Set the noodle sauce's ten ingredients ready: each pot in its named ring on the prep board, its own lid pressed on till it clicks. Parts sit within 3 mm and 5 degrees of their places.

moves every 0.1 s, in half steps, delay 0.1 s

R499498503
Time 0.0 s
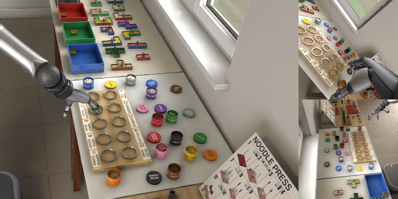C539 R469710481500600500594500533081t513490603i518589604m503590605r489590602e383635487

hold
Ri501500500r500491501
Rm501500500r500464495
R498500501i502500500m502500500r502446473
Rr502457456
Rr502480460
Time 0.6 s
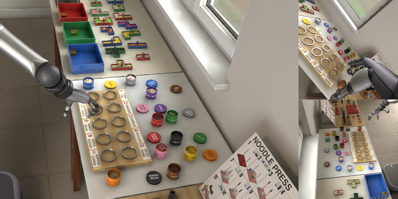C539 R469710481500600500594500533081t513490603i519589604m504590605r489553596e383635487

hold
hold
Rr500500498
hold
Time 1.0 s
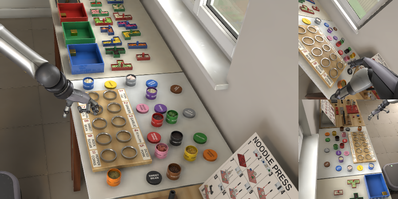C539 R469710481500600500594500533081t513489603i520589604m505590605r491534556e383635487

Re502492496
R499500503e506484491
Re512472486
Re516464481
R498500501e518458475
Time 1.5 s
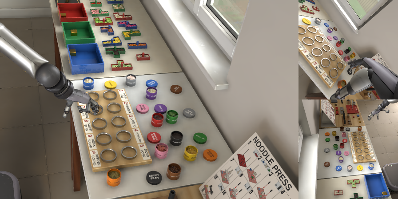C539 R469710481500600500594500533081t513489603i520589604m505590605r491534556e385631485

Re522456470
Re523454468
Re523456465
Re523460465
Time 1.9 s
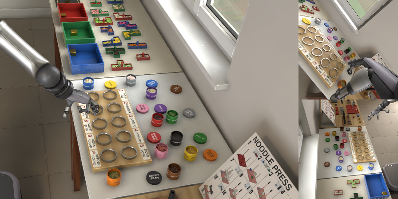C539 R469710481500600500594500533081t513489603i520589604m505590605r491534556e387626482

R499498503e520466467
Re516472472
hold
hold
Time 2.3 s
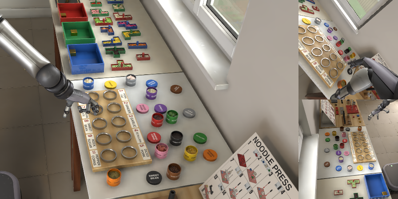C539 R470710481500600500594500533081t513489603i520589604m505590605r491534556e391619476

hold
hold
hold
B504498506
B511494517
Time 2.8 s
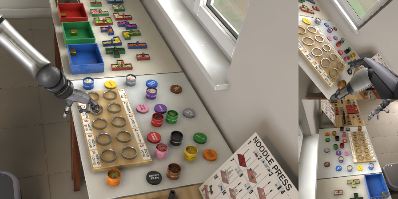C539 R470710481500600500594500534081t513489603i520589604m505590605r491534556e392619476

B519490531
B527486544
B534482555
B540480563
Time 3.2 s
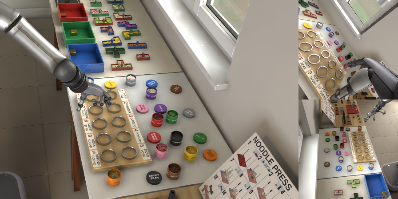C539 R482710493500600500590500543081t513489603i520589604m505590605r491534556e402619479

B545479570
B547478575
B548477577
B547477575
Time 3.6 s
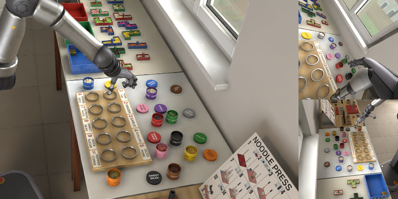C539 R507710528500600500577500563081t513489603i520589604m505590605r491534556e435619496

B545478571
B541480566
B536483558
B530485548
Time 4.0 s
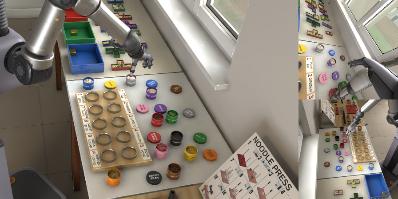C539 R520710556500600500565500576081t513489603i520589604m505590605r491534556e452619510

B522488536
R495496496 B514493522
B506497509
hold
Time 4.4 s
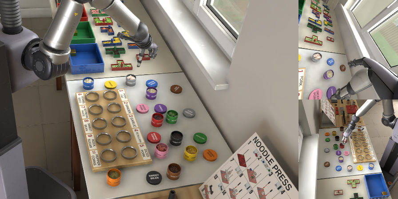C539 R524710573500600500558500582081t513489603i520589604m505590605r491534556e462619522

hold
hold
hold
hold
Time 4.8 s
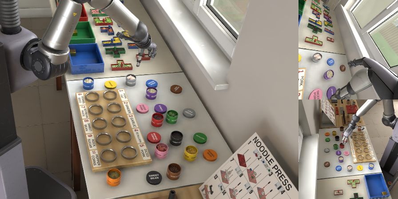C539 R524710572500600500558500582081t513489603i520589604m505590605r491534556e463619522

hold
hold
R493514519t500508501i500492501m500492500
R486532539t500512501m500488500
R477556566500498500500t500508501
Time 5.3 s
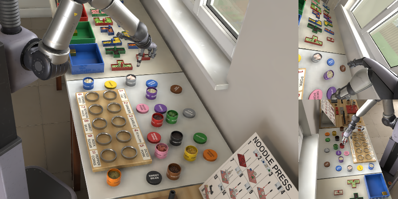C539 R523711573500600500558500582078t513494604i520584605m505585605r491534556e463619523

R469574584t500505500i500495500m500495500
R465586593500498500500t500505500m500498500r500500499
R464592599500498500500t500514501i500492501m500494500r500500498
R465596596t499500500i500499500m500499500r500500499
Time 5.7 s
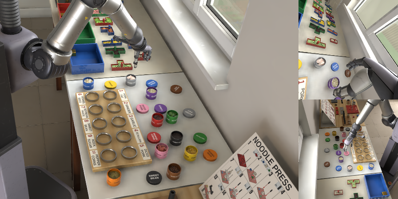C539 R519723586500600500557501582063t513502605i520578605m505578605r491534556e472624527

R465598593502498499500t500496500m500501500
R467604588502498499500r500500501
R470606579
R478600560
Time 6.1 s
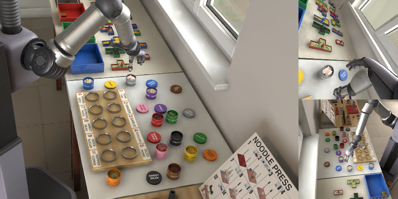C539 R514741602500600499555501583063t512501605i520577605m505577605r491534555e487640537

R484586540e554586523
R490556522
R494530509
hold
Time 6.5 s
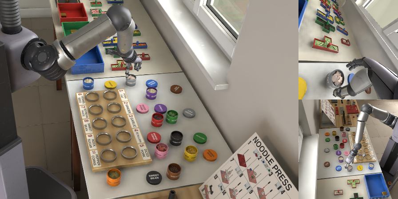C539 R512752608500600500556500583064t513501605i520577605m505577605r491534556e494651540

R496502500500498500500
hold
hold
hold
hold
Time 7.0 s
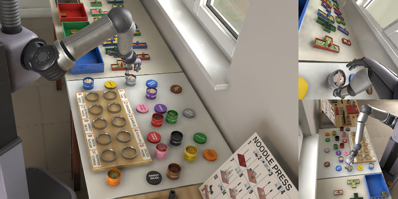C539 R512753608500600500555500584064t513501605i520577605m505577605r491534556e494651540

hold
R497496499
R496496500
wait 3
R497512499
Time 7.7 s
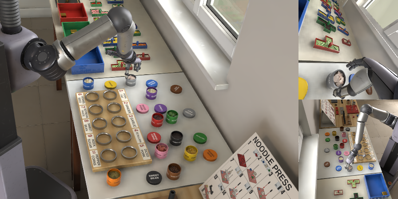C539 R512752608500600500555500584064t513501605i520577605m505577605r491534556e494651540

R497526499
R499536498
R500536500t500502500i500496500m500496500
R498528501t500510500i500488500m500488500
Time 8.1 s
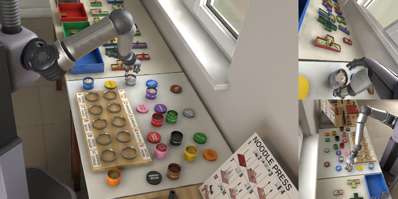C539 R511756607500600500555500584064t513501605i520577605m505577605r491534556e496654540

Rt500510500i500489500m500489500
R496508500t500509500i500496500m500495500
Rt500499500
Rt501505500i500497500m500497499r500500499
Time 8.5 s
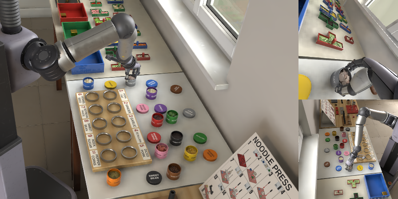C539 R511759608500600500555500584047t512508605i520568605m505568605r491534556e497657541

R497498499t501512499i499493499m500493498r500500497
R495480496500496500500t501516498i499492499m500492498
R491460489500490500500t501517498i499491499m500490499
R481442472500478500500i500490499r500500498
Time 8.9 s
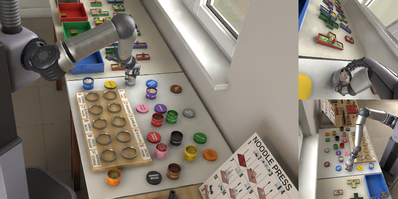C539 R511759607500600500555500584045t513509605i520567605m505567605r491534553e497657540

R466436451500468500500t501517497m500490498r500500498
R452446429500460500500r500500498
R442460411500456500500r500500498
R435478404500454500500
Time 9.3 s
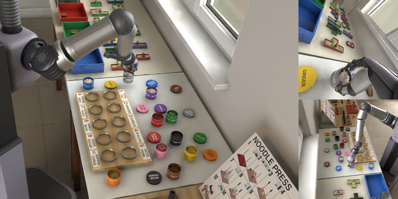C539 R508750601500600500542500591044t513509605i521566605m505566605r491534551e496649532

R433490400500454500500m500492498r500501498
R430498400500454500500
R432504403500456500500t500516498i498492499r500501498
R440510417499462503500
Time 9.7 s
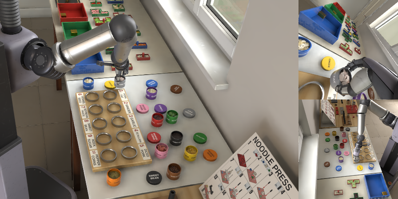C539 R498748585501600500518500598044t513509604i521566605m505566605r491534549e498646515

R453514435499470503500i499493499m500493498r500501499
R469512460t501516498i499492499r500501499
R483506480500490500500t501517498m500492498r500501499
hold
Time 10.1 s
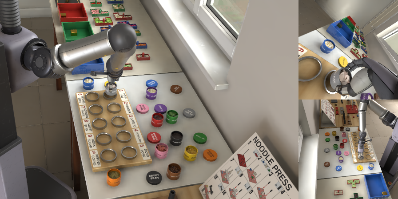C539 R489750573500600500499500600045t513509604i520566605m505566605r491536547e499648504

R497500499
hold
Rt501518498i499491499
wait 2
R500500500
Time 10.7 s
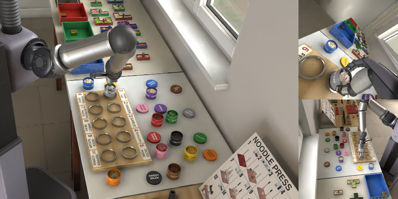C539 R489750573500600500498500600044t513509604i520566605m505566605r491536547e499649503

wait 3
R499502503
R499506503
R499512503
R499516503
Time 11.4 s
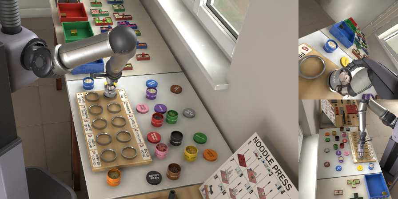C539 R489751573500600500498500600044t513509604i520566605m505566605r491536547e499649504

R498518501
R498516501e510520497
Re507516496
hold
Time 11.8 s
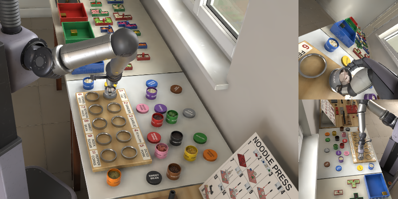C539 R489754573500600500498500600044t513509604i520566605m505566605r491536547e501653504

hold
hold
hold
hold
Re497494507
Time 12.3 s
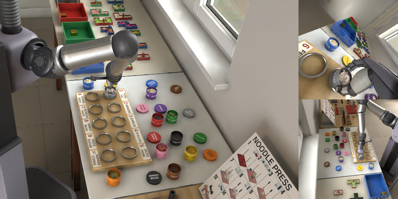C539 R489754573500600500498500600044t513509604i520566605m505566605r491536547e501653503

Re495488515
Re493482523
hold
Re492482526
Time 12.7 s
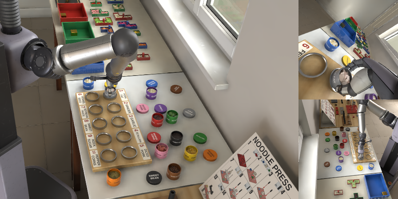C539 R489754573500600500498500600044t513509604i520566605m505566605r491536547e501652505

hold
Re488480531
Re488480531
Re486478534
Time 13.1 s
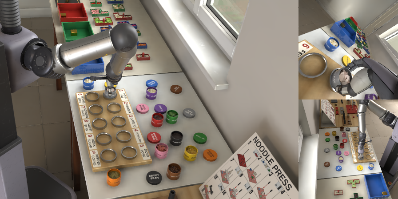C539 R489754573500600501498499600044t513509604i520566605m505566605r491536547e500649509

Re486478534
Re485478537
Re482478544
Re478476548
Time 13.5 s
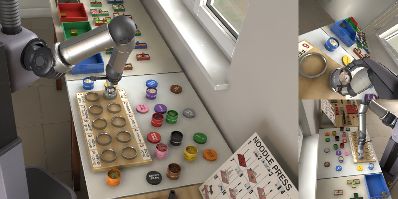C539 R489754573500600500498500600044t513509604i520566605m505566605r491536547e497644516

R498500501e473476556
Re468474566
Re461474578
Re451476588
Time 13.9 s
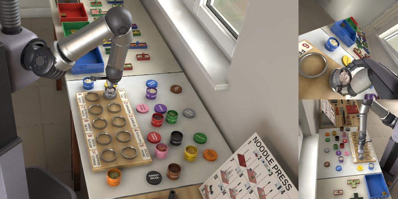C539 R489754573500600501498499600044t513509604i520566605m505566605r491536547e492640526

Re441480599
Rt501514499i499493499m500493499e435488605
R497500499498502501500t500505500i500497500m500497500
R497500499500504500500t500499500i500501500m500501500e467498550
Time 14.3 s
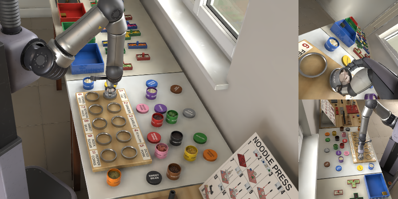C539 R489754573500600500498500600045t513508604i520566605m505566605r491536547e483638541

R497500499500504500500t500498500i500502500m500502500
R499496498t500497500i500504500m500503500
R502480496t500496500i500504500m500504500
R509460492499502498500t500493500i500509500m500510500r500499503e478468476
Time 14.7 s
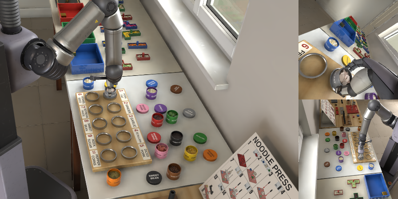C539 R489754573500600500500500600049t512506604i520568606m505568605r491536547e481638544

R534454468499506498500t500495500i500508500r500498505e487464459
R564460443500512500500t500498500m500506500r500498506e504472444
R589476418500518500500r500499505e524488436
R605488406500522500500r500500504
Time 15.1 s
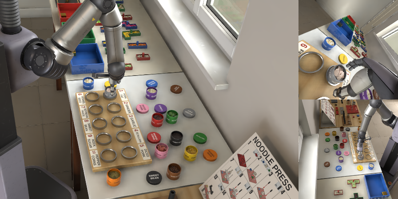C539 R494748569500600500502500600064t512500605i520577606m505577605r491534551e479633538

R609496399500522500500
R611498398500522500500
R611498398499522498500
R611498398497522499500
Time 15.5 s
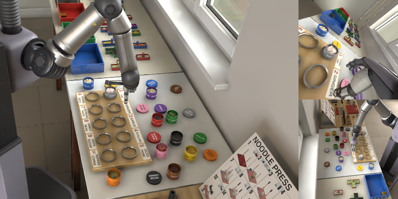C539 R513747552500600501515499599064t512501605i520578606m505578605r491534555e486635528

R611500398497522499500
R611500398498522501500e540536466
R611500398500522500500e543542462
R611500398499522498500e543546460
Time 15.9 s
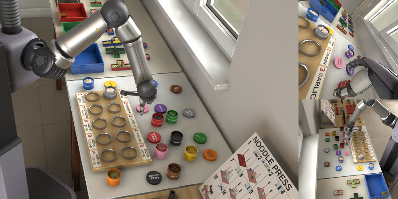C539 R531747536499600500527500596064t512501605i520578606m505578605r491534555e493640523

R610500396499522498500e543552460
R611502398499524498500e542558458
R611504398499524498500e543566455
R611506398499522498500e542574449
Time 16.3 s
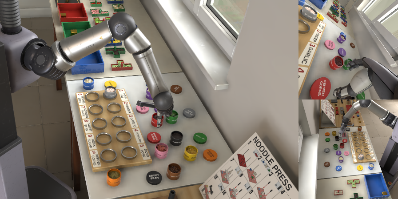C539 R549747520499600500539500592064t512501605i520578606m505578605r491534555e500649516

R611510398499522498500
R609514401499522498500
R594522413499520498500
R575526431499516498500
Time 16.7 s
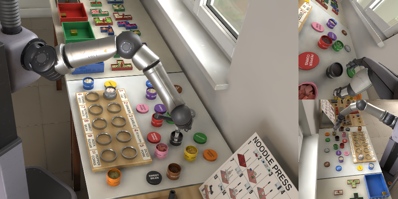C539 R567749503499600500550500587064t512501605i520578606m505578605r491534555e506663508

R547522455
hold
hold
hold
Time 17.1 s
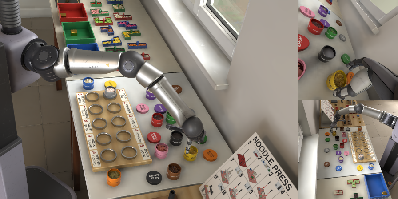C539 R575753496499600500554500584064t512501605i520578606m505578605r491534555e507671503

hold
hold
R498512501
R498524501
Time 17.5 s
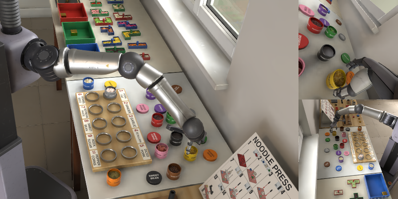C539 R575753496500600500555500584064t512501605i520578606m505578605r491534555e507672503

R499534503
R499534503t500504500i500497500m500496500
R498526501t500512500i500489500m500488500
R497516499
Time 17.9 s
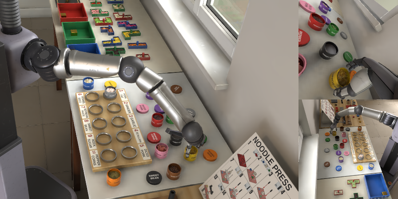C539 R575759496500600500554500584056t512505605i520574606m505573605r491534555e508676502

Rt500502500i500500499m500499500
Rt501507499i500499499m500498499r500500499
Rt501514499i499495500m500495499r500500497
R497494502t501518498i499491500m500491498
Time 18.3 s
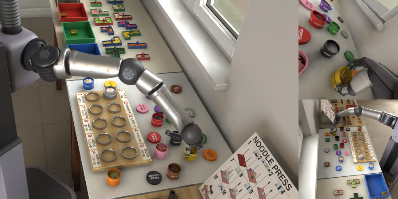C539 R575760496500600500555500584046t513511604i520570605m505569605r491534554e508677502

R496474505500498500500t501515498
R489448509500494500500t501517497i499490499m500489498r500500498
R466426525500486500500r500500498e492426521
R440418541500478500500r500500498e480400536
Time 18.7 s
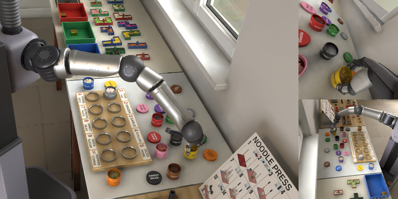C539 R574754497500600500552500585044t513512605i520569605m505568605r491534551e507671504

R412436560500474500500e473394544
R394460571500472500500m500491498r500501498e467402550
R382482579500472500500e465414550
R378492583500472500500e462424546
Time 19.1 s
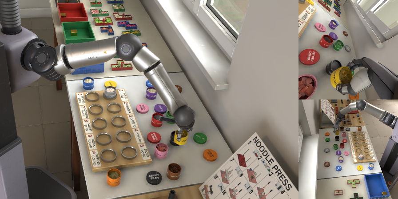C539 R559746508500600500539500592044t513512605i520569605m505568605r491535549e503655511

R376496585500472500500t500518497r500501498e462432542
R374498586501470502500e461438540
R374498586501470502500e461444535
R375498587499470503500e460450534
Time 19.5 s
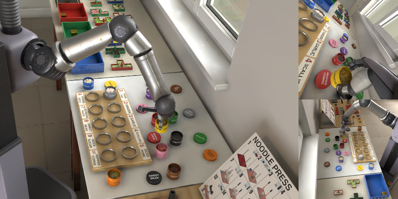C539 R540746521501600500524500597044t512512605i520569605m505568605r491536547e496644518

R376500585499470503500
R377500586498470501500
R378502583500472500500
R378502583500472500500
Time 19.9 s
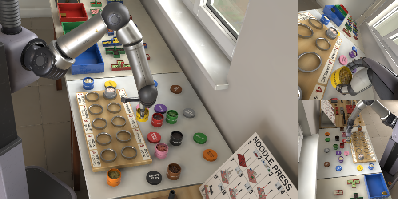C539 R521746535500600500508500600044t512512605i520569605m505568605r491536547e490637523

R378506583501472502500e470474520
R379510582501472502500e476482519
R395516570501476502500e488492514
R417520555500480500500e498502513
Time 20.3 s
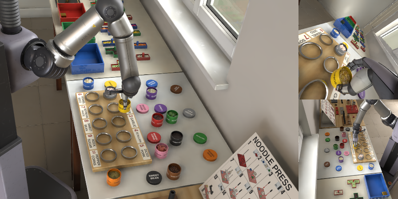C539 R504748546500600500495500600044t512512605i520569605m505568605r491536547e486634526

R446516535
hold
hold
hold
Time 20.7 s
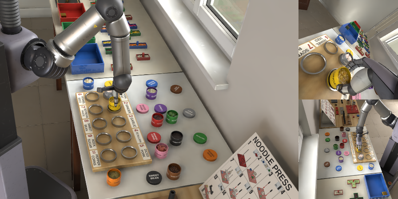C539 R496750552500600500488500599044t512512605i520569605m505568605r491536547e486634528

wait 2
R498496501
R497496499
R499502498
R499510498
R499516498
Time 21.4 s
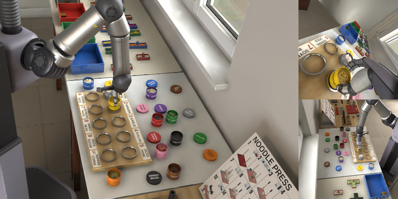C539 R496750552500600500488500599044t512512605i520569605m505568605r491536547e486634528

R498516501
hold
hold
hold
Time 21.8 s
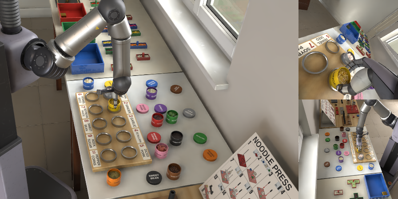C539 R496753552500600500488500599044t512512605i520569605m505568605r491536547e488636528

hold
R498500501500502500500t501509499i499495500m500496500
R498500501500504500500t501500500i500499500m500499500
Rt500499500i500502500m500501500
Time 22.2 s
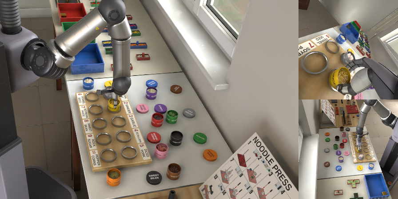C539 R496753552500600500489500599045t512511605i520569605m505568605r491536547e488636528

R500496500t500498500i500503500m500503500
R505482504500500500500t500497500i500504500m500504500
R513468513t500491500i500507500m500508500r500499502
R539464537500502500500r500499504
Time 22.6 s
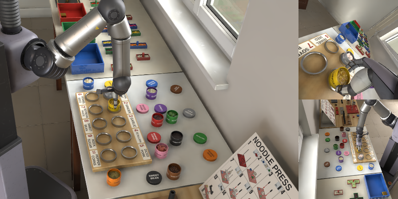C539 R497751552500600500490500599054t512506605i520574605m505573605r491536547e486635528

R567470560500508500500r500498505
R592480582500512500500t500498500r500499505
R607488592500514500500m501501500r500499504
R610494597500514500500r500500503
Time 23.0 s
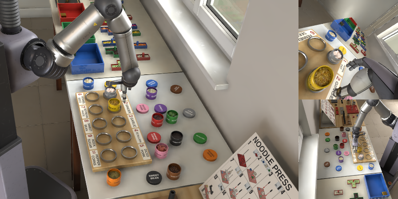C539 R507747561500600500494500600064t512501605i520578605m505577605r491534553e484634532

R611500599500516500500
R611506599500516500500r500500501e523560557
R607514596502516499500
R591526581502514499500
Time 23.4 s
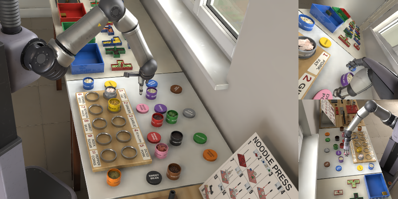C539 R525748576499600499502501600064t512501605i520578605m506578605r491534555e486642542

R570534561
R541530536501506497500
R519516516501504497500
R506506506
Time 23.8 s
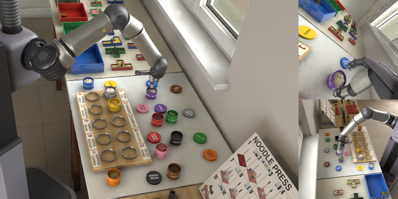C539 R536753586499600500507500600064t512501605i520578605m506578605r491534555e491653549

hold
hold
hold
R499512498
R496524498
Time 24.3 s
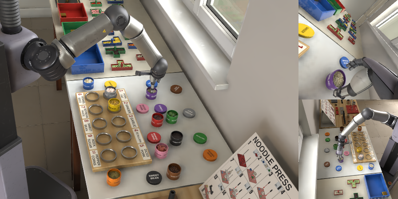C539 R537753586500600500508500600064t512501605i520578605m506578605r491534555e491654549

R497534499
R497534499t500503500i500496500m500496500
R497526499t500511500i500488500m500488500
R499516498
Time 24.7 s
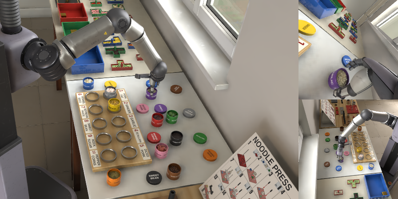C539 R537758586500600500508500600061t512502605i520575605m506576605r491534555e493658549

Rt500509500i500495500m500495500
Rt500499500
Rt501505500i499497500m500497500
R497498499t501512499i499493500m499493499r500500498
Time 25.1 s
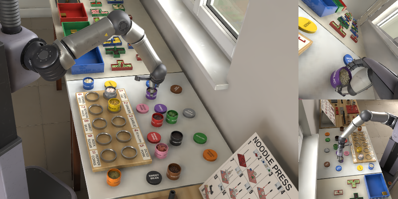C539 R537760586500600500508500600048t512508605i520568605m506569605r491534555e493658549

R493478492t501517498i499491499m499491498
R485456479r500500497
R467440452t501518497i499489498m500490498
R449438423r500500498e480418447
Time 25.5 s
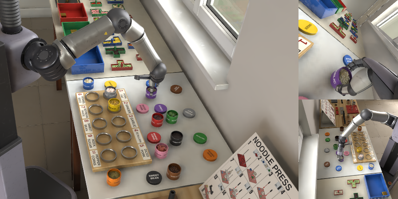C539 R535755583500600500508500600045t512510605i520567605m505567605r491534552e491653547

R434450399r500500498e482418431
R426464386i499491499r500500498e486426422
R422478379
R419488378m500492498r500501498
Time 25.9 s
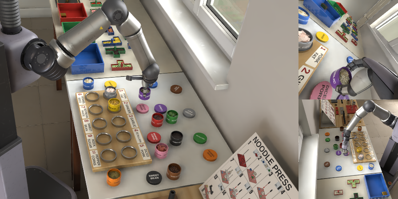C539 R525748566501600500508500600044t512509604i520566605m505566605r491534550e489641536

R418494376
R418498376
R418502376t500518498r500501498
R420506380e499484437
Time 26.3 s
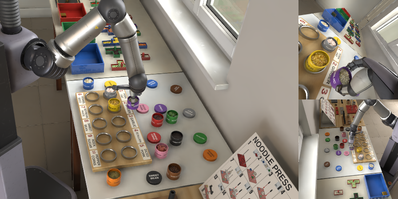C539 R514748549501600500508500600044t512509604i520567605m505566605r491535549e488636527

R431510397e505494446
R445514417e510504454
R463512447
hold
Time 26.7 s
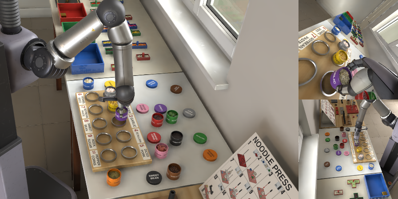C539 R503750532500600500508499600044t512509605i520566605m505566605r491535547e488635517

hold
hold
hold
hold
R498500501
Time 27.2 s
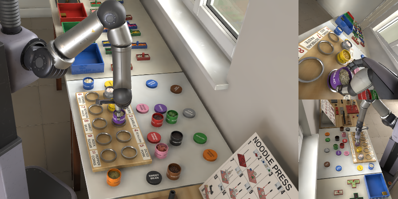C539 R502750531500600500508500600044t512509605i520566605m505566605r491535547e489635516

R498504501
R498512501
R500516500
R500518500
R498516501
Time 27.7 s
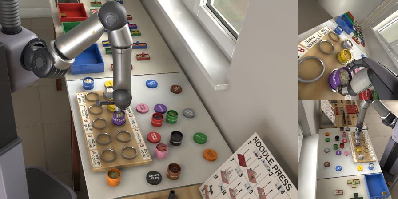C539 R502752531500600500508500600044t512509605i520566605m505566605r491535547e490637516

R498510501
hold
hold
R498500501
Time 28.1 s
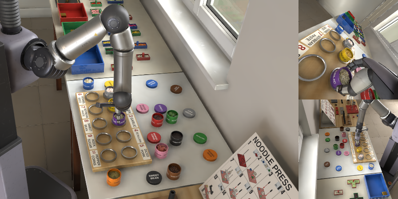C539 R502754531500600500508500600044t512509605i520566605m505566605r491535547e492638515

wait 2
R498500501500502500500t500509499i500495499m500496499
R498500501500504500500t500501500i500500501m500499500
R498498501t500499500i500502500m500501500
R498496501t500498500i500503500m500503500
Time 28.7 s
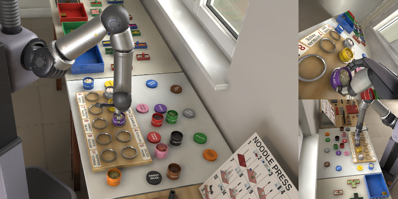C539 R502754531500600500509500600047t512508604i520567606m505567605r491535547e492638515

R501480502t500497500i500504500m500504500
R509466504t500493500i500508500m500509500r500499502
R539460514500504500500t501494500i500508500m500508500r500499504
R573464524500510500500r500499506
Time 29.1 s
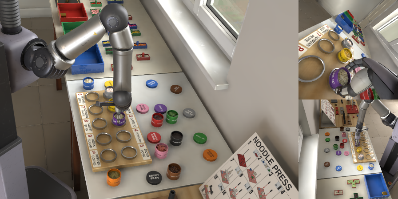C539 R503752531500600500510500600055t512505605i520572606m505572605r491535547e490636516

R604474533500514500500t501499500
R622482539500518500500r500500504
R630490541500520500500r500500503e523528526
R633494541500520500500e529538525
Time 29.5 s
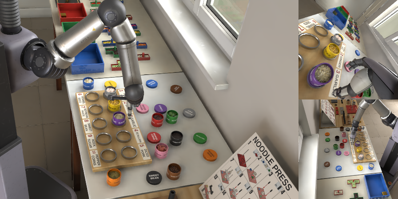C539 R516747535500600500516500599064t513501605i520577606m505577605r491534553e489636521

R633498541500520500500
R634502540499520498500
R633508541501520497500
R627514540501520497500
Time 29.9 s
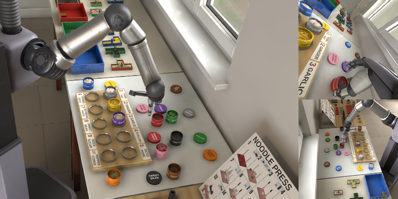C539 R538747541499600500526501596064t513501605i520577606m505577605r491534555e494642526

R606524532502516499500
R580532524502512499500
R546528514502508499500
hold
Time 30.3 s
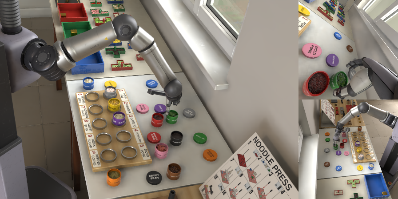C539 R557751547499600500536500593064t513501605i520577606m505577605r491534555e500656530

hold
hold
hold
R498512501
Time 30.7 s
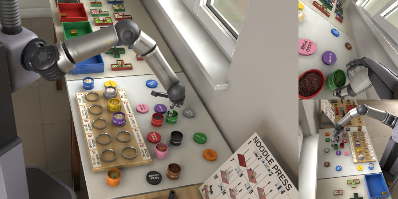C539 R559753548500600500537500593064t513501605i520577606m505577605r491534555e501657530

R498524501
R497534499
R497534499t500504500i500497500m500496500
R497526499t500512500i500489500m500488500
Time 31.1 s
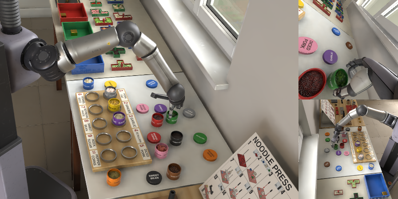C539 R559756548500600500537500593064t513501605i520577606m505577605r491534555e502659530

R498516501i500489500m500489500
Rt500503500i500499500m500499500
Rt500508499i499498499m500497499r500500498
Rt501515498i499495499m500494498
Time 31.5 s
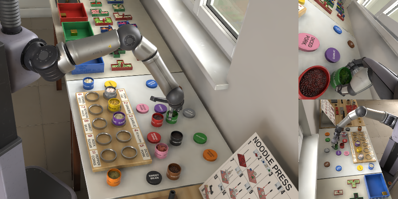C539 R559759548500600500537500593047t513509605i520569606m505568605r491534555e503662530

R498496501t501517498i499492500m500492499r500500497
R497476499t501517497i499490499m500490498e493482497
R496452498499502498500r500500498e486464497
R488428491m500490498r500500498e476442496
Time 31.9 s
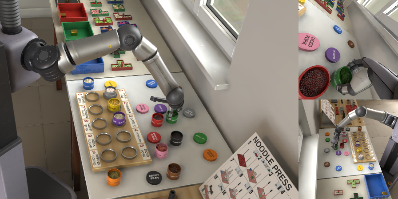C539 R559758548500600500537500593044t513511604i520569605m505568605r491534552e502660530

R471418480500504500500t501517497r500500498e468428494
R446434460500504500500e465424481
R421460443500506500500r500501498e466428467
R403482428e468434454
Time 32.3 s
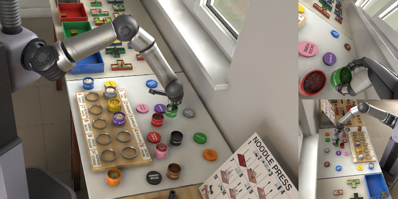C539 R554747544500600500539500592044t513511604i520568605m505567605r491534550e497648527

R391492421500506500500e469442449
R388496418t500518497i500492499r500501498e471448448
R385498418499506503500e472456449
R385500418499506503500
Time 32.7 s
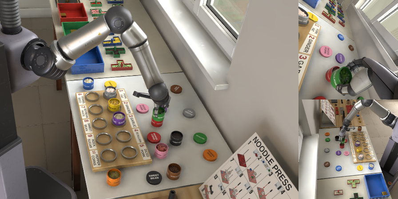C539 R540746533501600500541499591044t513511604i520568605m505567605r491535548e493641521

R386504420
R388508418500504500500e488486484
R391512421500504500500e498498489
R407518432498504501500
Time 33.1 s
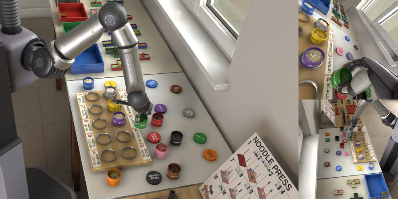C539 R520747518500600500544499590044t512511604i521568605m505567605r491536547e489636514

R428522450498504501500
R455518469
hold
hold
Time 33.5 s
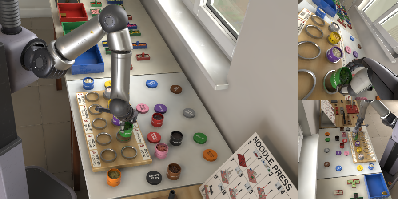C539 R509750510500600500546500589044t512511604i521568605m505567605r491536547e491637512

hold
hold
R498502501
R497506499
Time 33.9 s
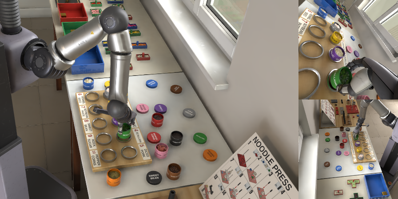C539 R508750510500600500546500589044t512511604i521568605m505567605r491536547e491637512

R497512499
R498516501t502518497i498492499
R498518501
R498524501t502511499i499496500m500493499
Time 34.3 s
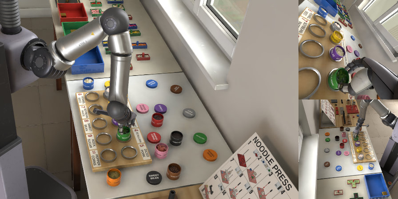C539 R509751510501600500546500589036t511516604i519563604m505565605r491536547e492638511

Rt502507500i500498501m500495500
Rt502505500i501499501m500496500
Rt502503500i501500501m501497500
Rt502501501i501501501m501498500r500500501
Ri500502501r500499503
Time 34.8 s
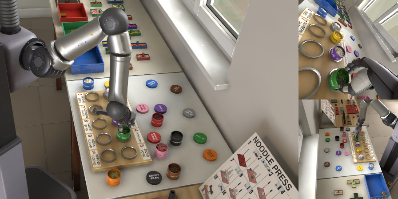C539 R508751510501600500546499589036t510515604i520563605m505565605r491536547e492639511

Rt502500501m500499500
R504502502500500500500r500499503
Rr500499503
hold
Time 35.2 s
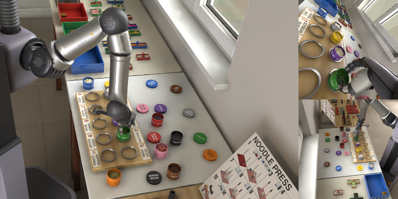C539 R509751510501600500546499589037t511515604i520565605m505565605r491534551e492638511

Rt502500500
hold
R498498501500500500500
hold
Rt501502500i500499500m500499500
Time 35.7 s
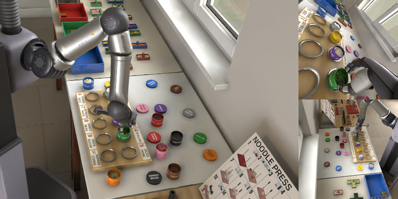C539 R509751510501600500546500589038t512514604i520565606m505564605r491534552e492638512

hold
Rr500500501
R497506502t501500500
R495518499500504500500t501495500i500504500m500506500r500500501
R492526498499504503500t501489500i500510500m500512500r500500502
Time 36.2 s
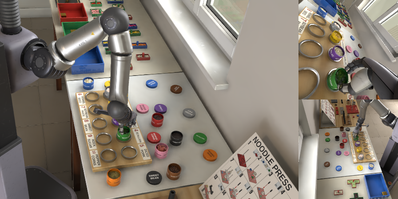C539 R509751510501600500546499589037t512514604i520565606m505563605r491534553e492638511

R493524497499504503500t501487501i500512500m500513501
R499514498t503487501m500509500
R512484497502504499500r500500501
R530462491502508499500t501498500
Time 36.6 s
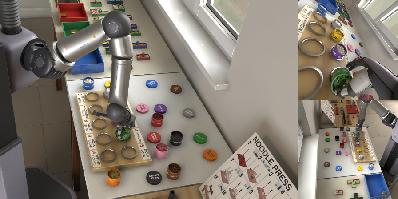C539 R509754509499600500548501588063t512501605i520577606m505577605r491534555e493640510

R560464480500518500500
R592478467500528500500t500501500
R618490459500534500500e514518489
R630498456500538500500e521528485
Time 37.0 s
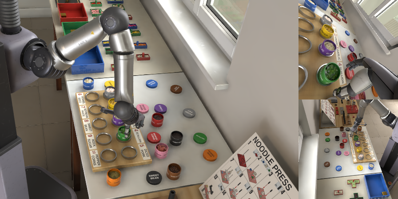C539 R521749505499600500558500581065t513500605i520578606m505578605r491534556e493639512

R632502455499538498500e526536482
R621510460499536498500e531542481
R599520466499530498500
R570524476499522498500
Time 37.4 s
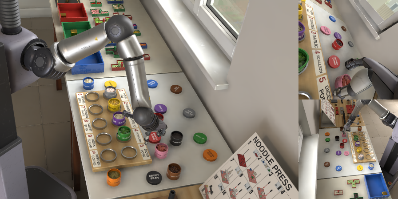C539 R539750499499600500572501570064t513501605i520578606m505578605r491534556e496643510

R540518485499514498500
R517510494
hold
hold
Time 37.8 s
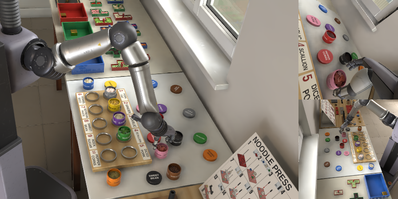C539 R546753496500600500577500564064t513501605i520578606m505578605r491534556e499648508

hold
R498512501
R498524501
R498534501
R498536501t500504500i500497500m500496500
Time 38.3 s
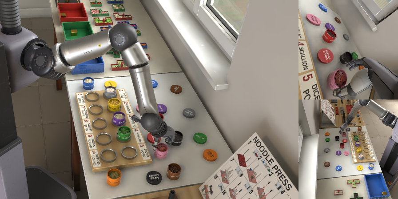C539 R546755496500600500577500564064t513501605i520578606m505578605r491534556e500650506

R498528501t500512500i500489500m500488500
R498518501i500489500
Rt500502500i500500499m500499500
R498502501t500507500i500499500m500498500r500500499
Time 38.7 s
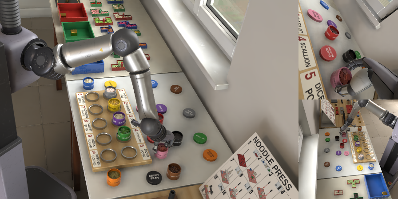C539 R546760496500600500577500564047t513509605i520569606m505568605r491534556e501653505

Rt500514499i500495500m500495499r500500497
R498496501t501518497i499491499m500491498
R496478500t501515497m500491498
R488458500t501517497i499490499m500489498r500500498
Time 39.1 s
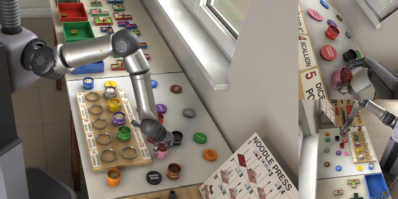C539 R546760496500600500577500564045t513512605i520569605m505569605r491534553e501653505

R469442495r500500498
R447436490r500500498
R419446481e465448507
R398462475i500492499r500500498
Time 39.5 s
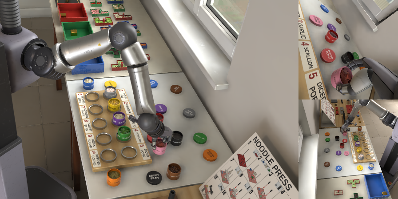C539 R541751495500600499577500564044t513511604i520568605m505568605r491534551e497645509

R383480473
R380494472
R395506477r500501498
R416514481
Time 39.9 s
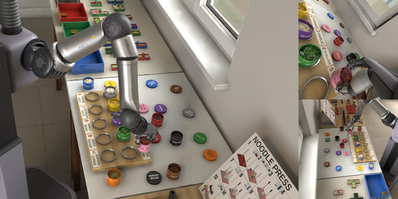C539 R526748491500600500577500564044t513511604i520568605m505568605r491534549e493641508

R446514488
hold
R488502500i499492499r500501499
hold
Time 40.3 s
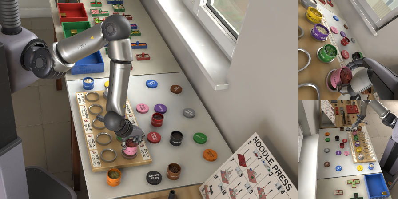C539 R515750489500600500577500564044t513511604i520568605m505568605r491535547e494641505

hold
hold
R500502500
R501506497
R499512498
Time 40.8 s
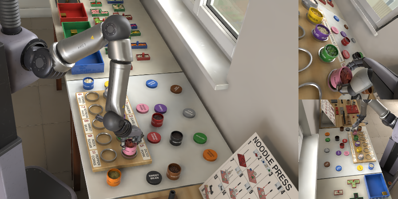C539 R515751489500600500577500564044t513511604i520568605m505568605r491536547e494641505

R499518498
R498518501
R498516501
R498510501
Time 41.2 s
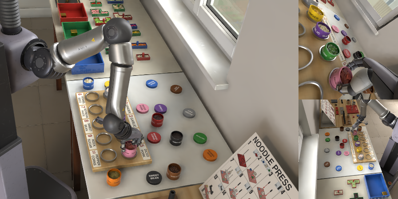C539 R515753488500600500577500564044t513511604i520568605m505568605r491536547e495643504

hold
hold
hold
R498500501500502500500t501513499i499494500m500493499
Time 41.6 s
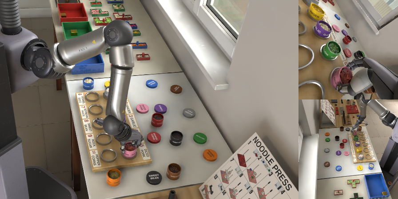C539 R515754488500600500577500564044t513511604i520568605m505568605r491536547e496644503

R498500501500504500500t500505500i500498500m500497500
Rt500499500i500501500m500501500
R498496501t500498500i500502500m500502500
R498478501500500500500t500497500i500503500m500503500
R497460495500496500500t500496500i500504500m500504500
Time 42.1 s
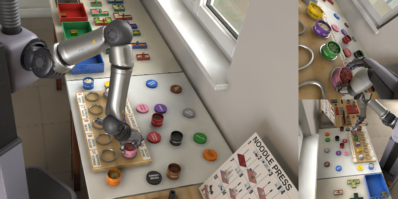C539 R515754488500600500578500562048t513509605i520570605m505570605r491536547e495644503

R487454475t500492500i500507500m500508500r500499504
R476460449m500506500r500498505e492490491
R462474418r500498507e503510470
R454488397e521538462
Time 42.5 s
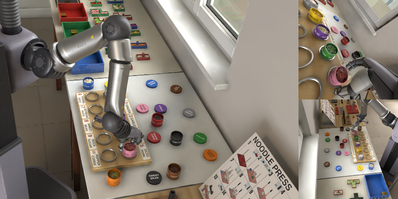C539 R513748483500600500577500564063t513502605i520577605m506577605r491534551e494641503

R449502386r500500503e529556452
R451512387r500500502
R458526408500500500500
R470536434
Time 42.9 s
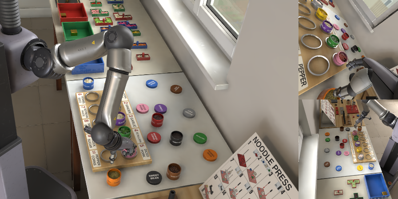C539 R506748468500600500577500564064t513501605i520577605m506577605r491534555e497648498

R481530465
R491518485
hold
hold
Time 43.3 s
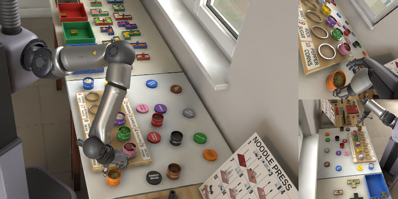C539 R502753459500600500577500564064t513501605i520577605m506577605r492534555e499655490

hold
R501512502
R501524502
R501534502
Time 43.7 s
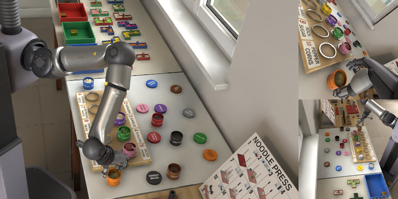C539 R502754459500600500577500564064t513501605i520577605m506577605r492534555e499656489

R499536503t500503500i500496500m500496500
R498526501t500511500i500488500m500488500
R498518501t500511500m500489500
Rt500509500i500495500m500495500
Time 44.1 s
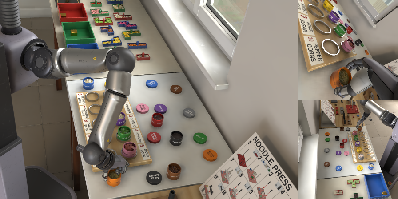C539 R502759459500600500577500564047t513508605i520568605m506568605r492534555e499659487

Rt500499500
Rt500505500i499497500m500497499r500500499
R499496503t501512499i499493500m500493499r500500497
R500476504500494500500t501517498i499491499m500491498
R503454510500486500500
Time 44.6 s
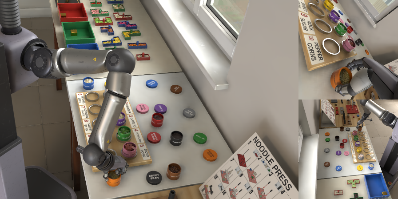C539 R503759459500600500577500564045t513509605i520567606m506567605r492534554e499659487

R509430523500474500500t501518497i499490498m499490498r500500498
R517420539500464500500r500500498e491446555
R521424558500456500500i499491499r500500498
R524436574500452500500m500491498r500500498
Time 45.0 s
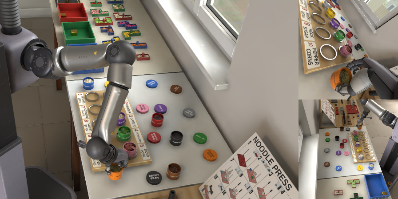C539 R504749463500600500567500574044t513509604i520566605m505566605r492534551e498651495

R524450593500450500500
R522462606500450500500t500518497r500501498
R517472621500450500500
R513478630500450500500e476460580
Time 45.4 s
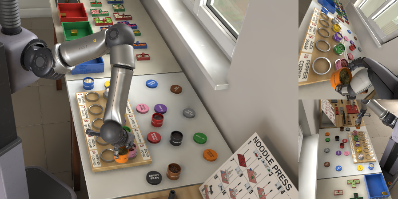C539 R508742475500600500548500588044t513509604i520566605m505566605r492534549e497646504

R506484637500452500500r500501499
R497488642500454500500
R488492643500458500500
R481496642500460500500t500517498m500492498r500501499
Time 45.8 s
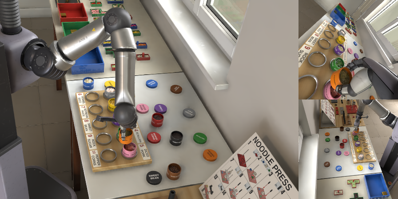C539 R510739496500600500523500597044t512509604i520566605m505566605r491535548e493639518

R473498640501462502500
R465498638501462502500e451478569
R456498636502462499500t501516498i500492499
R448500634502462499500
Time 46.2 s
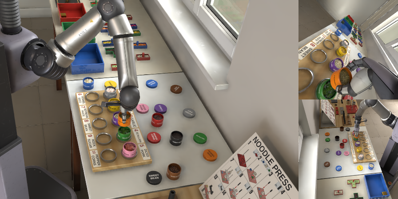C539 R507739518500600499501501600044t512509604i520566605m505566605r491536547e486636531

R439500631502462499500
R431502626500462500500
R423504619500460500500
R415508615500458500500
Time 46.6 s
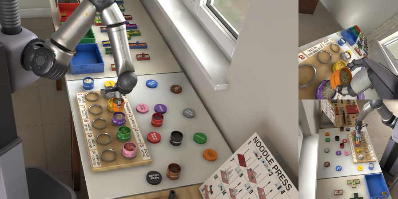C539 R497740542500600500478500598044t512509604i520566605m505566605r491536547e473632544

R408510607501456502500
R403516598501454502500
R402524585501452502500
R407534570502452499500
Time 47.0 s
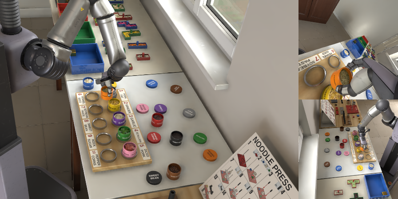C539 R484741557500600499458500591044t512509604i520566605m505566605r491536547e466632551

R425544550502458499500
R449548531502468499500
R470536516501480502500
hold
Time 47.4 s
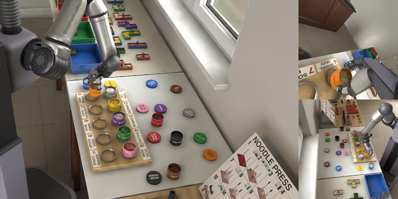C539 R472748567500600500438500578044t512509604i520566605m505566605r491536547e461636557

Rt502515499i499493499
hold
hold
Rt501518498i499492499
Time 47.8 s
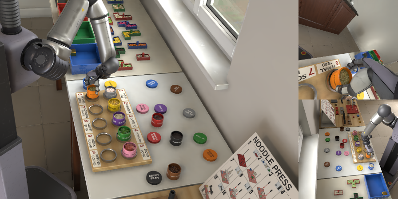C539 R470750567500600500434500575044t513509605i520566605m505566605r491536547e463638559

R498500501t501519497
R498502501
R496506500m500491498
R496512500i499491499
R496518500
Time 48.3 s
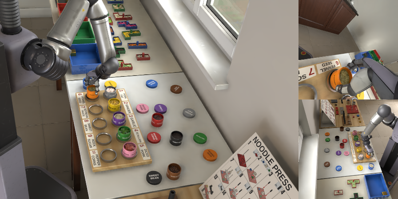C539 R470751567500600500434500575044t513509605i520566605m505566605r491536547e463638559

R497520499t501517498
R498516501
R498510501
Rt501516498i499492499m500492499
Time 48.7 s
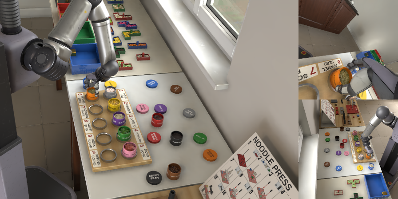C539 R470754567499600500434500575044t513509605i520566606m505566605r491536547e465641560

hold
R497500499
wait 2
R497500499499502498500t500512499i499494499m500494499
R497500499499504498500t500504500i500498500m500498500
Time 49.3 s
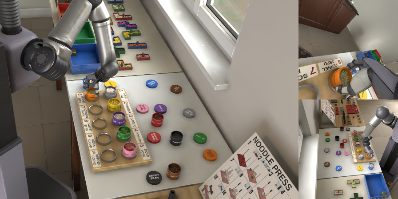C539 R470754567500600500434500576044t513509605i520566605m505566606r491536547e465641561

Rt500499500i500501500m500501500
R500496500t500498500i500502500m500502500
R503478498500502500500t500497500i500504500m500504500
R508460490500506500500t500496500i500504500m500504500
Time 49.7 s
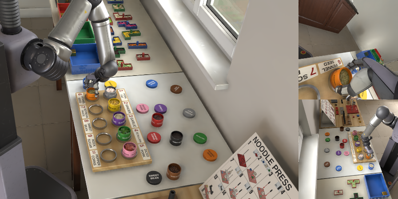C539 R470754567500600500436500576049t513507605i520568605m505568606r491536547e465641560

R529454466500514500500t500493500i500510500m500509500r500499504
R551460441500524500500t500495500i500508500
R574476418500532500500r500499504
R586488403500538500500r500499504
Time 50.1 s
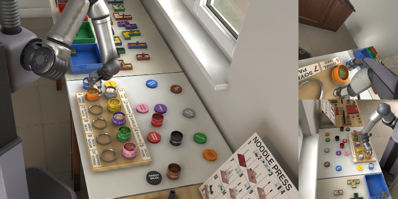C539 R477747560500600500444500583064t513501605i520577606m506577606r492535551e466636555

R592496397500540500500r500499504
R593498395500540500500t500501500e580514440
R595498394500540500500
R594500392499540498500r500500501
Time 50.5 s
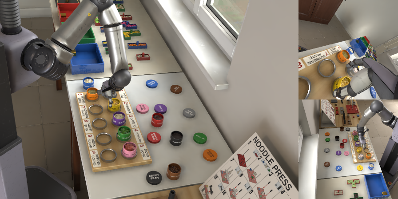C539 R490747546500600501461499592064t512501605i520578606m506577606r492534554e476637548

R594500392497540499500
R595500394497540499500
R593498395498540501500
R593498395500540500500
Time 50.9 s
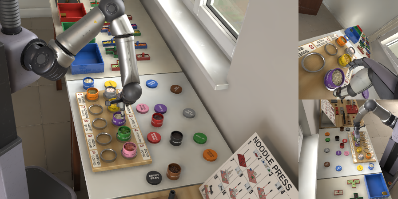C539 R505747529500600500482500598064t513501605i520578606m506577606r492534555e487641538

R595500394499540498500
R595500394499540498500
R595500394499540498500e543536427
R593500395499540498500e539538425
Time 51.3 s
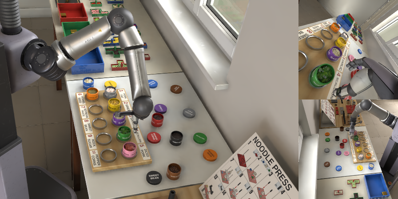C539 R523747510500600500507500600064t513501605i520578606m506578606r492534555e497648526

R593502395499540498500e534540425
R593504395499540498500e533546426
R593504395500540500500e528552427
R593506395500540500500e524556424
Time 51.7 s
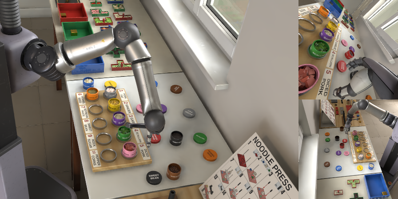C539 R538748493500600501529500596064t513501605i520578606m506578606r492534555e502654514

R593510395499542498500e521560422
R592514400499540498500e517564420
R579522415499534498500
R560526433499526498500
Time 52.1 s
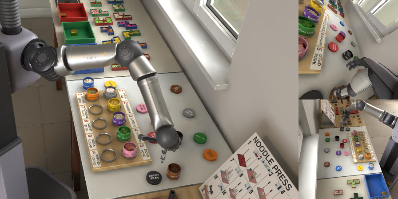C539 R551749478499600500546500589064t513501605i520578606m506578606r492534555e505662505

R536522459499518498500
R518510480
hold
hold
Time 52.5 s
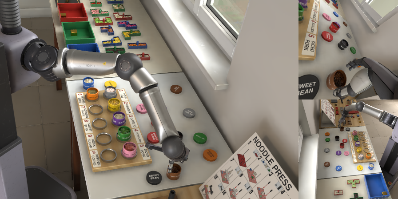C539 R557753471500600500555500584064t513501605i520578606m506578606r492534555e506669497

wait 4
R498498504
hold
hold
R499498503
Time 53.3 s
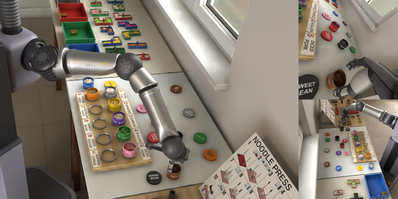C539 R557753471500600500555500583064t513501605i520578606m506578606r492534555e506669497

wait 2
R498512501
R498526501
R498534501
R498534501t500504500i500497500m500496500
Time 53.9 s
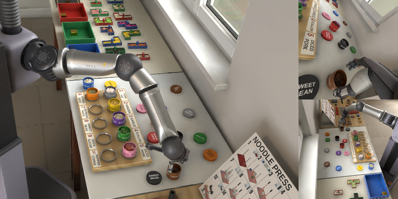C539 R557754472500600500555500583064t513501605i520578606m506578606r492534555e506670496

R498526501t500511500i500489500m500488500
R498516501t500511500i500489500
Rt500502500i500500499m500499500
Rt500507500i500499500m500498499r500500499
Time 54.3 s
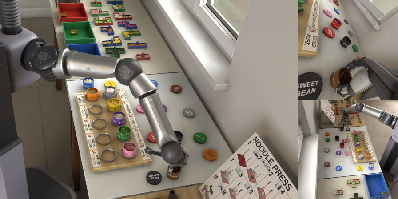C539 R557759472500600500555500583047t513509605i520568606m506568606r492534555e506673494

Rt501514498i499495499m500494498r500500497
R497496502500498500500t501517498i499492500m500492498
R492476507500492500500
R483452515500484500500t501517497i499491499m500489498r500500498
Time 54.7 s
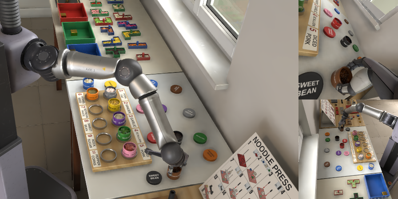C539 R557760471500600500555500584045t513511605i520569605m506569605r492534553e506673494

R464430533500472500500r500500498
R443420553500460500500r500500498
R425428569500452500500e488428568
R413440581500448500500t500518497i500492499r500500498e482428571
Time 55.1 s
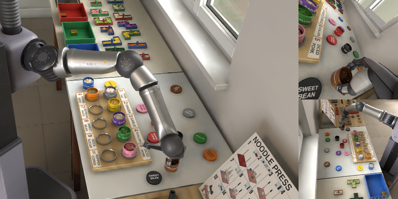C539 R553751475500600500544500590044t513511604i520568605m506568605r492534551e506667500

R406456587500448500500
R401466591500446500500
R397476593501446502500r500501498
R396482595501446502500
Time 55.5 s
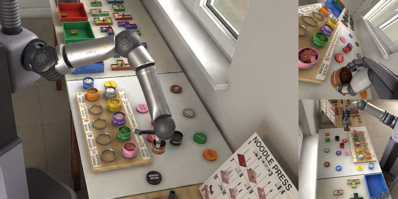C539 R537743490501600500513500599044t512511604i520568605m506568605r492534549e502653516

R395488596501446502500e466456575
R395492596501446502500e460458573
R395494594501446502500e456460571
R395496594501446502500e453466573
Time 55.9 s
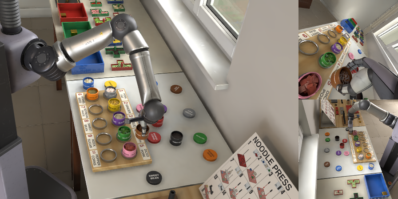C539 R521741505500600500484500599044t512511604i520568605m506568605r492535547e496646528

R395498594500446500500e447468574
R395498594500446500500e442470575
R395498594498446501500e435474574
R395498594498446501500e429474569
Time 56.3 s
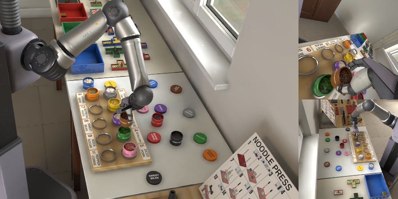C539 R505741520501600500456500590044t512511604i520568605m506568605r492535547e487641540

R397500593501446502500e425478569
R397504593501448502500e422482564
R400516589500448500500
R404528584500448500500
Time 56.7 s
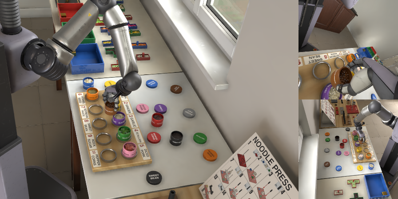C539 R489741535500600500432500573044t512511604i520568605m506568605r492535547e474638551

R423544565500454500500
R446552547501464502500
R469542526
hold
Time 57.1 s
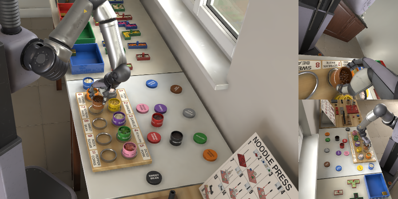C539 R478747545500600500417500556044t512511604i520568605m506568605r492535547e470640557

R493508504500496500500t502518497r500501500
hold
hold
hold
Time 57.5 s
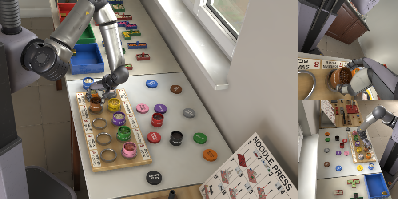C539 R477750546500600500415500552044t513511604i520568605m506568605r492536547e470642559

hold
hold
hold
R499498498
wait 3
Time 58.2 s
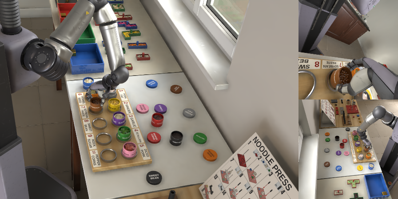C539 R477750546500600500415500552044t513511604i520568605m506568605r492536547e470642558

hold
R497502499
R497506499
R497512499
R498516501
R498518501
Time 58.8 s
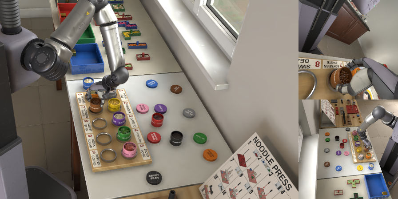C539 R477751546500600500415500552044t513511604i520568605m506568605r492536547e472643559

R498516501
hold
R497506499
hold
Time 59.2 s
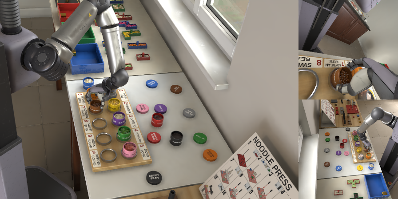C539 R477754546500600500415500552044t513511604i520568605m506568605r492536547e473645559

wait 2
R498500501500502500500t500509499i499496500m500495499
R498500501500504500500t501500500i500500501m500499500
Rt500499500i500502500m500502500
R500496500500504500500t500498500i500503500m500503500
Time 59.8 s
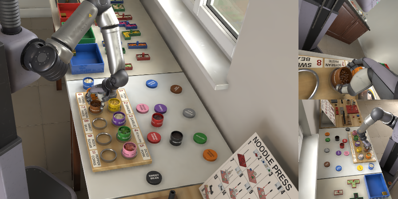C539 R477754546500600500415500553047t513509604i520569606m506569605r492536547e473645559

R502478499500504500500t500497500i500504499m500504500
R505460497500508500500t500492500i500507500m500507500r500499502
R529454490500518500500i500507500r500499504
R558460479500530500500r500499504
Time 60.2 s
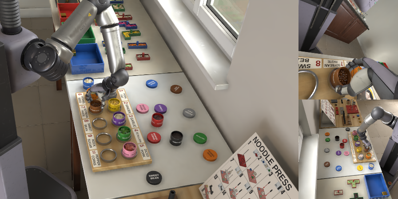C539 R477752546500600500416500555054t513506605i520573605m506573605r492536548e472643558

R585476470500540500500r500499505
R604488463500544500500r500499504
R611496459499548498500r500499503
R612498458499548498500r500500502
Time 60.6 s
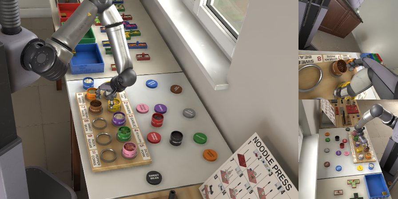C539 R491747541499600500430499572064t513501604i520578605m506577605r492534554e479643552

R612498458499548498500r500500501
R612498458500548500500
R614498457500548500500
R615498458500548500500
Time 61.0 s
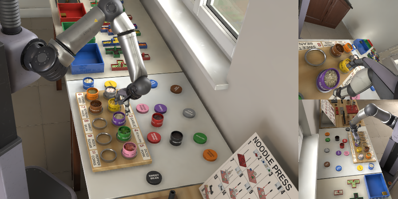C539 R509747535499600500452500588064t513501604i520578605m506577605r492534555e489647545

R615500458499550498500e548526448
R613500459499550498500
R612500458501550497500
R612502458501548497500
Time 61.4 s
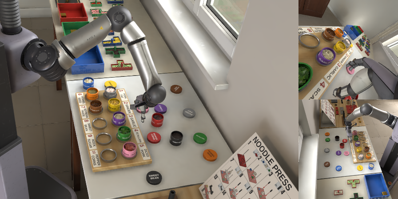C539 R527747528499600500477500597064t513501604i520578605m506577605r492534555e496652537

R613504459501548497500
R613506459499548498500
R613510459499548498500
R609514460500548500500
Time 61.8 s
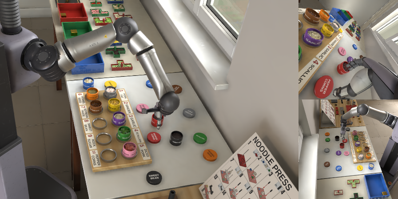C539 R546748521500600500504500600064t513501604i520578605m506577605r492534555e502659529

R591522466500540500500
R569526475499532498500
R541522487501520497500
R519512493
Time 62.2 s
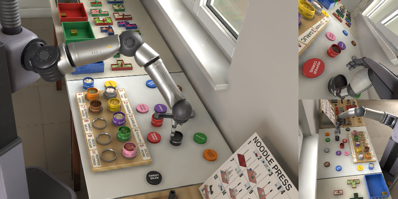C539 R559751516499600500523500597064t513501604i520578605m506577605r492534555e505665524

hold
hold
hold
R498512501
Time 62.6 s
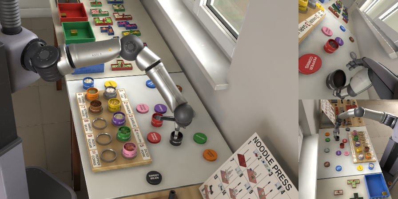C539 R562753515500600500528500596064t513501604i520578605m506577605r492534555e506667523

R498526501
R498534501
R498534501t500504500i500496500m500496500
R498526501t500512500i500488500m500489500
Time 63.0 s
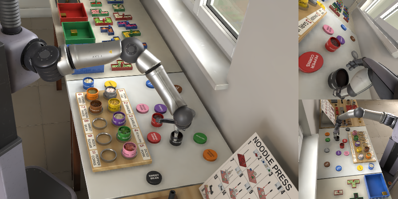C539 R562757515500600500527500596063t513501604i520577605m506576605r492534555e507670522

R497516499t500505500i499497500m500498500
R498508501i500498500m500498500
Rt500504500i500496500m500496500
Rt500504500i500495500
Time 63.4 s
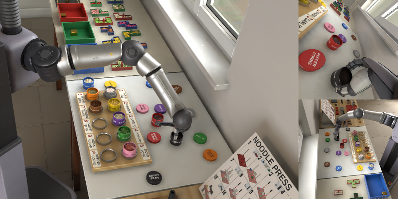C539 R562760515500600500528500596050t513508605i520571605m506570605r492534555e507672522

R497494499t500504500i500495500
R493474500500494500500t500504500i500499500m500498500
R485448502500486500500t500511499i499496500m499496499r500500498
R460420508500474500500t501518498i499493499m499493498e482438516
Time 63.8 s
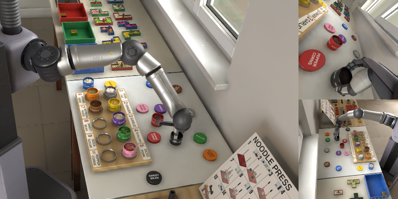C539 R562758515500600500526500597047t513509605i520568605m506568606r492534555e507671522

R431406509500462500500i499492499m500492498r500500497
R402410512500454500500t501518497i499490499m500490498
R380426514500452500500r500500498
R365448516500450500500r500500498
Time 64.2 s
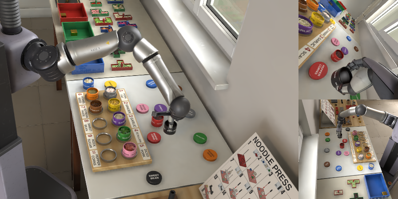C539 R551745517500600500506500600043t513512605i520567605m505567605r492534552e503660526

R356464517500450500500r500500498
R352478517499448503500
R352486517499448503500t501516497r500500498e451452543
R350492518499448503500
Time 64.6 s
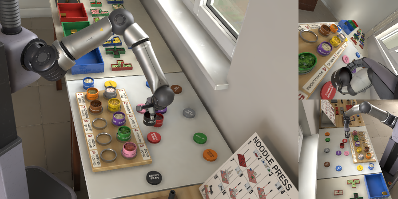C539 R526739520501600500476500597043t513512604i520567605m505567605r492534550e494648536

R350496518501448502500i500492499m500492498r500501498
R348502519500448500500t500515498
R350506518500448500500
R352522517498448501500t500514498i499493499r500501499
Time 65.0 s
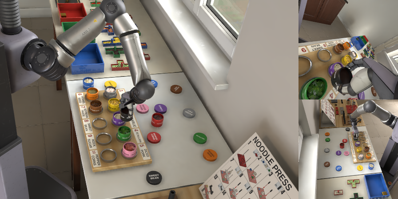C539 R503739523501600500450500587043t512511604i520566605m505567605r492535548e485642543

R362538516499450503500t501513498i499494499m500493498
R393554513499456503500r500501499
R430560507501466502500m500494499
R463546504501478502500t501515498i499493499m500493499
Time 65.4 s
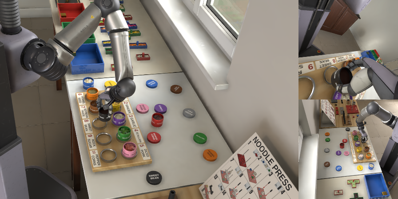C539 R485747525500600500430500572043t512511604i520566605m505567605r492536547e483643548

R480526502t501516498m500492499
Rt501517498i499492499
Rt501516498
hold
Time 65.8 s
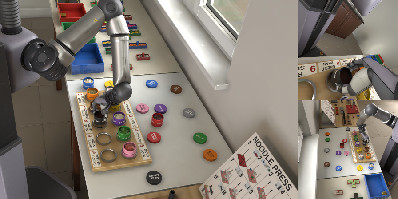C539 R483750525500600500427500568043t512511604i520567605m506567606r492536547e485645548

hold
R499502498t501513498i500494499m500493498
R501506497
R501514497e514506492
R499518498
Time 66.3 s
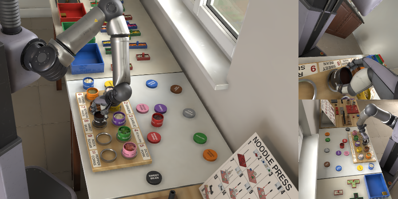C539 R483751525500600500427500568043t512511604i520566605m506567605r492536547e486646547

R497518499t501515498
R497516499t501516498i499493500
Rm499492499
R498504501499500498500
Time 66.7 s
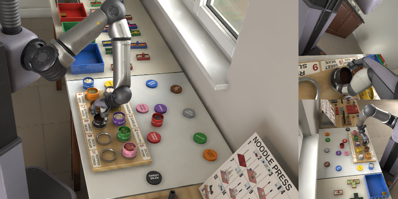C539 R483754525499600500427499568043t512511604i520567605m506567605r492536547e488647546

Rm500492498
hold
Rt501514498i499493499m500493498
Rt501513499i499494499
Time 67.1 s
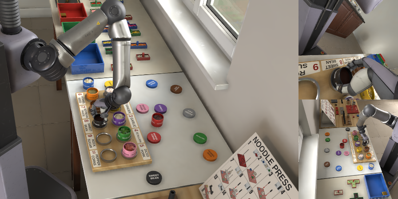C539 R483754525500600500427500568043t512511604i520567606m506567605r492536547e488648546

R500500500t501510499i499495499m500495499
R500500500500502500500t500503500i500498500m500498500
R498500501500504500500t500499500i500501500m500501500
Rt500498500i500502500m500502500
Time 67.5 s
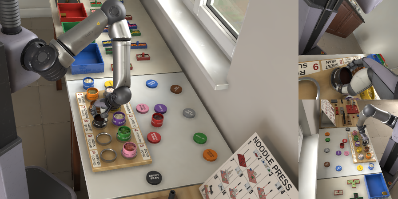C539 R483754525500600500427500569046t512509605i520567605m505568605r492536547e488648546

R498496501t500498500i500504500m500503500
R499476503500504500500t500497500i500504500m500504500
R497456511500506500500t500492500i500509500m500509500r500499504
R497452542500512500500t500493500
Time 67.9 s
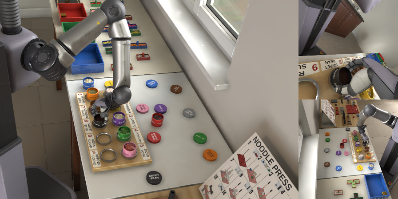C539 R483752525500600500429500570055t512505605i520573606m505573605r492536547e486646547

R494462576500520500500m500505500r500500505
R490478611500526500500t500499500r500499505
R485488630500532500500
R477494640500534500500r500499503
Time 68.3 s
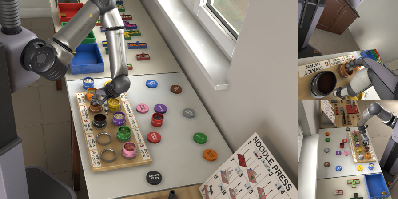C539 R482747540500600500438500579064t512501605i520578605m505578605r492534554e476640552

R468496641500534500500
R459498641500534500500
R454500640502536499500e435474512
R447500640503538501500e445472498
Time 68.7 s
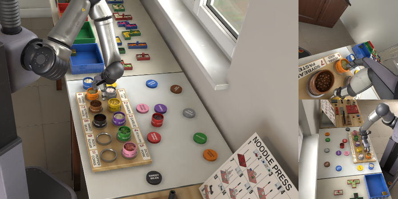C539 R477747562500600499454501589064t512501605i520578605m505578605r492534555e463636557

R443500637503540501500e459474490
R438504633503542501500e465482496
R437510627502542499500e474494504
R441524603500538500500e488512519
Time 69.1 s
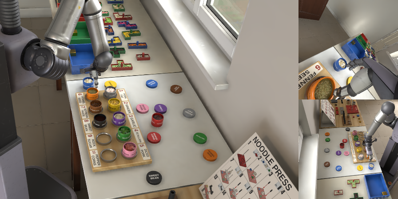C539 R469748583500600500475500597064t512501605i520578605m505578605r492534555e457633557

R455534576500530500500e496524528
R470532544e502526527
R485520521501510502500e501518518
Re501508506
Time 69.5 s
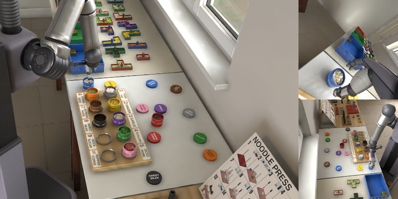C539 R463752593500600499487501599064t512501605i520578605m505578605r492534555e456636560

hold
hold
hold
R498512501e513510506
R498526501e525522511
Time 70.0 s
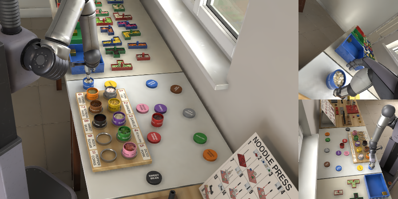C539 R463753593500600500488500599064t512501605i520578605m505578605r492534555e457637561

R498536501e526532519
R499536498t500503500i500496500m500496500e518532522
R499526498t500511500i500488500m500488500e509524518
R497516499t500511500e503516512
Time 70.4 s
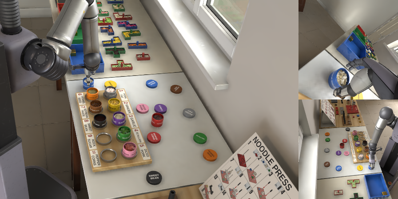C539 R463758593500600500488500599063t512502605i520577605m505577605r492534555e460641563

R498508501t500503500i500499500m500499500e501508506
Rt501507499i500498500m500498499r500500499
Rt501514498i499495499m500495498r500500497
R500496500t501516498i499492499m500493498
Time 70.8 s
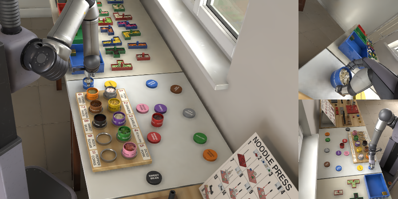C539 R463760593500600500488500599048t512509605i520570606m505570605r492534555e460643565

R502474499t501517498i499489499m500490499
R510448497r500500498
R531422486r500500498
R556408473t501518497r500500498
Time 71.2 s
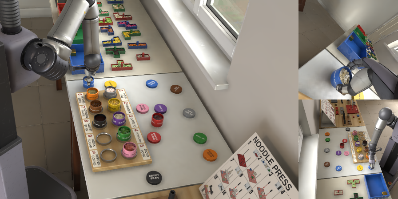C539 R463757593500600500488500599044t513511605i520568605m506568605r492534552e460640562

R581416449
R594436427i499491499r500500498
R597460406e582476361
R591476391
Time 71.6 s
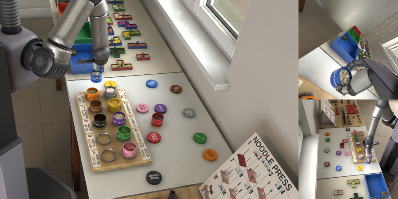C539 R474744587500600500488500599044t513511605i520568605m506567605r492534550e470630543

R581488383r500501498
R572494375
R560498368
R550500362e494492478
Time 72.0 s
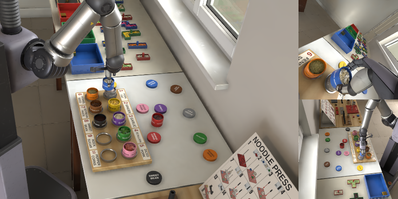C539 R490741567500600501488499599044t513511605i520568605m506567605r492535547e480628521

R539500360e488496519
R531498358e493502542
R521496357e506508525
R511496356e516512500
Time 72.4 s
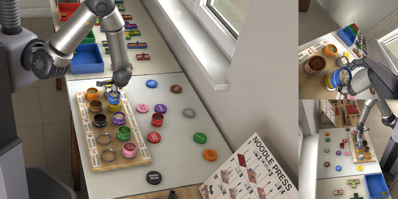C539 R496741544499600501488499599044t513511605i520568605m506567605r492535547e479628524

R498500354e529520494
R482504354e535526481
R466514359
R457526372
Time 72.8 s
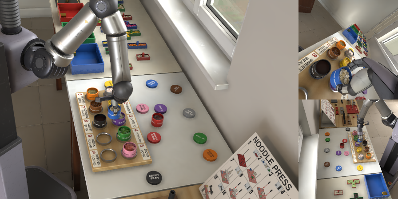C539 R496741521500600501488499599044t513511605i520568605m506567605r492535547e484631520

R458544399
R466552432
R478542464
R486524485
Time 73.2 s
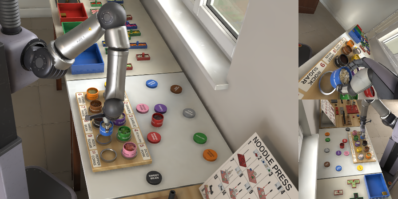C539 R490748505500600501488499599044t513511605i520568605m506567605r492535547e492638511

hold
hold
R498500501
hold
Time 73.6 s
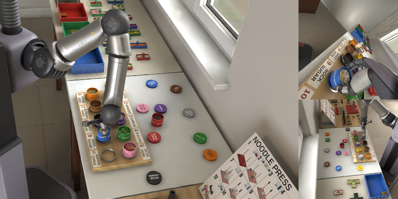C539 R489750504500600500488500599044t513511605i520568605m506567605r492535547e492639510

hold
R501502502
R503504501
R503512501
R503516501
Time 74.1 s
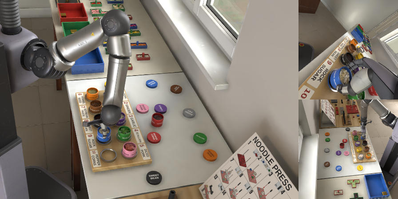C539 R489751504500600500488500599044t513511605i520568605m506567605r492535547e493639510

R501518502
R498516501
R498510501
hold
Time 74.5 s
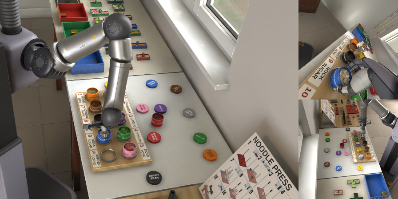C539 R490754504500600500488500599044t513511605i520568605m506567605r492535547e494641508

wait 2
R499500503500502500500t500509499i500496500m500496499
R499500503500504500500t500501500i500499500m500499500
Rt500499500i500502500m500502500
R498496501t500498500i500503500m500503500e496494493
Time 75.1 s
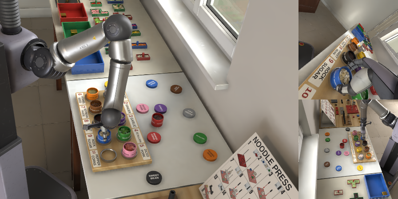C539 R490754504500600500489500599045t512510604i520568605m506568605r492535547e495642508

R502478503500504500500t500497500i500504500m500504500
R511460510500508500500t500492500i500507500m500508500r500499502
R538454528500520500500i500507500r500499504
R571460551500532500500m500505500r500499506
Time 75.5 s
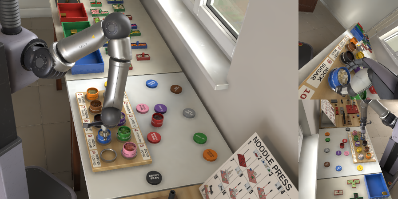C539 R490752504500600500491500600054t512506605i520573606m506573606r492535547e493640509

R598476569500542500500
R614488580500546500500r500500504e487488529
R620494586500548500500e494496525
R621496588501550497500r500500502
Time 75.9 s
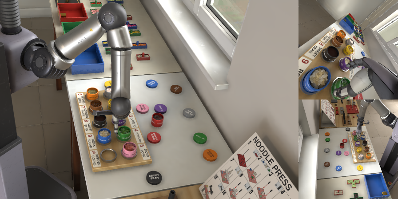C539 R506747515499600500514501599064t512501605i520578606m506577606r492534554e489636516

R621498588501552497500
R621502588501552497500
R622508590502552499500
R617516586502550499500
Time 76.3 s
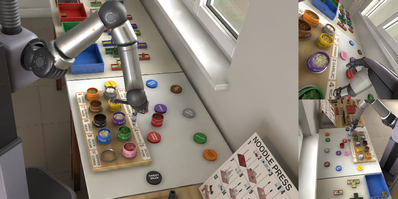C539 R525747528500600500541501591064t512501605i520578606m506577606r492534555e490637521

R600526573502544499500
R576532557500534500500
R547528535500522500500
hold
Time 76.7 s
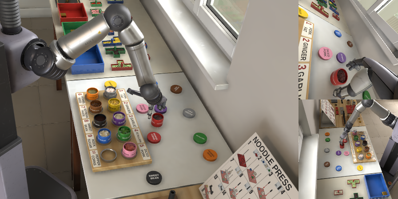C539 R541751539499600500560501580064t512501605i520578606m506577606r492534555e494643526

hold
hold
hold
R500512500
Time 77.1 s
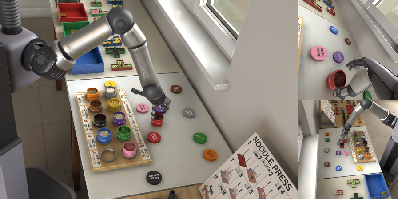C539 R543753541499600500563500578064t512501605i520578606m506577606r492534555e495644526

R499524498499500498500
R499534498
R497536499t500504500i500497500m500496500e519526493
R498526501t500512500i500489500m500488500
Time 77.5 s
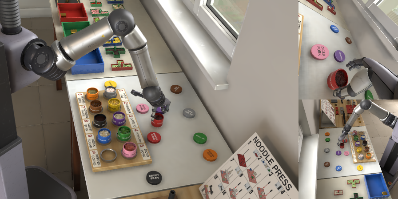C539 R543756541500600500563500578064t512501605i520578606m506577606r492534555e496647527

R498516501i500489500
Rt500503500i499499500m500499500
Rt501508500i499498500m500498499r500500499
R497502499t501515498i499495499m499494498r500500497
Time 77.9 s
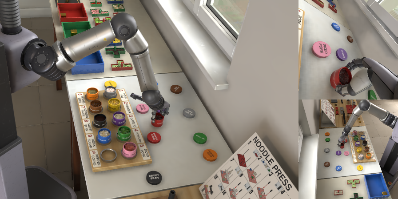C539 R543759541500600500563500578049t512508605i520570606m506570606r492534555e498649526

R497498499t501517498i500492499m499492498
R495478496t501517497i500491499m500490498
R490452492i500490499m500489498r500500498
R475426473502502499500t500517497r500500498
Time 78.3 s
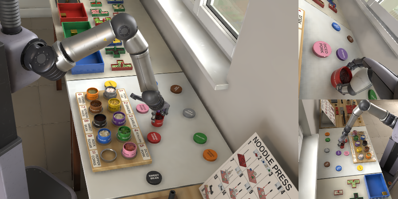C539 R543758540500600500563500578045t513512605i520569605m505569605r492534552e497647525

R457414451500504500500i499491499r500500498
R438420428
R426434412500504500500t501518497r500500498
R418454403500504500500
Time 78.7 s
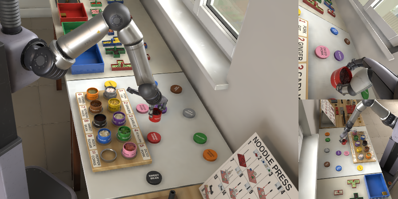C539 R538747534500600500564500577044t512511604i520568605m505568605r492534550e491638523

R412470397500506500500e469468479
R411482395r500501498e482484490
R411490395500506500500e493494485
R411494395e507506489
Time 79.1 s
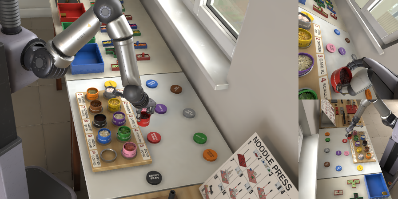C539 R525741518501600500566500575044t512511604i520568605m505568605r492534549e485632519

R410498393501506502500e519516486
R410498393r500501499
R411500395498504501500
R415512397498504501500
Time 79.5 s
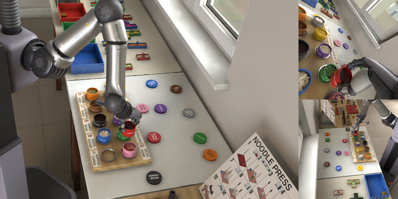C539 R510741501500600501568499573044t512511604i520568605m505568605r492535547e487633517

R420528406498504501500
R439548430498504501500
R461556456
R479544480
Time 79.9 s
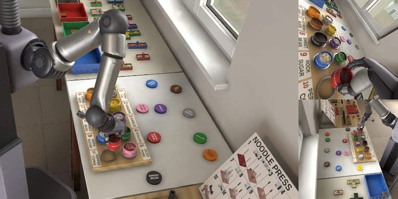C539 R497746485500600500570500572044t512511604i520568605m505568605r492536547e494641503

R491526494
hold
hold
hold
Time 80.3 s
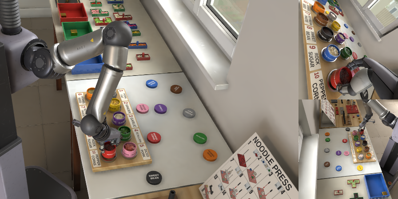C539 R496750483500600500570500571044t512511604i520568605m505568605r492536547e495644500

hold
R498500501
R497504499
R497510499
R500516500
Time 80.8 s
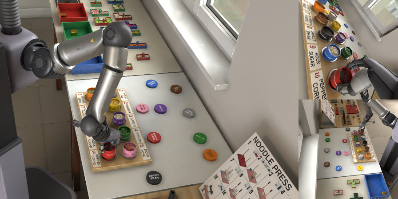C539 R495751483500600500570500571044t512511604i520568605m505568605r492536547e495645500

R498518501e514522496
R498516501e516524500
R498510501e514518503
hold
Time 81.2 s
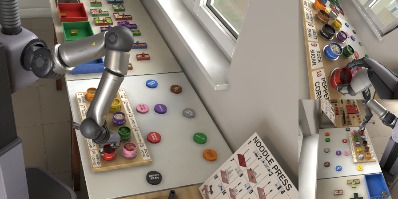C539 R495754483500600500570500571044t512511604i520568605m505568605r492536547e497647499

hold
hold
hold
R499500503500504500500t500509499i499496500m500495499
Rt500501500i500500501m500499500
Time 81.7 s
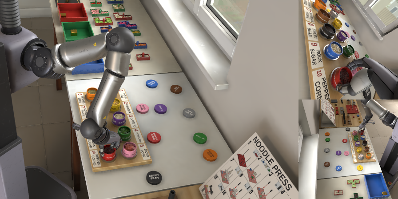C539 R495754483500600500570500571044t512511604i520568605m505568605r492536547e498648499

R498498501500504500500t500499500i500502500m500502500
R498494501t500498500i500503500m500503500
R501476502500500500500t500497500i500504499m500504500
R507458508500496500500t500492500i500507500m500507500r500499502
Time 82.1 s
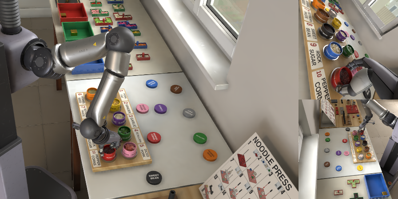C539 R496753483500600500571500570050t512508604i520571605m505571605r492536547e497647500

R527452528t500489500i500509500m500509500r500499504
R551460553r500499504
R576474576r500499505
R593486588t500499500r500499505
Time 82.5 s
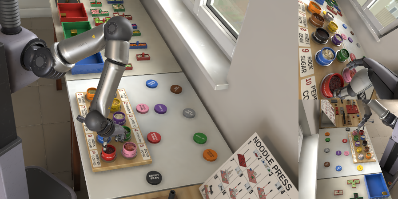C539 R500747487500600500570500571069t512498605i520580605m505580605r492535550e495643506

R600494596e477474554
R602498599
R603498601r500500501
R603496601
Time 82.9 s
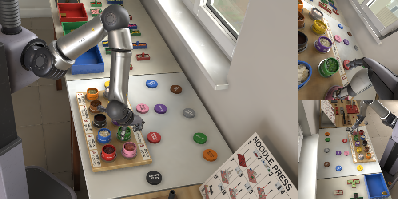C539 R518747504499600500570501571070t512498605i520580605m505580605r492534555e491638518

R604496603
R604498603
R603498601
R603498601
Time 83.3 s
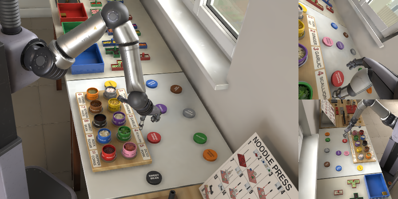C539 R533746518499600500570501571069t512498605i520580605m505580605r492534555e491639523

R605500600
R603502601
R603506601
R603508601
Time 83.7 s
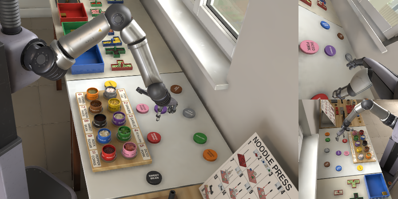C539 R552747535499600499570501571069t512498605i520580605m505580605r492534555e494645532

R602512599
R601518598
R600530596
R594542590
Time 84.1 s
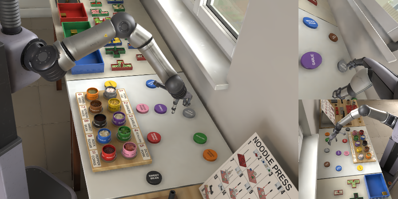C539 R567749549499600500570501571069t512498605i520580605m505580605r492534555e497654537

R573554570
R551558549
R525542527
R511524510
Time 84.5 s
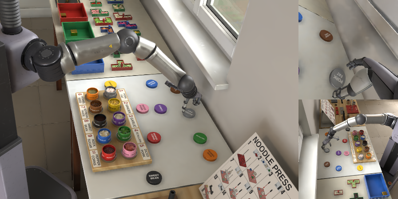C539 R579759561499600500570501571069t512498605i520580605m505580605r492534555e502675542

hold
hold
hold
hold
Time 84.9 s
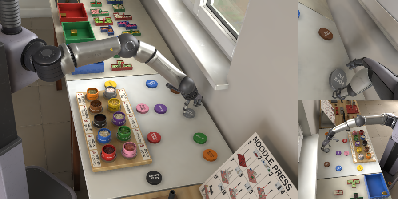C539 R580760561500600500570500571069t512498605i520580605m505580605r492534555e502677542

R497508499
R497518499
R497526499
R497528499t501504500i500496500m500496500
R497522499t501511500i500489500m500489500
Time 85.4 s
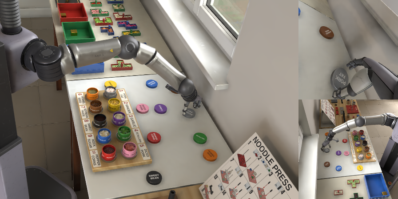C539 R580763561500600500570500571069t512498605i520580605m505580605r492534555e503680541

Rt500505500i500498500m500497500
R497504499i500499500m500498500
Rt500501500i500499500m500499500
Rt500508500i500494500m500494500r500500499
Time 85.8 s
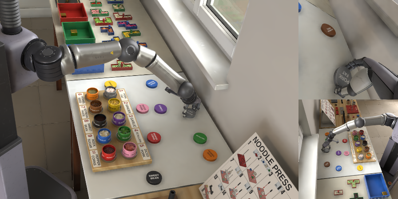C539 R580765561500600500570500571058t513505605i520575606m505575605r492534555e503681541

R497494499t501515499i500492500m500492499r500500497
R494476501500498500500t500501500i500500499m500499500r500500501
R485452502500492500500t500507500i499497500m500497500r500500501
R461428505503484501500t500514499i499493500m500493499r500501498e485416502
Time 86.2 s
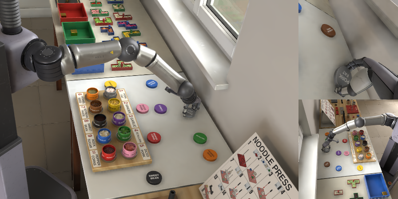C539 R579764561500600500570500572054t513506605i520573605m505572605r492534554e503680541

R435416509504476502500t501518498i499492500m500491498r500500497e477392500
R406420510504470502500t501518498i499490499m500490498e468382501
R386432513503468505500r500500498e460386499
R372450517503466505500r500500498
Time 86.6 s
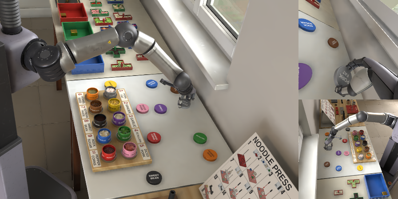C539 R570752563499600501560499580052t513507605i520572605m505572605r492534552e500666542

R366464518501466506500t501518498i499491500r500500498
R363476517502466508500r500500498
R360484517502466508500
R359490518502466508500
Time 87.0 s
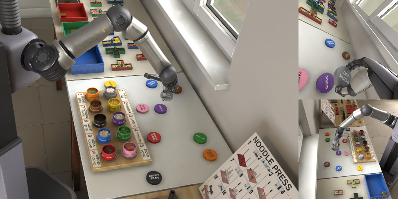C539 R549747565496600502545500589052t513507605i520572605m505571605r492534549e493651542

R359494518502466508500r500501498e464448494
R360496519501466506500
R362498518501466506500
R362500518501466506500
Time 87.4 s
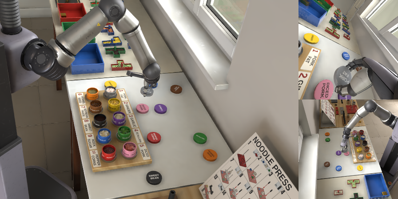C539 R524746569491600502526500597052t513507605i520572605m505571605r492535547e485640541

R362500518501468509500r500501499
R362502518501468509500
R365504516500468507500
R383510515500472507500
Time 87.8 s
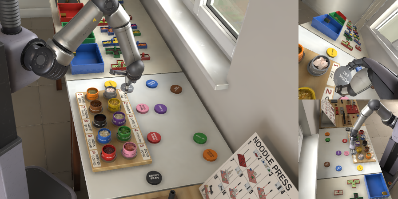C539 R503746572487599501508500600052t513507605i520572605m505571605r492536546e479636542

R408514511500478507500
R441512507
hold
hold
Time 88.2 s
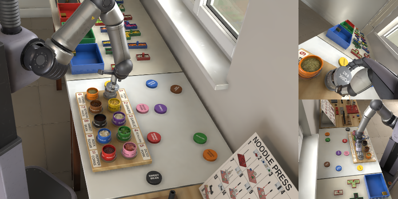C539 R491748573485599500499500600052t513507605i520572605m505571605r492536546e478635544

hold
hold
hold
R500504500
R499508498
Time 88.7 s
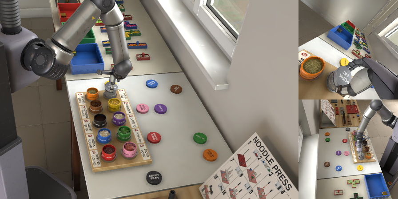C539 R491748573484599499498500600052t513507605i520572605m505571605r492536546e478635544

R496510498
R493508500
R491504501
R493504500
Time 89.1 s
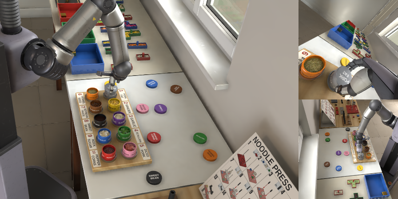C539 R490750573484599499498500600052t513507605i520572605m505571605r492536546e479637545

R496508500
R498510501
hold
R498504501
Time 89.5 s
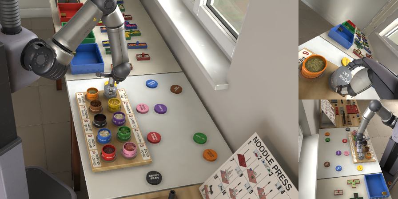C539 R490751573484599499498500600052t513507605i520572605m505571605r492536546e480638545

hold
hold
hold
hold
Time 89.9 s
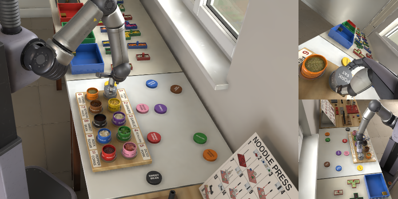C539 R490751573484599500498500600052t513507605i520572605m505571605r492536546e480638545

R500500500500496500500t500509500i500495500m500495500
R500498500t500499500i500499500m500499500
R498490501501496495500t500499500i500502500m500502500
R497482499500498488500t500498500i500503500m500503500
R496474498497498483500t500497500i500504500m500504500e468470494
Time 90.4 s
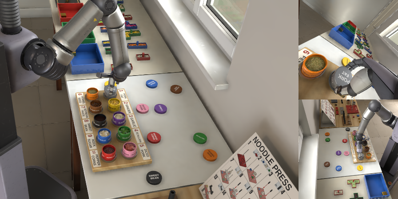C539 R490751573484599499497500600055t513505605i520572605m505572605r492536546e480638545

R495470491490498480500t500496500i500504500m500504500r500499502e456466496
R494472475483498480500r500498505
R496478458479498480500r500498505
R497490453479500485500r500499505
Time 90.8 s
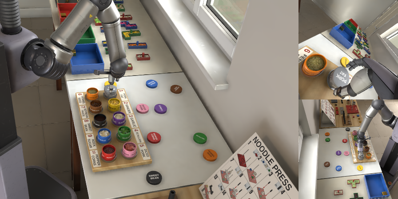C539 R490747571494600495496504600063t513502605i520577605m505577605r492535548e473633545

R497498460485500490500r500500504
R499508475491500496500r500500503
R499516487r500500502
R499524494
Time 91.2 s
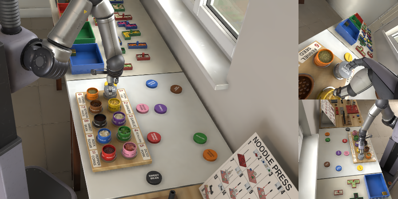C539 R490746564501599486496514599064t513501605i520577605m505577605r492534554e469630545

R497528499
R497524499
Rm500501501
Rm500502501
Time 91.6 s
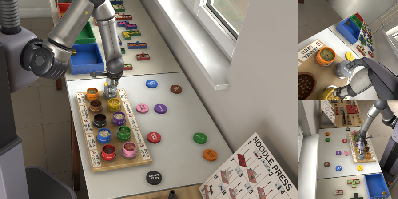C539 R490748564501599488496512599063t513501605i520576605m505576604r492534555e471632546

hold
Ri500502500m500503501
hold
R500516500i501503500
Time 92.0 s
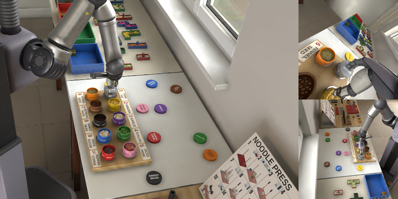C539 R490749564501599489496511599063t513501605i519576605m505576604r492534555e472632546

R500500500m501504502
R499484503
R499474510m501504502
R497470525496502500500t500497500i500503500m500507501
R493474554500506500500m500503499
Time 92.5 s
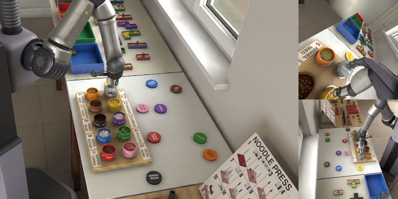C539 R490747564500599487496513599065t513501605i520579605m506579606r492534555e469631545

R494484583504512500500i500501500m499500499
R493492607509516499500
R493500619509518499500
R491512620512518500500
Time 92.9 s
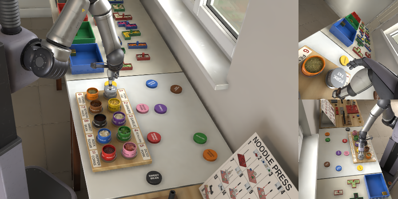C539 R490744575500599488501512599070t513498605i520581605m505581606r492534555e465630548

R491526613512518500500
R491548594512516500500
R493568574512516497500
R494574548512514497500
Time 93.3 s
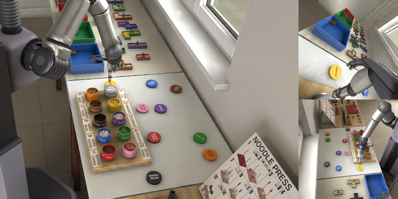C539 R489747593499600493511507599070t513498605i520580605m505581606r492534555e463635556

R496570528512510497500e506566552
R497548511508506498500e512544528
hold
hold
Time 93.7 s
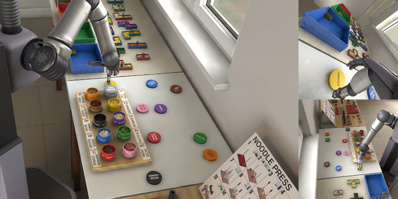C539 R488759600500600499517501598070t513498605i520580605m505581606r492534555e464646566

hold
hold
hold
R500510500
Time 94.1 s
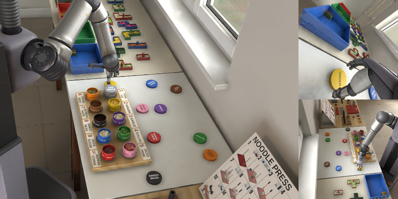C539 R488760600500600500518500598070t513498605i520580605m505581606r492534555e464647566

R499520498
R497528499
R497530499t500504500i500495500m500497500
R498522501t500511500i500489500m500489500
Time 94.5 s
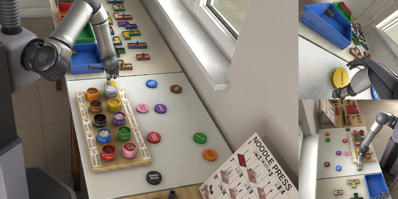C539 R488764600500600500518500598069t513499605i520579605m505580606r492534555e464650568

R500514500t500504501i499497501m500498500
R500506500t500501500i500497500m500499500
Rt500503500i500496500m500495500
Rt500501499i500497499m500495499
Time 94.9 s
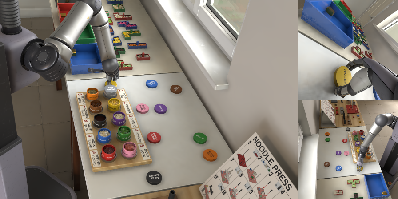C539 R488765600500600500518500598059t513504605i520573606m505576606r492534555e465651569

R497496499t500502500i500497500m500495500
R497478499500498500500t500503500m500500499
R499454494500496500500t501511500i499495500m500497499r500500498
R501422483502492503500t501518499i499492500m500494499
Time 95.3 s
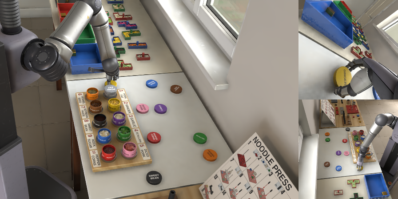C539 R488763600500600500517500599053t513505605i520571605m505572605r492534555e465649567

R505402466501486506500t501516499r500500497
R510398440501484509500t501517498i499489499m500491499e534410398
R515408416501482509500r500500498
R517432396501482509500r500500498
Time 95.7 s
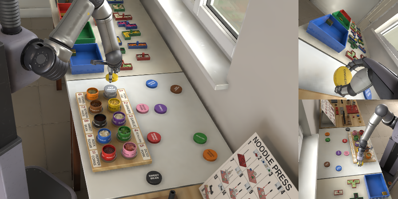C539 R490750594497600500511500599051t513507605i520571605m505571605r492534552e468639557

R517456382501480509500r500500498
R519478374499480510500
R519492369499480510500r500500498
R521506368497480511500
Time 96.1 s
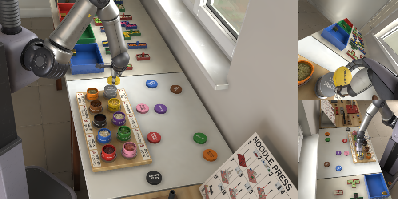C539 R493742573492600500499499600051t513506604i520570605m505570605r492534550e475630539

R520516375497482511500
R517528396497484511500t500518498r500501499
R512534423499488510500
R505528455
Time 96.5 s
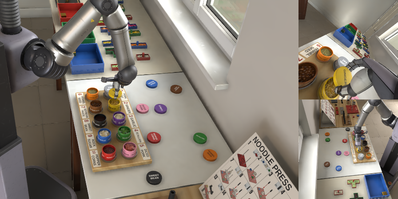C539 R496746555486599499490500599051t512506604i520570605m505570605r492535548e483634533

hold
R500506493498498501500t501517499m500493499r500501499
hold
R498500501
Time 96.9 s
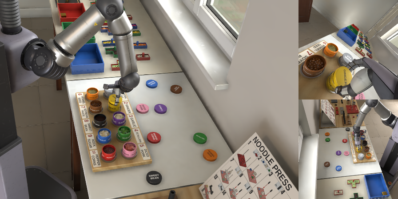C539 R497748552484599498488500599051t512506604i520570605m505570605r492536547e485636533

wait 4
R497498502
hold
hold
R499500503499500505500
R501504502500500512500
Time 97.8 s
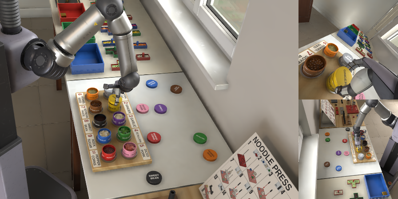C539 R496748552484599498488500599051t512506605i520570605m505570605r492536547e485636533

R501506502500500512500
R500508500
R496506500
R490504499
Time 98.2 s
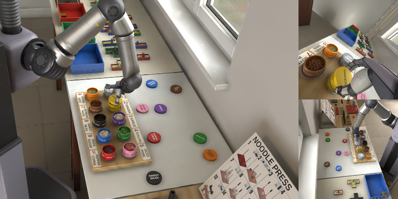C539 R497749553479598498488499599051t512506605i520570605m505570605r492536547e487638534

R490504499
R493506500t502518498
R496508500
R498510501
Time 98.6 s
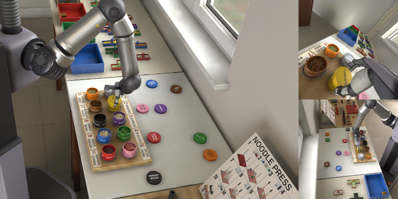C539 R496750552478598498488499599051t512506604i520570605m505570605r492536547e488639534

R498508501
hold
hold
Rt501517499i499491499
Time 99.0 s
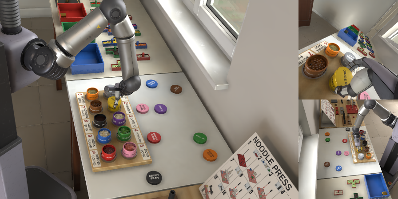C539 R496752552479598498488499599051t512506604i520570605m505570605r492536547e488639534

hold
hold
R498500501500498500500t501508500i500496500m500497500
R498498501499496498500t500501500i500501500m500501500
R498490501500496493500t500499500i500502500m500502500
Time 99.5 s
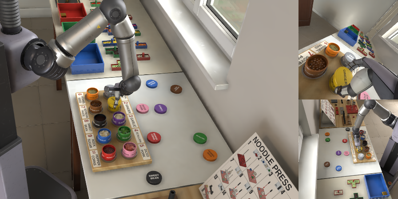C539 R496752552479598498488499599052t512505604i520570605m505570605r492536547e488640534

R498480501501498486500t500498500i500503500m500503500
R496472498498498478500t500497500i500504500m500504500
R495470491493498474500t500495500i500505500m500505500r500499502e456456489
R495472473487498471500t500497500i500504500r500499504e453456491
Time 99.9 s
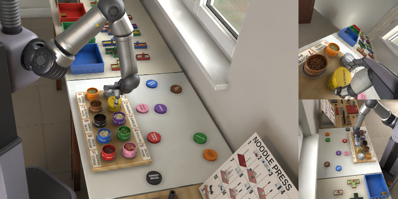C539 R496749552486599497486501599059t512503604i520574605m505574605r492536547e484635533

R499478456482498471500t500499500r500498506e455460492
R500488451482498478500m501501500r500499505e468474498
R501498460486500488500r500500504e484488500
R501508474490500495500
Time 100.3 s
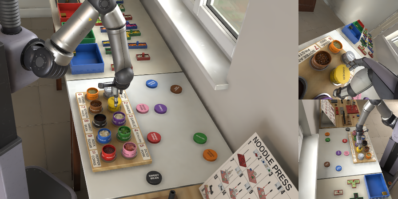C539 R496746546501599489486511598064t512500604i520577605m505577605r492534553e478630533

R500516488r500500502
R500524496
R497528499
R499524498
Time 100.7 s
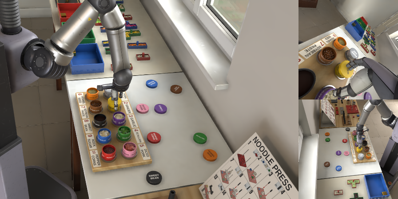C539 R496748544502599486486514598063t512501604i520577605m506576605r492534555e480631532

Ri500501500m500502501
hold
Ri500502500m500503501
hold
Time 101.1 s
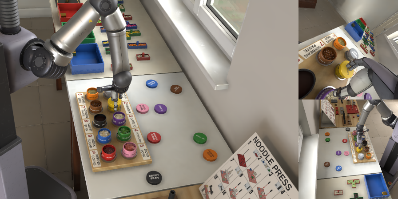C539 R496748544502599489486512598063t512501604i520576605m505576604r492534556e481632531

Ri500503501
Rm500504502
R502512499
R500496500i501503500
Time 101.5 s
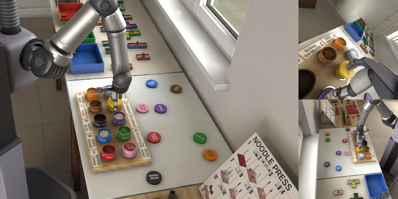C539 R496748543502599489486511598063t512501604i519577605m505576605r492534556e482632531

R510484505m501504501
R533480515493502500500
R562480528497506499500t500497500i500503500m500506500
R592486540500510500500i500502500m500502499
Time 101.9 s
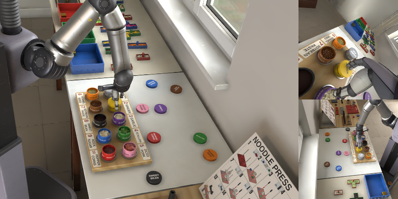C539 R498747544502599487486513598066t512501604i520579606m506580606r492534556e479631533

R616492549505514501500t500498500i500501500m500500499
R632496556507516500500e544546518
R637500557512516500500
R637506557512516500500
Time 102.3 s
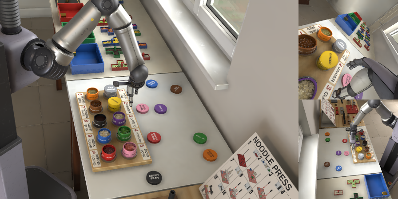C539 R517745552500599489494511599071t512498604i520581606m506581605r492534556e484638538

R635520556511516498500
R628540553511516498500
R610558546512516497500
R580572531512514497500
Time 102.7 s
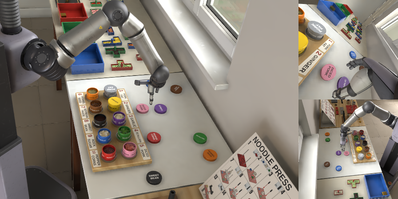C539 R539749561499600494502506600071t512498604i520581606m506581605r492534556e494651541

R548568518511510498500
R523546507508508498500
hold
R500508500
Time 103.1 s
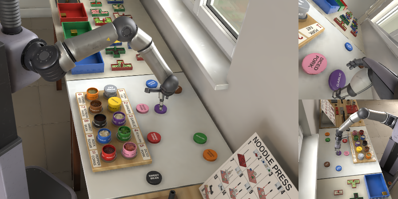C539 R547759564499600499507501600071t512498604i520581606m506581605r492534556e499660540

R497502499
hold
hold
R497508499
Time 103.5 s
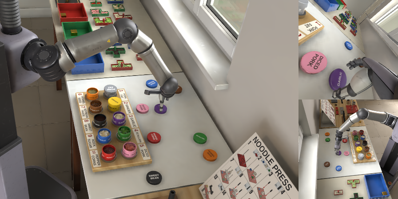C539 R547760564500600500508500600071t512498604i520581606m506581605r492534556e499661539

R497520499
R497528499
R497528499t500504500i500497500m500495500
R497522499t500511500i500489500m500489500
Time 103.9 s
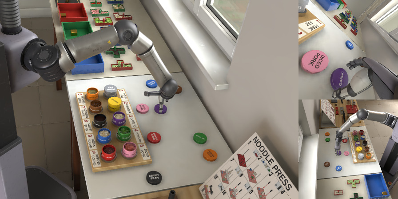C539 R547762564500600500509500600071t512498604i520581606m506581605r492534556e500663539

R497514499t500502500i499500500m500499500
Rt500508500i499497500m500497500r500500499
R498502501t500504500i500497500m500496500r499500500
Ri500497500m500495500
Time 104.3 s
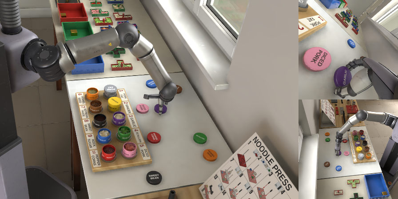C539 R547766564500600500508500600060t512504605i520577606m506576605r492534555e501665539

R498494501t500499500i500497500m499500500
R496474498t500504500i500500499m500499500e498480492
R491450494t501512500i500497500m500495500r501500498
R475424482499500503500t501519498i500494500m500491499
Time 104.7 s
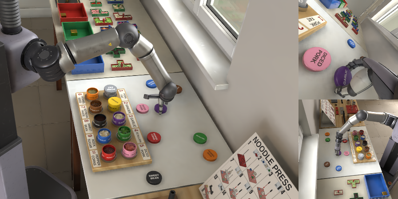C539 R547765564500600500508500600055t512506605i520573605m505574605r491534555e501664539

R456408470501498506500i499493500r500500497
R433412452501498509500t501517498i499491500m500489498
R415428437501500509500r500500498
R401450425499500510500r500500498e463422459
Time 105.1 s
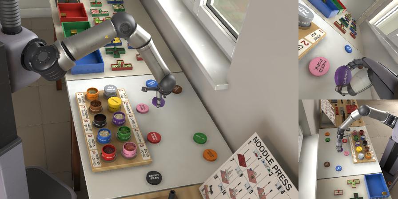C539 R540751559497600500508500600051t513509605i520573605m505573605r491534552e495649536

R393468420500500512500r500500498e468434454
R389484417500500512500
R388494416502500511500t500517498r500501498
R388502416502500511500
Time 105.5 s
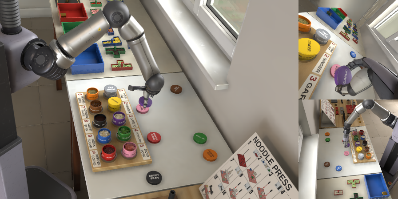C539 R524746546492600501508500600051t513509605i520573605m505573605r491534550e490639529

R390506419501500509500
R405510431499500510500r500501498
R423514446499500510500e506498471
R452512466
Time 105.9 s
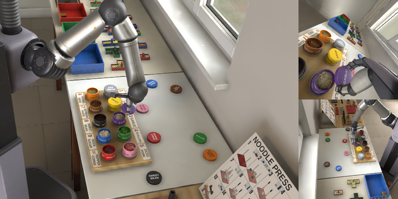C539 R507747534487599502508500600051t513509605i520573605m505573605r491535548e489636523

hold
R490502495499498503500
hold
hold
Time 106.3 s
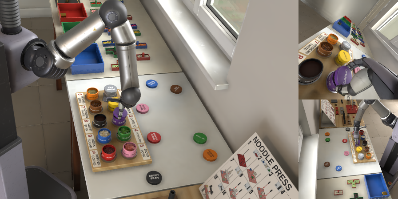C539 R503748531485599501508500600051t513509605i520573605m505573605r491536547e489636521

hold
R496500498495500491500
R495502496493500485500
R495506496493500485500
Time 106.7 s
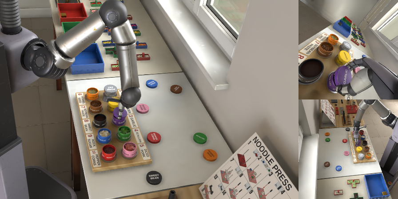C539 R503748531485599501508500600051t513509605i520573605m505573605r491536547e489636522

R496508498
R496506500
R494506501499500498500
R492504502
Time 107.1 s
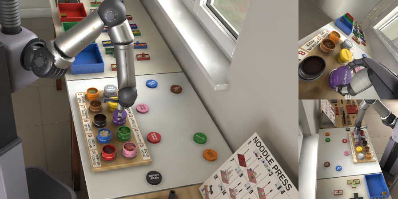C539 R503750530491600498508503600051t513509605i520573605m505573605r491536547e489636521

R492506502
R496508500
R497510499
R500508500
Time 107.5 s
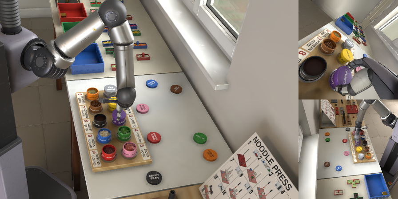C539 R502751530491600498508503600051t513509605i520573605m505573605r491536547e489636521

hold
hold
hold
R498500501500498500500t500509499i500496500m500495500
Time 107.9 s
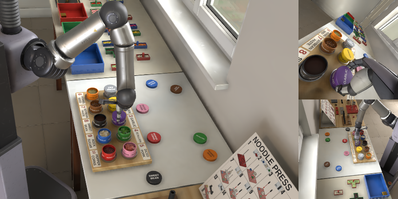C539 R502752530492600498508503600051t513509605i520573605m505573605r491536547e490637520

R498498501500496500500t500501500i500501500m500500501
R500490500501496497500t500499500i500502500m500502500
R500480500501496495500t500498500i500503500m500503500
R499472498498498492500t500497500i500504500m500503499
R496470493492498491500t500494500i500504500m500504500r500499502
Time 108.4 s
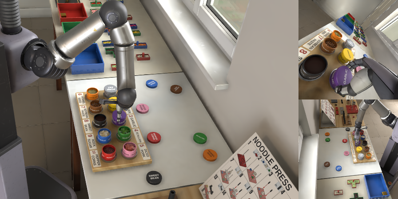C539 R502751530493600498506503600056t512507605i520575605m505575605r491536547e489636521

R494474475487500489500i500501500m500502500r500499504
R494480459482500490500r500499504
R494490455482500494500r500499505
R495498461485500498500r500499504
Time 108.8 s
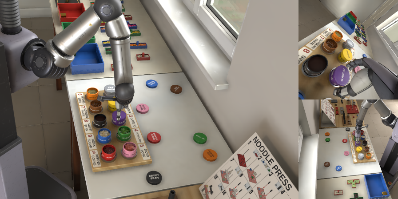C539 R502747527498600492506508600064t512501605i520578606m505578605r491535551e484632523

R496508474r500500503e503504498
R497516488r500500502
R498524497
R499528498
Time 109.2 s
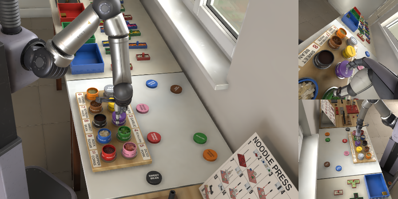C539 R501748521499599486506514599064t512501605i520577606m505578605r491534555e485632523

R499524498i500501500
R499524498
Rm500501501
hold
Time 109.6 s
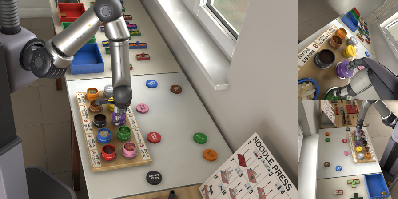C539 R501748522499599489506511599063t512501605i520576605m505577604r491534555e486633521

Ri500502500
hold
R499518498i500503500m501502502
R500502500
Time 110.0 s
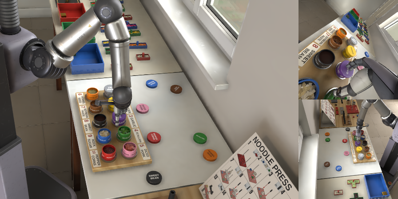C539 R501749522500599490506510599063t512501605i520576605m505577604r491534555e486633521

R504486500i501504500
R523480500491504501500m501502502
R549480500493512500500t500497500i500503500m500505501
R585484502497524499500m500503499
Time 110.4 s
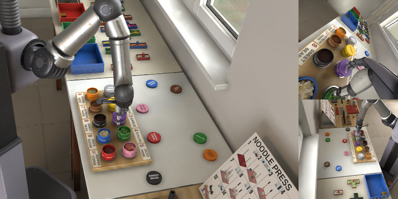C539 R504747521499599486508514599067t512500605i520580605m506580607r491534555e484632524

R613490502502534499500e525522503
R632494502504542500500i500499500m500500499e535532495
R641496501506546499500i500499500
R642498503508548498500
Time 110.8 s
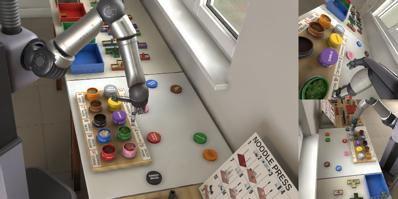C539 R524746521496599488528513595070t512498605i520580605m506581605r491534555e489637525

R642498503507548496500
R642498503507548496500
R644500502506548494500
R642502503506548494500e542560496
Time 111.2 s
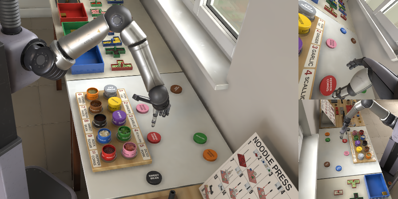C539 R546746522495600493552509585070t512498605i520580605m506581605r491534555e495644525

R641506501506548494500
R641512501506548494500
R638520500505548492500
R635536503505548492500
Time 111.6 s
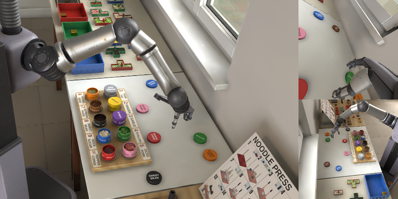C539 R566747522495600496570506571070t512498605i520580605m506581605r491534555e500653525

R625550502505546492500
R596562500505540492500
R563564499504532491500
R532548499
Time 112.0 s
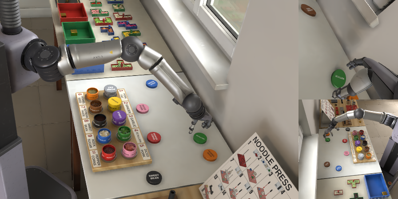C539 R586756522498600500586502551070t512498605i520580605m506581605r491534555e507673525

R512526500
hold
hold
hold
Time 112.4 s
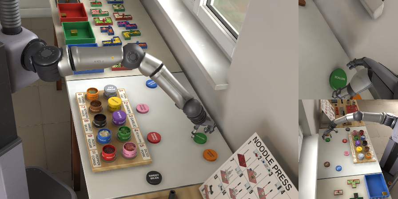C539 R588760522500600500588500547070t512498605i520580605m506581605r491534555e508677524

hold
hold
R497498499
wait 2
R497508499
R497518499
R497526499
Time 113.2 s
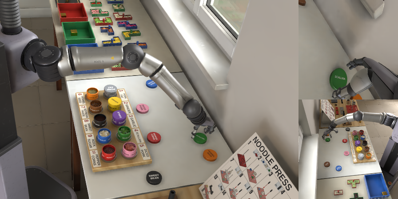C539 R588761522500600500588500547070t512498605i520580605m506581605r491534555e508677524

R497528499t500503500i500495500m500496500
R497520499t500511500i500489500m500489500
R496512500t500504500i500498500m500498500
Ri500498500m500498500
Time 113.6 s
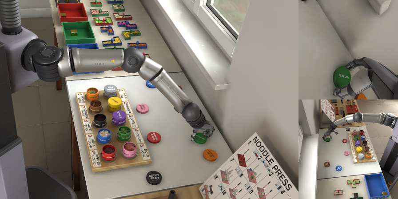C539 R588765522500600500588500547056t512505605i520573605m506574605r491534555e508681524

R497502499t500503500i500496500m500496500
Ri500495500m500495500
R497496499m500495500
R493476500500498500500m500499500
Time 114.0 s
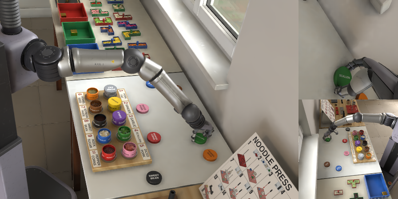C539 R588765522500600500588500547054t512505605i520572605m506572605r491534555e508681524

R486452499500494500500t501510500i500495500m499496499r500500498
R462426495501486502500t501517499i499492500m499493499e490416495
R437412492504480502500t501517499i499491500r500500497
R407416486505476504500t501518498i499490499m500491498
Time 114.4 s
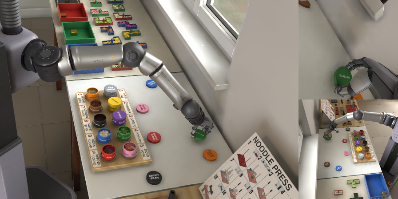C539 R585758522500600500586500551052t513506605i520571605m505571605r491534554e507675524

R385430481506472506500r500500498
R373450479506472506500r500500498
R366466476506472506500t500518498m500492499r500500498
R362478476506472506500
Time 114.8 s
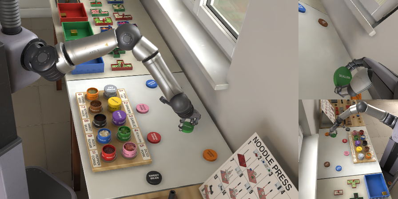C539 R568748519497600503578500563052t513506605i520570605m505571605r491534551e502656521

R360486477506472506500r500501498
R358492478506472506500
R360496477506472506500e473456474
R360498477504472507500r500501498e474462476
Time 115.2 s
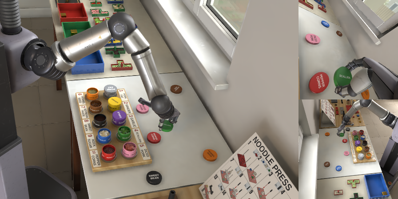C539 R543746515494600506566500575052t512506604i520570605m505571605r491535549e496643517

R360500477504470507500
R360502477504470507500
R364504480504472507500
R382510483504476507500
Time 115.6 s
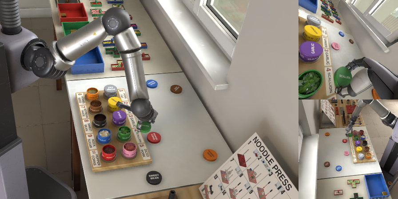C539 R524746511490599507555500584052t512506604i520570605m505571605r491536547e493639514

R407514486504482507500
R441512491
R470508497500494504500
hold
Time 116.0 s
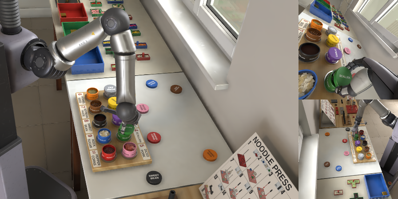C539 R510748509487599508547499588052t512506604i520570605m505571605r491536547e492639512

R496500500
hold
hold
hold
hold
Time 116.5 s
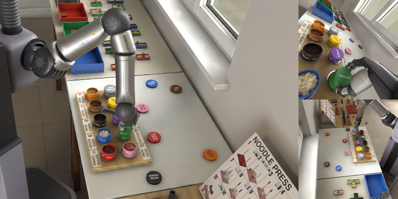C539 R509748509486599507546500589052t512506604i520570605m505571605r491536547e492639512

hold
R501500502
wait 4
R497504502
R495508503t502518499r500501500
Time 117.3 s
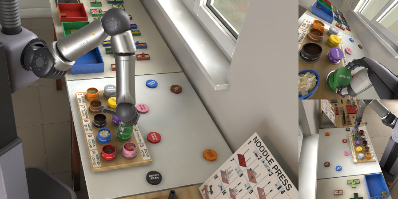C539 R510748509486599507546500589052t512506604i520570605m505571605r491536547e493639512

R493508504
R491506505
R491504505
R493504504
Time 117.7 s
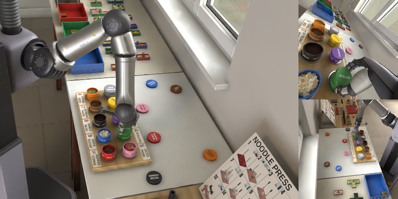C539 R509750510486599507546500589052t512506605i520570605m505571605r491536547e493640512

R497508502
R498510501
R500508500
hold
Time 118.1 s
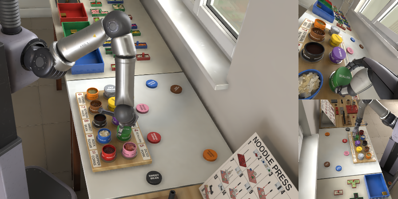C539 R508751510486599507546500589052t512506605i520570605m505571605r491536547e494641511

hold
hold
R498500501500498500500t501514499i499493499m501494499
R498498501500496500500t500505500i500498500m500498500e500500493
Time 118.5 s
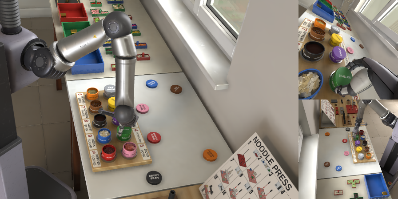C539 R508751510486599507546500589052t513506605i520570605m505571605r491536547e494641511

R498490501499496494500t500499500i500501500m500501500
R498482501495498491500t500498500i500502500m499502500
R497474499488498488500t500497500i500503500m500503500
R493470497483498487500t500496500i500504500m500504500
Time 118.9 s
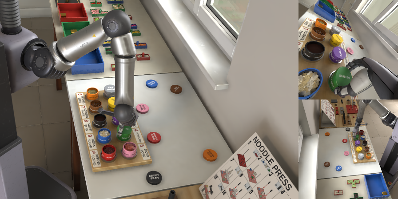C539 R509750510488599506545500589056t513504605i520572605m505573605r491536547e493640511

R483472480477498488500i500505500m500505500r500499503
R474480462473498493500t500499500r500499504
R473490456475500497500m500502500r500499504
R477498462481500500500r500499504
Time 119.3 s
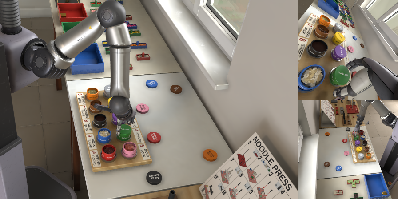C539 R506746505494599491544510589064t512501605i520577605m505578605r491535551e488634517

R487508478489500502500r500499504
R492516491
R496524498r500499502
R497528499
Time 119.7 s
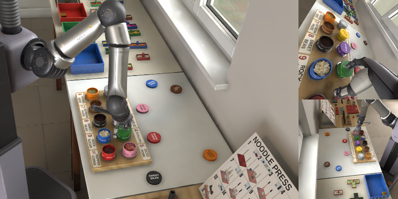C539 R504748502493599487544514589064t512501605i520577605m505577605r492534555e489635517

R497524499
hold
hold
Ri500501501m501501502
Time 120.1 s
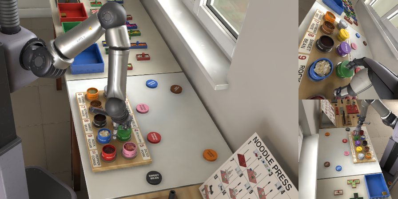C539 R504748502495599489544512589063t512501605i520577605m505577604r492534555e490636515

Rm501502502
hold
R499516498
R499502498i500502501m501503502e492496507
R501486502i500502500e481484519
R509480523i500502500e476480531
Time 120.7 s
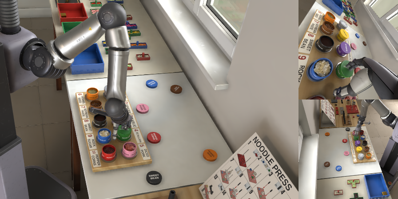C539 R504748502495599490544511589063t512501605i520577606m505577605r492534555e490636515

R518480552495502503500t500497500i500504500m501506501
R528484586500504500500i500502500m500503499
R537490611503506498500m499501499
R544494627505508497500m499499499
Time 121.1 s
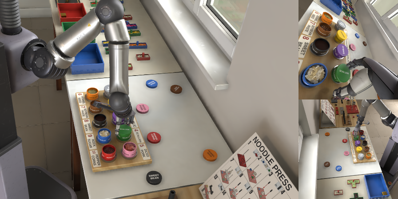C539 R507746508493599488545514588070t512499605i520581606m506582607r492534555e486633520

R549496634507508496500
R549498639509508495500e486500539
R549502639509508495500
R548508637509508495500
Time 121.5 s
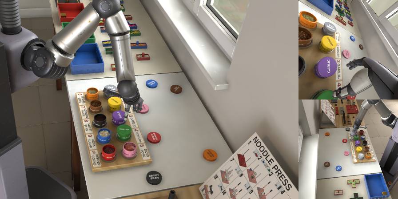C539 R515745531495599491549510587070t512498605i520580606m505581606r492534555e483632530

R547518635509506495500
R545536629509506495500
R540552616509506495500
R529566587509506495500
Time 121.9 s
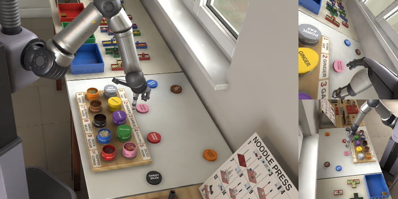C539 R522748549497600495552506585070t512498605i520580606m505581606r492534555e484636535

R518568557509506495500
R508552528
R503528512505502497500
R499510503
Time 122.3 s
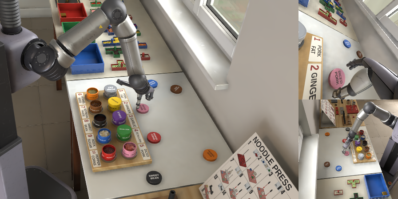C539 R527758561499600499555501584070t512498605i520580606m505581606r492534555e489646543

hold
R497500499
hold
R497502499
R497510499
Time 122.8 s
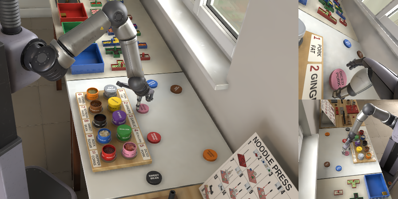C539 R527760562500600500555500584070t512498605i520580606m505581606r492534555e489647543

R497520499
R497528499
R498528501t500503500i500498500m500496500
R498522501t500511500i500490500m500489500
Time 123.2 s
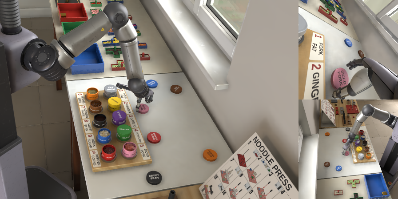C539 R527762562500600500555500584070t512498605i520580606m505581606r492534555e491649544

R500514500
Rt500501500i500501500m500499500
Rt500506500i500499500m500498499r500500499
R497500499t501514499i499496500m500494499r500500497
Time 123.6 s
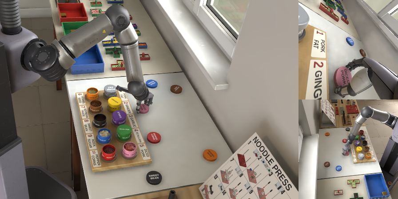C539 R527765562500600500555500584055t512505605i520573606m505573606r492534555e492652545

R497494499t501518499i499492500m500492499
R497472495t501515499m500492499
R495444489t500516498i500491499m500489498r500500498
R492416463501500502500r500500498
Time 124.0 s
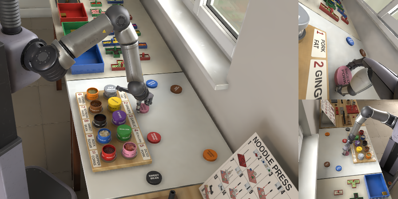C539 R527765561500600500555500584052t513509605i520573606m505573605r492534552e492651545

R488402435502500503500r500500498
R484410400503500505500e475422417
R480428379504500507500t501517498i499494500m500491499r500501498e481440415
R476450365504500507500
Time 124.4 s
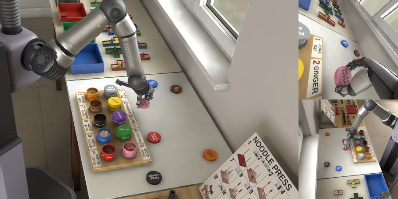C539 R526750550498600501555500584051t512508605i520571605m505572605r492534550e487637532

R475468358505500509500
R474482352505500509500i499493500r500501498
R474492350505500509500
R474498350502500508500
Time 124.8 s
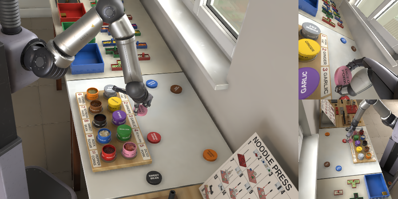C539 R522744528494600505555499584051t513508605i520572605m505572605r492535548e488635521

R475502351502500508500
R475506351502500508500
R475510354504500507500e534540428
R479518372504500507500e532544429
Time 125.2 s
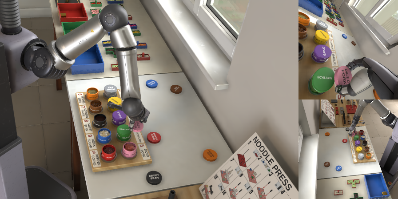C539 R518745504490599507555500584051t513508605i520572606m505572605r492535547e493639511

R481524399504500507500e527544437
R488520437
hold
hold
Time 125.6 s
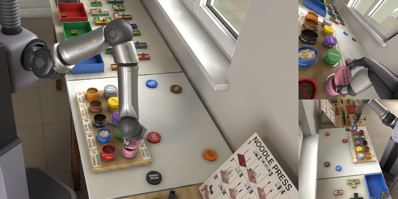C539 R516748489487599509555499584051t513508605i520572606m505572605r492535547e496645503

hold
hold
R500504500
R499508498
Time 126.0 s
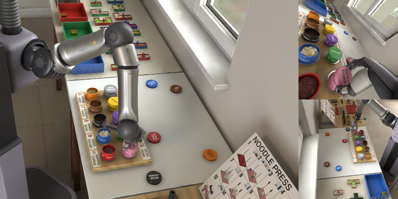C539 R515748488487599509555500584051t513508605i520572606m505572605r492535547e496645502

R497510499
R495506503
R493504504
R493504504
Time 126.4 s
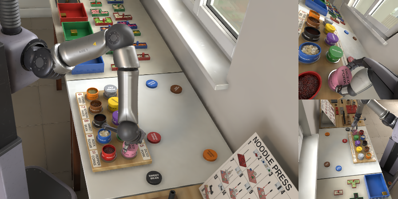C539 R515750488487599509555500584051t513508605i520572606m505572605r492535547e497646501

R497508502
R498510501
R500508500
hold
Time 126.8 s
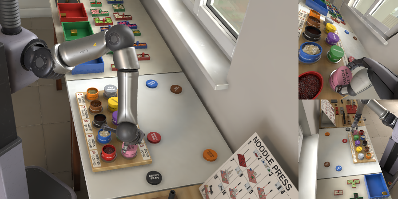C539 R515751488487599509555500584052t513508605i520572606m505572605r492535547e497647501

hold
hold
R499502503500498500500t500508500i500496500m500495500
R499500503500496500500t499500500i500499500m500499500
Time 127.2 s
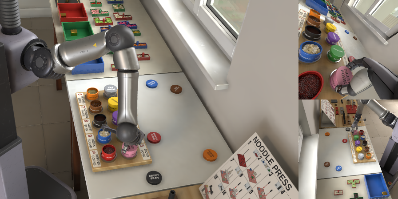C539 R515752488487599509555500584052t513508605i520572606m505572605r492535547e497647501

R498490501497496495500t500499500i500502500m500502500
R498480501493496492500t500498500i500503500m500503500
R497472499487498489500t500497500i500504500m500504500
R493468497480498491500t500495500i500504500m500504500r500499502
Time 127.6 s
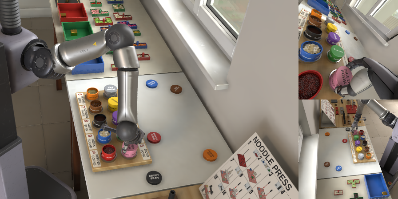C539 R515750488490599506553501585058t513505605i520575606m505575605r492535547e496645503

R482472483474500492500i500502500m500502500r500499504
R471478468472500496500m500501500r500499506
R470488462476500498500e491486517
R475498466482498501500r500500504
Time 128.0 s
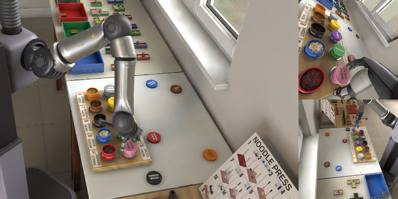C539 R512746484493600494553509584063t513501605i520577606m505577605r492534552e494642507

R483508480
R491516489
R496524498r500500501
R497528499
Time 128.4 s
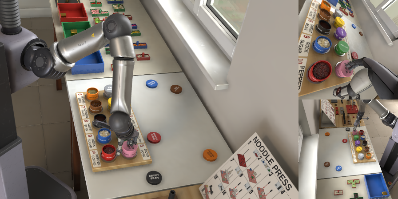C539 R510748480492599488552514584063t513501605i520577606m505577605r492534555e495642507

R498524501
hold
Ri500501500m501501501
hold
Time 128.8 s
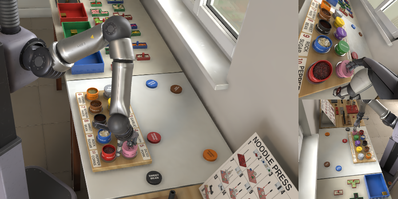C539 R510748481494599490552512584063t513501605i520577605m505576605r492534555e495643506

Rm501502501
Ri500502500
R497516499
R498500501m501503502
R503484501493502504500
R523480507493506504500i500502500
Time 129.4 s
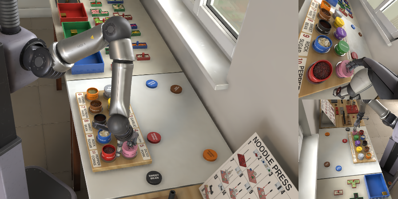C539 R510748480494599490552511584063t513501605i520577605m505577605r492534555e495643506

R549480512495510503500t500497500i500503500m501506501
R583484522498518501500m500503499
R612490526502528499500i500501500m499501499e508508514
R631494531505534497500m499499499
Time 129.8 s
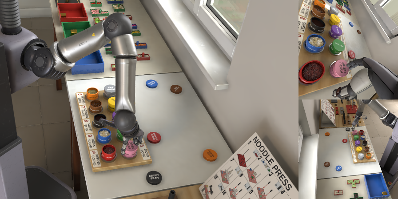C539 R516746482492599488556515581070t513499605i520581605m506582606r492534555e495642510

R639496533506538494500
R640496534506538494500
R640496534505538492500
R642498533503538493500
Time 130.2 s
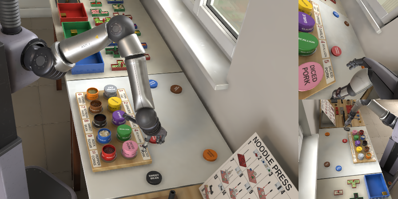C539 R537745486491599492571512570070t513498605i520580605m505581605r492534555e497645512

R642500533503538493500
R641502532503538493500
R641506532505538492500e531566505
R639512533504538491500e533578504
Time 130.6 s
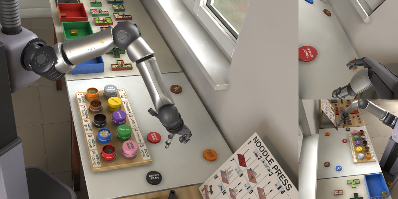C539 R560745491492600495584509554070t513498605i520580605m505581605r492534555e501652515

R638522531504538491500e533594501
R633536530502538492500
R624550528502538492500
R594562520502534492500
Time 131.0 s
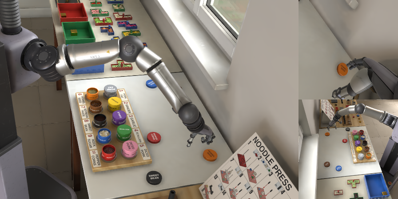C539 R585750497496600499594505533070t513498605i520580605m505581605r492534555e508672516

R561566512502526492500
R529548506502516492500
R513526502
R503508501
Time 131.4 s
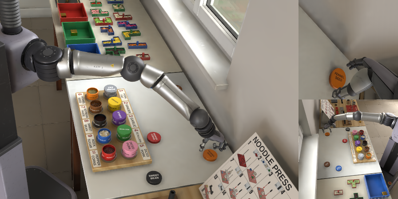C539 R595759499499600500598501520070t513498605i520580605m505581605r492534555e509684514

hold
hold
hold
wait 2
R496498500
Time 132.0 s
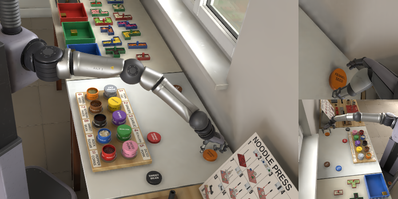C539 R596760499500600500598500519070t513498605i520580605m505581605r492534555e509685514

hold
hold
hold
R497508502
R497518502
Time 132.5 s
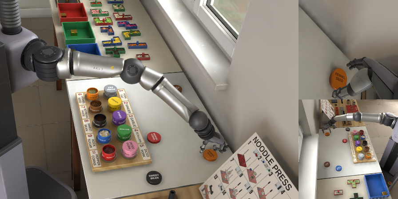C539 R596760499500600500598500519070t513498605i520580605m505581605r492534555e509685514

R496526500
R497528499t500504500i500495500m500496500
R497522499t500511500i500489500m500489500
R498514501t500504500i500497500m500498500
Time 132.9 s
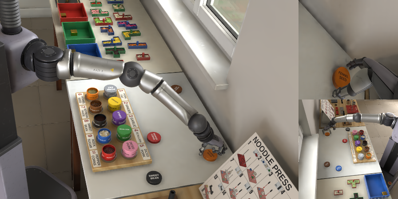C539 R596765499500600500598500519061t513502605i520575605m505576605r492534555e509689513

Ri500498500m500498500
Rt499500500i500499500m500499500
Rt500508500i500494500m500494499r500500499
R497494502t500515499i499492500m500492499r500500497
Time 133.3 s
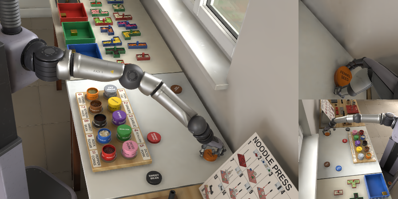C539 R596766499500600500598500519055t512505605i520572605m505573605r492534555e509690513

R490474503500494500500t500499500i500499500m500499500r500499500
R482452509500486500500t500505500i500496500m500497500
R462432518500472500500t501513499i499493499m500494499r500500499
R441422531501462502500t501518499i499492500m500492499
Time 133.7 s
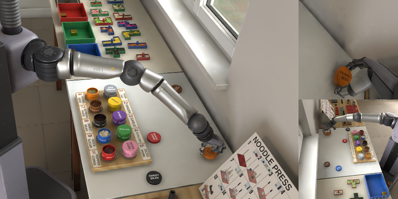C539 R594760501500600500597500525053t512506605i520571605m505571605r492533554e509683515

R420426541503454501500e483376510
R406436550504450502500t501519498i499490500m500491499r500500498e476382507
R397450553504448502500t501518498r500500498e471394506
R393460558504448502500r500500498e469408507
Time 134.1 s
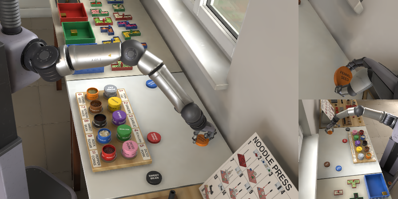C539 R581750508499600502587500549051t512507605i520570606m505571605r492534552e506664517

R389470560504448502500i499490499r500500498e468422510
R389474560502448503500e467430511
R387480561503448505500r500501498
R387484561503448505500
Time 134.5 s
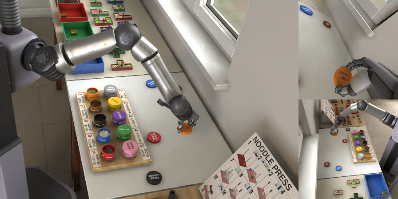C539 R566746516498600502573500569051t512507605i520570605m505571605r492534550e502654518

R387488561503448505500
R387490561502448503500r500501498
R387494561502448503500e471462518
R387496561503448505500e473466517
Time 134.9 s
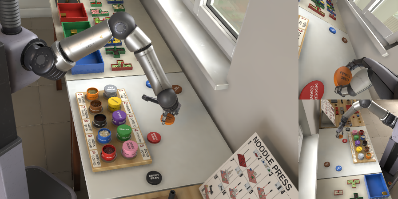C539 R546744527495600503547500588051t512507605i520570605m505571605r491536547e496644521

R387496561501448506500e474470518
R387496561500448504500
R387498561500448504500
R387498561500450504500
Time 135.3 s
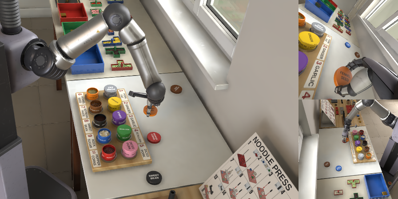C539 R531744535493600502524500597051t512507605i520570605m505571605r492536547e492640524

R389498560500450504500
R389498560500450504500e471480529
R389498560500448504500e469482530
R387498561500448504500e469484533
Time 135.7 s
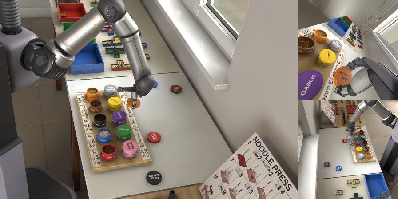C539 R513744545490600499497500600051t512507605i520570605m505571605r492536547e487636529

R387498561499448505500e467486539
R387498561499450505500
R387500561499450505500
R389502560499450505500
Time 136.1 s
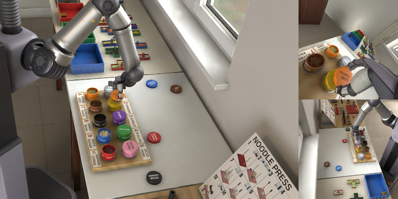C539 R494744556488599495465500594051t512507605i520570605m505571605r492536547e480633536

R389506560498448504500
R390510557498450504500
R406518550499458503500e475510543
R425524538499466503500e490518534
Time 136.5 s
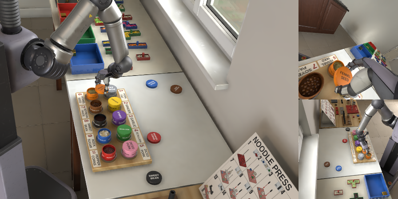C539 R477745565488599491441501581051t512507605i520570605m505571605r492536547e474633545

R453520524
hold
R491504505501496502500
hold
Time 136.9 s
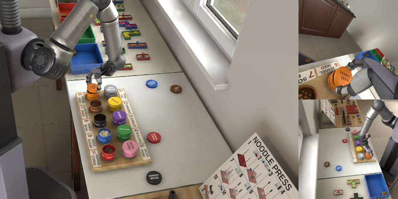C539 R471748568488599490434500575051t512507605i520570605m505571605r492536547e474635548

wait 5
R500500500
hold
hold
hold
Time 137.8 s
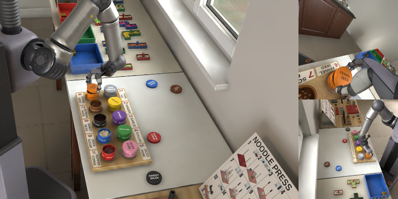C539 R471748568488599490434499575051t512507605i520570605m505571605r492536547e474635548

R497504499
R493508497
R492510495
R491508494
R492506495
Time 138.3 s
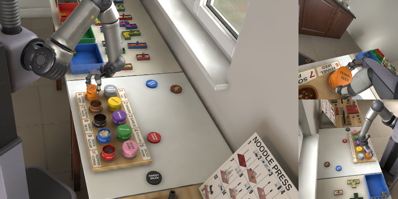C539 R471750567488599490434499575051t512507605i520570605m505571605r492536547e475636548

R493506497
R497508499
R498510501
hold
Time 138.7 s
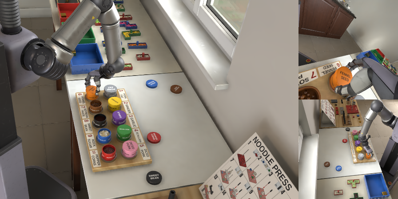C539 R470751567488599490434499575051t512507605i520570605m505571605r492536547e476637548

R498504501
hold
hold
R498498501
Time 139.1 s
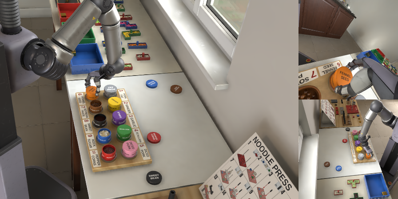C539 R470751567488599490434500575051t513507605i520570605m505571605r492536547e477637548

R498496501
hold
R496498500
hold
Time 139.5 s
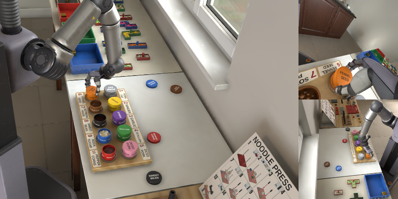C539 R470751567488599490434500575051t513507605i520570605m505571605r492536547e476637548

R496500500
R498502501
Rt500514499i500493499m500494499
Rt500505500i500498500m500498500
Rt500499500i500501500m500501500
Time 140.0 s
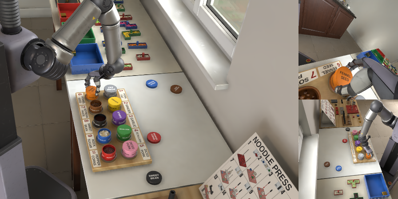C539 R470751567488599490434500575051t513506605i520570605m505571605r492536547e477637548

R500500500t500498500i499502500m500502500
Rt500497500i500503500m500503500
Rt500496500i500504500m500504500
Ri500505500m500505500r500499504
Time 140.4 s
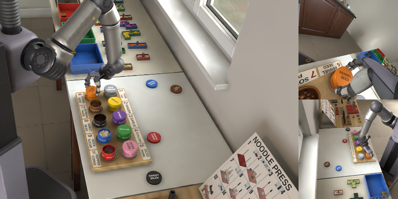C539 R470752567488599490434500575056t513504605i520573605m505573605r492536547e477638548

Rt500498500
Rr500500505
Rr500499505
hold
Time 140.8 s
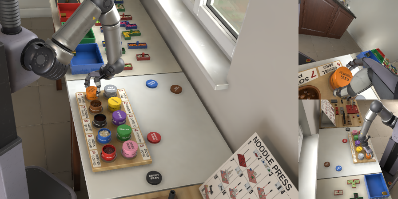C539 R470752567488599490434499575064t513501605i520577605m505578605r492535552e477638548

Rr500499503
hold
hold
R498498501499498498500
R498498501499496498500
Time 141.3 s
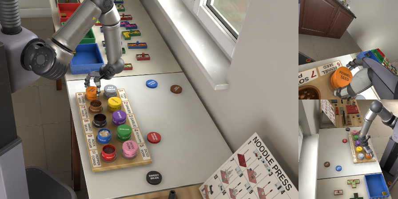C539 R470752567488599490434499575064t512501605i520577605m505578605r492534555e477638548

R498490501502496496500
R497480499506496491500
R498472497507498484500
R500470493504498479500
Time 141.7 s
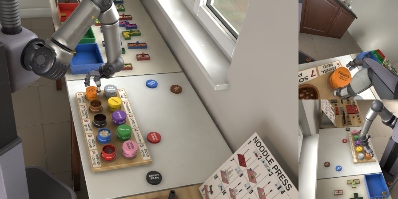C539 R470750567491599491432500574064t512501605i520577605m505578605r492534555e476636548

R514474480501500474500
R527480467497500472500
R531490462495500477500
R527498467492500484500
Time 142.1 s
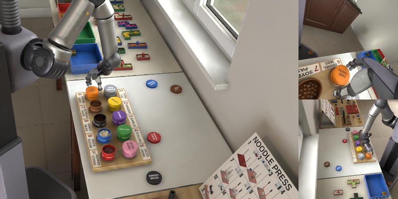C539 R473746564505600492433509574064t513501605i520577605m505578605r492534555e470630544

R516508481
R506516491
R501524497
R499528498e532518499
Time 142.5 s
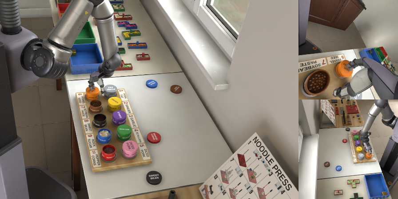C539 R476747560510599489433515573064t513501605i520577605m505578605r492534555e469630544

R499524498
hold
hold
Rm501502501
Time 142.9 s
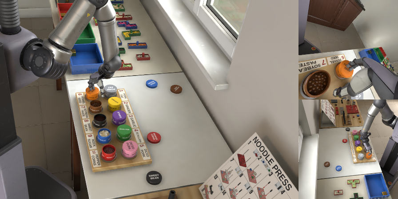C539 R476748561508599491433512574063t513501605i520576605m505576604r492534555e473631543

Ri501502501
hold
R503516498m501503502
R502500499i501503500
R505484501
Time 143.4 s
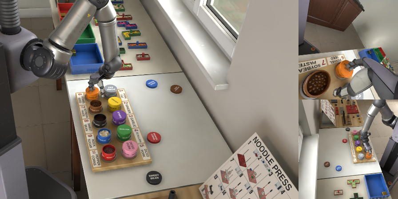C539 R476748560507599491433511574064t513501605i520577606m505577605r492534555e473631543

R522480510494506494500
R544480522495514496500t500497500i500503500m501505501
R571484536499526498500m500502500
R593490546503538501500t500498500i499501500m499501499
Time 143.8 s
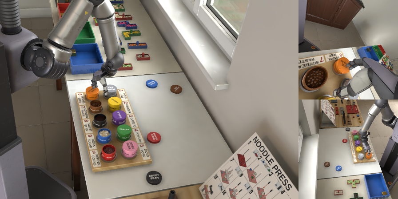C539 R482746563509599488438514577070t512498605i521581606m506581607r492534555e469630545

R609494553504546502500e531526512
R616498556504550502500e538532512
R618498555505552501500
R619498557505552501500
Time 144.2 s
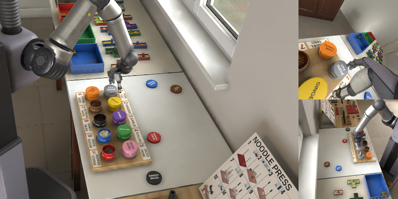C539 R498745570505599488457513589070t512498605i520581606m505581605r492534555e473634546

R618498555504552500500
R619498557504552500500
R616500556506552499500
R616500556506552499500
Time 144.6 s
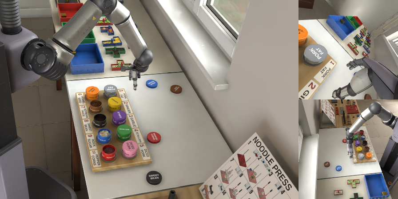C539 R517745579501599490484510598070t512498605i520581606m505581605r492534555e478640550

R616502556506552499500
R616502556506552499500e532558518
R616506556506552499500
R616510556507552496500
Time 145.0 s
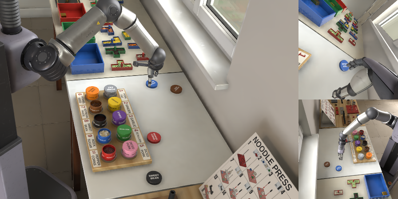C539 R538746589498600493516507598070t512498605i520581606m505581605r492534555e484651554

R616516556507552496500
R615522554507552496500
R611534552505552497500
R602546548504552495500
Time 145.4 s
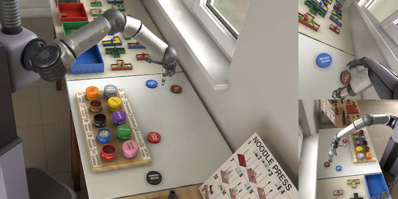C539 R554749597498600496540504592070t512498605i520581606m505581605r492534555e488662557

R578558539506544494500
R550562528506536494500
R525546515
R510526505
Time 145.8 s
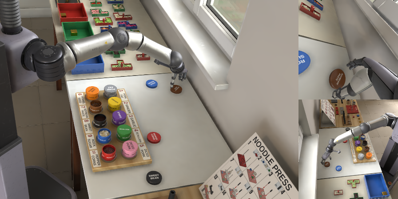C539 R567758603499600499560502580070t512498605i520581606m505581605r492534555e492681558

hold
R500502500502502499500
hold
hold
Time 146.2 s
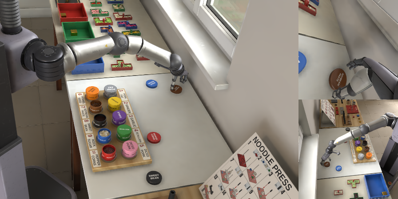C539 R568760603500600500563500578070t512498605i520581606m505581605r492534555e492685558

R497508499
R496520500
R496528500
R496528500t500504500i500497500m500496500
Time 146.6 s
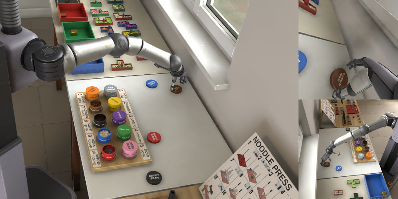C539 R567762604500600500563500578070t512498605i520581606m505581605r492534555e493687558

R497522499t500511500i500489500m500489500
Rt500501500i500501500m500499500
R497506499t500507500i500498500m500497500r500500499
Rt500503500i500497500m500496500r500500501
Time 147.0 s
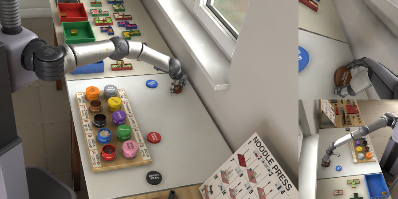C539 R567765604500600500563500578060t512504605i520576606m505575606r492534555e493690557

Rt500503500i500493500m500495500r500500501
R496494498t500499500i500497500m500499500
R492474495500494500500t500502500i500502500m500499500
R486448492500484500500t501510500i500499500m500496499r500500498
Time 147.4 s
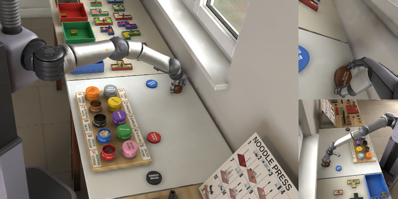C539 R567766603500600500563500578055t512505605i520572606m505573606r492534556e493690557

R469424479500472500500t501516499i500495500m500492499
R447414467501460502500t501517498i500493499m500491498r500500497e493374492
R423420453502452503500t500517498i499492499m500490498
R406432445503448505500i499492499m500489498r500500498
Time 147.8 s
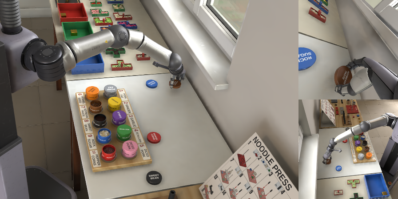C539 R563755600500600500550500586052t513508605i520572605m505573605r492534554e492678558

R394448438501446506500i499492500r500500498
R388458435501446506500r500500498
R386470431501446506500
R385476429500446507500r500500498e485428460
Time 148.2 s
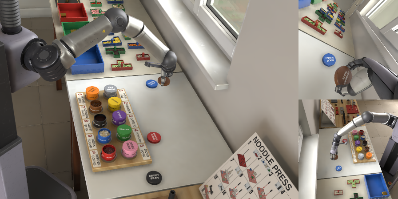C539 R545746589497600501520500598051t513508605i520572605m505572605r492534551e489655552

R385484429500446507500
R385488429500446507500
R385494429500446507500r500501498
R385496429499446505500
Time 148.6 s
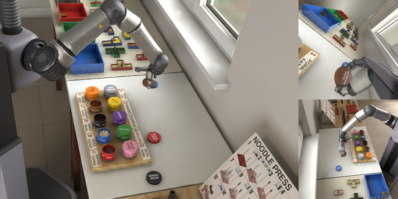C539 R527744578493600500491500600051t513508605i520572605m505572605r492534549e486645546

R387498428497446507500
R387498428497446507500e482466483
R387500428497446507500r500501499e482470483
R387500428497446507500e480470486
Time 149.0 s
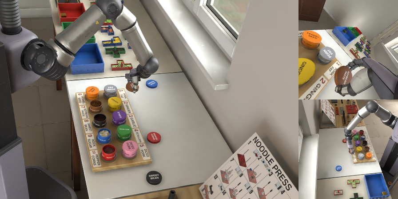C539 R511744569492600497466500594051t513508605i520572605m505572605r492535548e484641544

R387500428496446505500e477474493
R388500430496446505500e475476497
R386504431496446505500e475480501
R390508434496448505500e479486504
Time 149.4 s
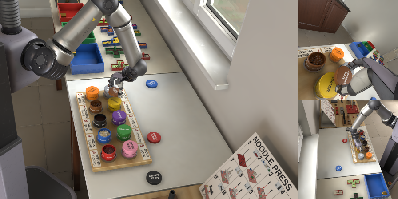C539 R493744557491599493440500580051t513508605i520572605m505572605r492536547e481636542

R404518441496454505500e489496509
R425524454496464505500e500506512
R454522470495476503500e505510511
hold
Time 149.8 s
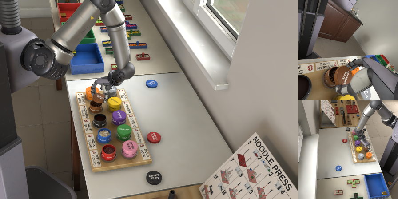C539 R479747548491599489423500563051t513508605i520572605m505572605r492536547e478635542

R490504495
hold
hold
hold
R500506500
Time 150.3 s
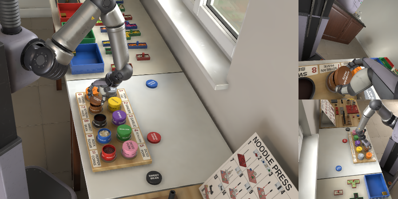C539 R477748547490599487420500560051t513508605i520572605m505572605r492536547e479636543

R499512498
R497512495
R494508494
R494506494
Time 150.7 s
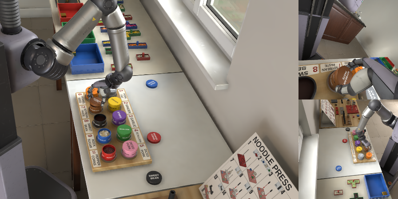C539 R477750546490599487420500560051t513508605i520572605m505572605r492536547e480637543

R495506496
R497508499
R498510501
hold
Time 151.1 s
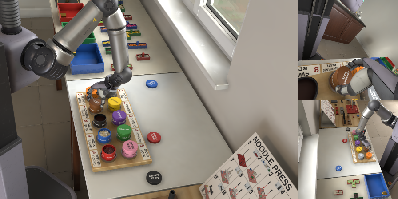C539 R477751546490599487420500561051t513508605i520572605m505572605r492536547e481638543

hold
hold
hold
R498500501500498500500t500509500i500496500m500495500
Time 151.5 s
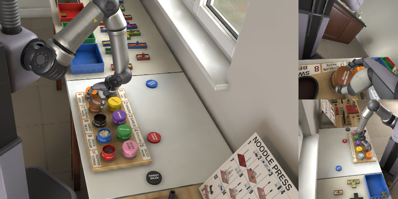C539 R477752546490599487420500560051t513508605i520572605m505572605r492536547e482638543

R498498501502496499500t500501500i500499500m500499500
R498490501505496497500t500499500i500502500m500501500
R498480501508498493500t500498500i500503500m500503500
R499472498509498488500t500497500i500504500m500504500
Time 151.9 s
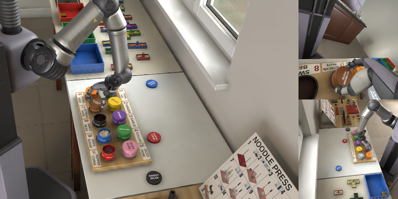C539 R477751546491599489419500559055t513506605i520573605m505573605r492536547e481638543

R501470495507498481500t500495500i500504500m500505500r500499502
R516472483506498475500t500496500m500503500r500499504
R530478472503500470500r500498505
R535488472499500475500r500499505
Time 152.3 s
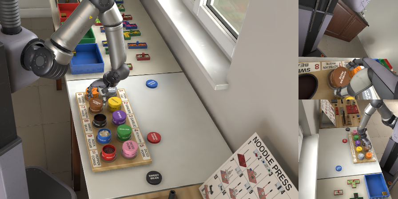C539 R479747545502600493419506558063t513502605i520577605m505578605r492535550e477632540

R530498477496500481500r500499504
R518508487r500500503
R509516492e517510494
R502524496
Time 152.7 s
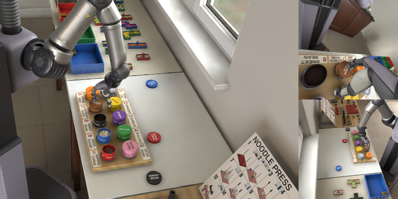C539 R484747541512599491420515558064t513501605i520578605m505578605r492534555e476630538

R499528498
R500524500
R500522500m501501501
hold
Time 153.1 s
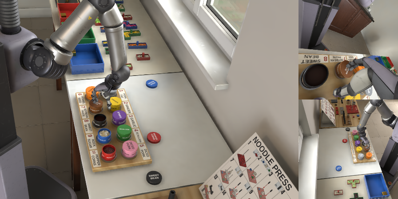C539 R483748541510599493420513559063t513501605i520576605m504576604r492534555e478632537

hold
Ri500503500
Rm501503501
R502516499m502504501
R502500499m502504502
R504486495i500504501m502504502
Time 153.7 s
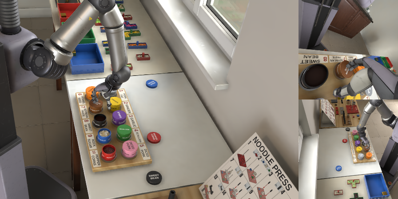C539 R483748541509599493420511559063t513501605i520576605m505576604r492534555e479632536

R514480480496506493500m502504502
R526480461497514495500t500497500i500503500m502506501
R544484438499528498500i500501500m500502500
R557492421501538502500m499500499e535506450
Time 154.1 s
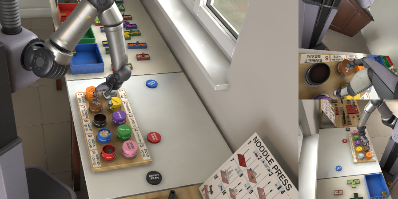C539 R485746539511599491422514561068t513500605i520580606m507581607r492534555e477630536

R567496410502546503500e545512440
R570498404502550503500m499499499
R571498401504552502500
R571498401504552502500
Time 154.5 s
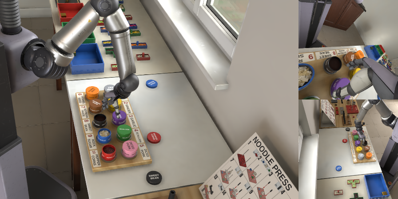C539 R497745523507599490440512579070t513498605i520581606m506581605r492534555e484633525

R571498401504552502500
R571498401504552502500e539530437
R571500401503552501500e535532434
R569500402503552501500e532534434
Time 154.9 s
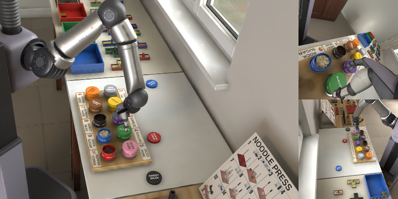C539 R508745508503600492465509593070t513498605i520581606m505581605r492534555e491637515

R569502402504552500500e531538435
R569504402504552500500e531544435
R569508402504550500500e528548434
R569512402504550500500e525552433
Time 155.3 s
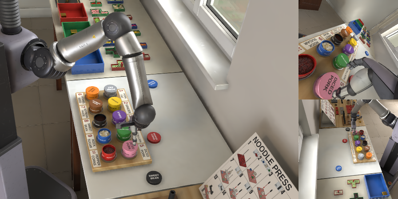C539 R520746492500600494493506600070t513498605i520581606m505581605r492534555e495644505

R570518404504552500500e524556432
R569524405504552500500
R566536409505552497500
R559548415505550497500
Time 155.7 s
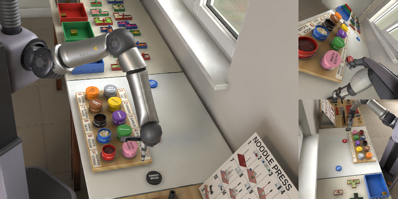C539 R530748478499600496518504598070t513498605i520581606m505581605r492534555e498650497

R545558435505544497500
R530560456503536498500
R517546478
R506526491501512497500
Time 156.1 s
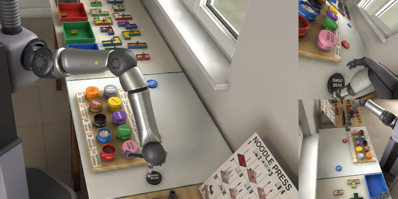C539 R538758466499600500543500590070t513498605i520581606m505581605r492534555e501663486

hold
hold
hold
hold
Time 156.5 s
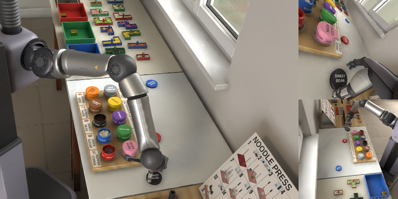C539 R539760465500600500546500589070t513498605i520581606m505581605r492534555e501664486

R499508503
R501520502
R501528502
R500528500t500503500i500497500m500496500
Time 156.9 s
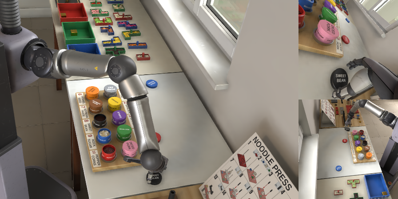C539 R539762466500600500546500589070t513498605i520581606m505581605r492534555e501665485

R498520501t500511500i500490500m500489500
R498512501i500490500
R499506503t500503500i500497500m500495500
Rt500497500i500497500m500501500
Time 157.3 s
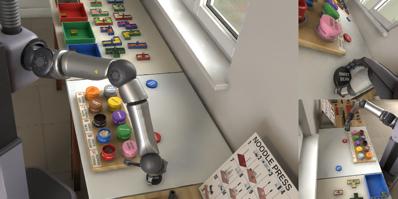C539 R539765465500600500546500589055t513505605i520573606m505572605r492534555e501668484

Rt500505500i500499500m500497500
R498496501t500513499i500495499m500494499r500500498
R495476503500494500500t501519498i499493499m500491498
R492450507500488500500t501516499r500500497e497470514
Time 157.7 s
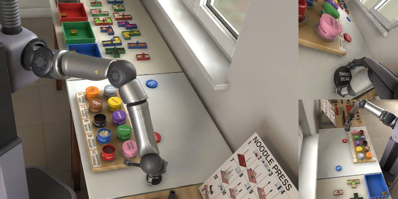C539 R539765465500600500546500589052t513507605i520572605m505572605r492534554e501668484

R480424521499474503500t501517498i499490499m500489498e494448529
R469408538500464504500r500500498
R450408556500456504500r500500498
R435420570501452506500
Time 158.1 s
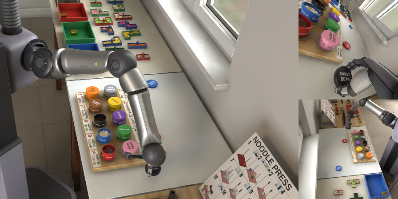C539 R536754469499600500533500594051t513506604i520570605m505570605r492534552e500661488

R424438583501452506500t501518498i499492500r500500498
R418454589502450508500e480436564
R414468594502450508500m500491499r500501498e478442560
R411478596501450509500e476448561
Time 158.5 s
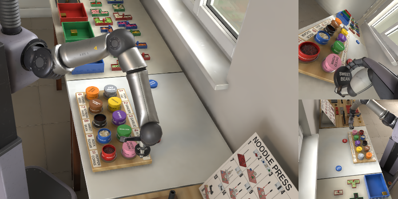C539 R523744483495600500504500600051t513507604i520571605m505570605r492534549e497647501

R410486599500450507500e476454564
R410494599500450507500e475460567
R408498600500450507500t500517499r500501499e474466565
R410500599500450507500e472470566
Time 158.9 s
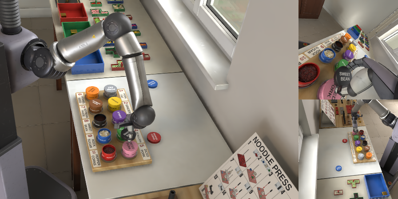C539 R509742499492600498477500597051t513507604i520571605m505571605r492535548e493640511

R409502597497450507500e470472567
R409506597497450507500e470476567
R409510597497452507500t501519498r500501499e471482564
R412516593497454507500e475490562
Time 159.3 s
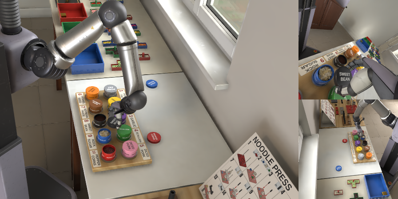C539 R496743512490599494454501589051t512506605i520570605m505570605r492536547e489636519

R427524580497460507500e487500552
R443530560497468507500
R464524538498480504500
R481514519
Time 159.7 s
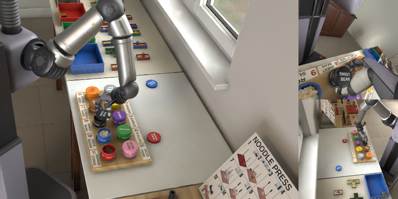C539 R485747524488599490436500577051t512507605i520571605m505570605r492537547e486635528

hold
hold
hold
hold
R500504500
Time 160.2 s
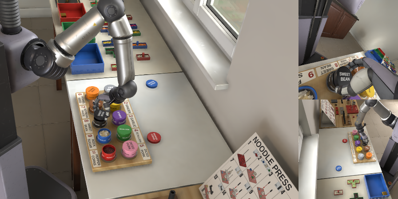C539 R484748526488599489434500575051t512507605i520571605m505570605r492537547e487636530

R499510498
R496510498
R492508495
hold
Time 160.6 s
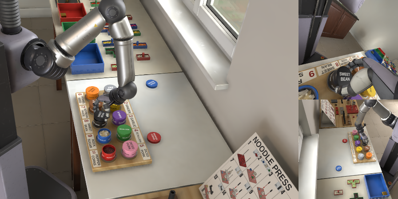C539 R484750525488599489434500575051t512507605i520571605m505570605r492537547e488637530

R493506497
R497508499
R498510501
R501508502
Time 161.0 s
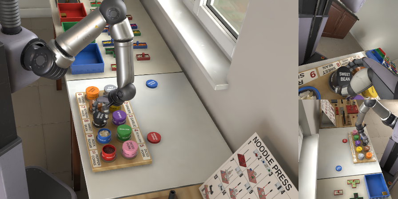C539 R483751525488599489434500575051t512507605i520571605m505570605r492537547e489638529

hold
R498502501
hold
hold
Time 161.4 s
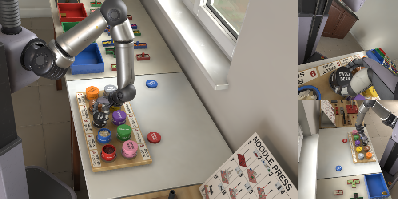C539 R483752525488599489434500575051t512507605i520571605m505570605r492537547e490639529

hold
R498500501500498500500t501509500i500496500m500495499
R498498501502496499500t501500500i500500501m500499500
R498490501504496495500t500499500i500502500m500502500
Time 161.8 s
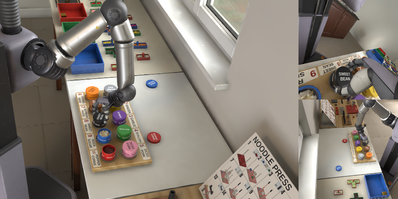C539 R483752525488599489434500575053t513506605i520571606m505571605r492537547e490639529

R498480501506496491500t500498500i500503500m500503500
R499472498506498487500t499497500i500504499m500504500
R501468495505498481500t499495500i500505500m500505500r500499502
R514472480501498474500t500497500r500498505
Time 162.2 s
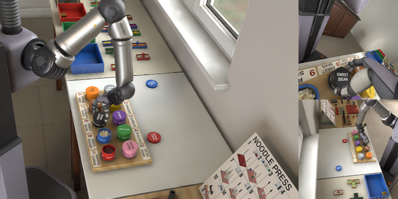C539 R484748525494600492433502574061t513502605i520576605m505575605r492536547e486635528

R526478466497498472500t500499500r500498506e469468476
R531488462494500475500r500498505
R527498467492500484500r500499504
R516508481
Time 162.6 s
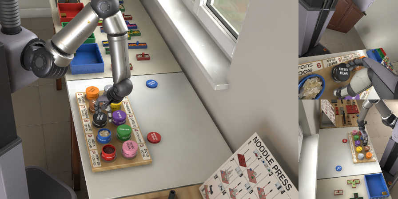C539 R488746520508599491433512573064t512501605i520578606m505577605r492534553e482631525

R508516490r500500502
R502524499499500498500
R500528500
R500524500
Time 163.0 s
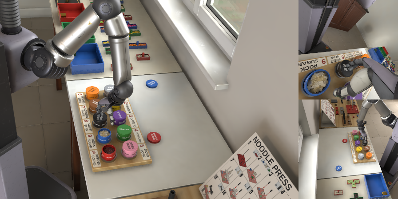C539 R489748518509599490433514573064t512501605i520577606m505577605r492534555e484632524

hold
Ri500501500m500502501
R502520499m500503501
Ri500502500
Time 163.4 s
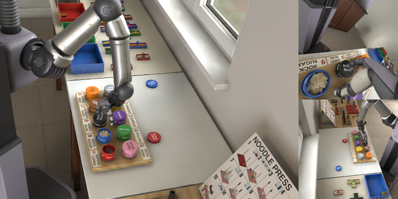C539 R489748519508599491433511573062t512501605i520576605m505576605r492534555e485633523

Rm501504501
R502516499
R502500499m501505501
R504484502i500502500
R512480523494504494500i500502500
R524480551495508496500t500497500i500503500m501507501
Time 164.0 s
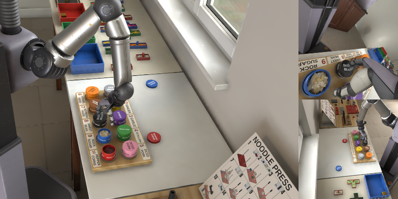C539 R489748518508599491433512573064t512501605i520578605m505578605r492534555e485633524

R539484584499516498500m500502500e482496536
R554490608501522502500i500501500m499500500e493506539
R566494624504526502500m499498499e499514540
R568496632505528504500e504520545
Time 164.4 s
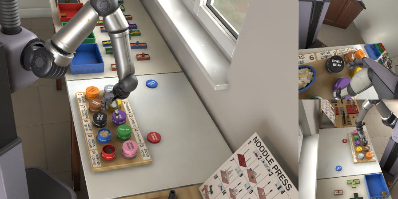C539 R495746529509599489438514577071t512498605i520581605m506582606r492534555e481631530

R567498635507530503500
R567498635507530503500
R567498635507530500500
R567498635507530500500
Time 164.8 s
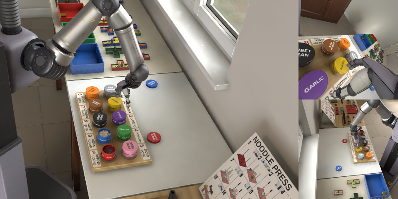C539 R507745552505599490453511587070t512498605i520580605m505581605r492534555e482636540

R567500635508530502500e511540545
R569500633508530502500e514546546
R569504633508530502500e514552546
R568508632507530500500e513560548
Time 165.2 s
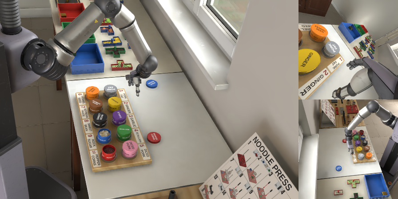C539 R517745570502600492466508594070t512498605i520580605m505581605r492534555e483641545

R568514632507530500500e514570550
R567522630507530500500e516580549
R565534627507530500500e519592547
R560548618507528500500
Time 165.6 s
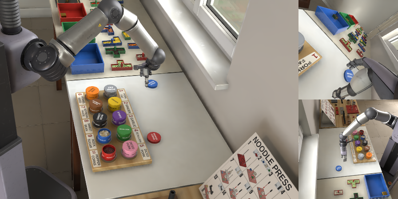C539 R528748591500600495481505598070t512498605i520580605m505581605r492534555e485651554

R549560592506524499500
R534564564506520499500
R518550534
hold
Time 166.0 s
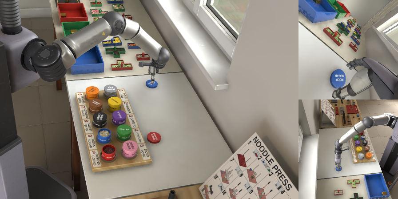C539 R537757609499600499496501600070t512498605i520580605m505581605r492534555e488670560

hold
hold
hold
R497510499
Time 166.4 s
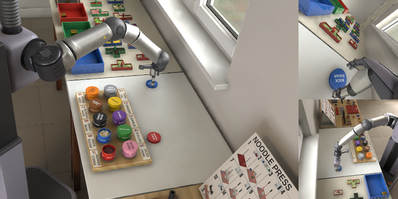C539 R538760610499600499498501600070t512498605i520580605m505581605r492534555e489671560

R497520499502500499500
R497528499
R497528499t500504500i500495500m500495500
R497520499t500511500i500489500m500489500
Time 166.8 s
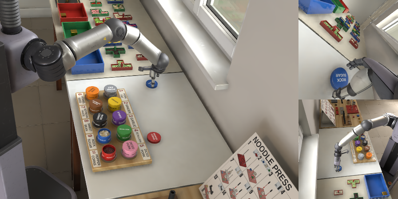C539 R538763610500600500498500600070t512498605i520580605m505581605r492534555e489673560

R497514499t500505500i500497500m500497500
Rt500501500i500498500m500498500
Rt500501500i500498500m500499500
Rt500508500i500494500m500494500r500500499
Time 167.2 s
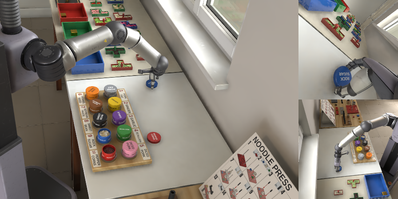C539 R538766610500600500498500600058t512504605i520574605m505575605r492534555e490675560

R497494499t501516499i500491500m500491499r500500497
R494474494t501517499i499491500m500492499
R492450486t501518498i499489499m500491498
R483426464498500501500m500491499r500500498
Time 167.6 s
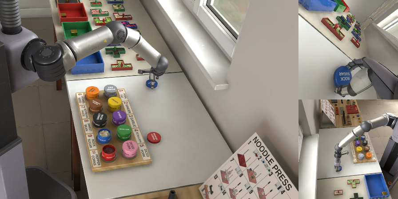C539 R537764609500600500498500600052t513507605i520571605m505571605r492534553e489672560

R469414437499500503500r500500498e487392471
R458418411500500504500m500492499r500500498
R449430393500500504500
R444448380500500507500r500500498
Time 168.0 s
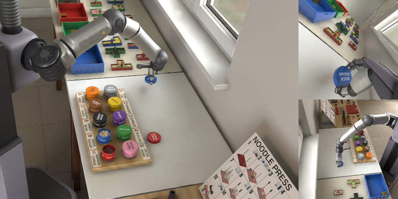C539 R533752599499600500498500600052t512506605i520571605m505570605r492534551e487655554

R441460375
R439472373500500507500e494428431
R440478370499500505500r500501498e496438428
R439486369499500505500e498448427
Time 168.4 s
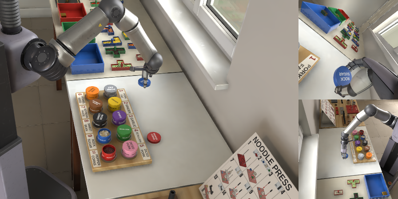C539 R525746580496600500498499600052t512506605i520571605m505570605r492534549e486642544

R437490370499498505500e498456431
R437494370500498507500e499464433
R438496371500498507500r500501499e501472436
R440498370500500507500e502478438
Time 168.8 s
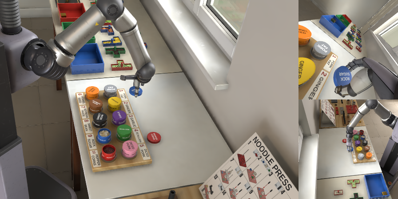C539 R515744559493600500498500600052t512506605i520571605m505570605r492535547e485636532

R440500370499500505500e501482441
R440500370499500505500e502486445
R438500371499500505500e504492449
R438500371499500505500e508496451
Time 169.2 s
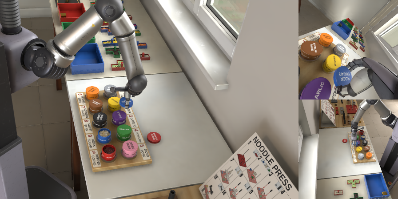C539 R507744541491600500498499600052t512506605i520571605m505570605r492536546e485634525

R440502370499500505500e510502452
R441504372499500505500e517510450
R443510375500500507500e522518452
R450518395498500508500e528526453
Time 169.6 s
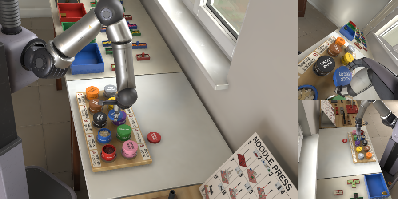C539 R498744520488599500498499600052t512506605i520571605m505570605r492536546e487633517

R462526418
R476522449
hold
hold
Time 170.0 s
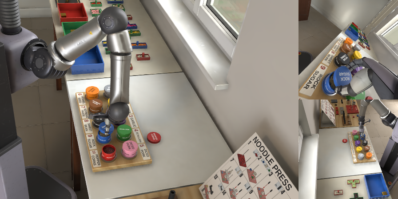C539 R491748505485599500498499600052t512506605i520571605m505570605r492536546e491637509

hold
hold
hold
R500504500
R500508500
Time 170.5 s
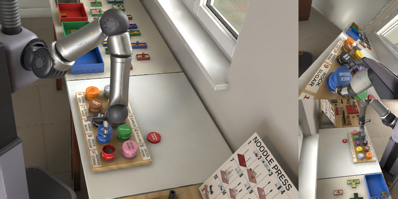C539 R490748504484599500498500600052t512506605i520571605m505570605r492536546e492638509

R498510501
R496508500
R494506501
R494506501
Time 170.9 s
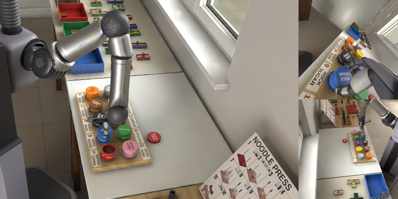C539 R490750504484599500498500600052t512506605i520571605m505570605r492536546e492639508

R497508502
R498510501
hold
hold
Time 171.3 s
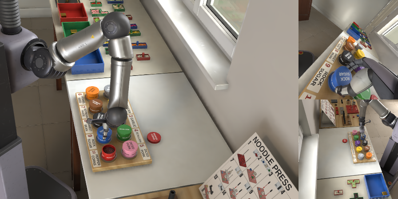C539 R490751504484599500498500600051t512506605i520571605m505570605r492536546e493640507

hold
hold
R499500503500498500500t501509500i499495500m500496500
R499498503500496500500t500501500i500500501m500499500
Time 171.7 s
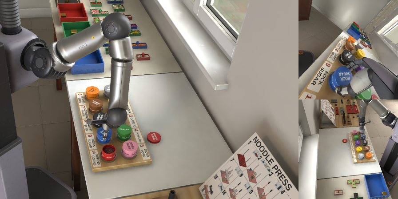C539 R490752504484599500498500600051t512506605i520571605m505570605r492536546e493640507

R498490501500496496500t500499500i500502500m500502500
R498480501501496490500t500498500i500503500m500503500e490486518
R497472499495498484500t500497500i500504499m500504500e483478534
R496470493490498480500t500495500i500505500m500505500r500499502e477474540
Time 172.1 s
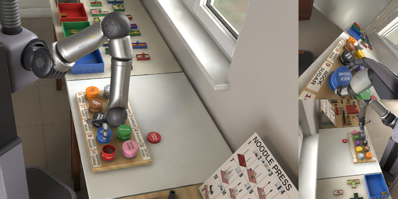C539 R490750504487599500496500600057t513504605i520574605m505573605r492536546e492639509

R496474474483498480500t500497500r500499504e476474531
R496480455479498480500i500502500r500498505
R498488450480500486500r500499505
R497498457485500490500r500500505
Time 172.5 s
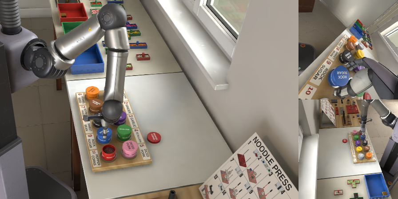C539 R490747501497600492496508600064t512501605i520578605m505577605r492534550e489635513

R498508473491500496500
R497516488r500500502
R498522497
R498528501
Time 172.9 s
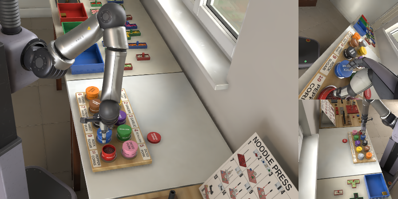C539 R490747495501599486496514599064t512501605i520578605m505577605r492534555e489636513

R498524501
hold
Rm501502501
Rm501503501
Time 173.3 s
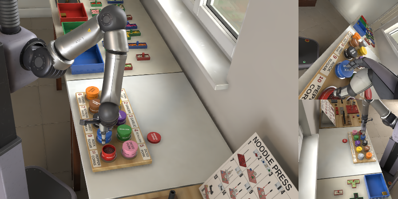C539 R490748495501599488496512599063t512501605i520577605m505576604r492534555e491637511

hold
Rm501504502
R499516498i501502501
R501500497m502504502
R504486500m502505502
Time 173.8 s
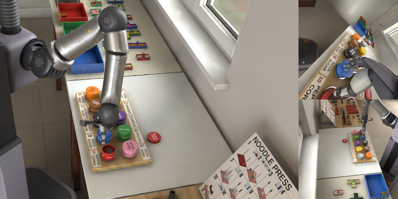C539 R490748495501599489496511599063t512501605i520577605m505576605r492534555e491637511

R523480512491504501500
R549480527494510501500t500497500i500503500m501507501e486486534
R582484544500520500500m499503499e492492529
R611490552504530500500t500498500i499501500m499500499e502502520
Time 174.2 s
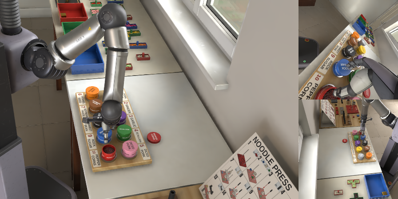C539 R494746497500599486499514599070t512499605i521580606m507582607r492534555e489635516

R629494558508536498500m499498499e511510514
R636498563511538498500e516518511
R635506565512538497500e524526504
R634514564511538495500e531534500
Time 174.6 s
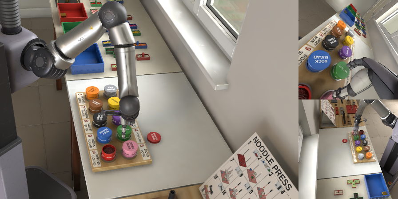C539 R514746506498599490518511598070t512498604i520581606m506581605r492534555e491638518

R628534561511540495500e539546491
R614554553511538495500
R585570540511534495500
R554572523510526494500
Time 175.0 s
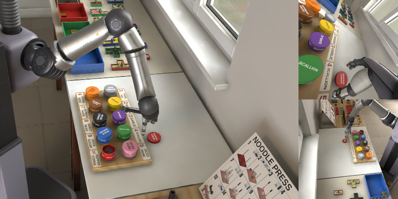C539 R534751515498600496537505593070t512498604i520581606m505581605r492534555e497646516

R526554512
hold
R501510502501504497500
hold
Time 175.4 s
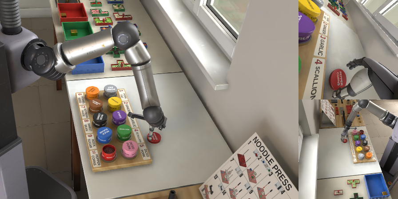C539 R540760517500600500546500589070t512498604i520581606m505581605r492534555e501651513

hold
hold
R500510500
R500522500
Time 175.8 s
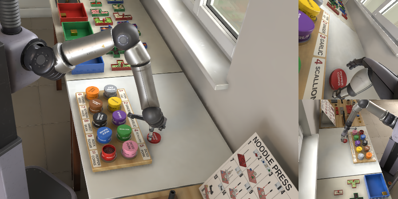C539 R539760517500600500546500589070t512498604i520581606m505581605r492534555e501651513

R500530500
R497530499t500504500i500497500m500496500
R497522499t500511500i500489500m500488500
R498514501t500508500i500493500m500493500
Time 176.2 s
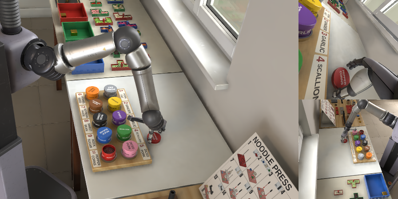C539 R540764517500600500546500589069t512499605i520580606m505580605r492534555e502654512

Ri500499500m500498500
R498502501t501511500i500497500m500496499r500500498
Rt501517499i500493500m500492499
R498496501r500500497
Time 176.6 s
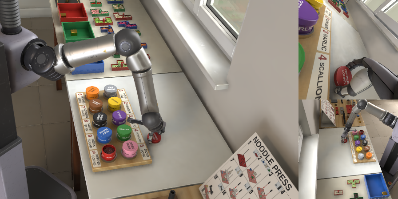C539 R540766517500600500546500589054t513507605i520574606m505574605r492534555e503655511

R495474499500502500500t500516498i499491499m500490498
R492448495500504500500t500516498i499490499m500489498r500500498
R478420483501510502500r500500498e465436512
R461402470503514505500t501517498i499492500m500491499r500500498
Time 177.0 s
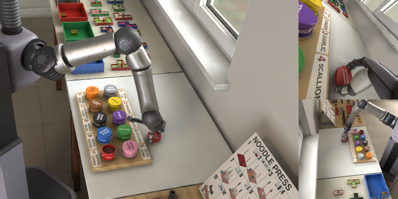C539 R539761517500600500547500588052t512508605i520572605m505572605r492534551e500650513

R438406451504516507500
R418420435505518509500i499493500r500500498
R404444423505518509500
R395464416507518508500
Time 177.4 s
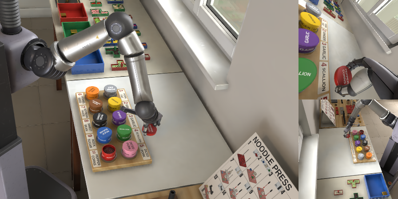C539 R531749511497600502554500584052t512508605i520572605m505572605r492534550e494641513

R391482412507518508500r500501499
R390494410507520508500e506508471
R390504410505520509500e517524466
R392510414505518509500
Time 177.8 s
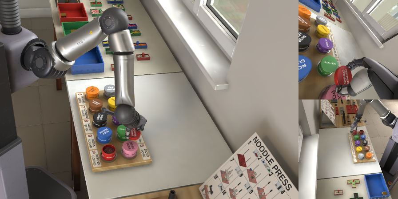C539 R514744497494600506562499578052t512508605i520572605m505572605r492535548e491638509

R409518427505514509500r500501499
R428524443505512509500
R455520464
R476512484502504503500
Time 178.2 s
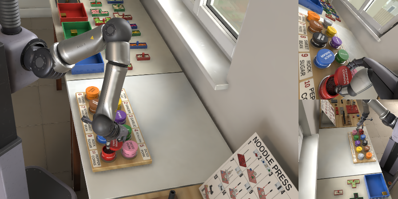C539 R498747484490599511570500572052t512508605i520572605m505572605r492536547e496645501

hold
hold
R498500501
hold
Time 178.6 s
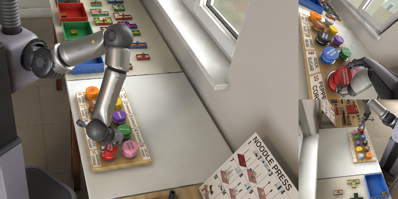C539 R496748482489599511570500571052t512508605i520572605m505572605r492536547e496646500

hold
R500504500
R499508498
R498510501
R495508503
R494506506
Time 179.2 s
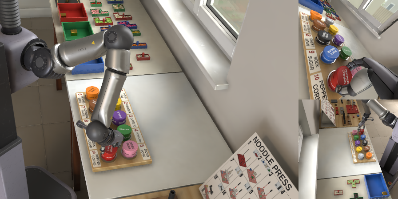C539 R496750482489599511570500571052t512508605i520572605m505572605r492536547e496646499

R494506506
R498508504
R498510501
hold
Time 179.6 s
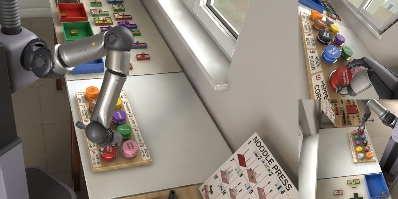C539 R496751482489599511570500571052t512508605i520572605m505572605r492536547e497647498

hold
hold
hold
R499500503500498500500t501509500i499496500m500495500
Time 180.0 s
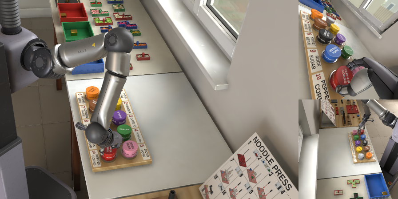C539 R496752482489599511570500571051t512508604i520572605m505572605r492536547e497648498

R499498503500496500500t500499500i500499500m500499500
R499490503495496496500t500498500i500501500m500502500
R498480501491496494500t500498500i500503500m500503500
R497472499486498492500t500497500i500504500m500504500
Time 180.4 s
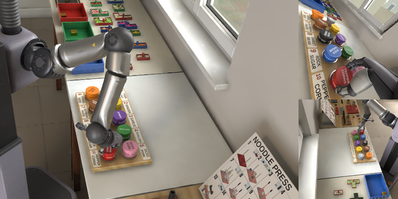C539 R496751482489599510569500572055t513505605i520573605m505573605r492536547e497647499

R492470498480498494500t500495500i500505500m500504500r500499502
R478472487475498497500t500496500i500502500r500499504
R466478474472498500500t500498500i500501500r500498505e490480530
R462488469476500503500r500499505
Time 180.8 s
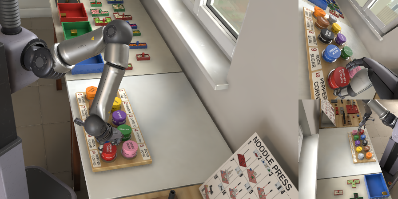C539 R495747481492600501569504573063t513502605i520578606m506577605r492535549e495643503

R469498472483500506500r500499504
R480508482r500500503
R490516492
R496524498
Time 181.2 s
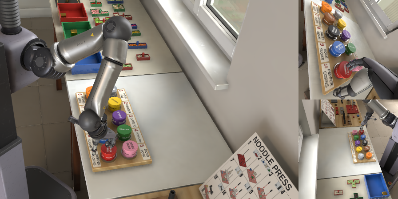C539 R489747476490599490568514572064t512501605i520577606m506578605r492534555e495643505

R498528501
R498526501
Rm500500501
hold
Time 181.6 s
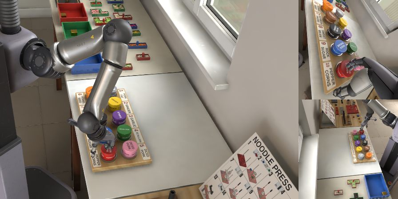C539 R489748476491599491568513572063t512501605i520577605m505577604r492534555e496644503

Rm500501501
hold
Ri501502500
R498518501m500502502
R498502501i501503500m500503502
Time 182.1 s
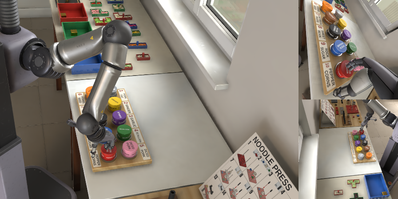C539 R489748476493599492568511572063t512501605i520576605m505576604r492534555e496644502

R498482501
R500458500
R500432500t500497500i500503500m500506501
R499402498502500496500m500503499e468456552
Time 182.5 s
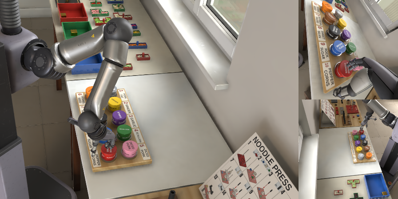C539 R490745476490599490568514572066t512501605i521579605m505579606r492534555e495643505

R497382495510500489500m500501499e462452542
R499386494517500485500e461458521
R499402491518500484500
R499434494514500489500i500499500
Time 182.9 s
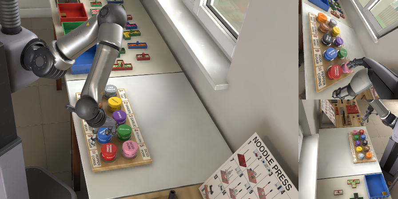C539 R490728475496600495569507572070t512498605i520581605m505581606r492534555e490636513

R501464497509500492500
hold
hold
hold
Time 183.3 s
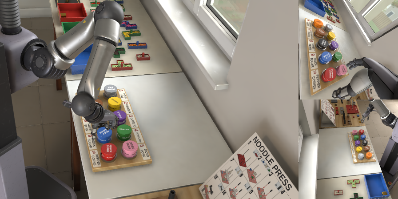C539 R490722475500600500569500573070t512498605i520580605m505581605r492534555e487633512

hold
hold
hold
hold
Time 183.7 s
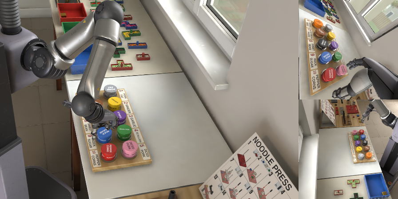C539 R490722475500600500569500573070t512498605i520580605m505581605r492534555e487633512

hold
hold
hold
hold
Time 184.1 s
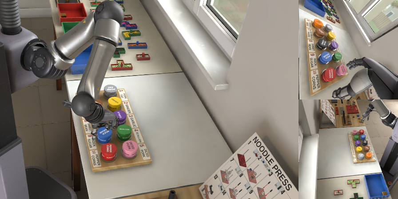C539 R490722475500600500569500573070t512498605i520580605m505581605r492534555e487633512

done
